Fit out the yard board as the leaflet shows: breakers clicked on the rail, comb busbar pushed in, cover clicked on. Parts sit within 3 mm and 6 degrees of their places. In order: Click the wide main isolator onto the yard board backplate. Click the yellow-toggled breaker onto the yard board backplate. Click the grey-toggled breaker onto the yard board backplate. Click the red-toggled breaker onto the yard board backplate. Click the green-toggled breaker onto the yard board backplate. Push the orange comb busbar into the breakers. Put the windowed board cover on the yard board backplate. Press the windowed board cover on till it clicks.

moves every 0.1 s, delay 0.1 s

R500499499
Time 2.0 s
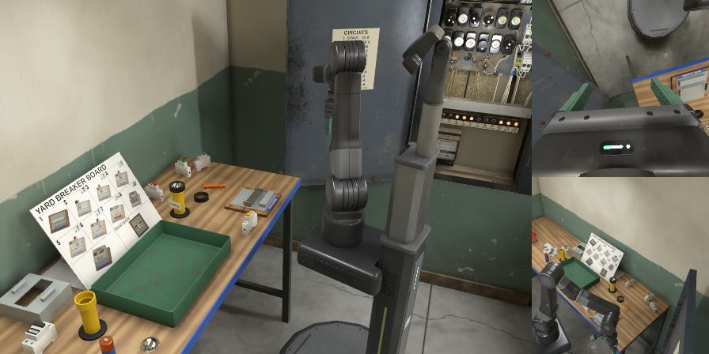C529 R572697695500600500441500419110e565600611

B502503502
B508512509
B515524517
B521535524
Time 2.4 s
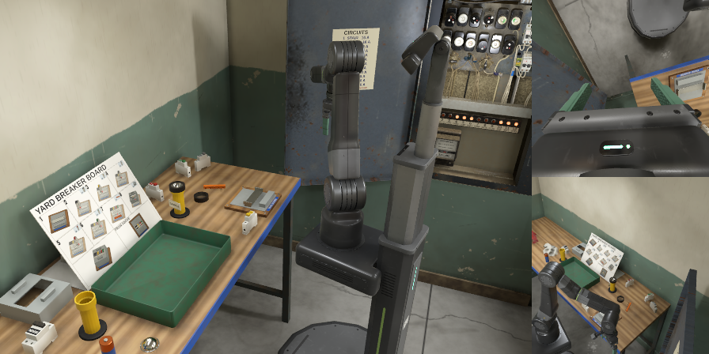C529 R568697694499600500443499418110e562600610

B526543530
B530548535
B532551537
B531551537
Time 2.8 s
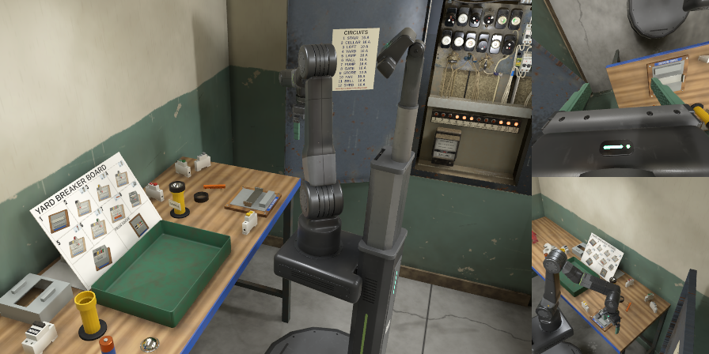C529 R535697683500600500451500413110e540600599

R500500499 B529548535
B526542530
B521534524
B515524517
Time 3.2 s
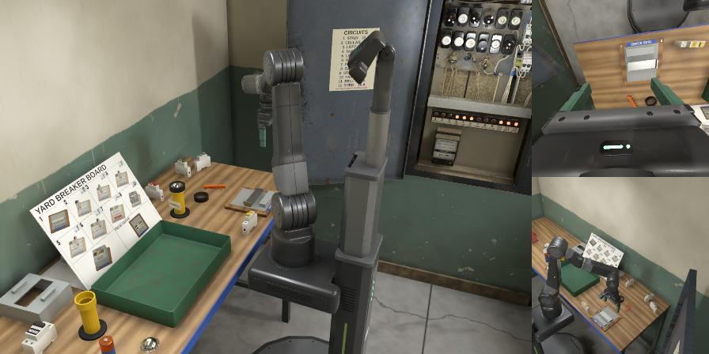C529 R502697668500600500460500408110e515600585

B507512509
hold
hold
hold
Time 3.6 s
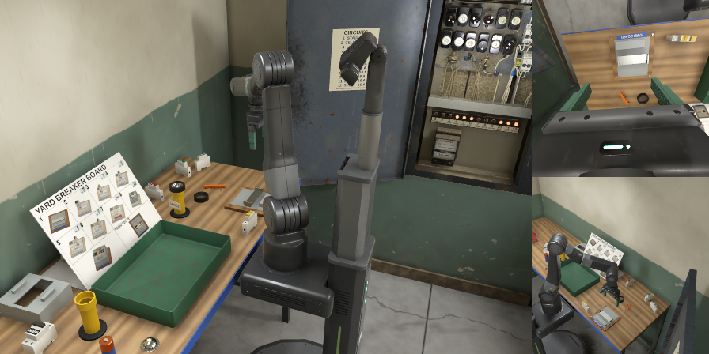C529 R496697664500600500462500407110e508600580

hold
hold
hold
hold
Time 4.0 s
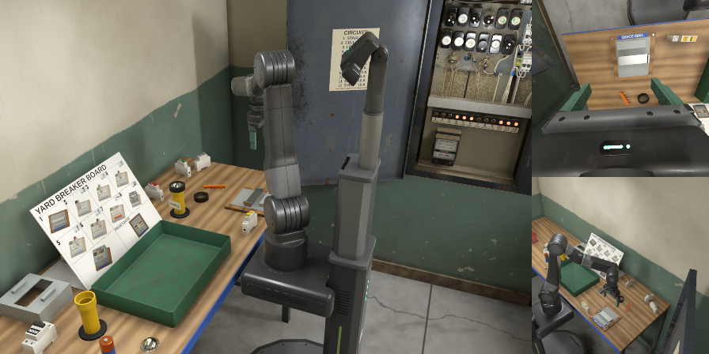C529 R496697664500600500462500407110e508600580

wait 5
R500499498
hold
R500499498
hold
hold
R495500492500500500460
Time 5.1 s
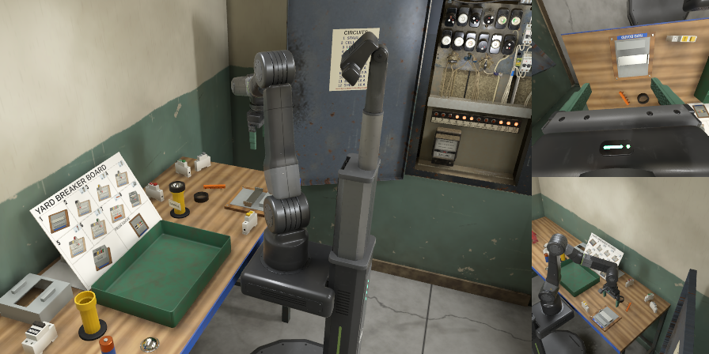C529 R496697664500600500462500407110e508600580

R489502483500500500460
R479503470501500500460
R471505459
R465506450500499500467
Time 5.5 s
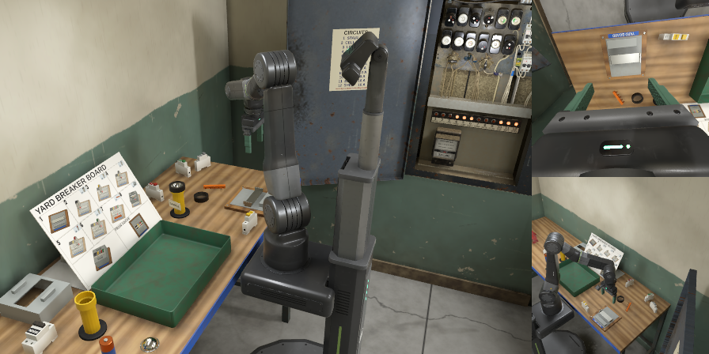C529 R489698655500600501462501407089e508599575

R462507446
R461507444
R461507444
R461507444
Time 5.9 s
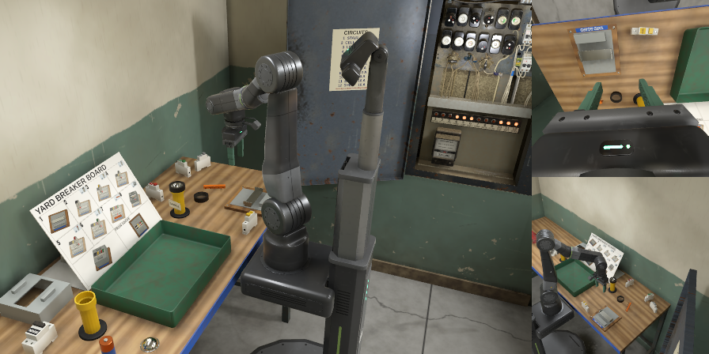C529 R470702628501600501463501407066e512597559

R461507444
R461507444499499501500
R460507445
R460507445
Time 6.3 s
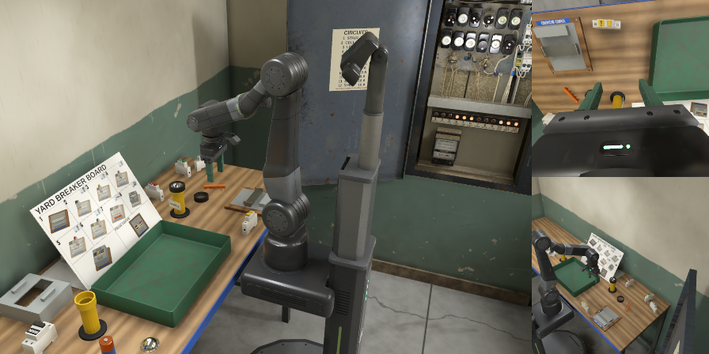C529 R456705607500600501464501407066e515597556

R460508445
R460508444
R459507444
R460507445499499500500
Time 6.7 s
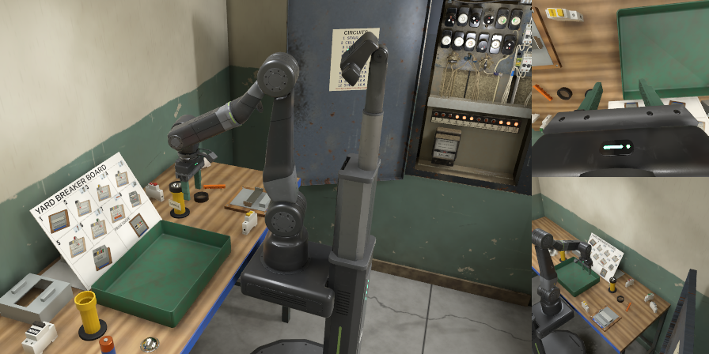C529 R438708583500600501464501407066e511597555

R460507445
R460507445
R460507444
R459508444499499501500
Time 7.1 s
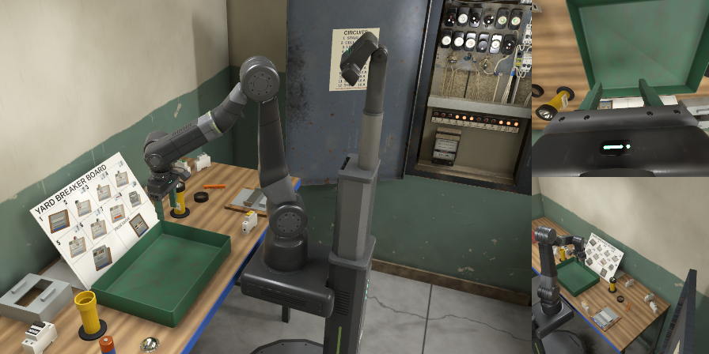C529 R421711559501600501464501407066e498598552

R459508445
R460507445
R460507445
R460507445
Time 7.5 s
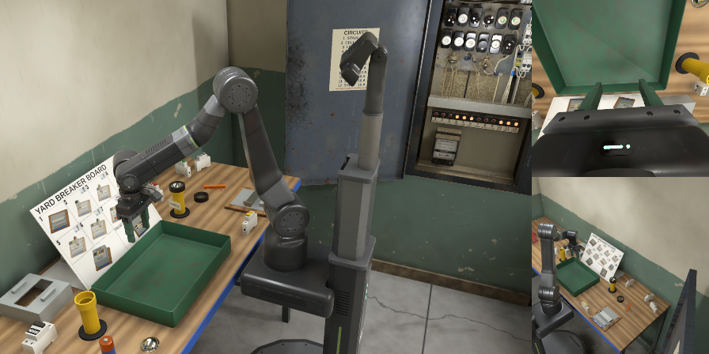C529 R404715535501600501465501406066e482603543

R460507445
R460507445
R460508445
R460508445499499501500
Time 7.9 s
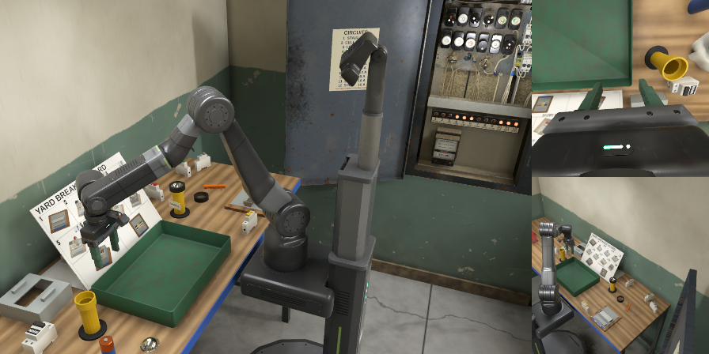C529 R387718510501600501465501406066e467612531

R460507445
R460507446
R460508447
R460511453
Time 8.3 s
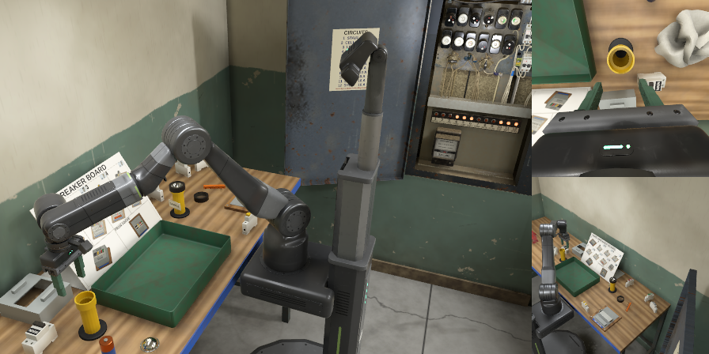C529 R370721486500600500466500406066e453626517

R461514462500499500500
R465516477
R471517490
R480517497499500501500
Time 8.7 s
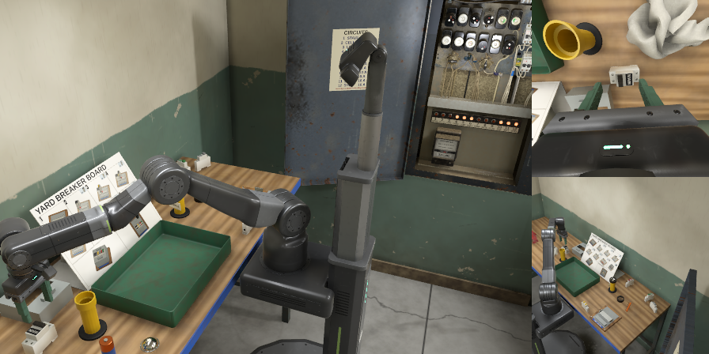C529 R353728472501600501467501406066e439648505

R489517498
R496518499
R499517501
R501511501
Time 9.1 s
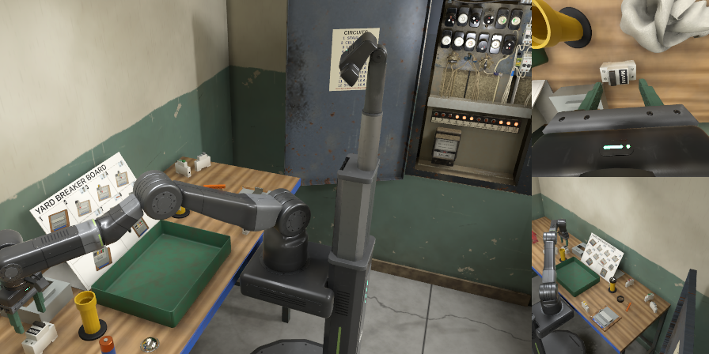C529 R349736471500600500467500406066e434658503

R501503501
hold
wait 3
R502498501
R503498502
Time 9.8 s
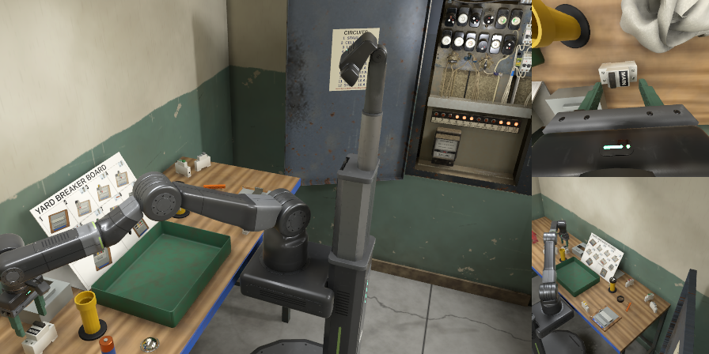C529 R349738471500600500467500406066e434659503

hold
hold
R501499501
hold
R502502501
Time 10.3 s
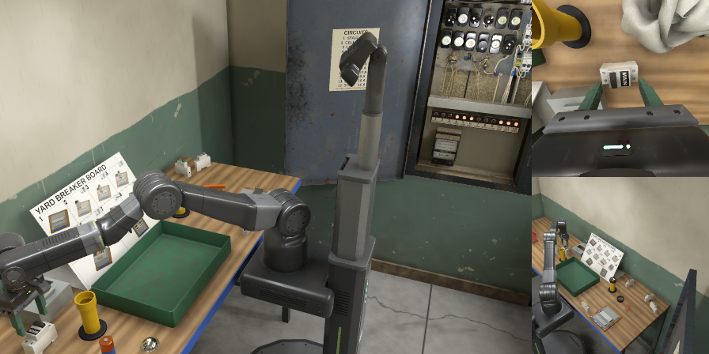C529 R349738472500600500467500406066e434658504

R505509501
R506515501
R504517501
R502515501500500500460
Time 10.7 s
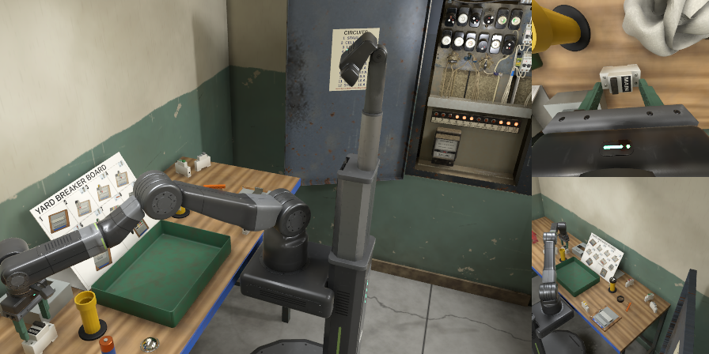C529 R350743472500600500467500406066e434658503

R501508501500500501460
R501501501500500501460
R501498500500500500460
R501499500500500500490
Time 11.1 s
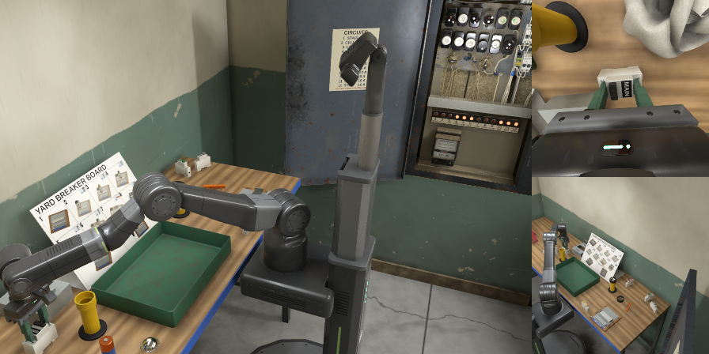C529 R350746472500600500467500406044e434659503

R501499501500500500490
R502499501500500500490
hold
hold
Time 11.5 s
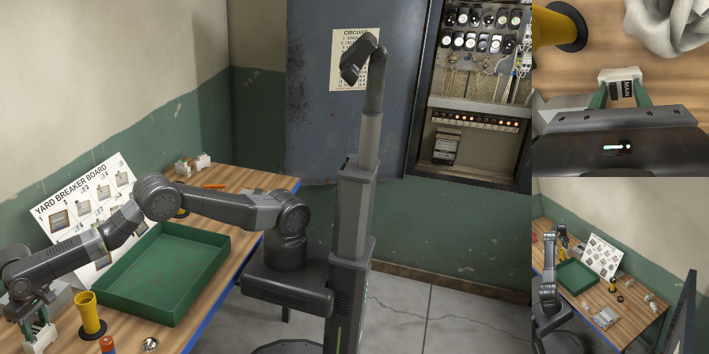C529 R350746472500600500467500406044e434659503

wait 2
R501492500
R501483500
R501469501
R502457501
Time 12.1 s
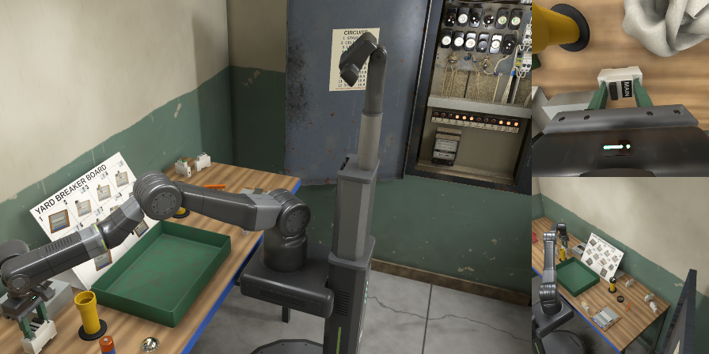C529 R350742472500600500467500406044e434658503

R502446501
R501441501
R501445501
R501453501
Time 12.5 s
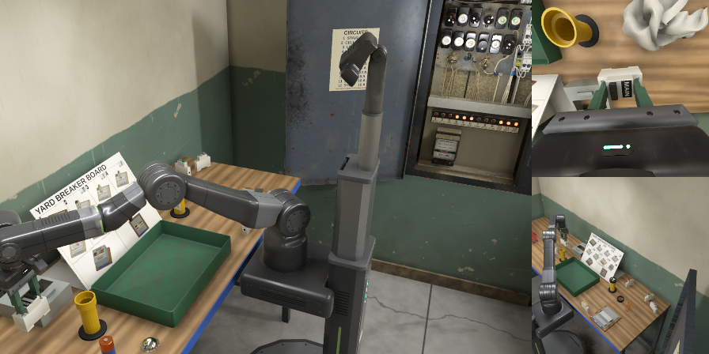C529 R350719472500600500467500406044e437652505

R501466500
R502478500
R502490501
hold
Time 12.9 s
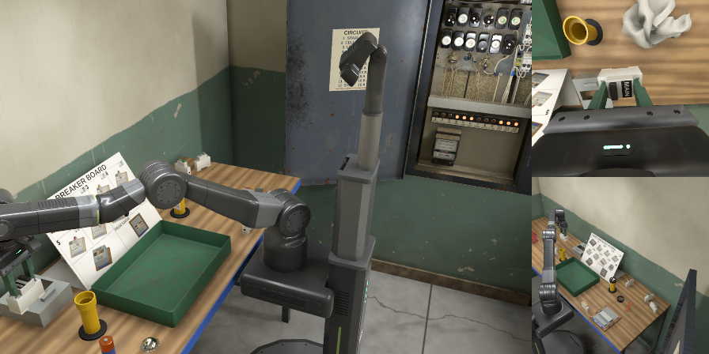C529 R350706472500600500467500406044e437651505

hold
hold
B500499500
B498494500
B496484500
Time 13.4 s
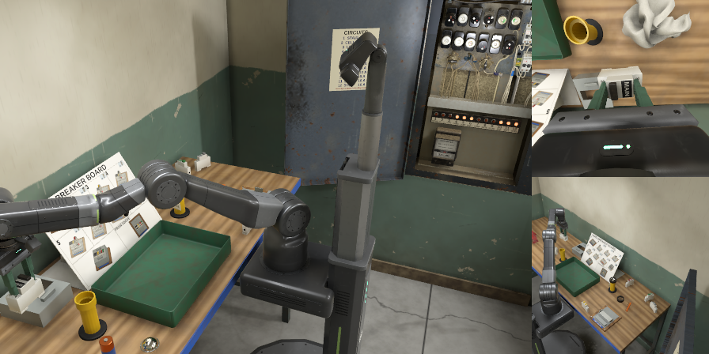C529 R350706472500600500467500406044e437651505

B493472500
B491461501
B489452501
B487445501
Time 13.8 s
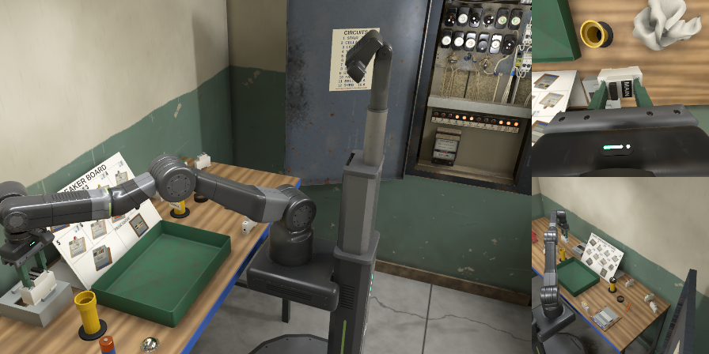C529 R357706481500600500467500406044e444650515

B486440500
B485438500
B485437501
B485439501
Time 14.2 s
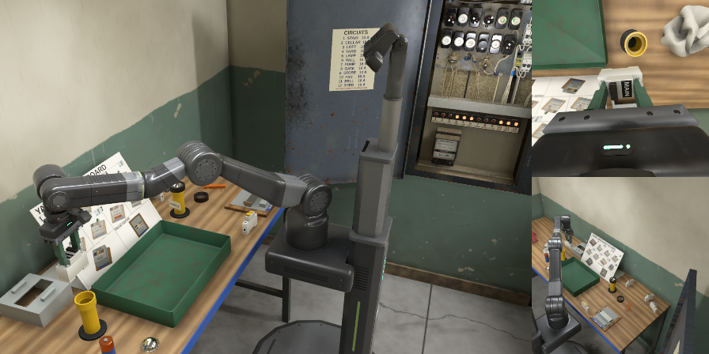C529 R372706503500600500467500406044e459651536

B486443501
B488449501
B490457501
B492466500
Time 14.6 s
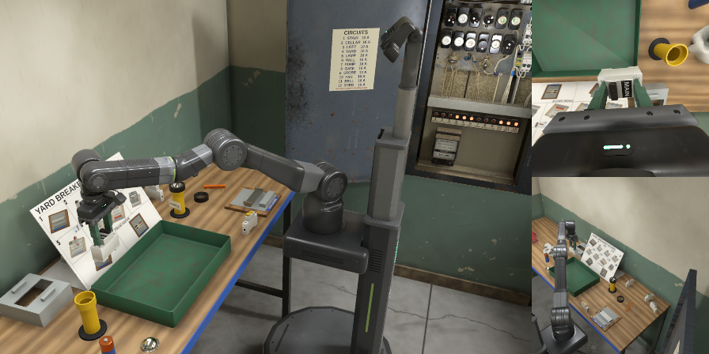C529 R388706523500600500467500405044e474651557

B495477500
B497488500
hold
hold
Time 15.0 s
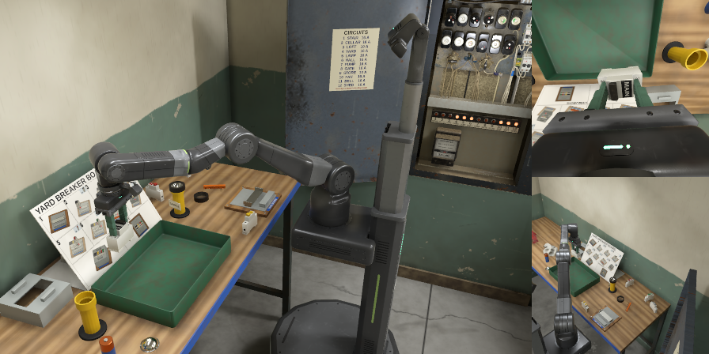C529 R394706532500600500467500405044e480652566

hold
hold
hold
R502498501
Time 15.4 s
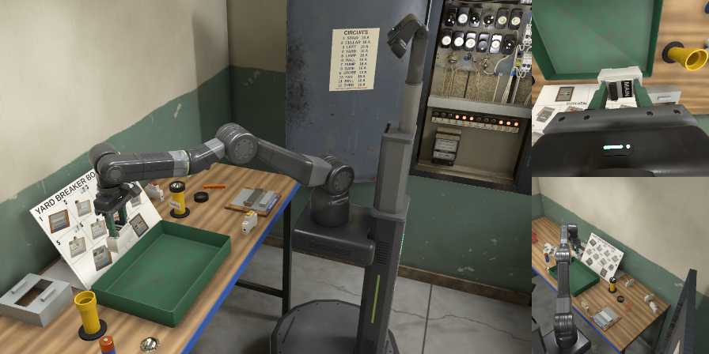C529 R394706532500600500467500405044e481651566

hold
hold
R506499506500502500500
R512500513500505500500
R521499525500510500500
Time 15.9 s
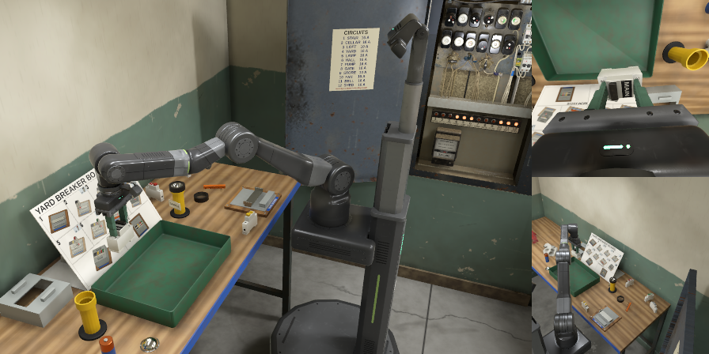C529 R395707533500600501466501406044e481649566

R529500534500514500500
R535501541500517500500
R538502545500518500500
R539503547500519500500
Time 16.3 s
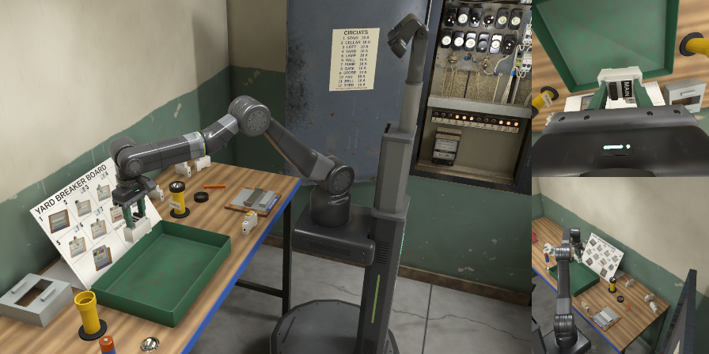C529 R406708546500600500448500414044e492631576

R539503547500519500500
R539503547500519500500
R539502546500519500500
R540502546501519499500
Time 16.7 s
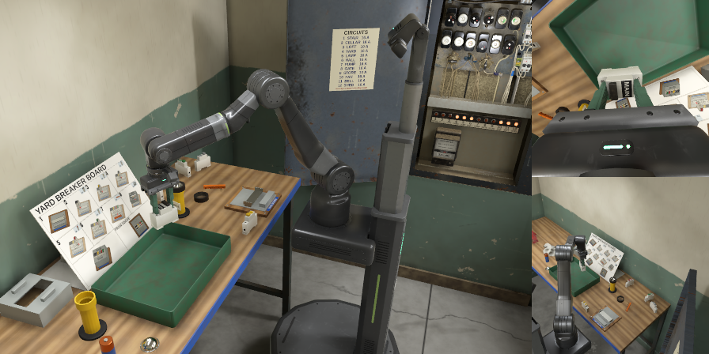C529 R422710567499600500426499433044e506615589

R539502546501519499500
R539503547500519500500
R539503547500519500500
R539502546500519500500
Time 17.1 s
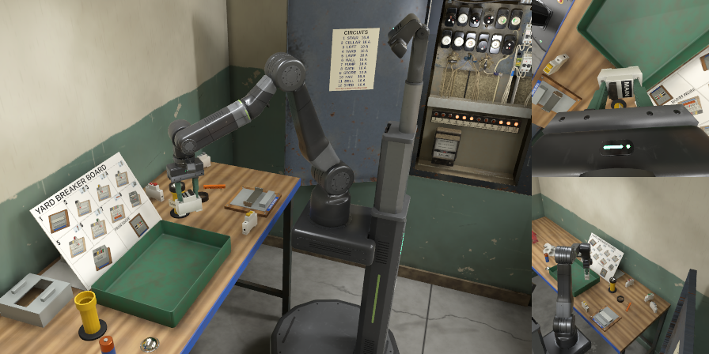C529 R439711587500600500410500457044e519606599

R538502546500519500500
R538503547500519499500
R538503547501519499500
R538503546501519500500
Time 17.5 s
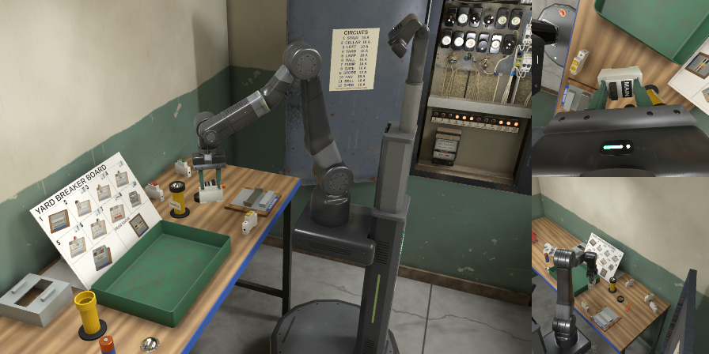C529 R455713607500600499401500485044e531601608

R539503546500519500500
R538503546500519500500
R537504546501519500500
R534509542501517500500
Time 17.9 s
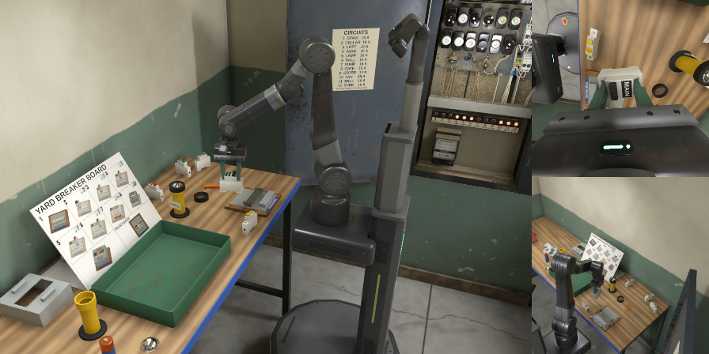C529 R472715627500600499401500514044e543598614

R530516537501515499500
R520526526501510499500
R511533515500506500500
R504530506
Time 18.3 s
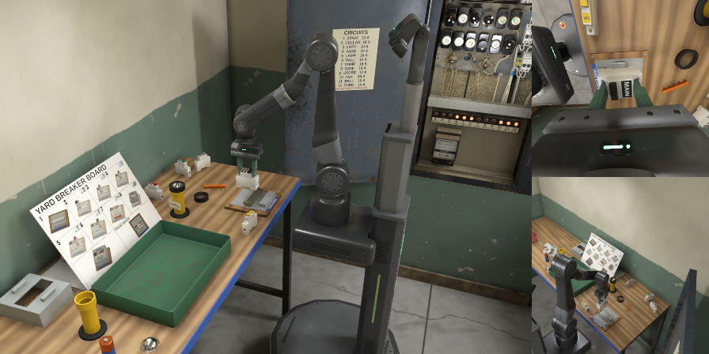C529 R485722643500600500407500535044e545598617

R501521502
R501510500
hold
hold
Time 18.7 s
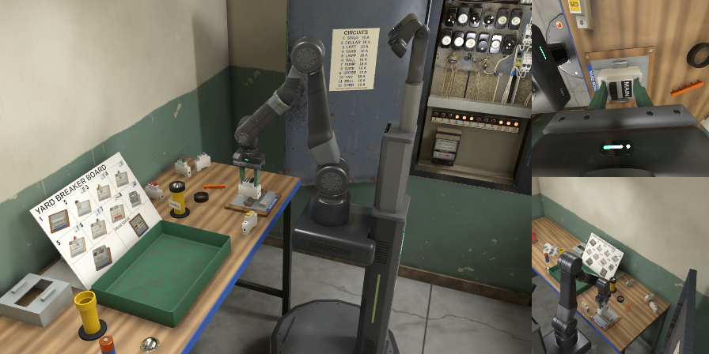C529 R486732645500600500407500538044e536600619

hold
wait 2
R499500499
hold
hold
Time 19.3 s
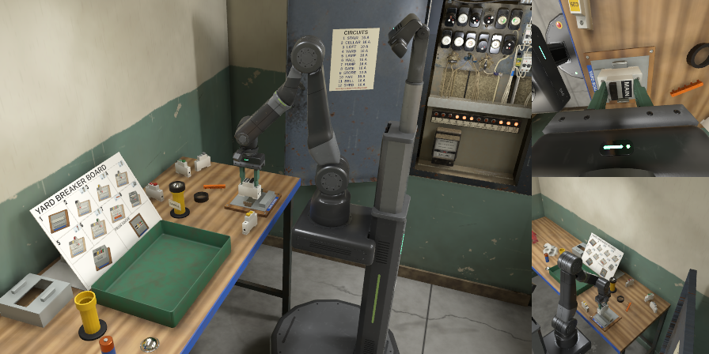C529 R486733644500600500407500537044e536600619

R500499500
hold
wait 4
R502505501
R503510502
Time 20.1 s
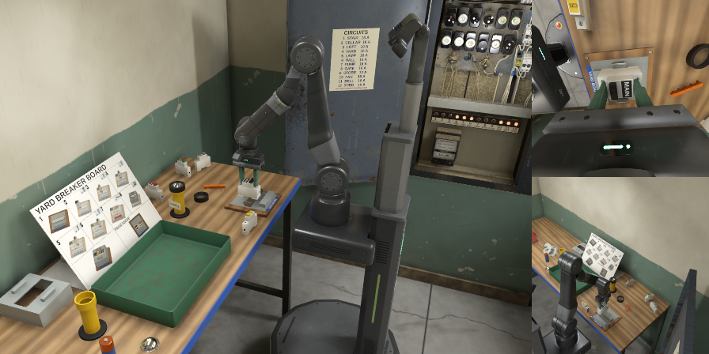C529 R485733644500600500407500537044e535600619

R502512502
R501511501
R500510499
R500508497
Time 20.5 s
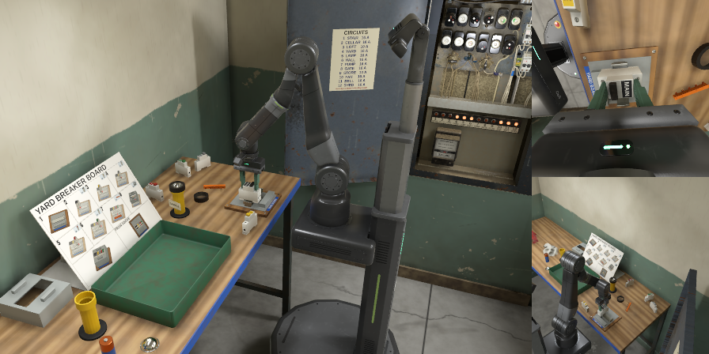C529 R486738645500600500407500538044e530601620

R500507498
R500508499
R500508500
R500510500
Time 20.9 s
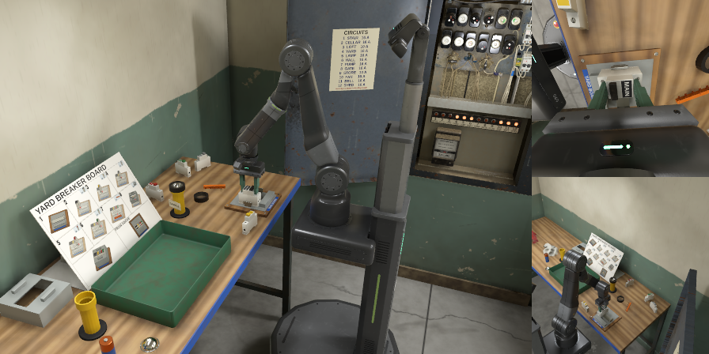C529 R486741644500600500407500537044e526602621

R500511500500500500500
hold
hold
R500513500
R500514500
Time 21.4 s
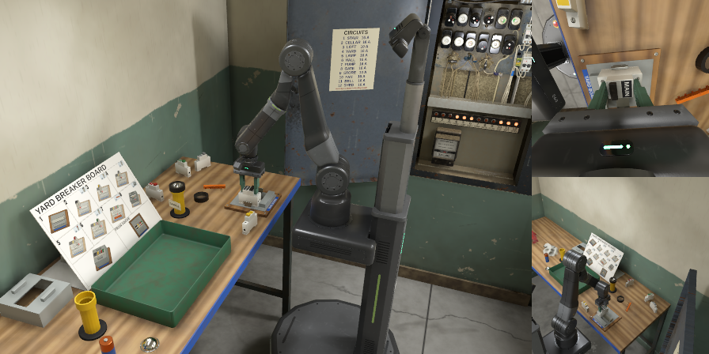C529 R486741644500600500407500537044e526603621

hold
R501513500500500500500
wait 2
R501506500
R501500501
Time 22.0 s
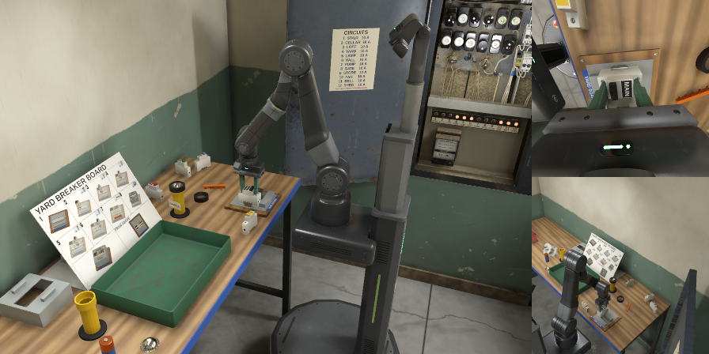C529 R486741644500600500407500537044e526603621

R501497501
R501496501
hold
hold
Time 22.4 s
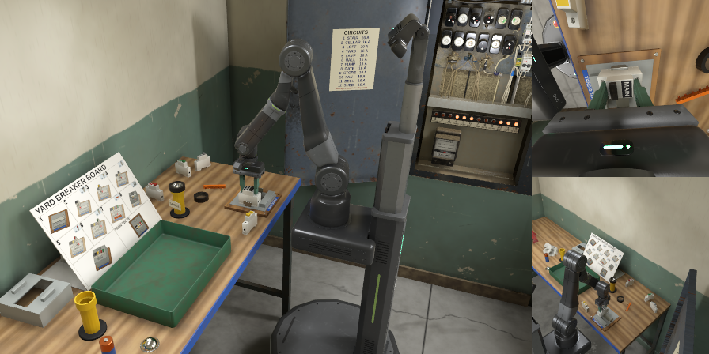C529 R486741644500600500407500537044e527603621

R500498501500500500512
R500499501
hold
hold
hold
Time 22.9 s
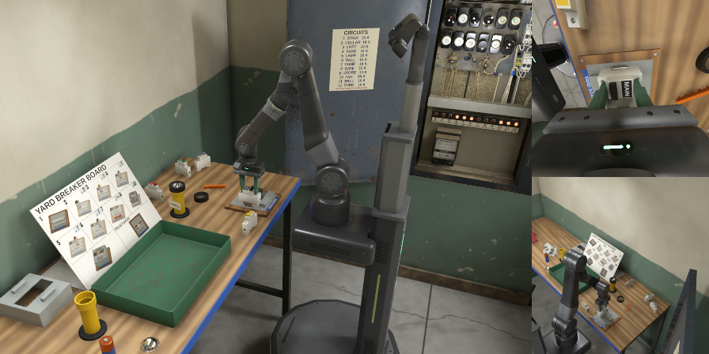C529 R486741644500600500407500537048e526603621

R501500500
hold
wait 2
R501491500
R501482500
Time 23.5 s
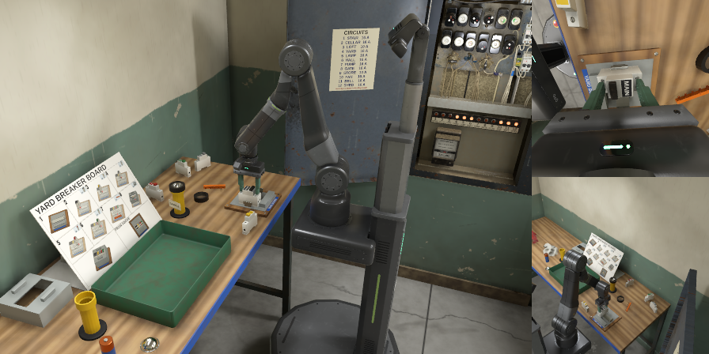C529 R486741644500600500407500537056e526603621

R501475497500497500500
R502474493500491500510
R502481483500480500500
R502490473500470500500
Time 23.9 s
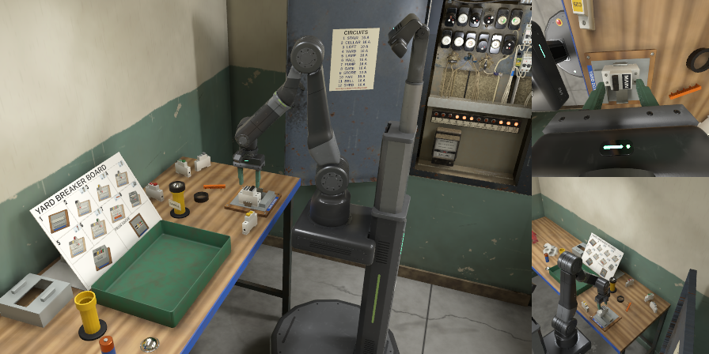C529 R486731643500600500405500531056e537599618

R502496467500464499500
R503499465500461500500
R503501464500460500500
R503501464499460500500
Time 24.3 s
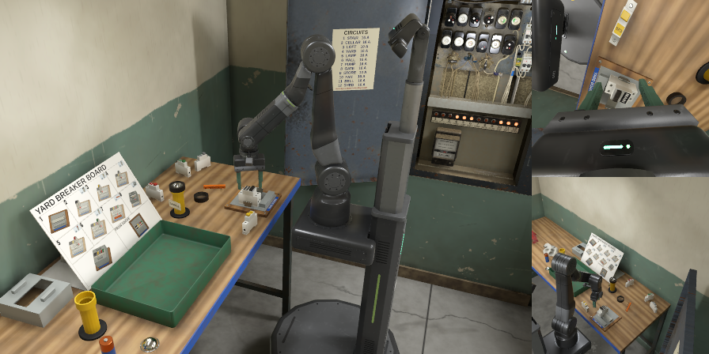C529 R487729630500600501402500480066e543598614

R503502465499460499500
R503504466499462499500
R502509470499467500500
R502514476499473500500
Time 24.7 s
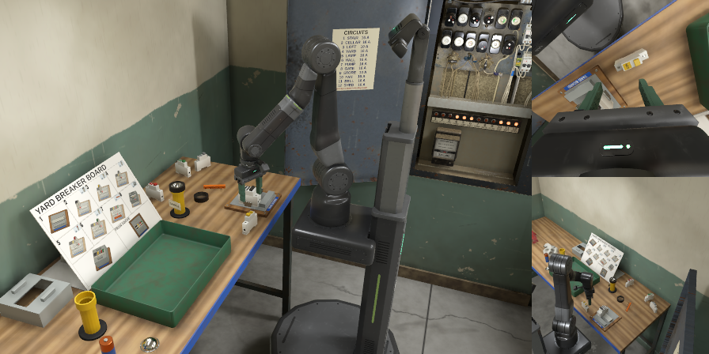C529 R488730612500600501435501424066e543598610

R501517486500484500500
R501517494500493500500
R501510498
R500503500
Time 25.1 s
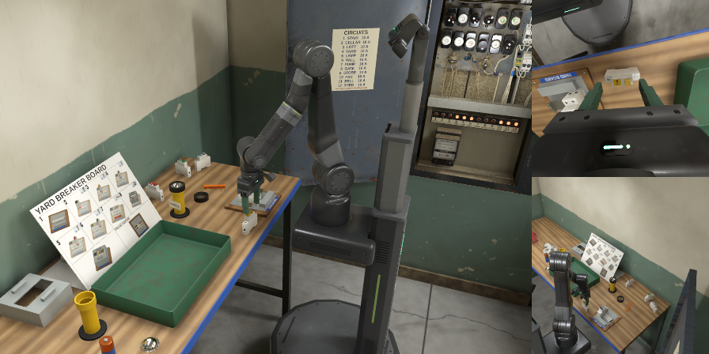C529 R488737607500600501452501412066e538600607

hold
hold
R499508500499500500500
R498516499
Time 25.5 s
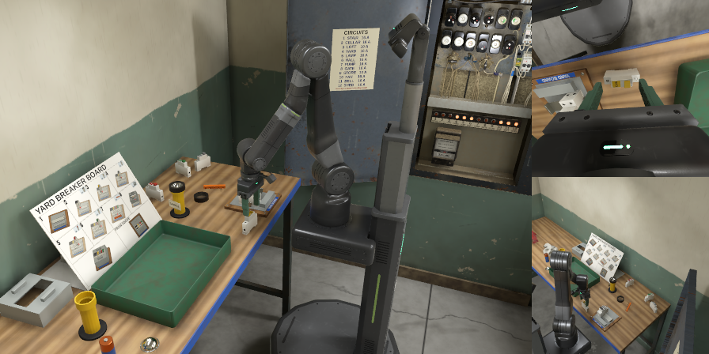C529 R488738607500600501453501412066e537600606

R498519499
R499517500500500500460
R500511501500500500460
R501504501500500501460
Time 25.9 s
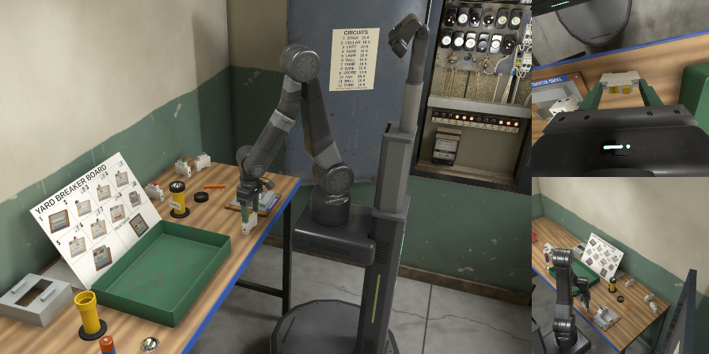C529 R487745606500600500453500412066e527603603

R501500500500500501460
R501499500500500500460
R500500500500500500490
R500500501500500500490
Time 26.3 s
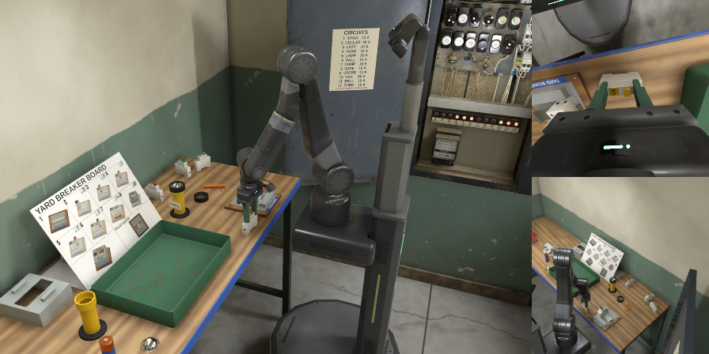C529 R487746606500600500453500412044e526603603

R501499501500500500490
hold
hold
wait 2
R500492500
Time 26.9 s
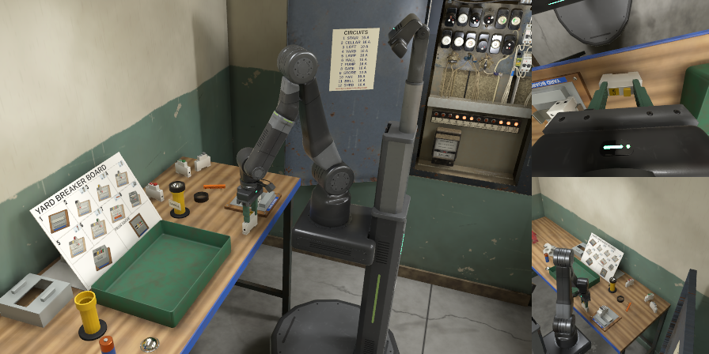C529 R488746607500600500453500412044e526603603

R500483500
R501469501
R501457502
R501452505499496500500
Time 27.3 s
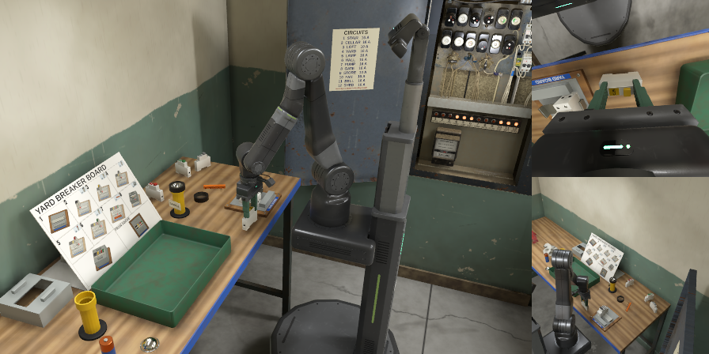C529 R487739607500600500453500412044e535600606

R501455510500490500500
R501464519500480500500
R501474527500471500500
R501485533500466500500
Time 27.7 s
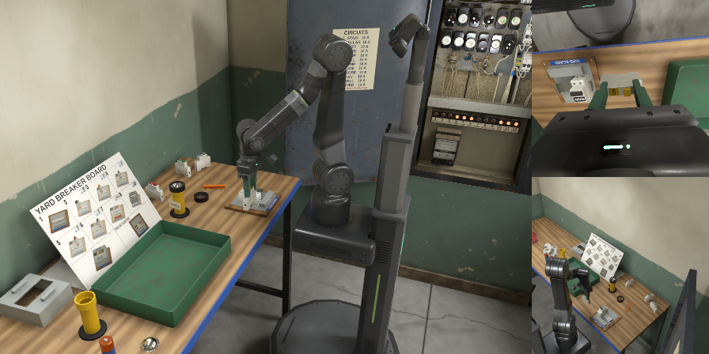C529 R488720611500600499468499405044e555597613

R500492535501464500500
R501496535501463500500
R501498535501463500500
R501499535501463500500
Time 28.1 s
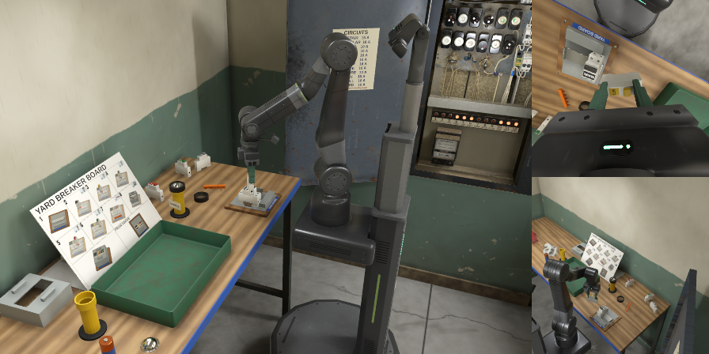C529 R488715628500600499527499404044e558597615

R501499535501463500500
R501500535501463500500
R501502534501464500500
R500504529500468500500
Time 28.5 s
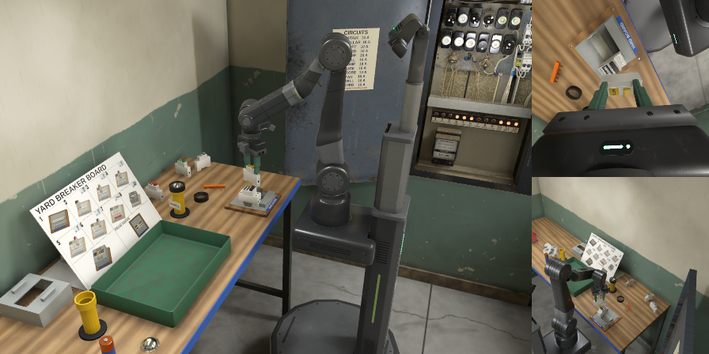C529 R489714641500600499569499428044e555597616

R500507524500474500500
R501510516501483501500
R501511508501491500500
R501507503500496500500
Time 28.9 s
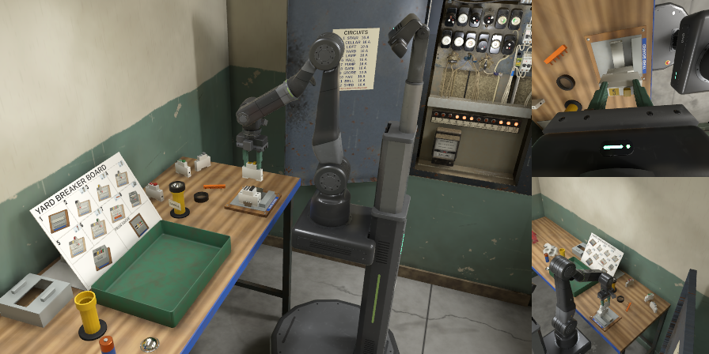C529 R489717651500600499591500459044e550597618

hold
hold
hold
hold
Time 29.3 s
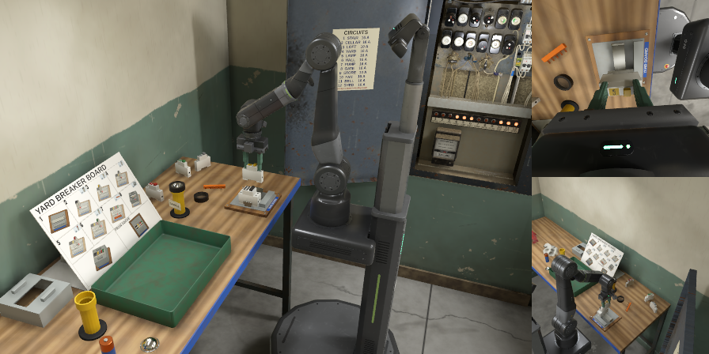C529 R489719652500600499593500462044e548598619

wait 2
R499507499
R498515499501499500500
R499521500
R500524500
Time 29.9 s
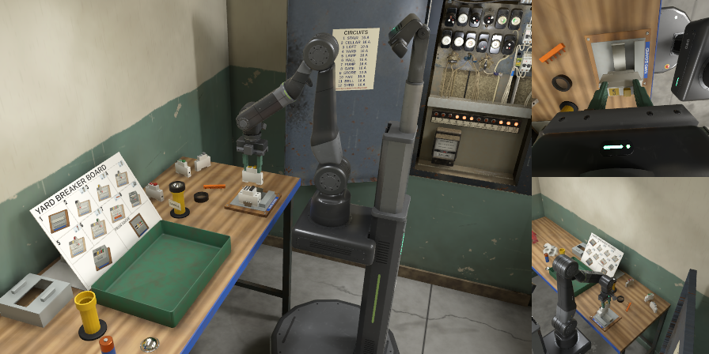C529 R489723652500600500593500463044e545598619

R500524499
R499521498
R499517498
R500515499
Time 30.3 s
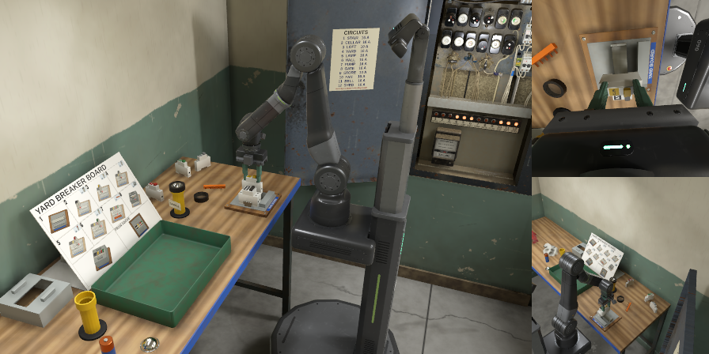C529 R488733652500600500593500463044e535600622

R501513500
R501513500
R501512500
R500511499
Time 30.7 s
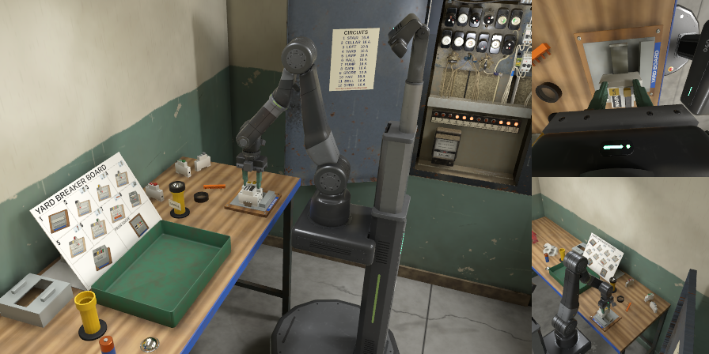C529 R488739652500600500593500463044e528602624

R500510500
R500512500
hold
R499513500
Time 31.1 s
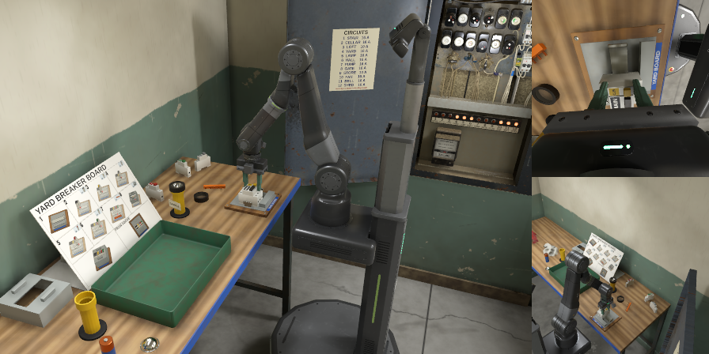C529 R488741651500600500593500463044e526603624

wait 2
R499506500
R500500501
R500497501
R500496501
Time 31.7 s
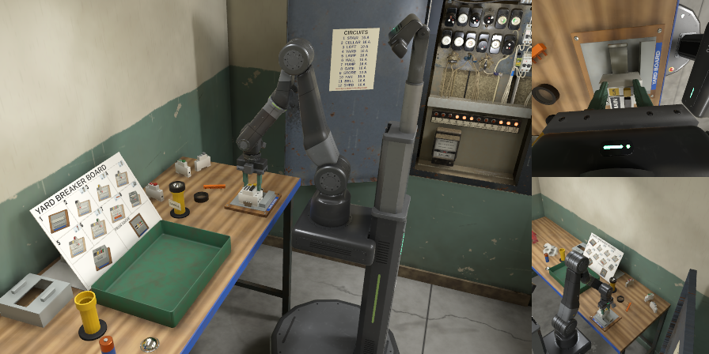C529 R488741651500600500593500463044e527603624

hold
hold
R499497501500500500512
R499499501
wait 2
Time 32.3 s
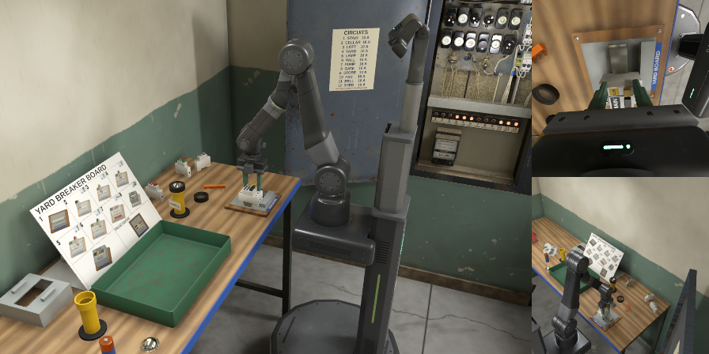C529 R488741651500600500593500463044e527603624

hold
hold
hold
hold
R501492500
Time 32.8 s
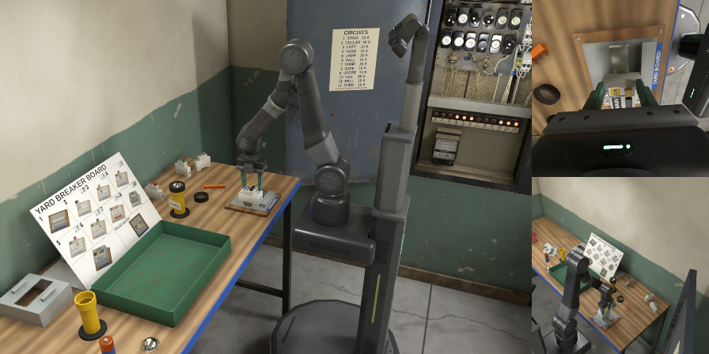C529 R488741652500600500593500463056e527603624

R501483501
R499475504500502500500
R495473509500506500510
R486480520500514500500
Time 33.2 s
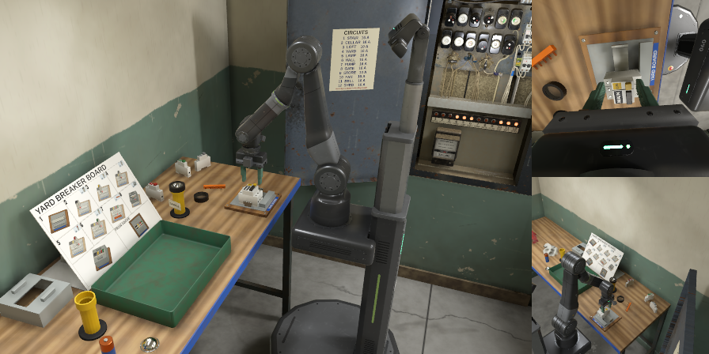C529 R487732654500600500591500459056e535600622

R477489530500522500500
R472497538500526500500
R470499540500528500500
R469500541501529500500
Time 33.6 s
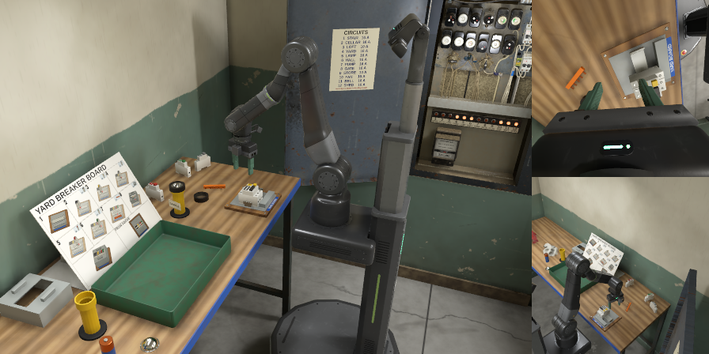C529 R477729667500600500574500433066e530602627

R469500541501529500500
R470500541500529500500
R470499540500529500500
R470499540501529501500
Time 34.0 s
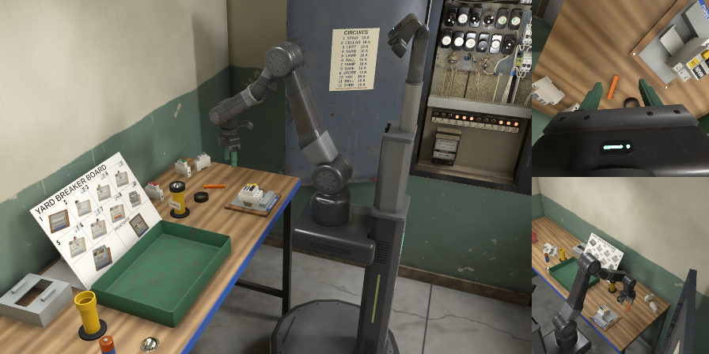C529 R464729685500600500538500407066e517608637

R470499540501529501500
R470499540500529500500
R470499541500529500500
R470499540501529501500
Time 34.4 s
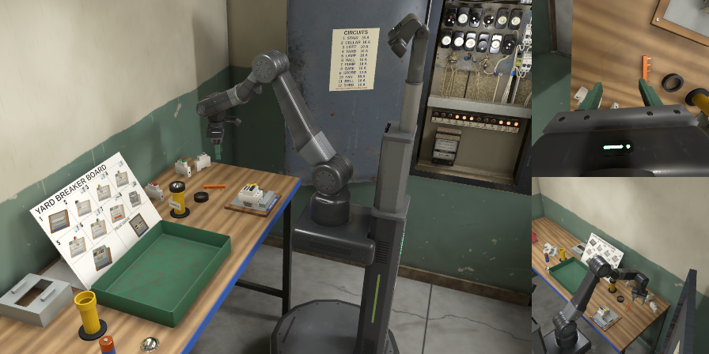C529 R450729703501600500494500400066e507617648

R470499540501529501500
R470501539501529500500
R471504539500528500500
R475509533500524501500
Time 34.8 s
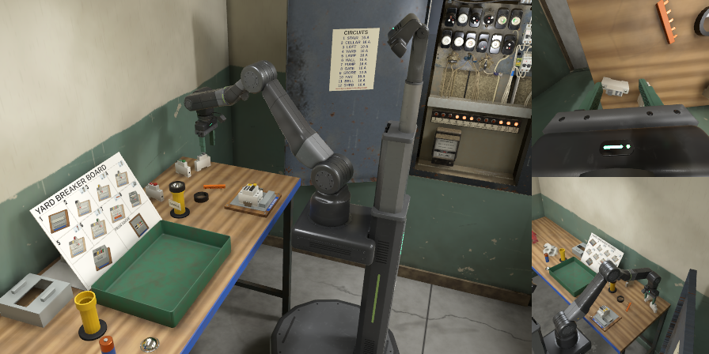C529 R436729721501600500452500412066e496630659

R481513526501519501500
R489515515501512501500
R495515507
R499509501500501500500
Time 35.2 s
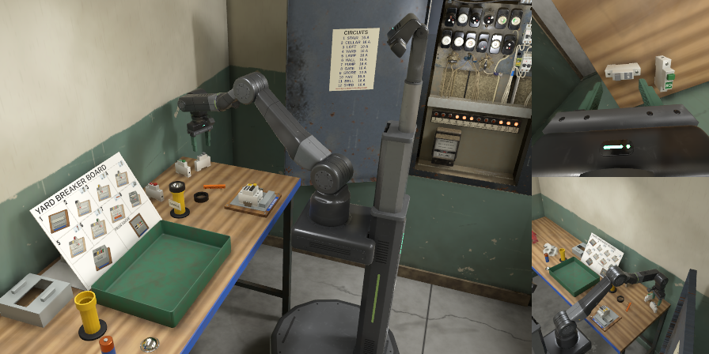C529 R429736731500600500432500427066e488644667

R500503499
hold
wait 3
R501498498
hold
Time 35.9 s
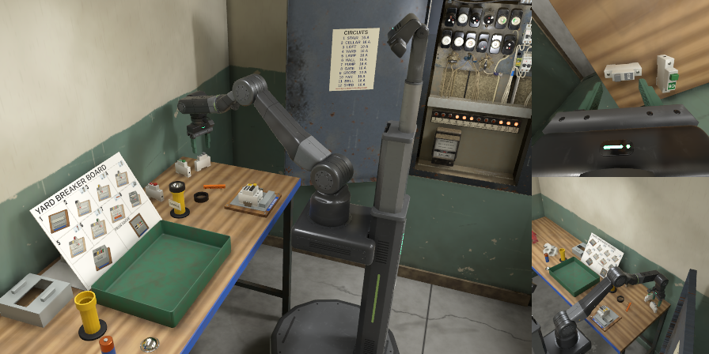C529 R429737731500600500432500427066e488645668

hold
hold
R500503496
R499508494501501501500
R499513495
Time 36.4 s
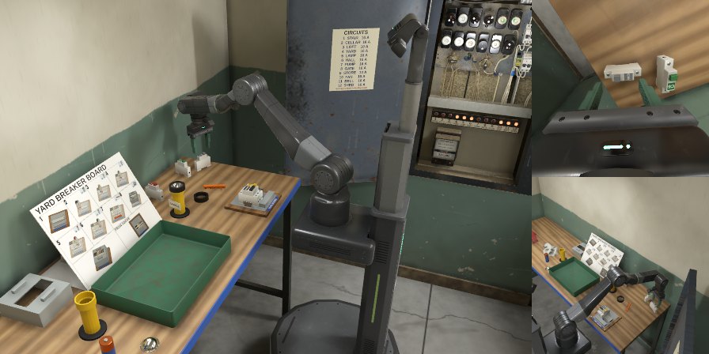C529 R429738730500600500432500427066e488644667

R501516496
R501515498
R501511499500500500460
R501506499500500500460
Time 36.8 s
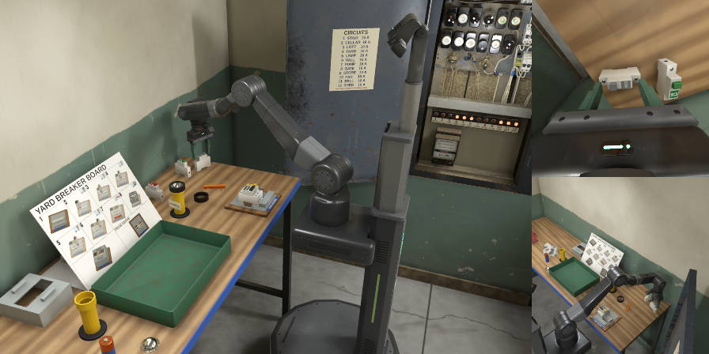C529 R428744729500600501431500427066e487646667

R501502499500500500460
R500500499500500500460
R500500499500500500490
R501500499500500500490
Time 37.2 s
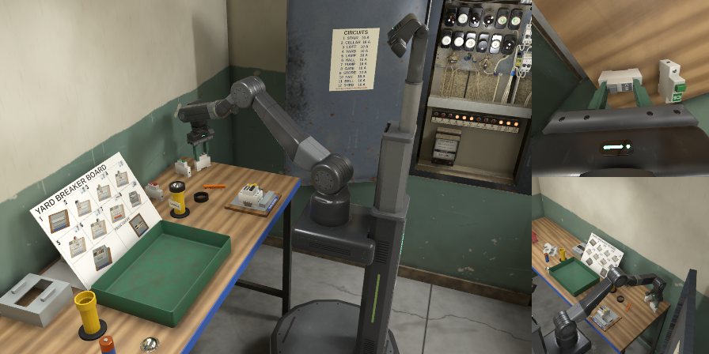C529 R428746729500600501431500427044e486647668

R501500499500500500490
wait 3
R501491499
R501480499
R501463499
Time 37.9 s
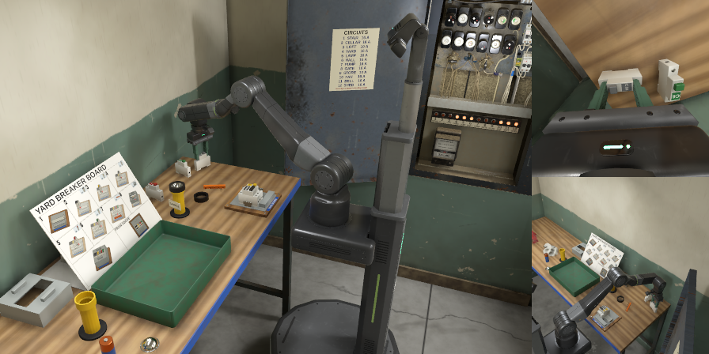C529 R428744729500600500431500427044e486646668

R502451498
R507447491500504500500
R515453482499508500500
R525465470499514500500
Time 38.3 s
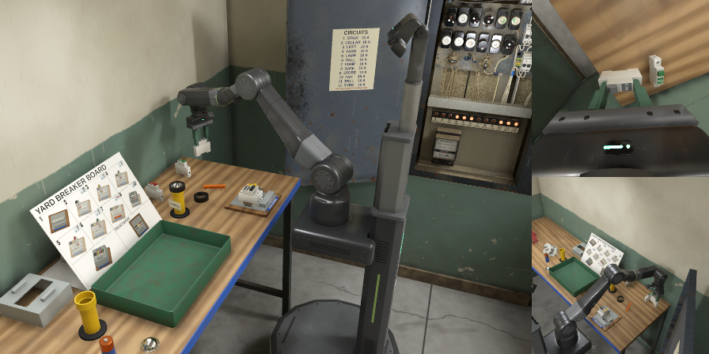C529 R430724727500600500428500430044e491638664

R534477460500518500500
R538487454500520499500
R539493453500522499500
R539497454500522500500
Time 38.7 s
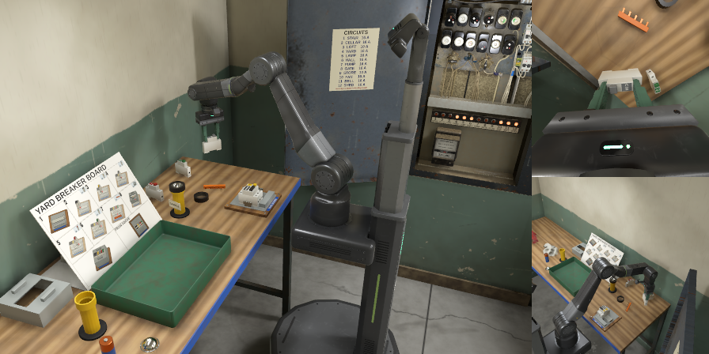C529 R445715710500600500412500452044e504620652

R540497453500521500500
R540497453499522500500
R540497454499522500500
R540498454499521500500
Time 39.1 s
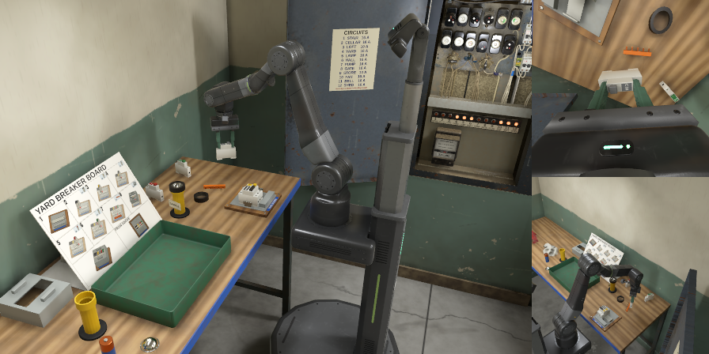C529 R462715689499600500401499484044e520608639

R540498454500521499500
R539498454500522499500
R538500455499522500500
R535503460499519500500
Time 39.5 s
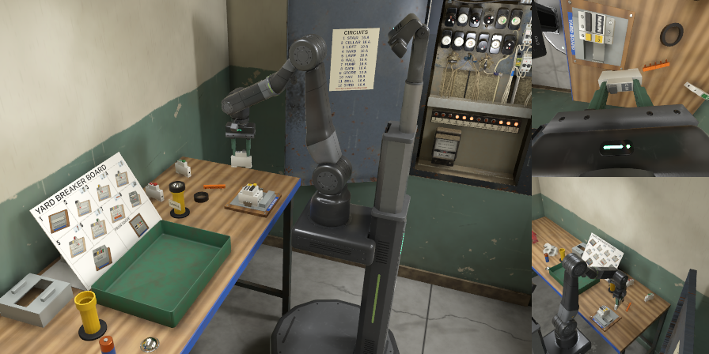C529 R479714669500600500401500517044e536600626

R529506467500516500500
R519509477500511500500
R511511487499506500500
R504508495
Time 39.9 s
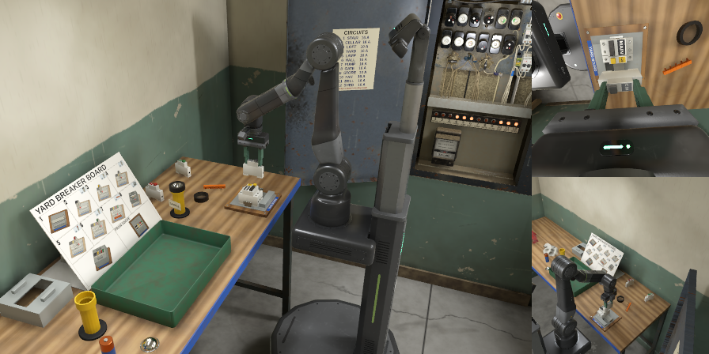C529 R490717657500600500407499537044e549597619

hold
hold
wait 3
R500500501
hold
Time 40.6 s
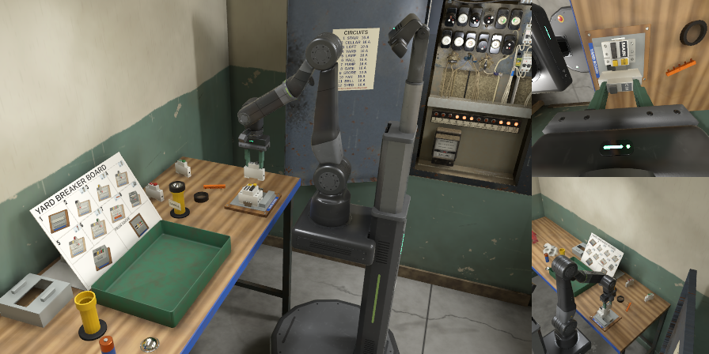C529 R491719656500600500407500538044e548598619

hold
hold
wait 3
R500507500
R499516500
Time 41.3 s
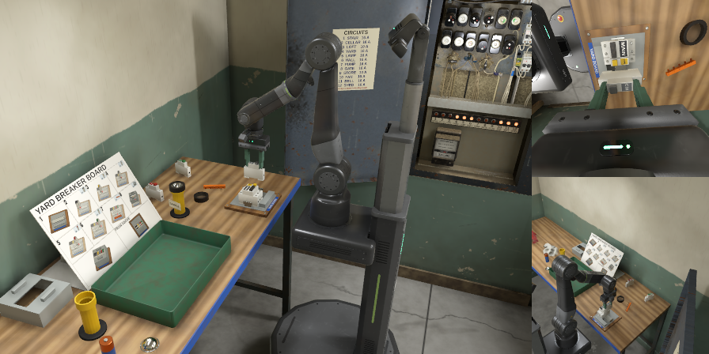C529 R491719656500600500407500538044e548598619

R500522500
R500524500501500500500
R500523499
R500521498
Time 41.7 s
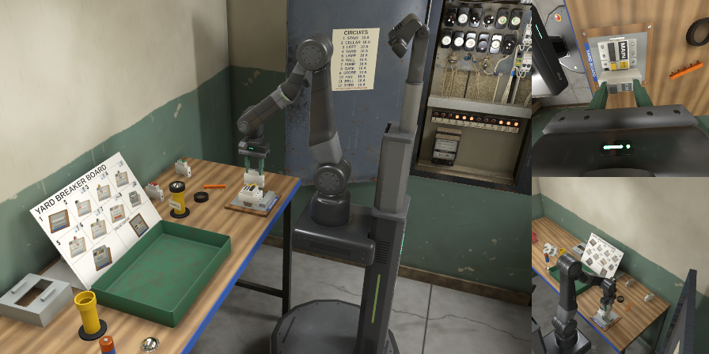C529 R490728657500600500407500538044e540599622

R500518498500500500500
R500515498
R500513499
R501513500
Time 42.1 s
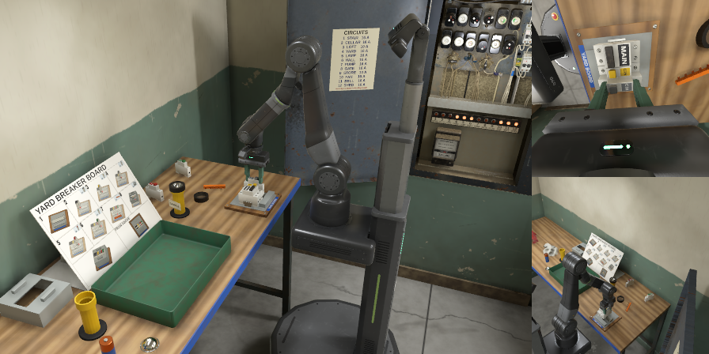C529 R490736656500600500407500538044e532601624

R501512500
R500511500
R500510500
R500513500
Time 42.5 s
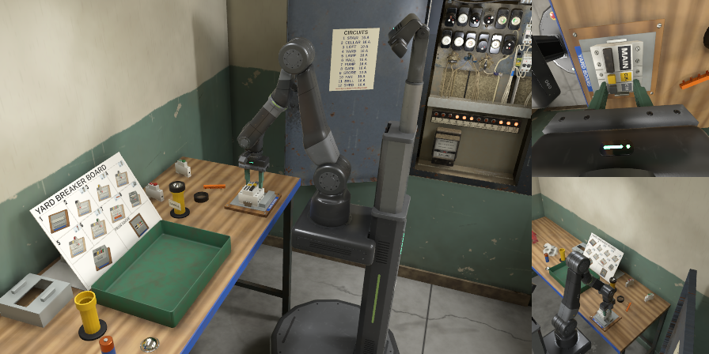C529 R490741656500600500407500538044e527603626

R500514500
hold
hold
R500507501
R500500501
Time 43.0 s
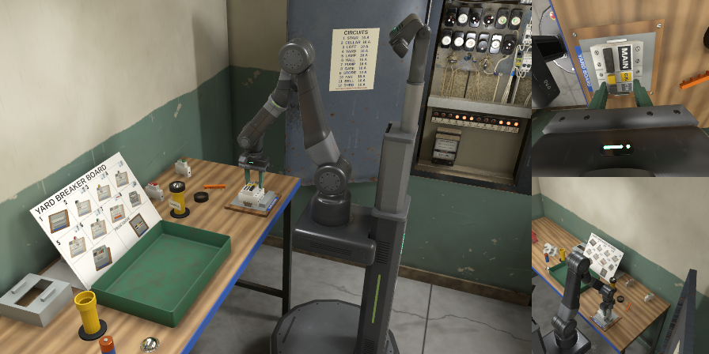C529 R490741656500600500407500538044e527603626

R500497501
R500496501
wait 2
R500498501500500500512
R500499501
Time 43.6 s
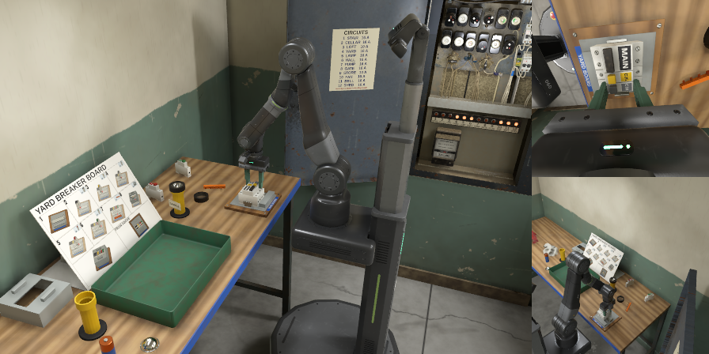C529 R490741656500600500407500538044e527603626

hold
hold
hold
hold
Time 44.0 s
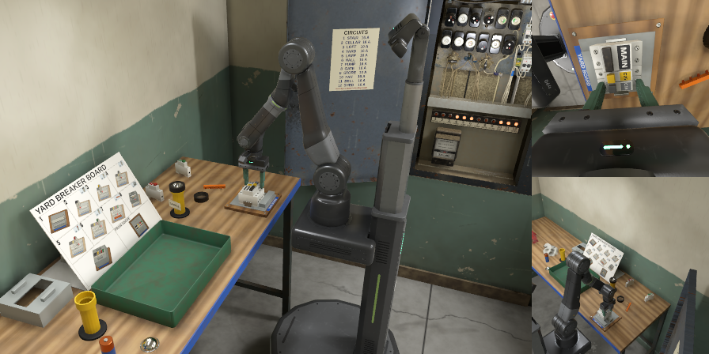C529 R490741656500600500407500538056e527603626

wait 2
R501491500
R500482501
R494475502
R484474503501501500510
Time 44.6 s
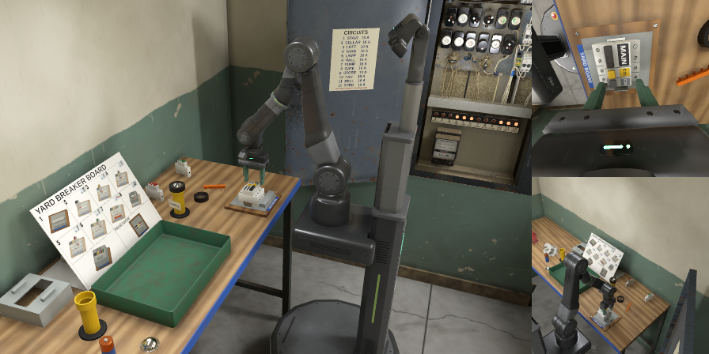C529 R490736656500600500407500538056e531601625

R466482505500502500500
R448491508500503500500
R437498510500503500500
R434500509500503500500
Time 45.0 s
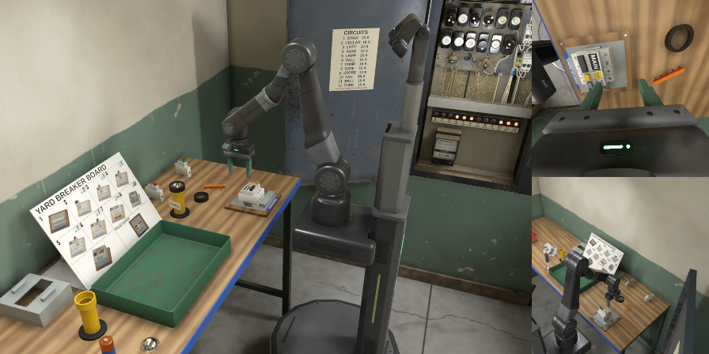C529 R472729659500600501409500541066e529602625

R434500509500503500500
R434500509500503501500
R434500507500503501500
R433499505500503501500
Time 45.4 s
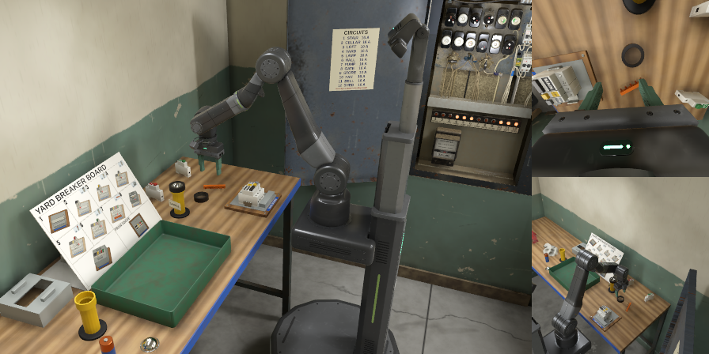C529 R443729663501600501411500545066e509611629

R433499502500504501500
R434500499500504501500
R435502496500503501500
R438505495500503501500
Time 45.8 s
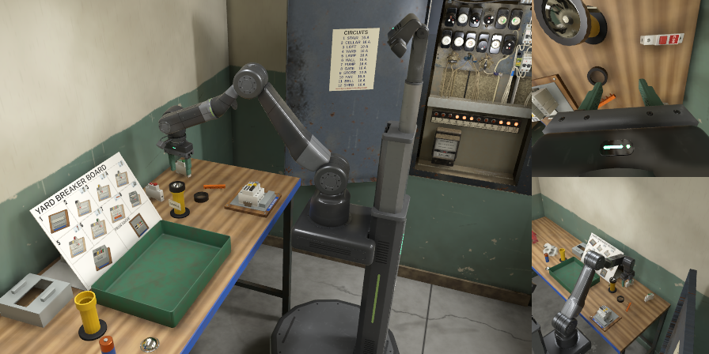C529 R410730663501600500413501550066e486629631

R447510497
R458515500500501501500
R472516503
R483514504
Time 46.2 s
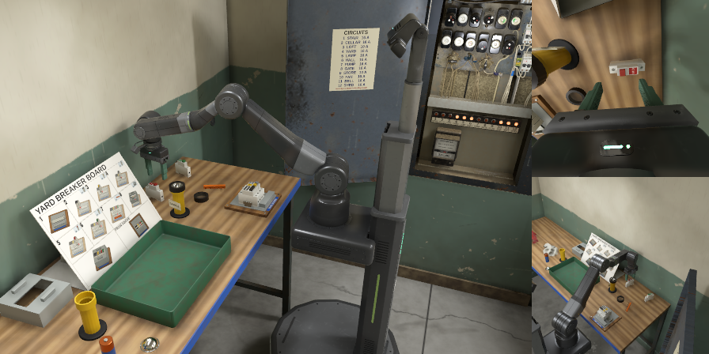C529 R391735663501600500415501552066e474642631

R493507503
hold
R501498500
hold
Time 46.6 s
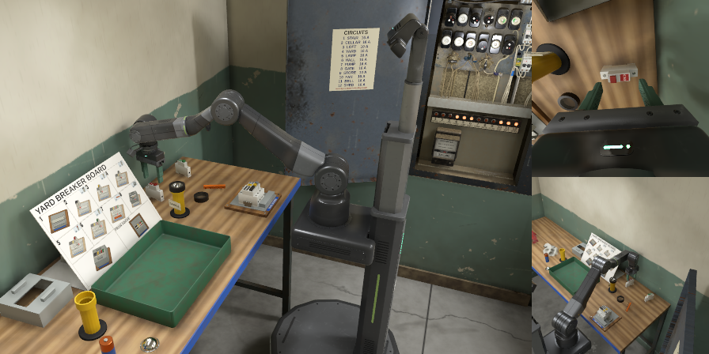C529 R388738664500600500415500552066e470648632

R501501500
R501508499
R501515498
R501518498
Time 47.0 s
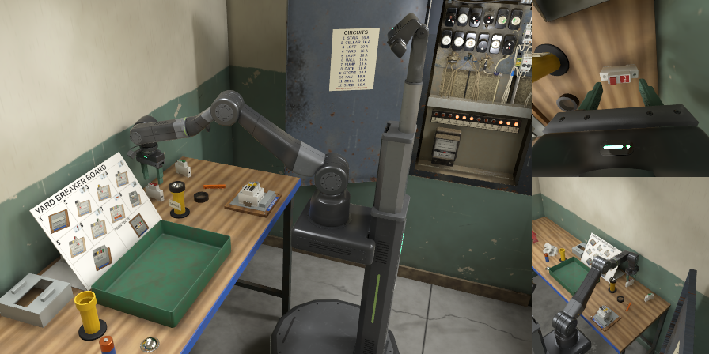C529 R388740663500600500415500552066e470649632

R501516499500501500460
R501509500500501501460
R501503500500500501460
hold
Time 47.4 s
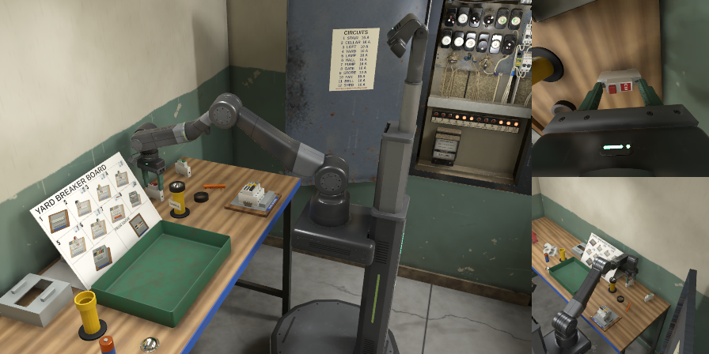C529 R388746663500600500415500553066e468651632

hold
R501499500500500500460
R501499500500500500490
R501499500500500500490
R501499500500500500490
hold
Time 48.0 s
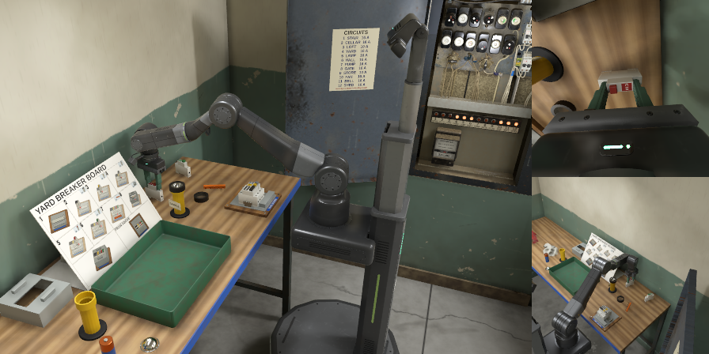C529 R388746663500600500415500552044e468651632

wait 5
R502499500
hold
R502498500
hold
hold
R501499500
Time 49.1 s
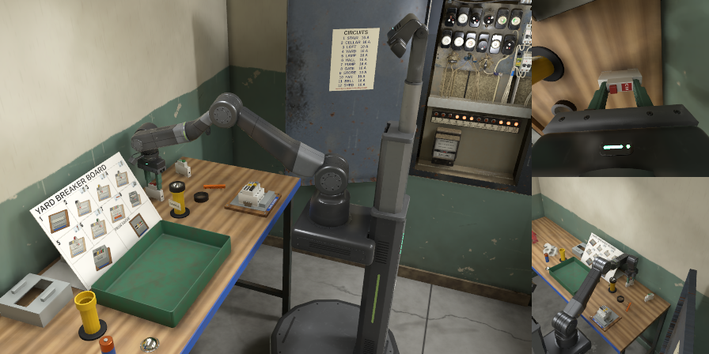C529 R388746663500600500415500552044e469651632

R502498500
R503491500
R505482499
R509467498
R514455496
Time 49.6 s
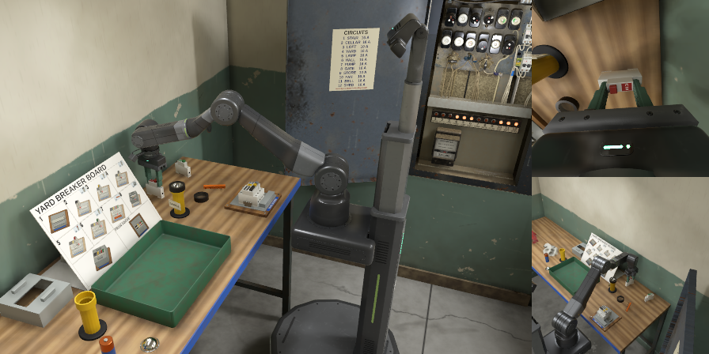C529 R390741663500600500415500552044e470648631

R520447496
R527448497499499500500
R539461500
R550478502500498499500
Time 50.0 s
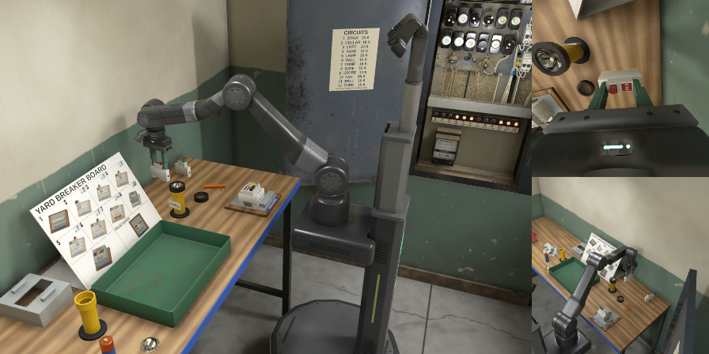C529 R402718661499600500414499552044e485629629

R558490502500497499500
R563496501500497500500
R566498500500497500500
R566497500500497499500
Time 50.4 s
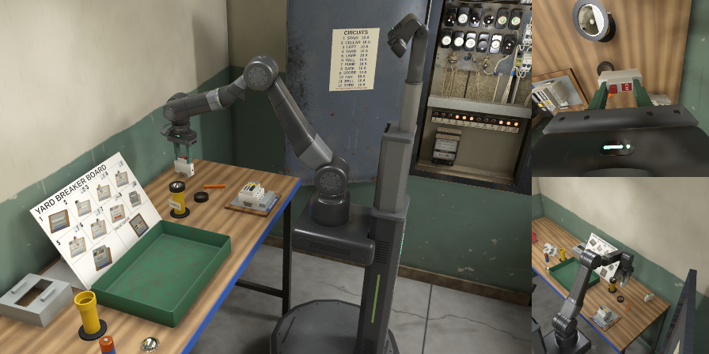C529 R425716662499600500412499548044e499617628

R565497499500497499500
R565497499500497499500
R565497499500496500500
R565497498500496500500
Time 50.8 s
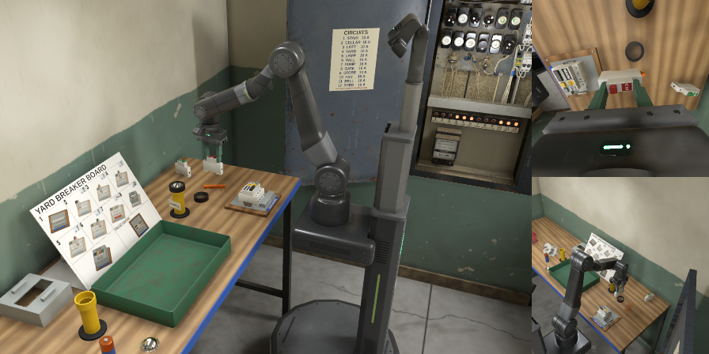C529 R453715662500600500410500544044e519606626

R565498498500497499500
R563500499500497499500
R556503499500497499500
R546506499500498499500
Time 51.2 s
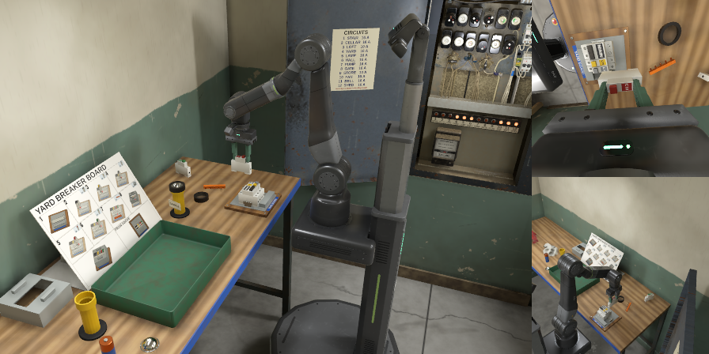C529 R481715661499600500408499539044e540599622

R530509499
R516510500500499500500
R506507500
hold
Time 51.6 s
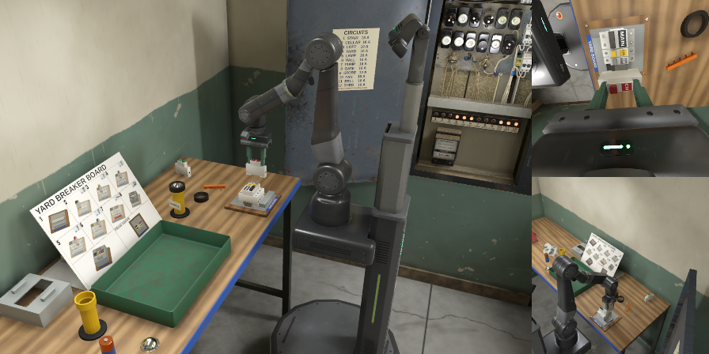C529 R493719661500600500407500537044e548598620

hold
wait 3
R499500500
hold
hold
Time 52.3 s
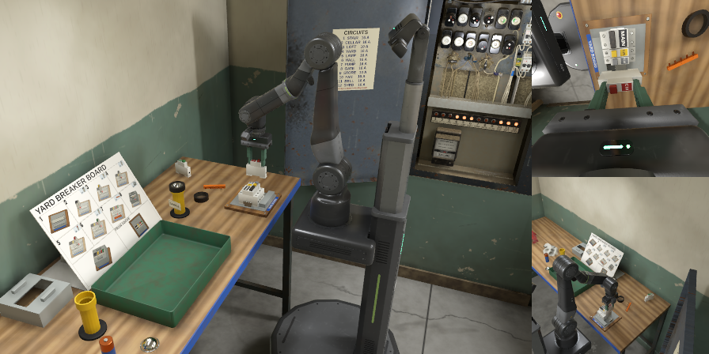C529 R492719661500600500407500537044e547598620

hold
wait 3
R499507499
R499515498
R500522499
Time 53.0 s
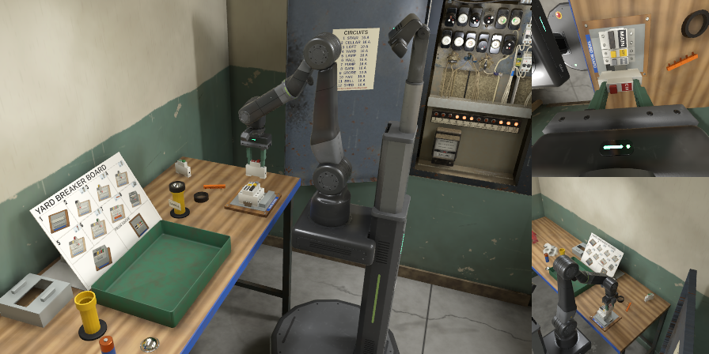C529 R492720661499600500407500537044e546598621

R500524499
R500523499
R500521498
R500518498
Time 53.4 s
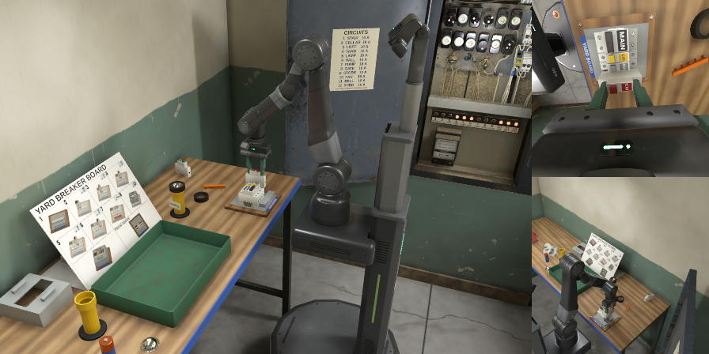C529 R492730661500600500407500537044e537600624

R500515498
R500513499
R501513499
R501512499500500500500
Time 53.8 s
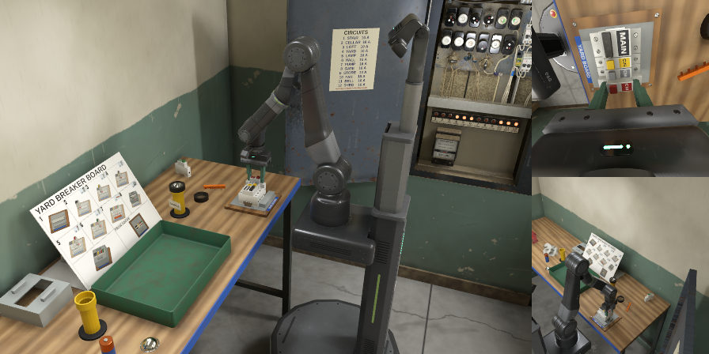C529 R492738660500600500407500538044e531602627

R500511499
R500510499
R499512499
R499513499
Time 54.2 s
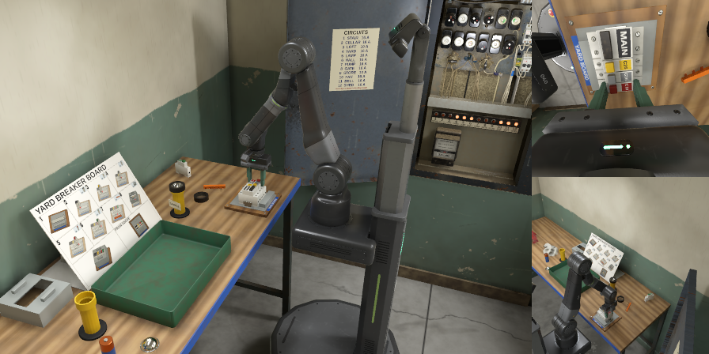C529 R492741660500600500407500538044e527603628

hold
hold
R500506500
R500500500
R500497500
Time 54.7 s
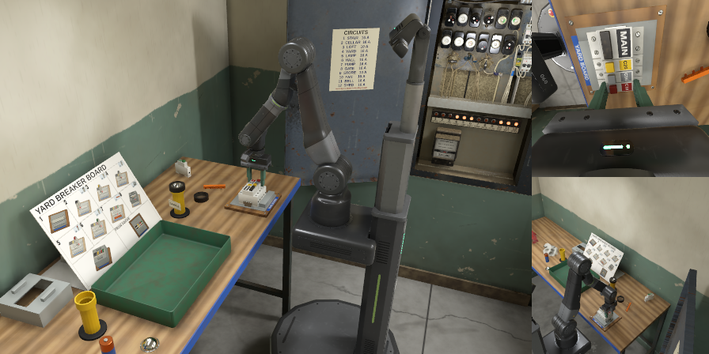C529 R492741660500600500407500538044e527603628

R500496500
hold
hold
R500497500500500500512
R500499500
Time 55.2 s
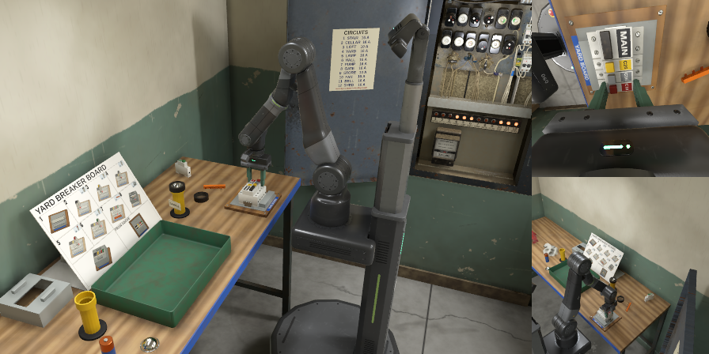C529 R492741660500600500407500538044e528603628

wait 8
R501500500
hold
hold
hold
R501491500
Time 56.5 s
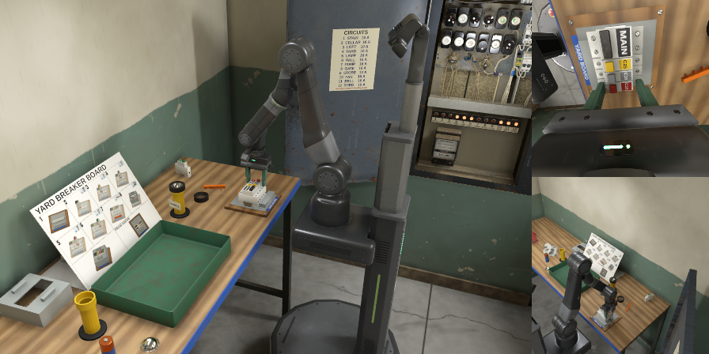C529 R492741660500600500407500538056e528603628

R500482501
R496475504500501500500
R489474509500502500510
R473481519500503500500
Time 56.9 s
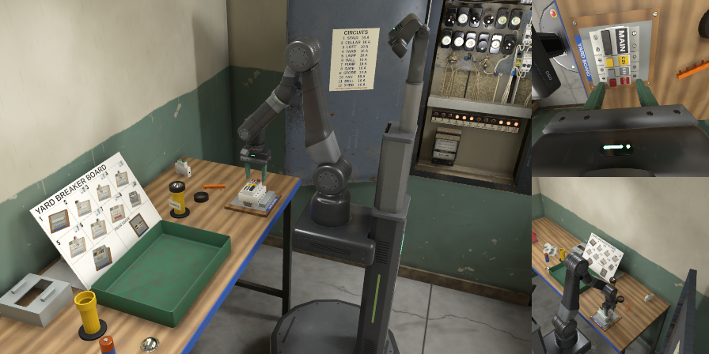C529 R491734661500600500408500538056e533601626

R458491528500504500500
R448497534500506499500
R445499536500506500500
R445500537500506500500
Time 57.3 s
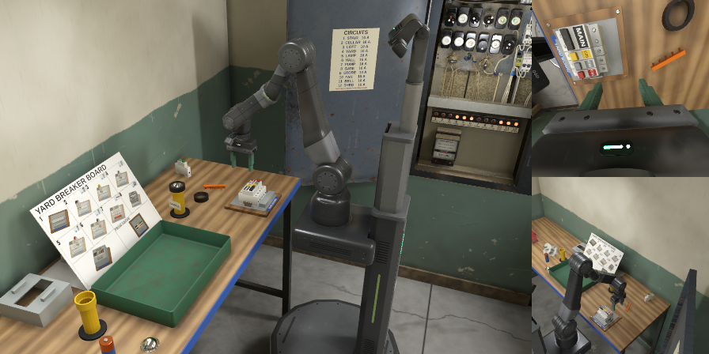C529 R472729674501600500411501545066e520606634

R446500536500506500500
R446500536501506501500
R446500536501506501500
R446500536500506501500
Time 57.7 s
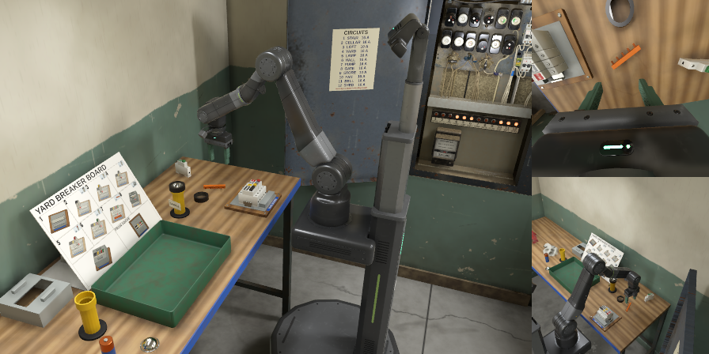C529 R450729688501600500415501552066e507615641

R446501536500506501500
R449504534501505501500
R454507531501504501500
R460511527501503501500
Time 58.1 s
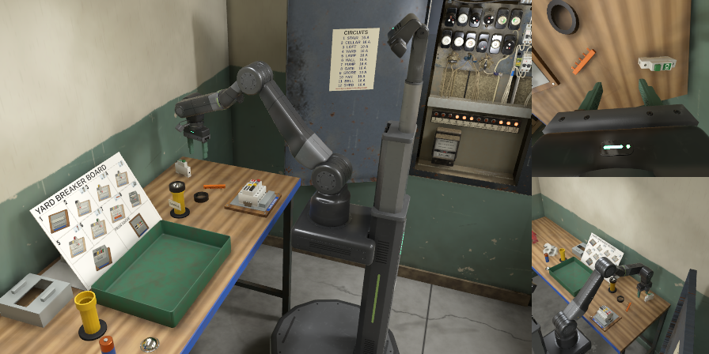C529 R427730704501600500419501559066e491631652

R466513523501502501500
R476513517
R485511511500501500500
R494506504
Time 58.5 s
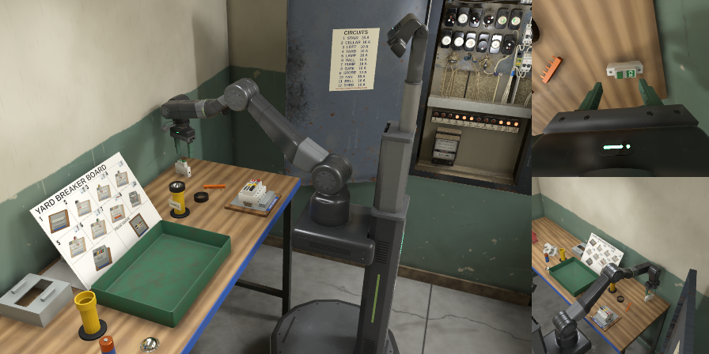C529 R412736715500600500421500562066e480647659

hold
R501498499
hold
R500501499
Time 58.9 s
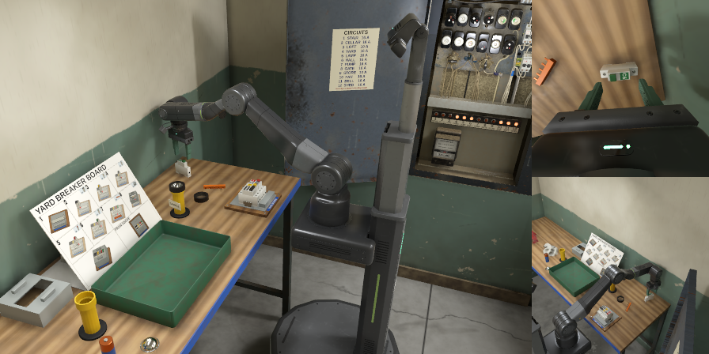C529 R410738716501600500422501563066e479651660

R500507496500500501500
R499514494
R499517496501499501500
R500517498501499501460
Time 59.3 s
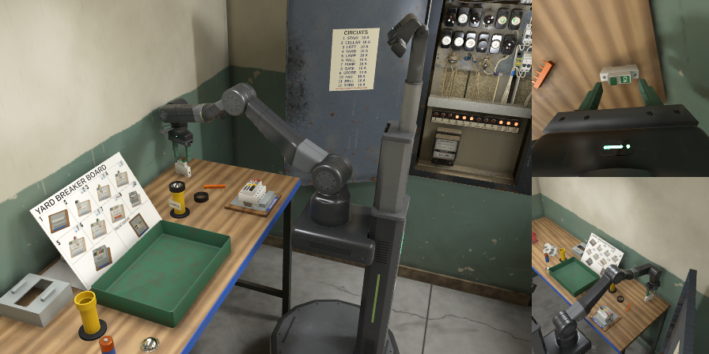C529 R410741715500600500422500562066e478651659

R501511499500500500460
R501504499500500500460
hold
R501498499500500500460
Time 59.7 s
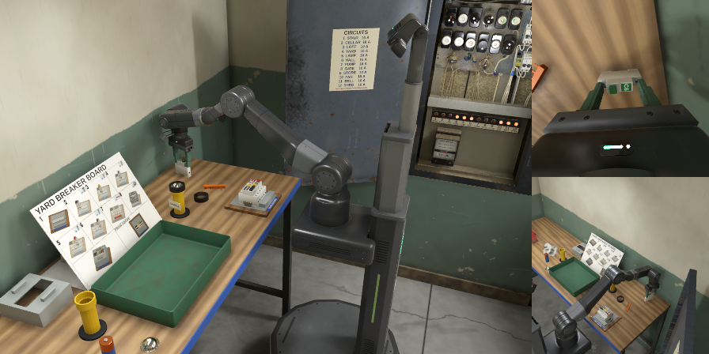C529 R409746714500600500421499562051e477653660

R501499499500500500490
R501499500500500500490
R501499500500500500490
hold
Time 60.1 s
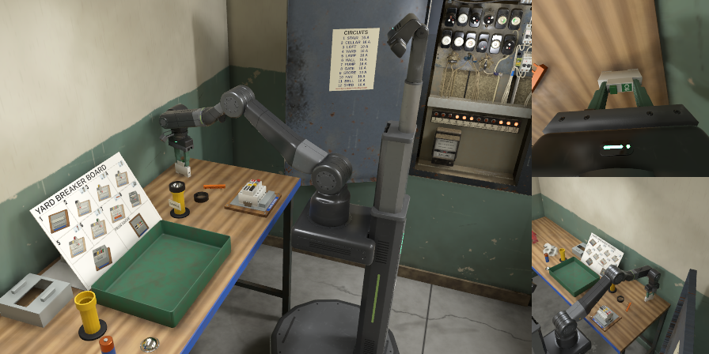C529 R409746714500600500421500562044e477653660

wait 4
R501498499
hold
hold
hold
R503490498
R505480496
R508464494
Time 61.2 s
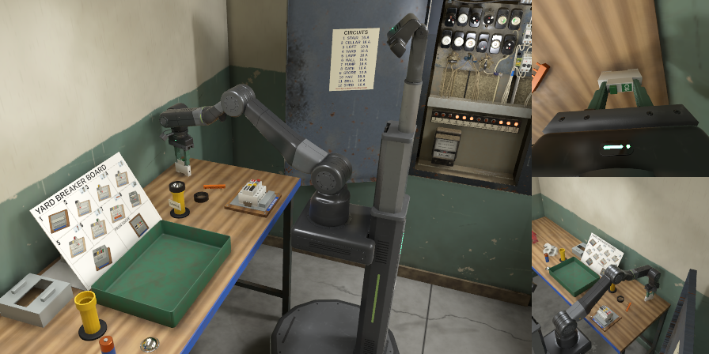C529 R410743714500600500421499562044e478652659

R512452491
R521448486
R531453481500498500500
R543465474500496500500
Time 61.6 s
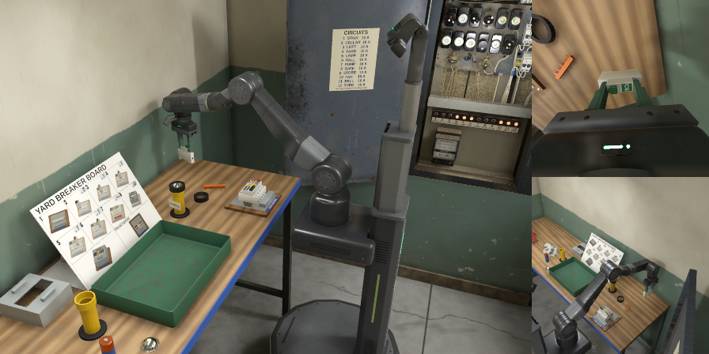C529 R417724709499600501421499562044e485639655

R552477469499495499500
R557487466499494499500
R558494466500494500500
R558497465500494500500
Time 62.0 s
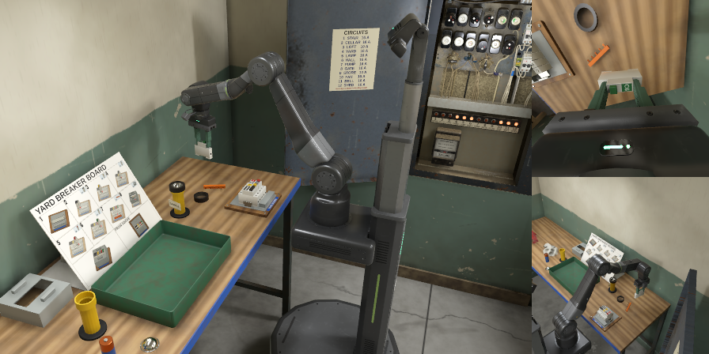C529 R439715696499600500416499555044e503619645

R558497465500494499500
R558497466500494499500
R559498466500494499500
R559499466499494500500
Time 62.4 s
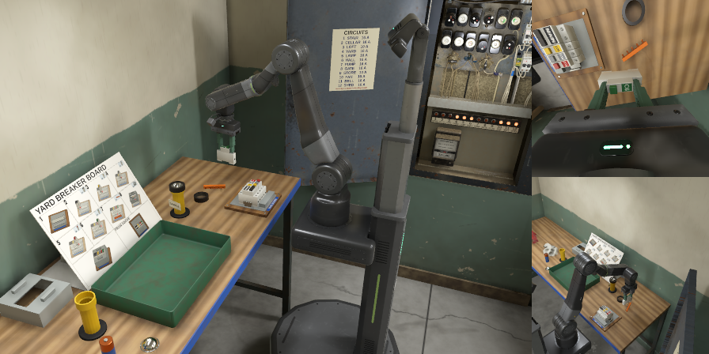C529 R468715680499600501411499546044e528603631

R557500467499494500500
R551503471500495499500
R542506475500496499500
R528509483500497499500
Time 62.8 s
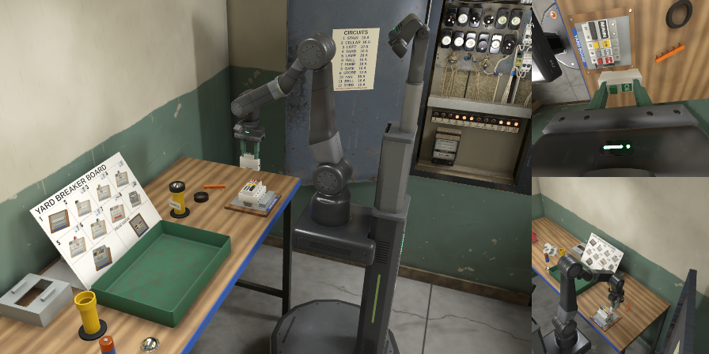C529 R490716667499600500408499539044e546598622

R515511491500498500500
R506507497
R502502499
hold
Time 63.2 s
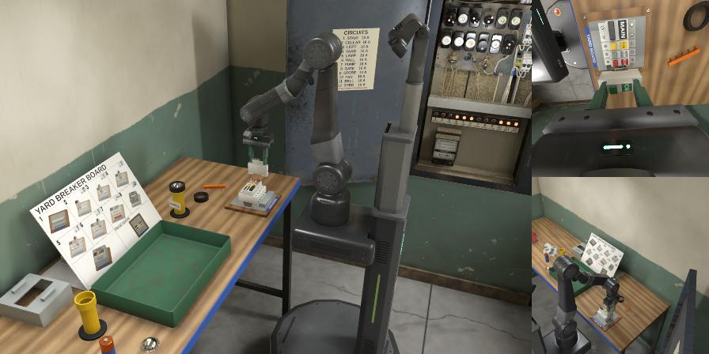C529 R494719665499600500407499537044e547598621

hold
hold
hold
R499500500
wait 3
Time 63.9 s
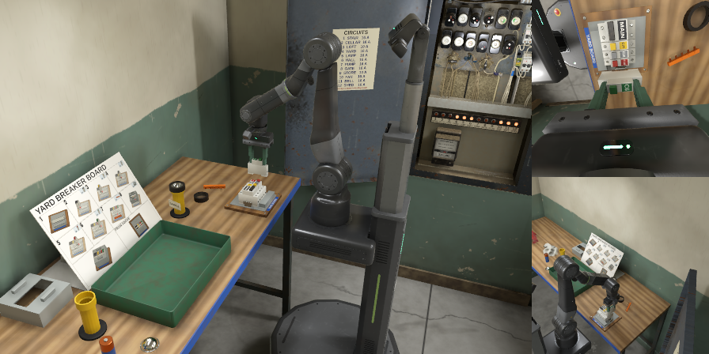C529 R494719664499600500407499538044e547598621

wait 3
R500507501
R499516502499499499500
R499522501
R500524500
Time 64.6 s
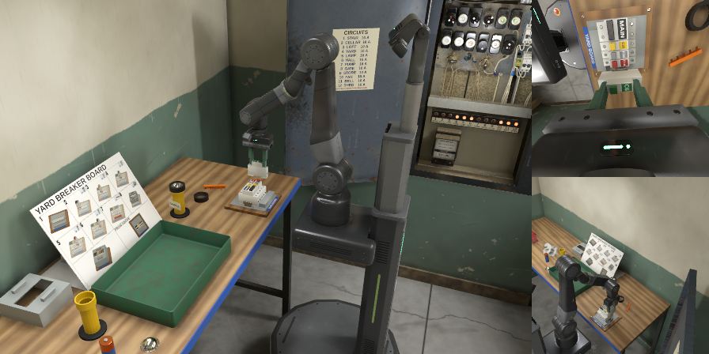C529 R494723665500600500407500537044e544598623

R500523498
R500521498
R500518498
R500515498
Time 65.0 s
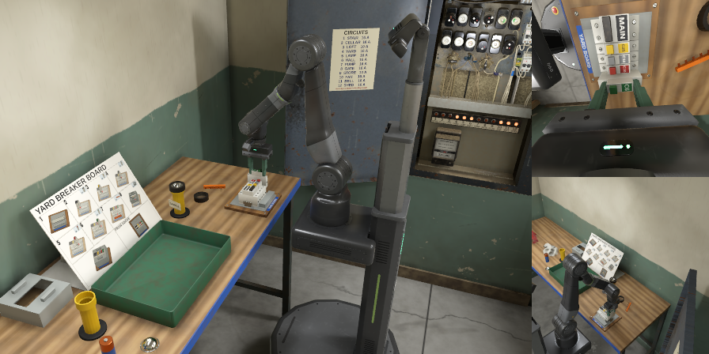C529 R493733665500600500407500537044e535601627

R500513499
R501513499
R501512499
R501511499
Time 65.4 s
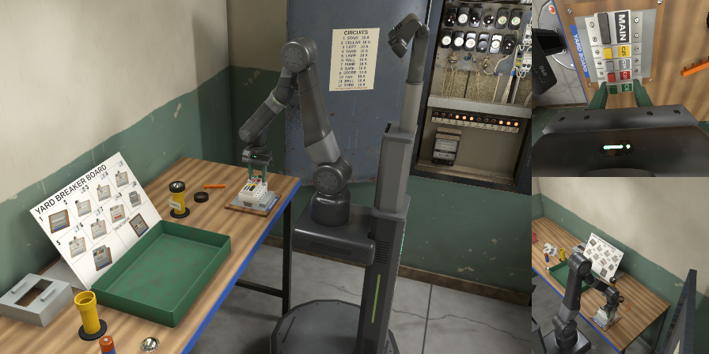C529 R493740664500600500407500537044e529603630

R500510500
R500513500
R500514500
hold
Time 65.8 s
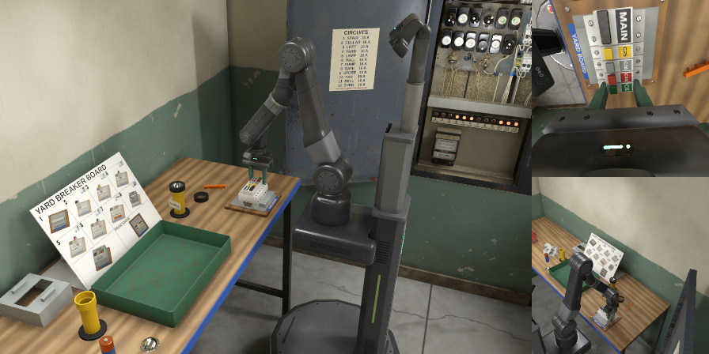C529 R494741664500600500407500537044e527603631

hold
R500507500
R500500501
R500498501
R500496501
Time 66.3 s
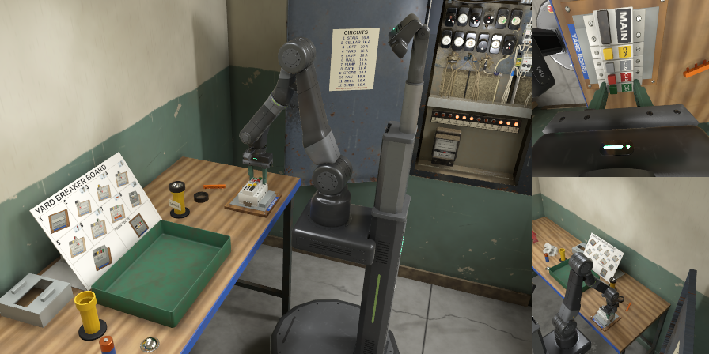C529 R494741664500600500407500537044e528603630

hold
hold
R500498501500500500512
R500499501
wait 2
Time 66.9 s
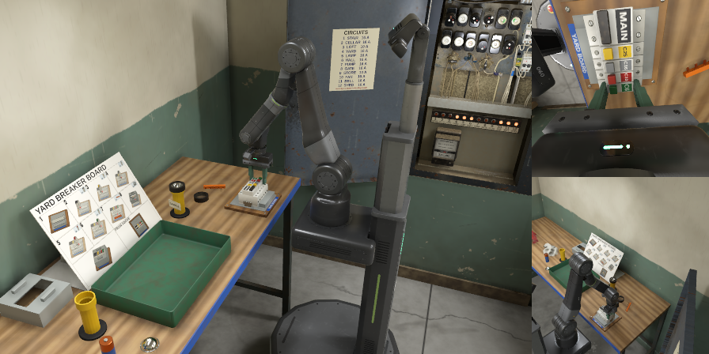C529 R494741664500600500407500537048e527603631

hold
hold
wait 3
R501492500
R500483500500499500500
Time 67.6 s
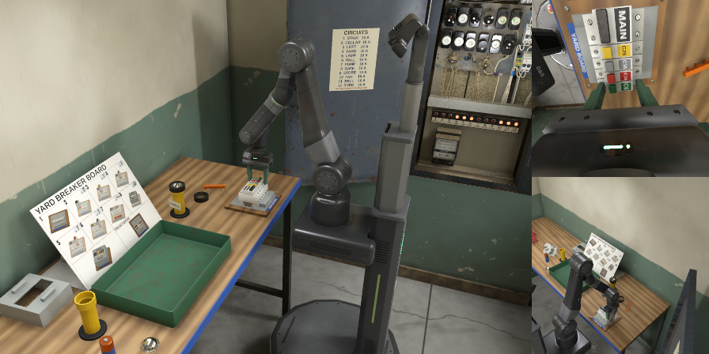C529 R493740665500600500407500537056e529603630

R499475501500496500500
R497473502500491500540
R491480505500479500540
R486490507500467500540
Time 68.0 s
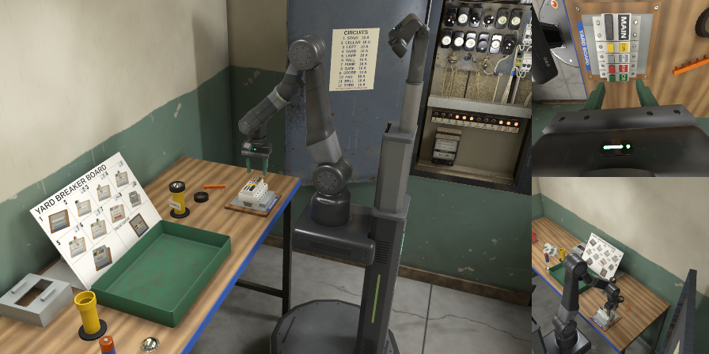C529 R492730666500600500404500526056e536600627

R482497508500460500540
R480499508500457500535
R480500508500456500500
R480500508500456500500
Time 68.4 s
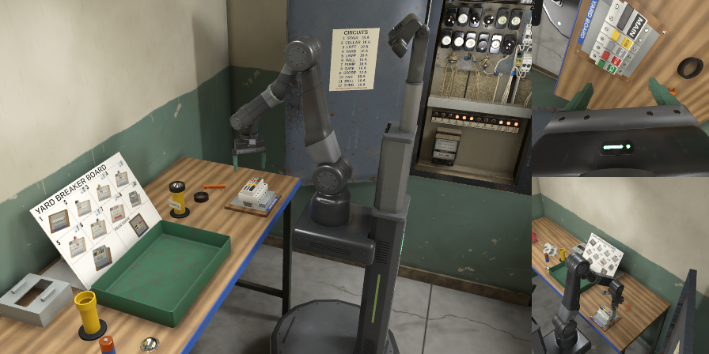C529 R484729669500600500406500466101e532601628

R481500508500456500500
R481499508500456500500
R481500509500456500500
R480500509500456501500
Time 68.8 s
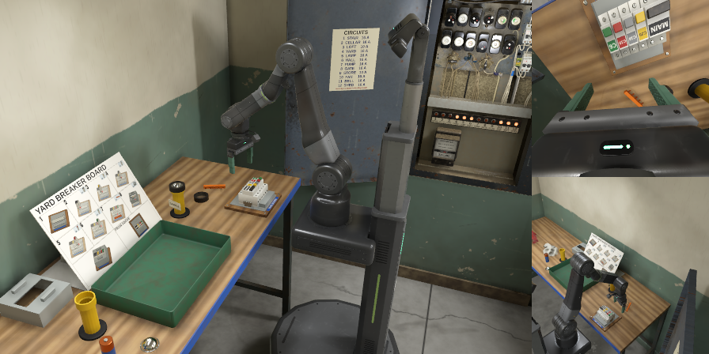C529 R475729673500600500447500415101e526604631

R481500508500456501500
R481499508500455500500
R481499508500455500500
R481499508500456501500
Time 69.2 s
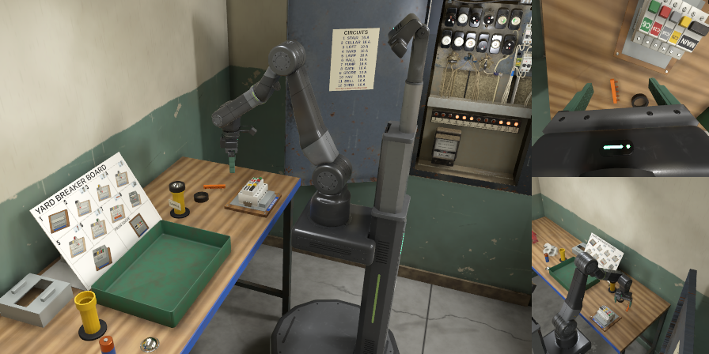C529 R467729677501600499512499401101e520607634

R481500508500456501500
R481500508501456500500
R481499508501456500500
R481500508500456501500
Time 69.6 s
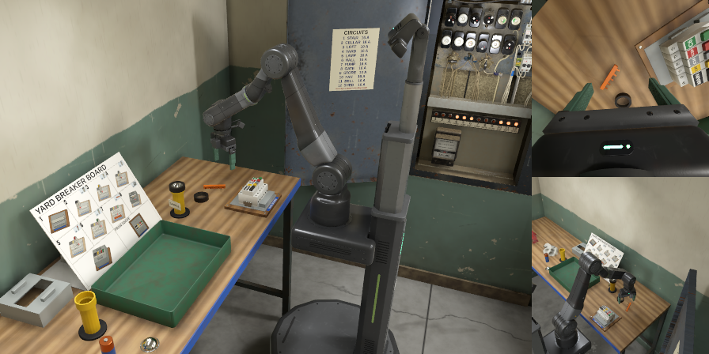C529 R458729681500600500571500429101e514610637

R481504508500457501500
R483509508500459500500
R486517506500466500500
R490525504500475501500
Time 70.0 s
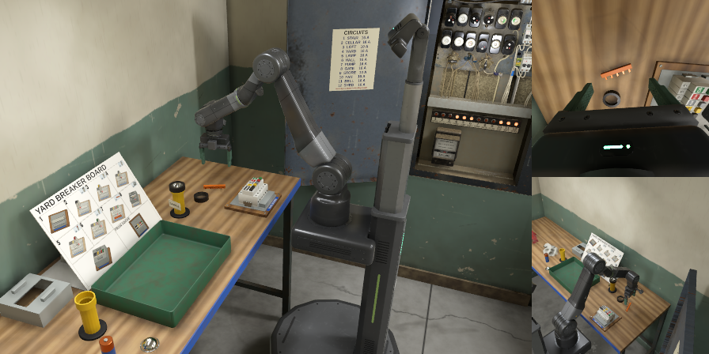C529 R449732684501600500599499485101e507614640

R495533502500486501500
R498537501500494500500
R500532500
R501522499
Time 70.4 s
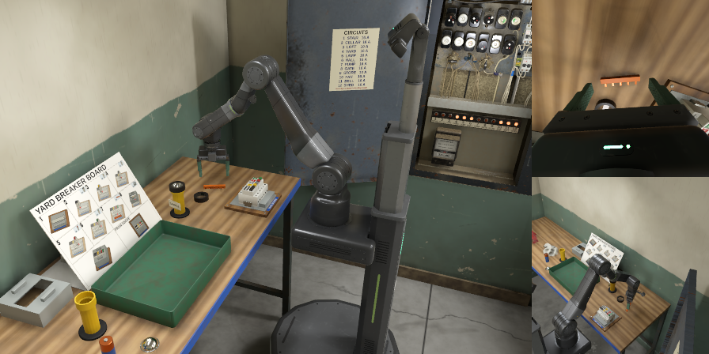C529 R447747685501600499600499504101e498621644

R501510499
hold
hold
R501499499
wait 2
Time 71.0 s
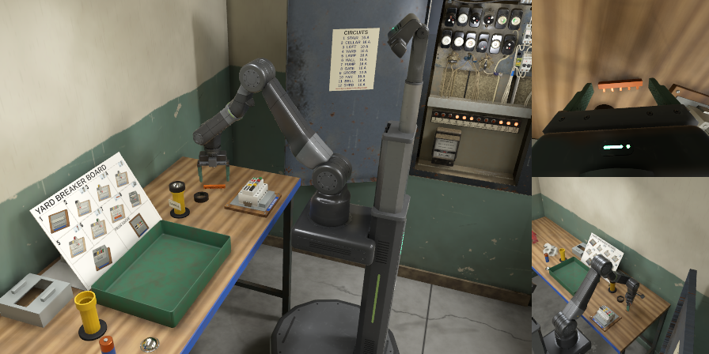C529 R447751685500600499600500503101e495624645

hold
R501499500
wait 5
R501499499
hold
hold
R501506498501500501500
R500512497501501501500
R500514497
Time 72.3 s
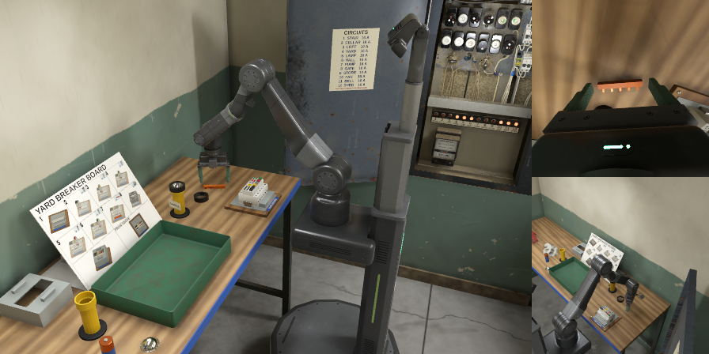C529 R447753685500600500600500503101e495624645

R500513499500500500460
R501509499500500500460
R501503499500500500460
R501500499500500500460
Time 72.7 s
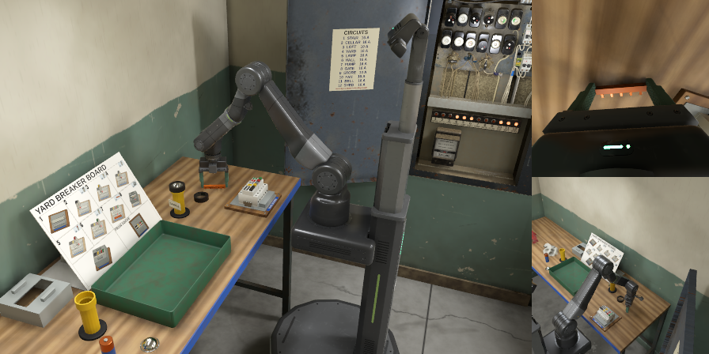C529 R447758684500600500600500503091e492627646

R501500500500500500490
R501500500500500500490
R501500500500500500490
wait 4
R501492499
R501482499
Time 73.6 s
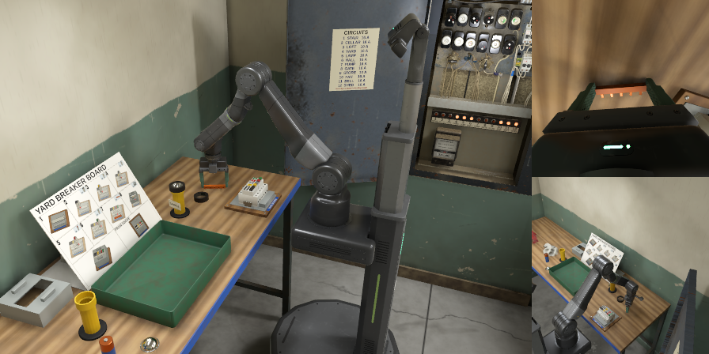C529 R447758684500600500600500503091e493627646

R501467499
R501455499501501500500
R505451496500505500500
R512455493500510500500
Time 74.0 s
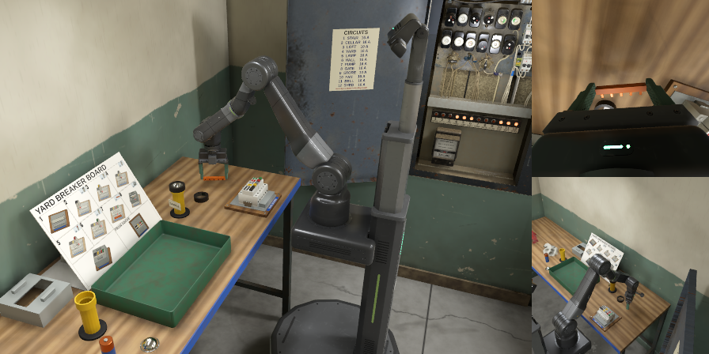C529 R447742684500600501600500501091e502618641

R522466487500519500500
R530476481500528500500
R534487479500532500500
R536494478499533500500
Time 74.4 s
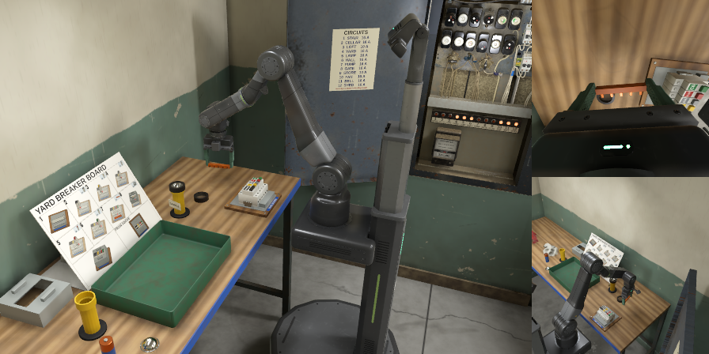C529 R456729679499600501597501474091e513610636

R537498478499534500500
R537499478500535500500
R537500478500534499500
R537500478500534499500
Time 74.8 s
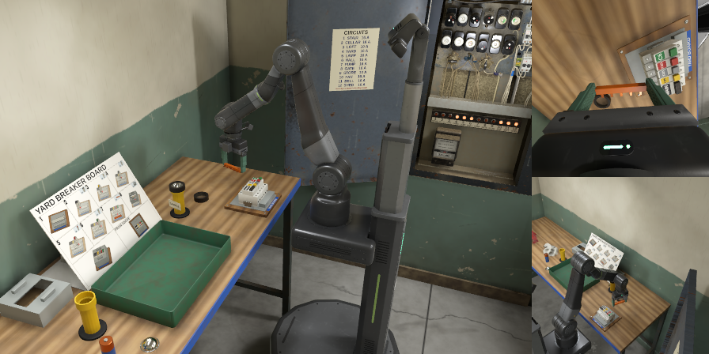C529 R471728669499600501571501430091e525604630

R536500478500534500500
R536500477500534501500
R537500478499535500500
R536499478499535500500
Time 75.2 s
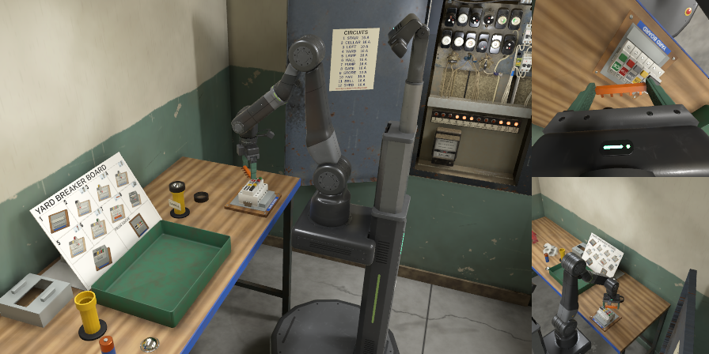C529 R487728660500600501527501404091e537600623

R535500479500533500500
R533502480500531500500
R526510484499525500500
R517518489499517500500
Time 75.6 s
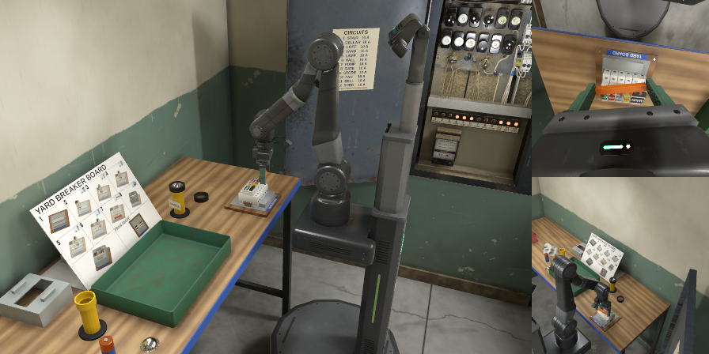C529 R504729650500600501473501404091e551597618

R508529495500508500500
R502535499
R500530500
R500521500500500500500
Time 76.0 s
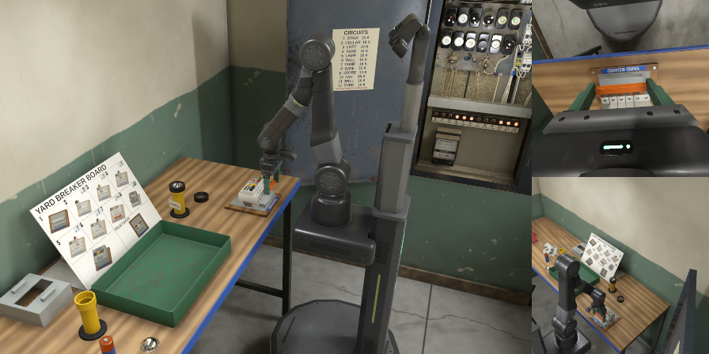C529 R507742648500600501462501407091e535600622

R501510500
hold
hold
hold
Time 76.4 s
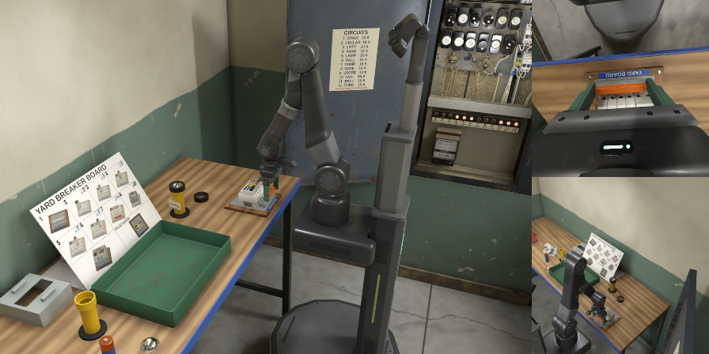C529 R507746648500600501462501407091e531601623

R500500500
hold
hold
hold
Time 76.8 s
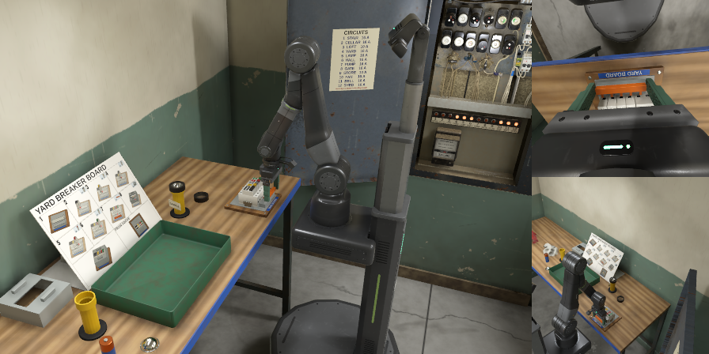C529 R507746648500600501462501407091e531601623

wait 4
R500500500
hold
hold
hold
R500500500
hold
hold
hold
R500500501
R499503501
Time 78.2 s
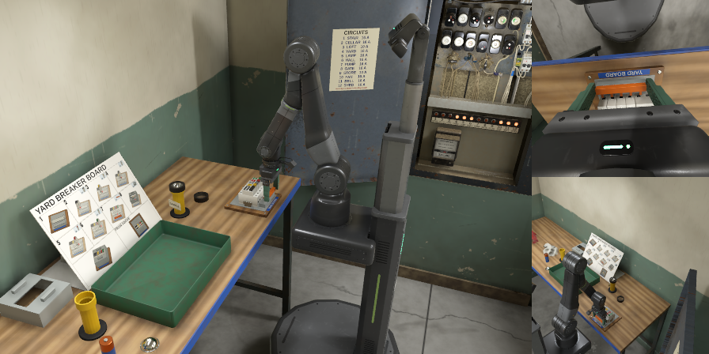C529 R507746648500600501462501407091e531601623

R499505501
R498505501499500500500
R498504502
R497503502
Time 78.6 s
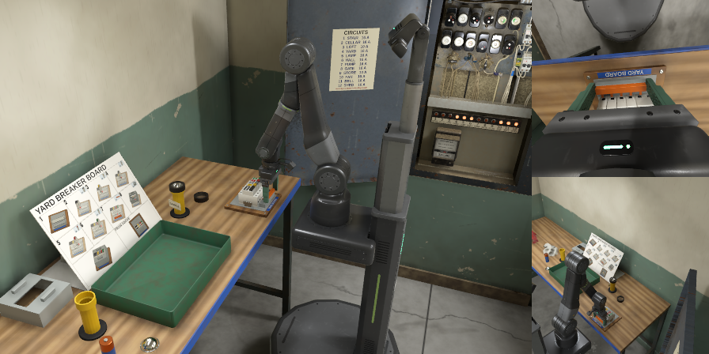C529 R506748649500600500462500407091e527603625

R496502502
R495501502
R495500502
R495499502
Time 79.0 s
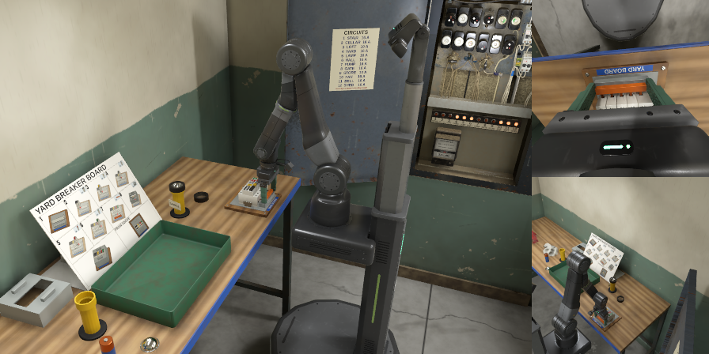C529 R504749649500600500462500407091e525603626

R495499502
R495500502
R496500501
hold
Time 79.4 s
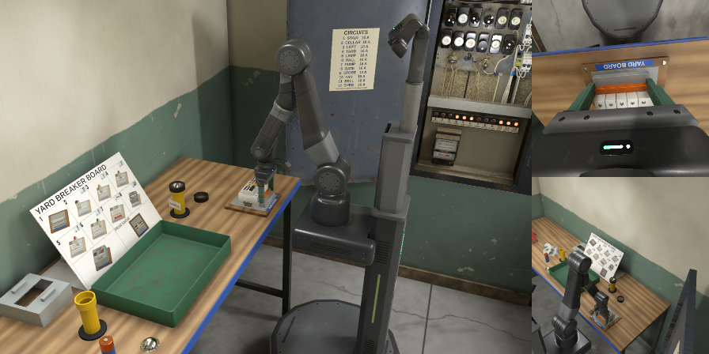C529 R502749650500600500462500407091e524604626

hold
hold
R499499500500500500512
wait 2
R499500500
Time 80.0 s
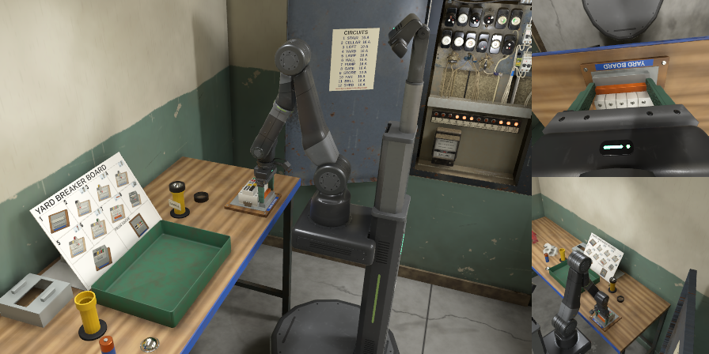C529 R502749650501600500462500407091e524604626

hold
R501500500
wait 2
R503491499
R504480498501500500500
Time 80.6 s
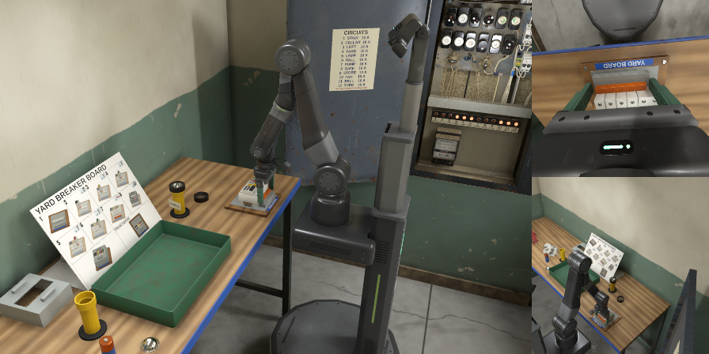C529 R502749650500600500462500407103e524604626

R502466499
R499458500
R498463501
R499475501
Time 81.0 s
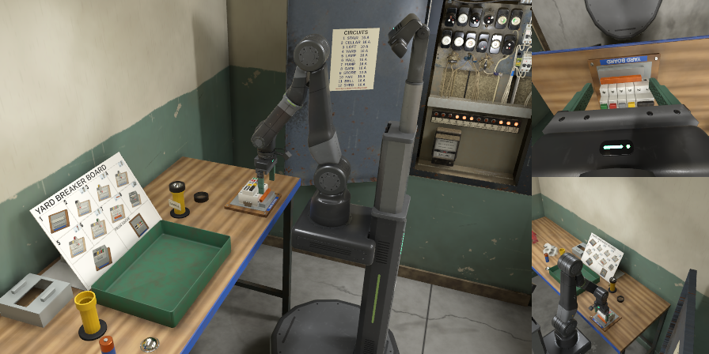C529 R502736650500600501462501407103e542599621

R499487500
hold
hold
hold
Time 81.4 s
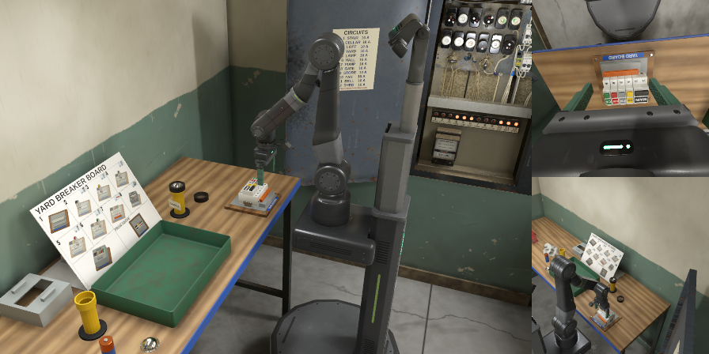C529 R502729650500600500462501407103e550597618

B500503500
B502510500
B504520500
B505530500
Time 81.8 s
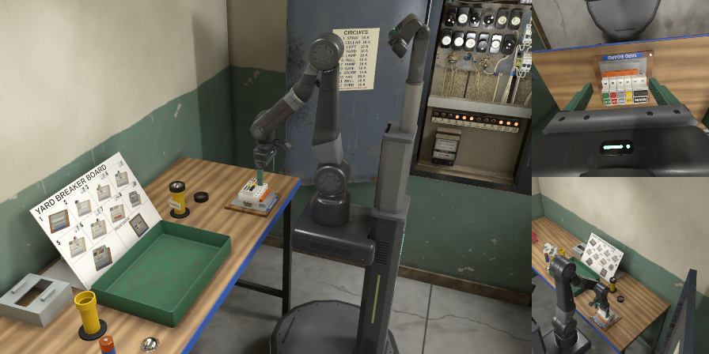C529 R501729649500600500462500407103e549597617

B506540500
B508548501
B509555501
R499500500 B510560500
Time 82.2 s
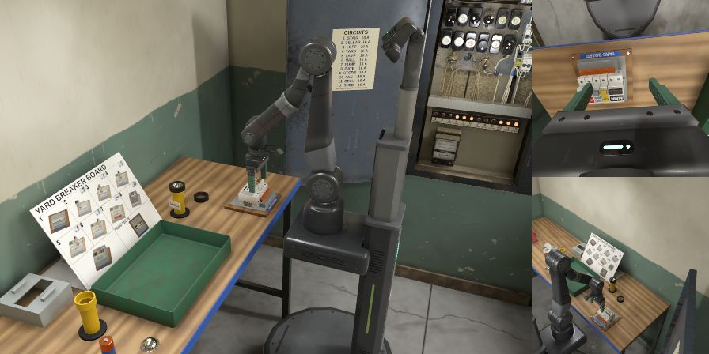C529 R493729634500600500462500407103e540597602

B511563500
B511565501
B511565501
B510564500
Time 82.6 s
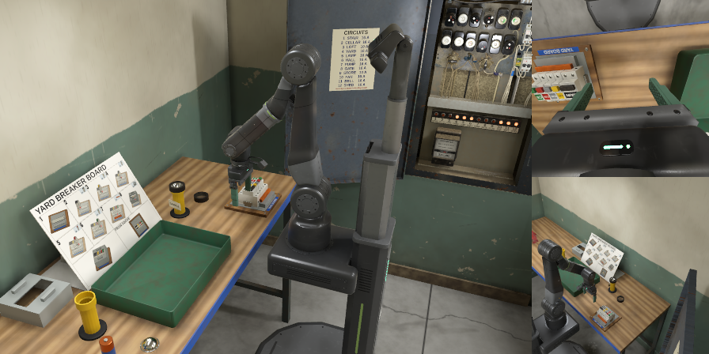C529 R476729607500600500463500407103e522597572

B510561500
B509556501
B509550501
B507543500
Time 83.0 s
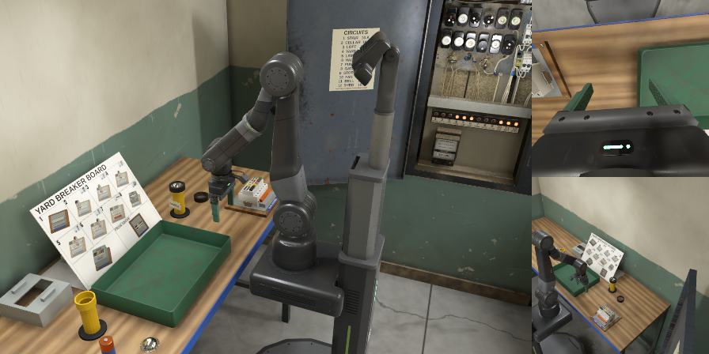C529 R462729584500600501463501407103e509597551

B506534500
B504524500
B502513500
hold
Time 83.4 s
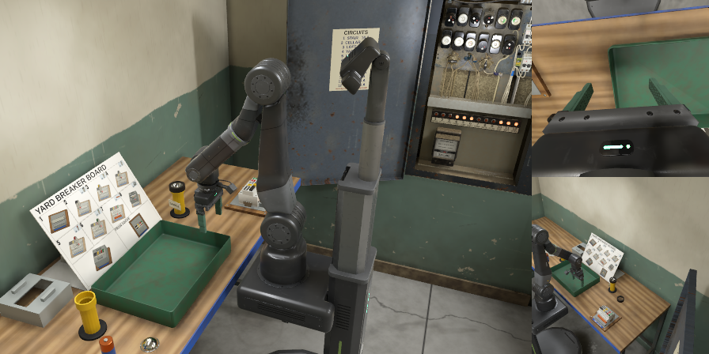C529 R455729573500600501463501407103e503597542

hold
hold
hold
hold
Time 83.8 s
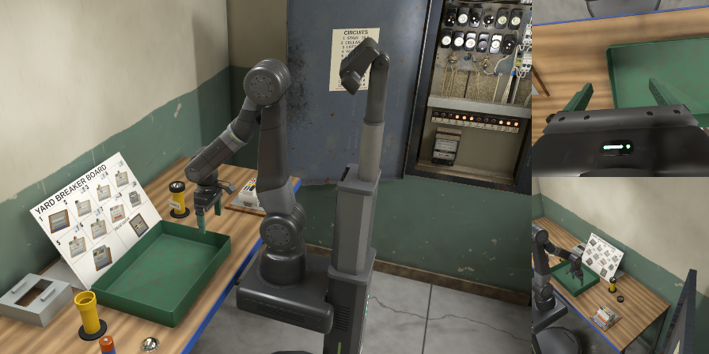C529 R455729573500600500463500407103e503597541

hold
hold
hold
R494499496500502500460
R486498491500506500460
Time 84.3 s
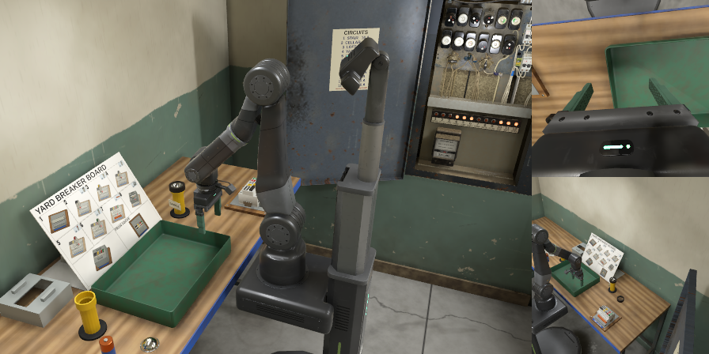C529 R455729573500600500463501407103e503597541

R474497484500510500460
R463496478499514500500
R455495473499517501460
R451495470500519501460
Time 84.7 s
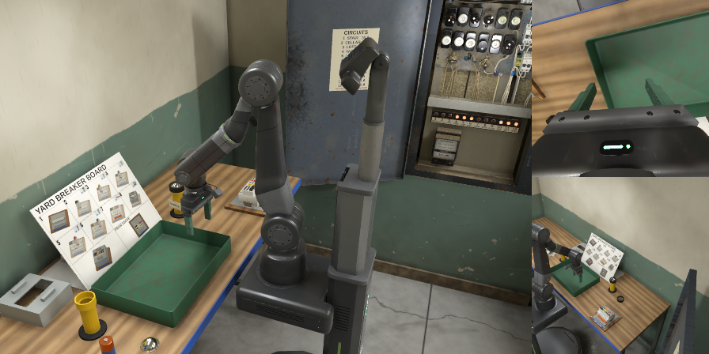C529 R444728566501600500450501414079e498598540

R450495469500520500469
R449495469499521500500
R449494469499520501500
R449494469500520501500
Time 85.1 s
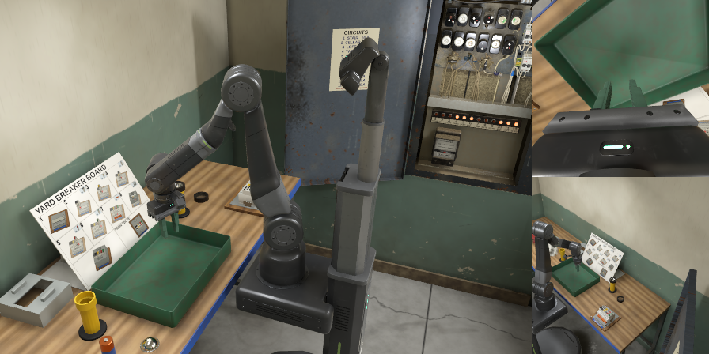C529 R420725551501600500424501435032e482602536

R450494469500520501500
R450494469499520501500
R450494469499520501500
R450494470500520500500
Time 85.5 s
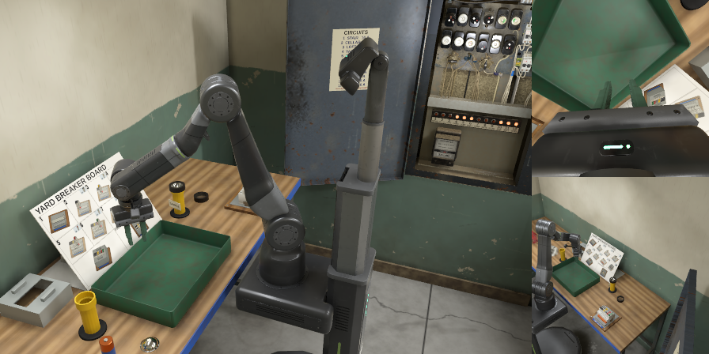C529 R400723539500600500410500457032e472606532

R450494470500520500500
R450494470499520501500
R451495469499520501500
R451495470500520501500
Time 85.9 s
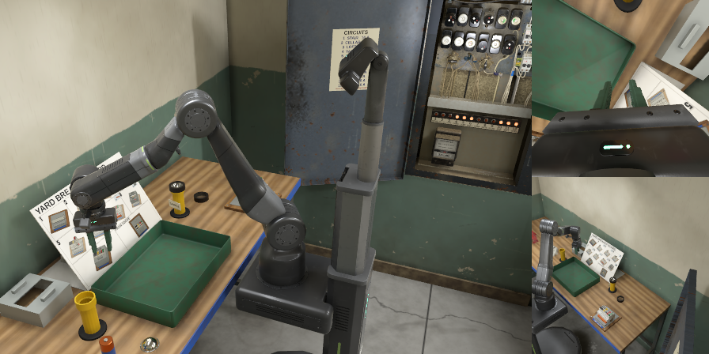C529 R378721526501600500401501487032e457614526

R451496469500520501500
R452499470500519501500
R458509473500517501500
R465519478499514501500
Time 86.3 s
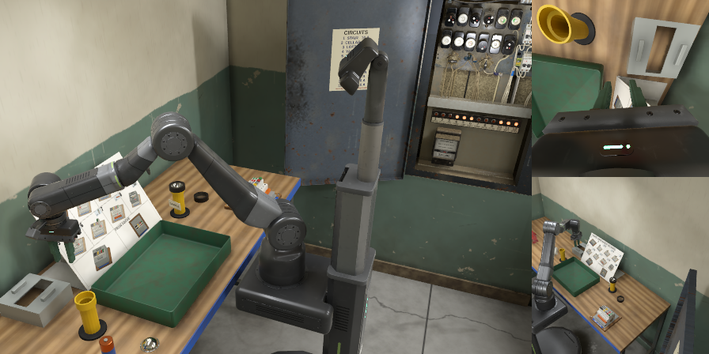C529 R356720512501600501401501517032e442627518

R477529487499509501500
R489535494500505501500
R497530498
R500521499
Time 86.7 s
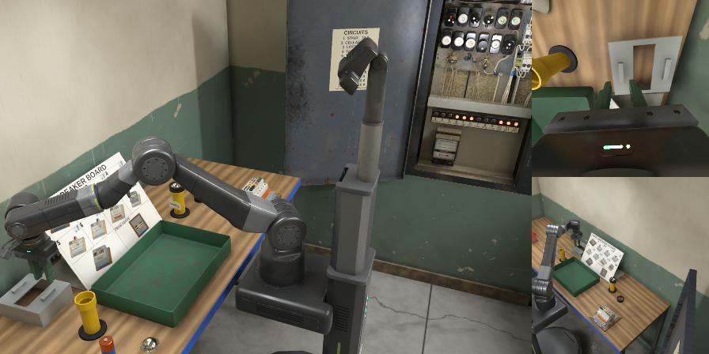C529 R345732505500600500405500532032e431640513

R501510500
R502502501
hold
hold
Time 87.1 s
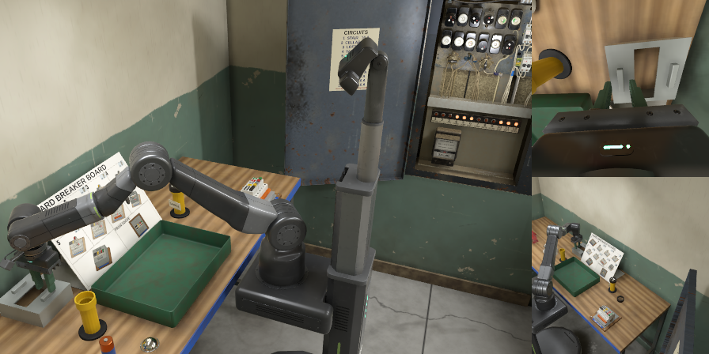C529 R344738505500600500405500532032e430642513

R501499500
hold
hold
R502498501
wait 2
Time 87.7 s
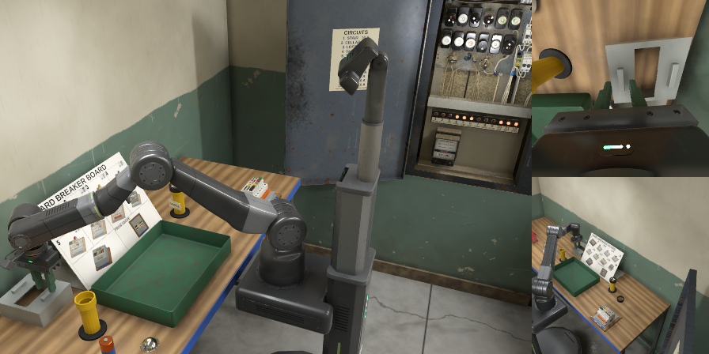C529 R345738505500600500405500532032e430642513

hold
R501505501
R501511501
R501513501
R501512501499500500468
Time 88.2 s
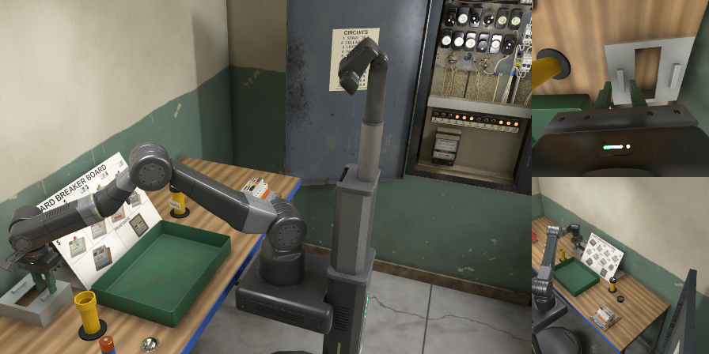C529 R344740505500600500405500532032e429643513

R501508501
hold
hold
hold
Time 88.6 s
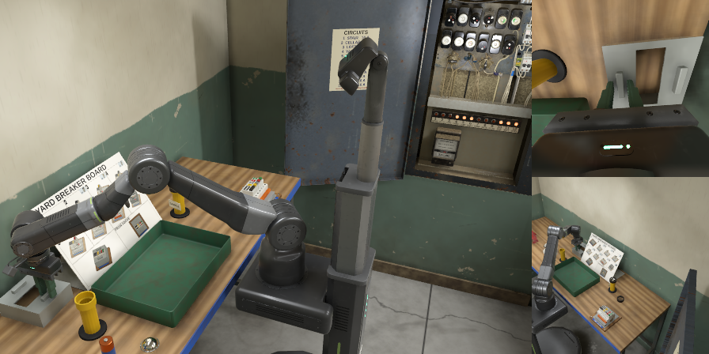C529 R344744505500600499405500532012e428645513

hold
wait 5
R502490501501500500500
R503479501
R504463500
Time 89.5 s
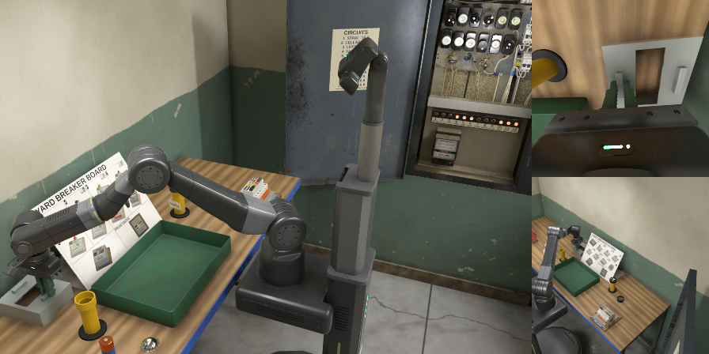C529 R345743505500600500405500532011e428644513

R505450500
R505439499
R506434499
R506433500
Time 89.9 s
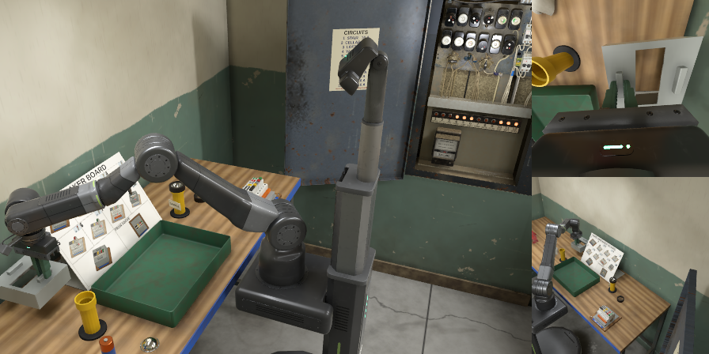C529 R346719505500600500405500532011e436634514

R506433500
R506433500
R506433500
R510436504
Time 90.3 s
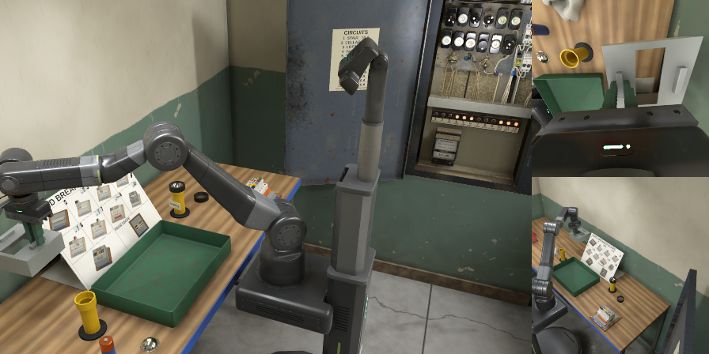C529 R348694505500600500405500532011e440629515

R517442510
R530456523
R541471534
R548485541500501500500
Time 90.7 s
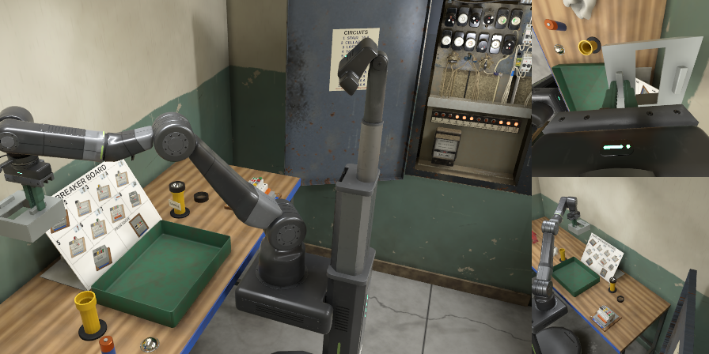C529 R358668511500600500405500532011e453618521

R550496544
R550503545
R550507545
R549509546500501500500
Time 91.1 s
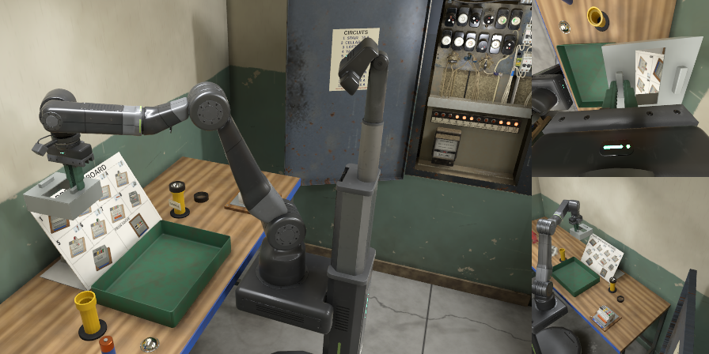C529 R376667528500600500405500533011e469607529

R549511546
R549512545501501500500
R548514545
R547514545
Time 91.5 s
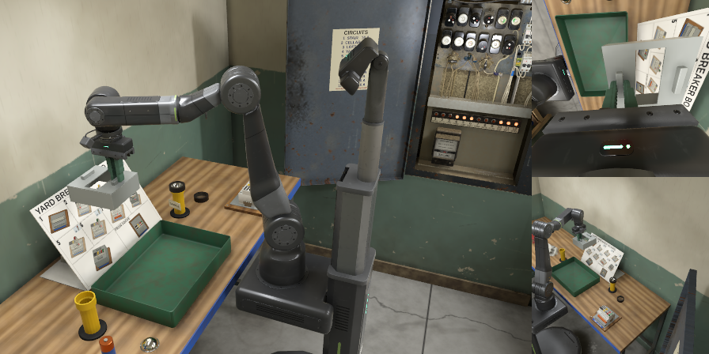C529 R397672548500600500406500534011e488600536

R547515545
R547515545
R547515545500501500500
R547514545
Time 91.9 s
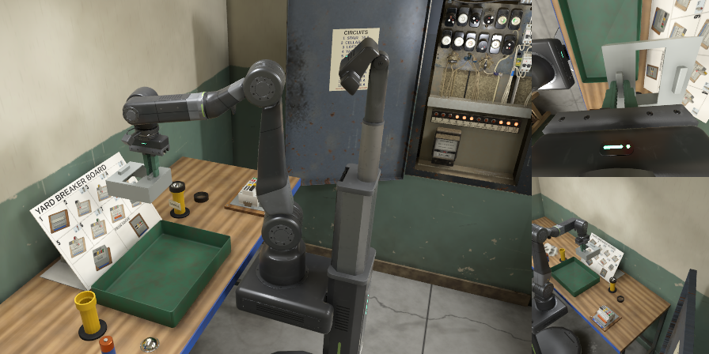C529 R418679568500600500406500534011e503597539

R547515545501501500500
R546515545
R546515546
R546515546
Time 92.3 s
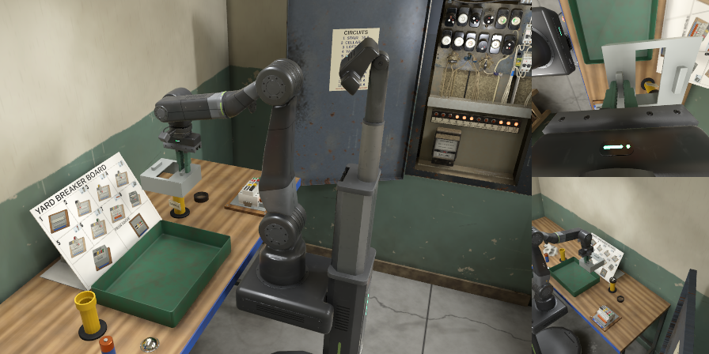C529 R439686587500600500406500535011e512597539

R546515546
R546515546501501499500
R546515546
R546515546
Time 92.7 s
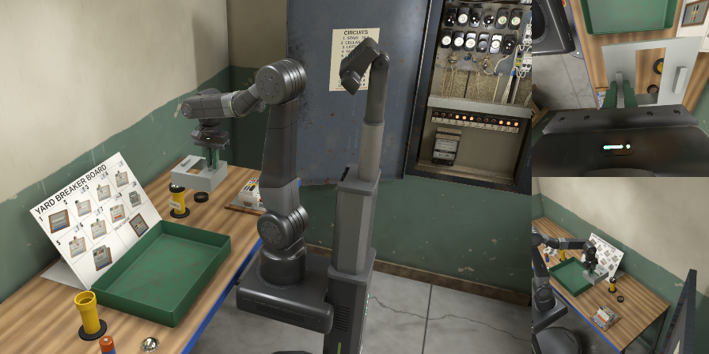C529 R459693607500600500407500536011e511597540

R546515546
R546515546501501500500
R545516546
R544517545
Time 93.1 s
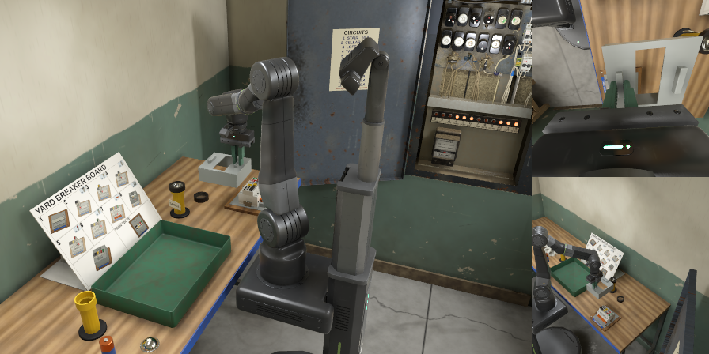C529 R479700626499600500407499537011e507598549

R542519543
R536522537
R528523528500501499500
R516521518
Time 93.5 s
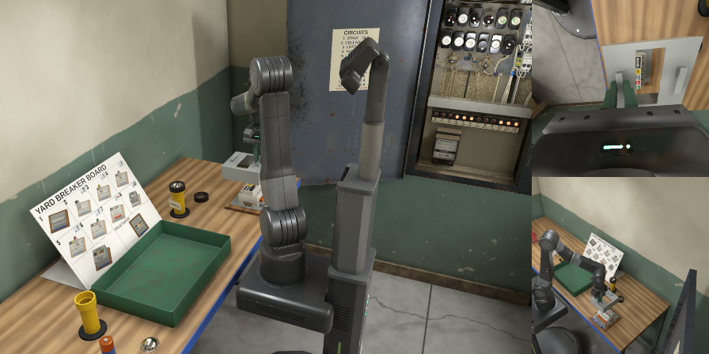C529 R498709644499600500407499537011e505601566

R506518509
R501510503
R500502500
hold
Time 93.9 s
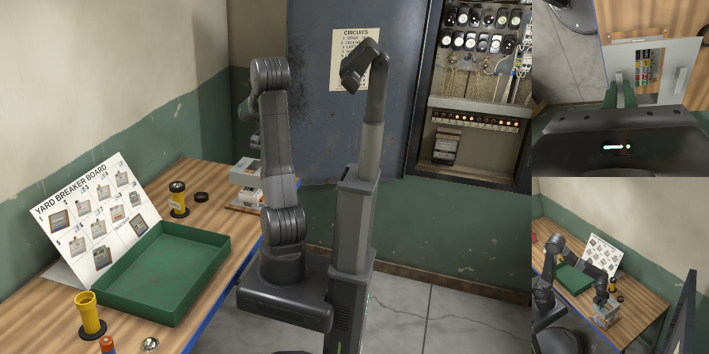C529 R502717649500600500407500538011e505603574

R500499499
hold
hold
R499499499
R498500498
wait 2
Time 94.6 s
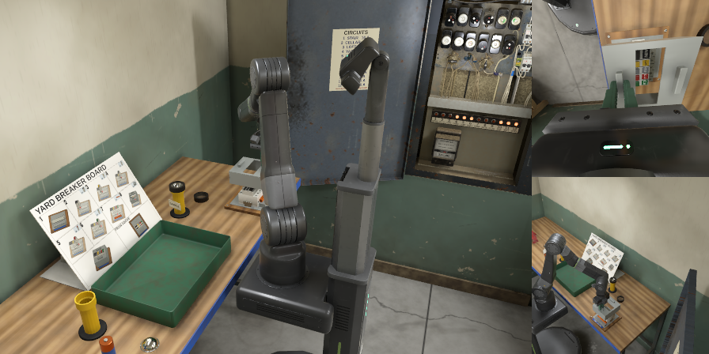C529 R502717649500600500407500538011e505604574

hold
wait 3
R499506498
R498514497501499501500
R498521497
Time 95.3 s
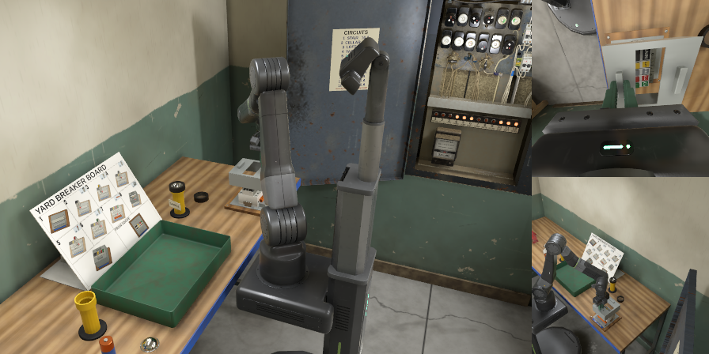C529 R502719649500600500407500538011e504604575

R499524498
R500525499
R500523499
R500518499
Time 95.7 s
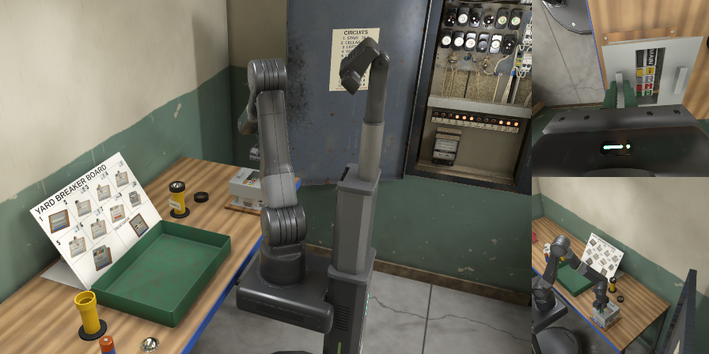C529 R501730648500600500407500537011e503606580

R499514498
R499511499
R500510499
R500509499
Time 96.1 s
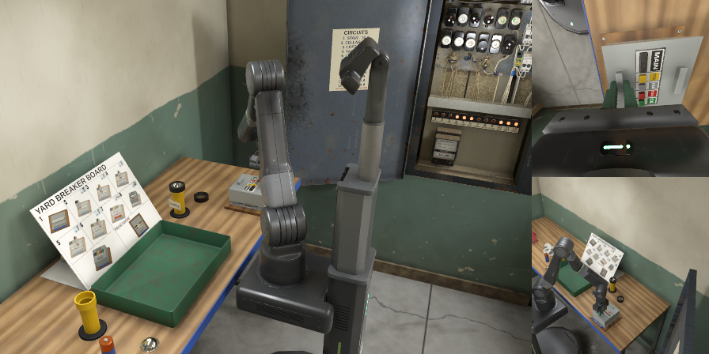C529 R501737648500600501407500537011e501609585

R500508499
R500504499
hold
hold
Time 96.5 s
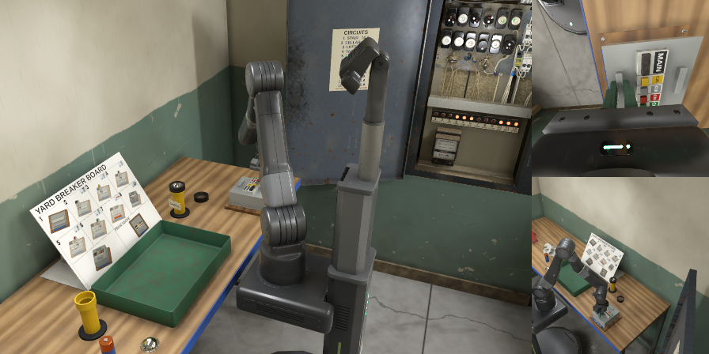C529 R501739648499600500407499537011e501610588

hold
R500500500500500500513
R500499500
hold
R499499500
R499499500501500501500
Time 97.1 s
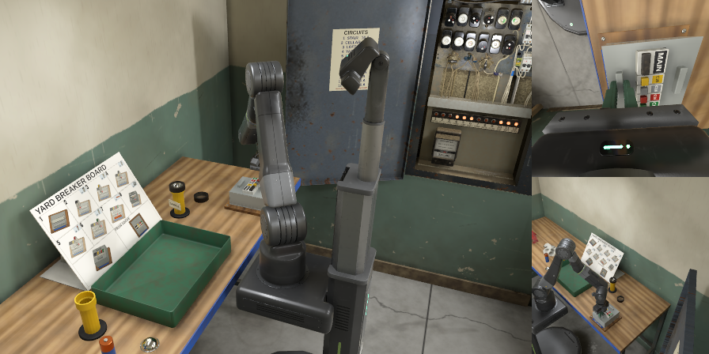C529 R501739648500600500407500537011e501610588

hold
hold
hold
R501493499500500499500
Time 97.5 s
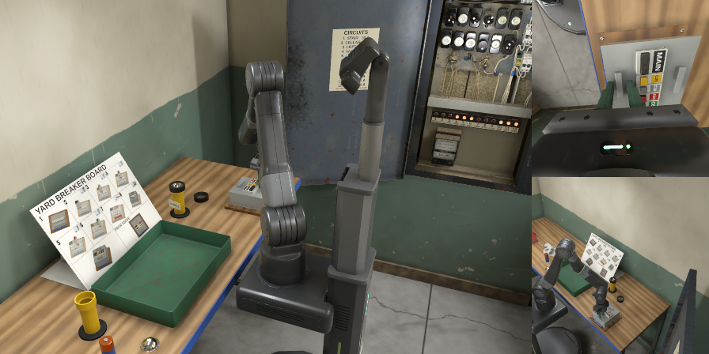C529 R501739649499600501407498537024e501610588

R500486499500500498500
R496483500
R492485501499500500540
R482491505499500500540
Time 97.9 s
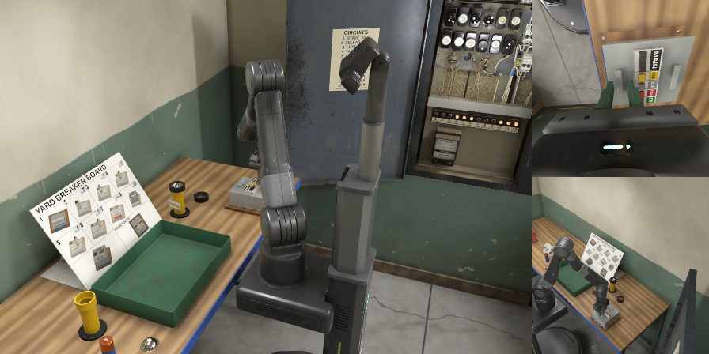C529 R500735649500600501407500537024e501608585

R473497508500500500540
R475499507500500500536
R483499505
R492499502
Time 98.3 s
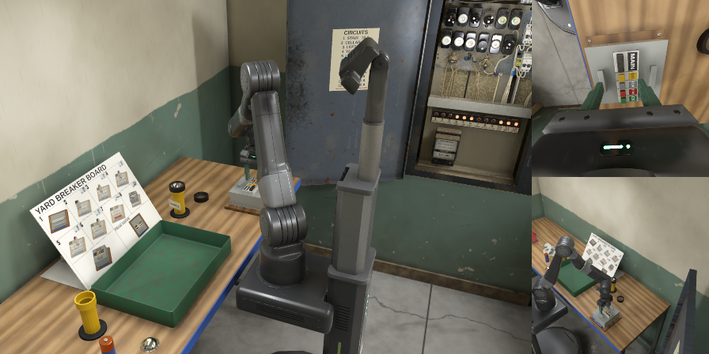C529 R491732652501600500407501537064e497609585

hold
hold
hold
hold
R500505499
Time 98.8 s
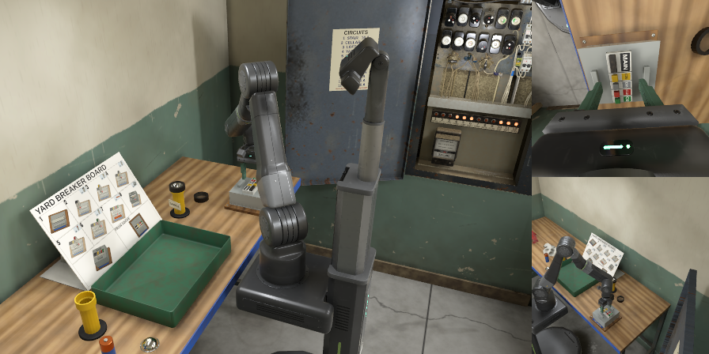C529 R489732653500600500407500537066e496610586

R500511499501501500500
R500515500
R500516499
R500514499
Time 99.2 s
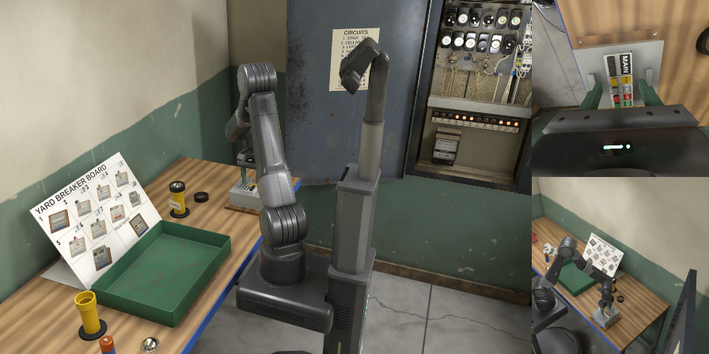C529 R489738653500600500407500538066e495611588

R500511499
R500509499
R500512499
R500515499
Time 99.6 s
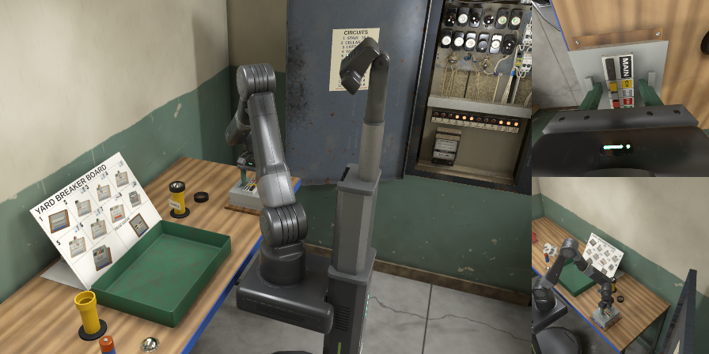C529 R489741653500600501407500538066e494613591

R500517499
R500518499
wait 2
R500511499
R500501499
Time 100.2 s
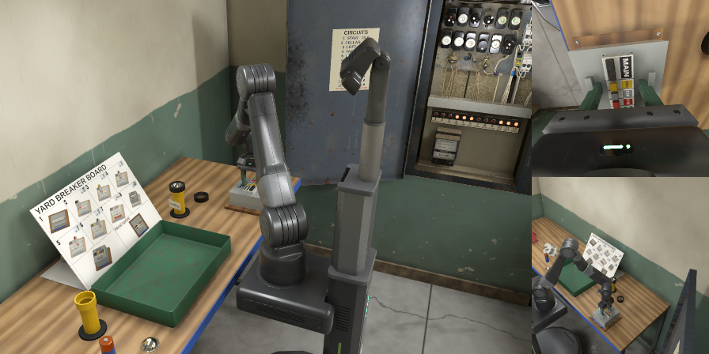C529 R489741653500600501407500538066e494613591

R500485499
R500466499
R500454498
R500453497
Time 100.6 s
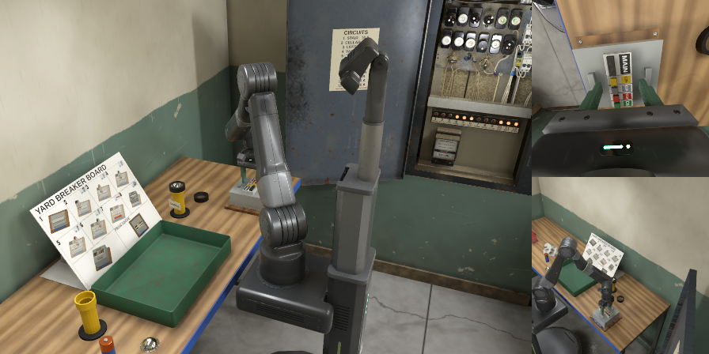C529 R489732653500600500407500538066e497608583

R500454499
R500458499500500500540
R500468499500500500540
R500479499500500500540
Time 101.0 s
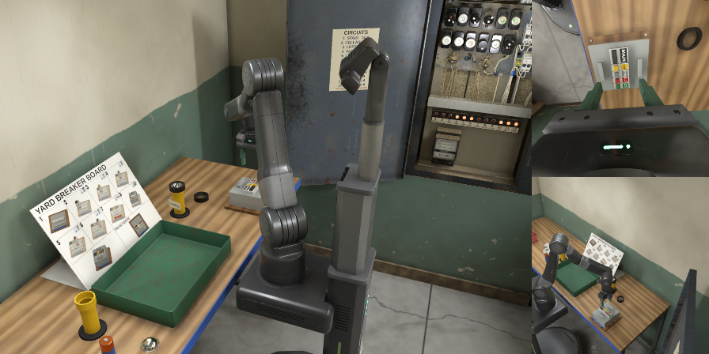C529 R489713652500600501407500538066e501604574

R500490499500500500540
R500496499500500500535
R500499499
hold
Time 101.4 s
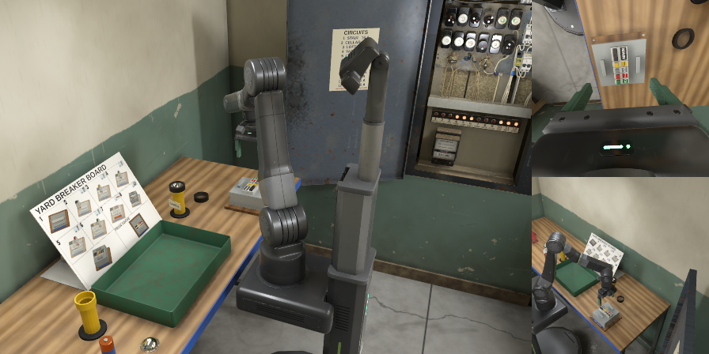C529 R489709652500600501407500538106e501603573

hold
hold
hold
hold
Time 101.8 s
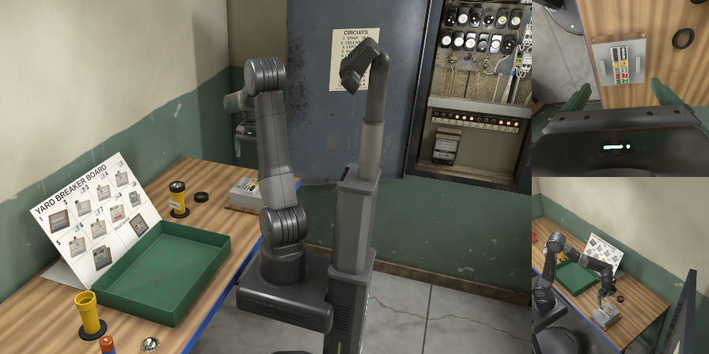C529 R489709653500600501407500538110e501603573

hold
hold
hold
hold
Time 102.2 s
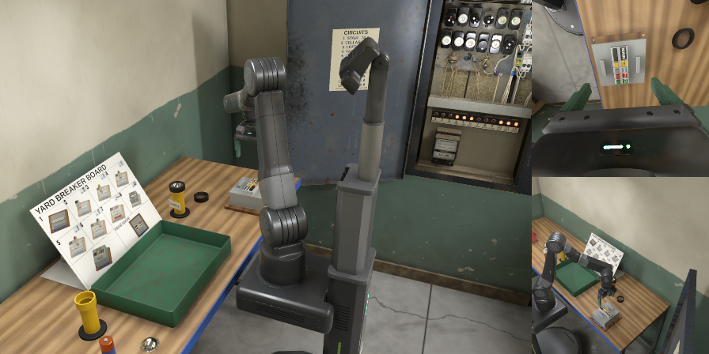C529 R489709653500600501407500538110e501603573

hold
hold
hold
hold
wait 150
done
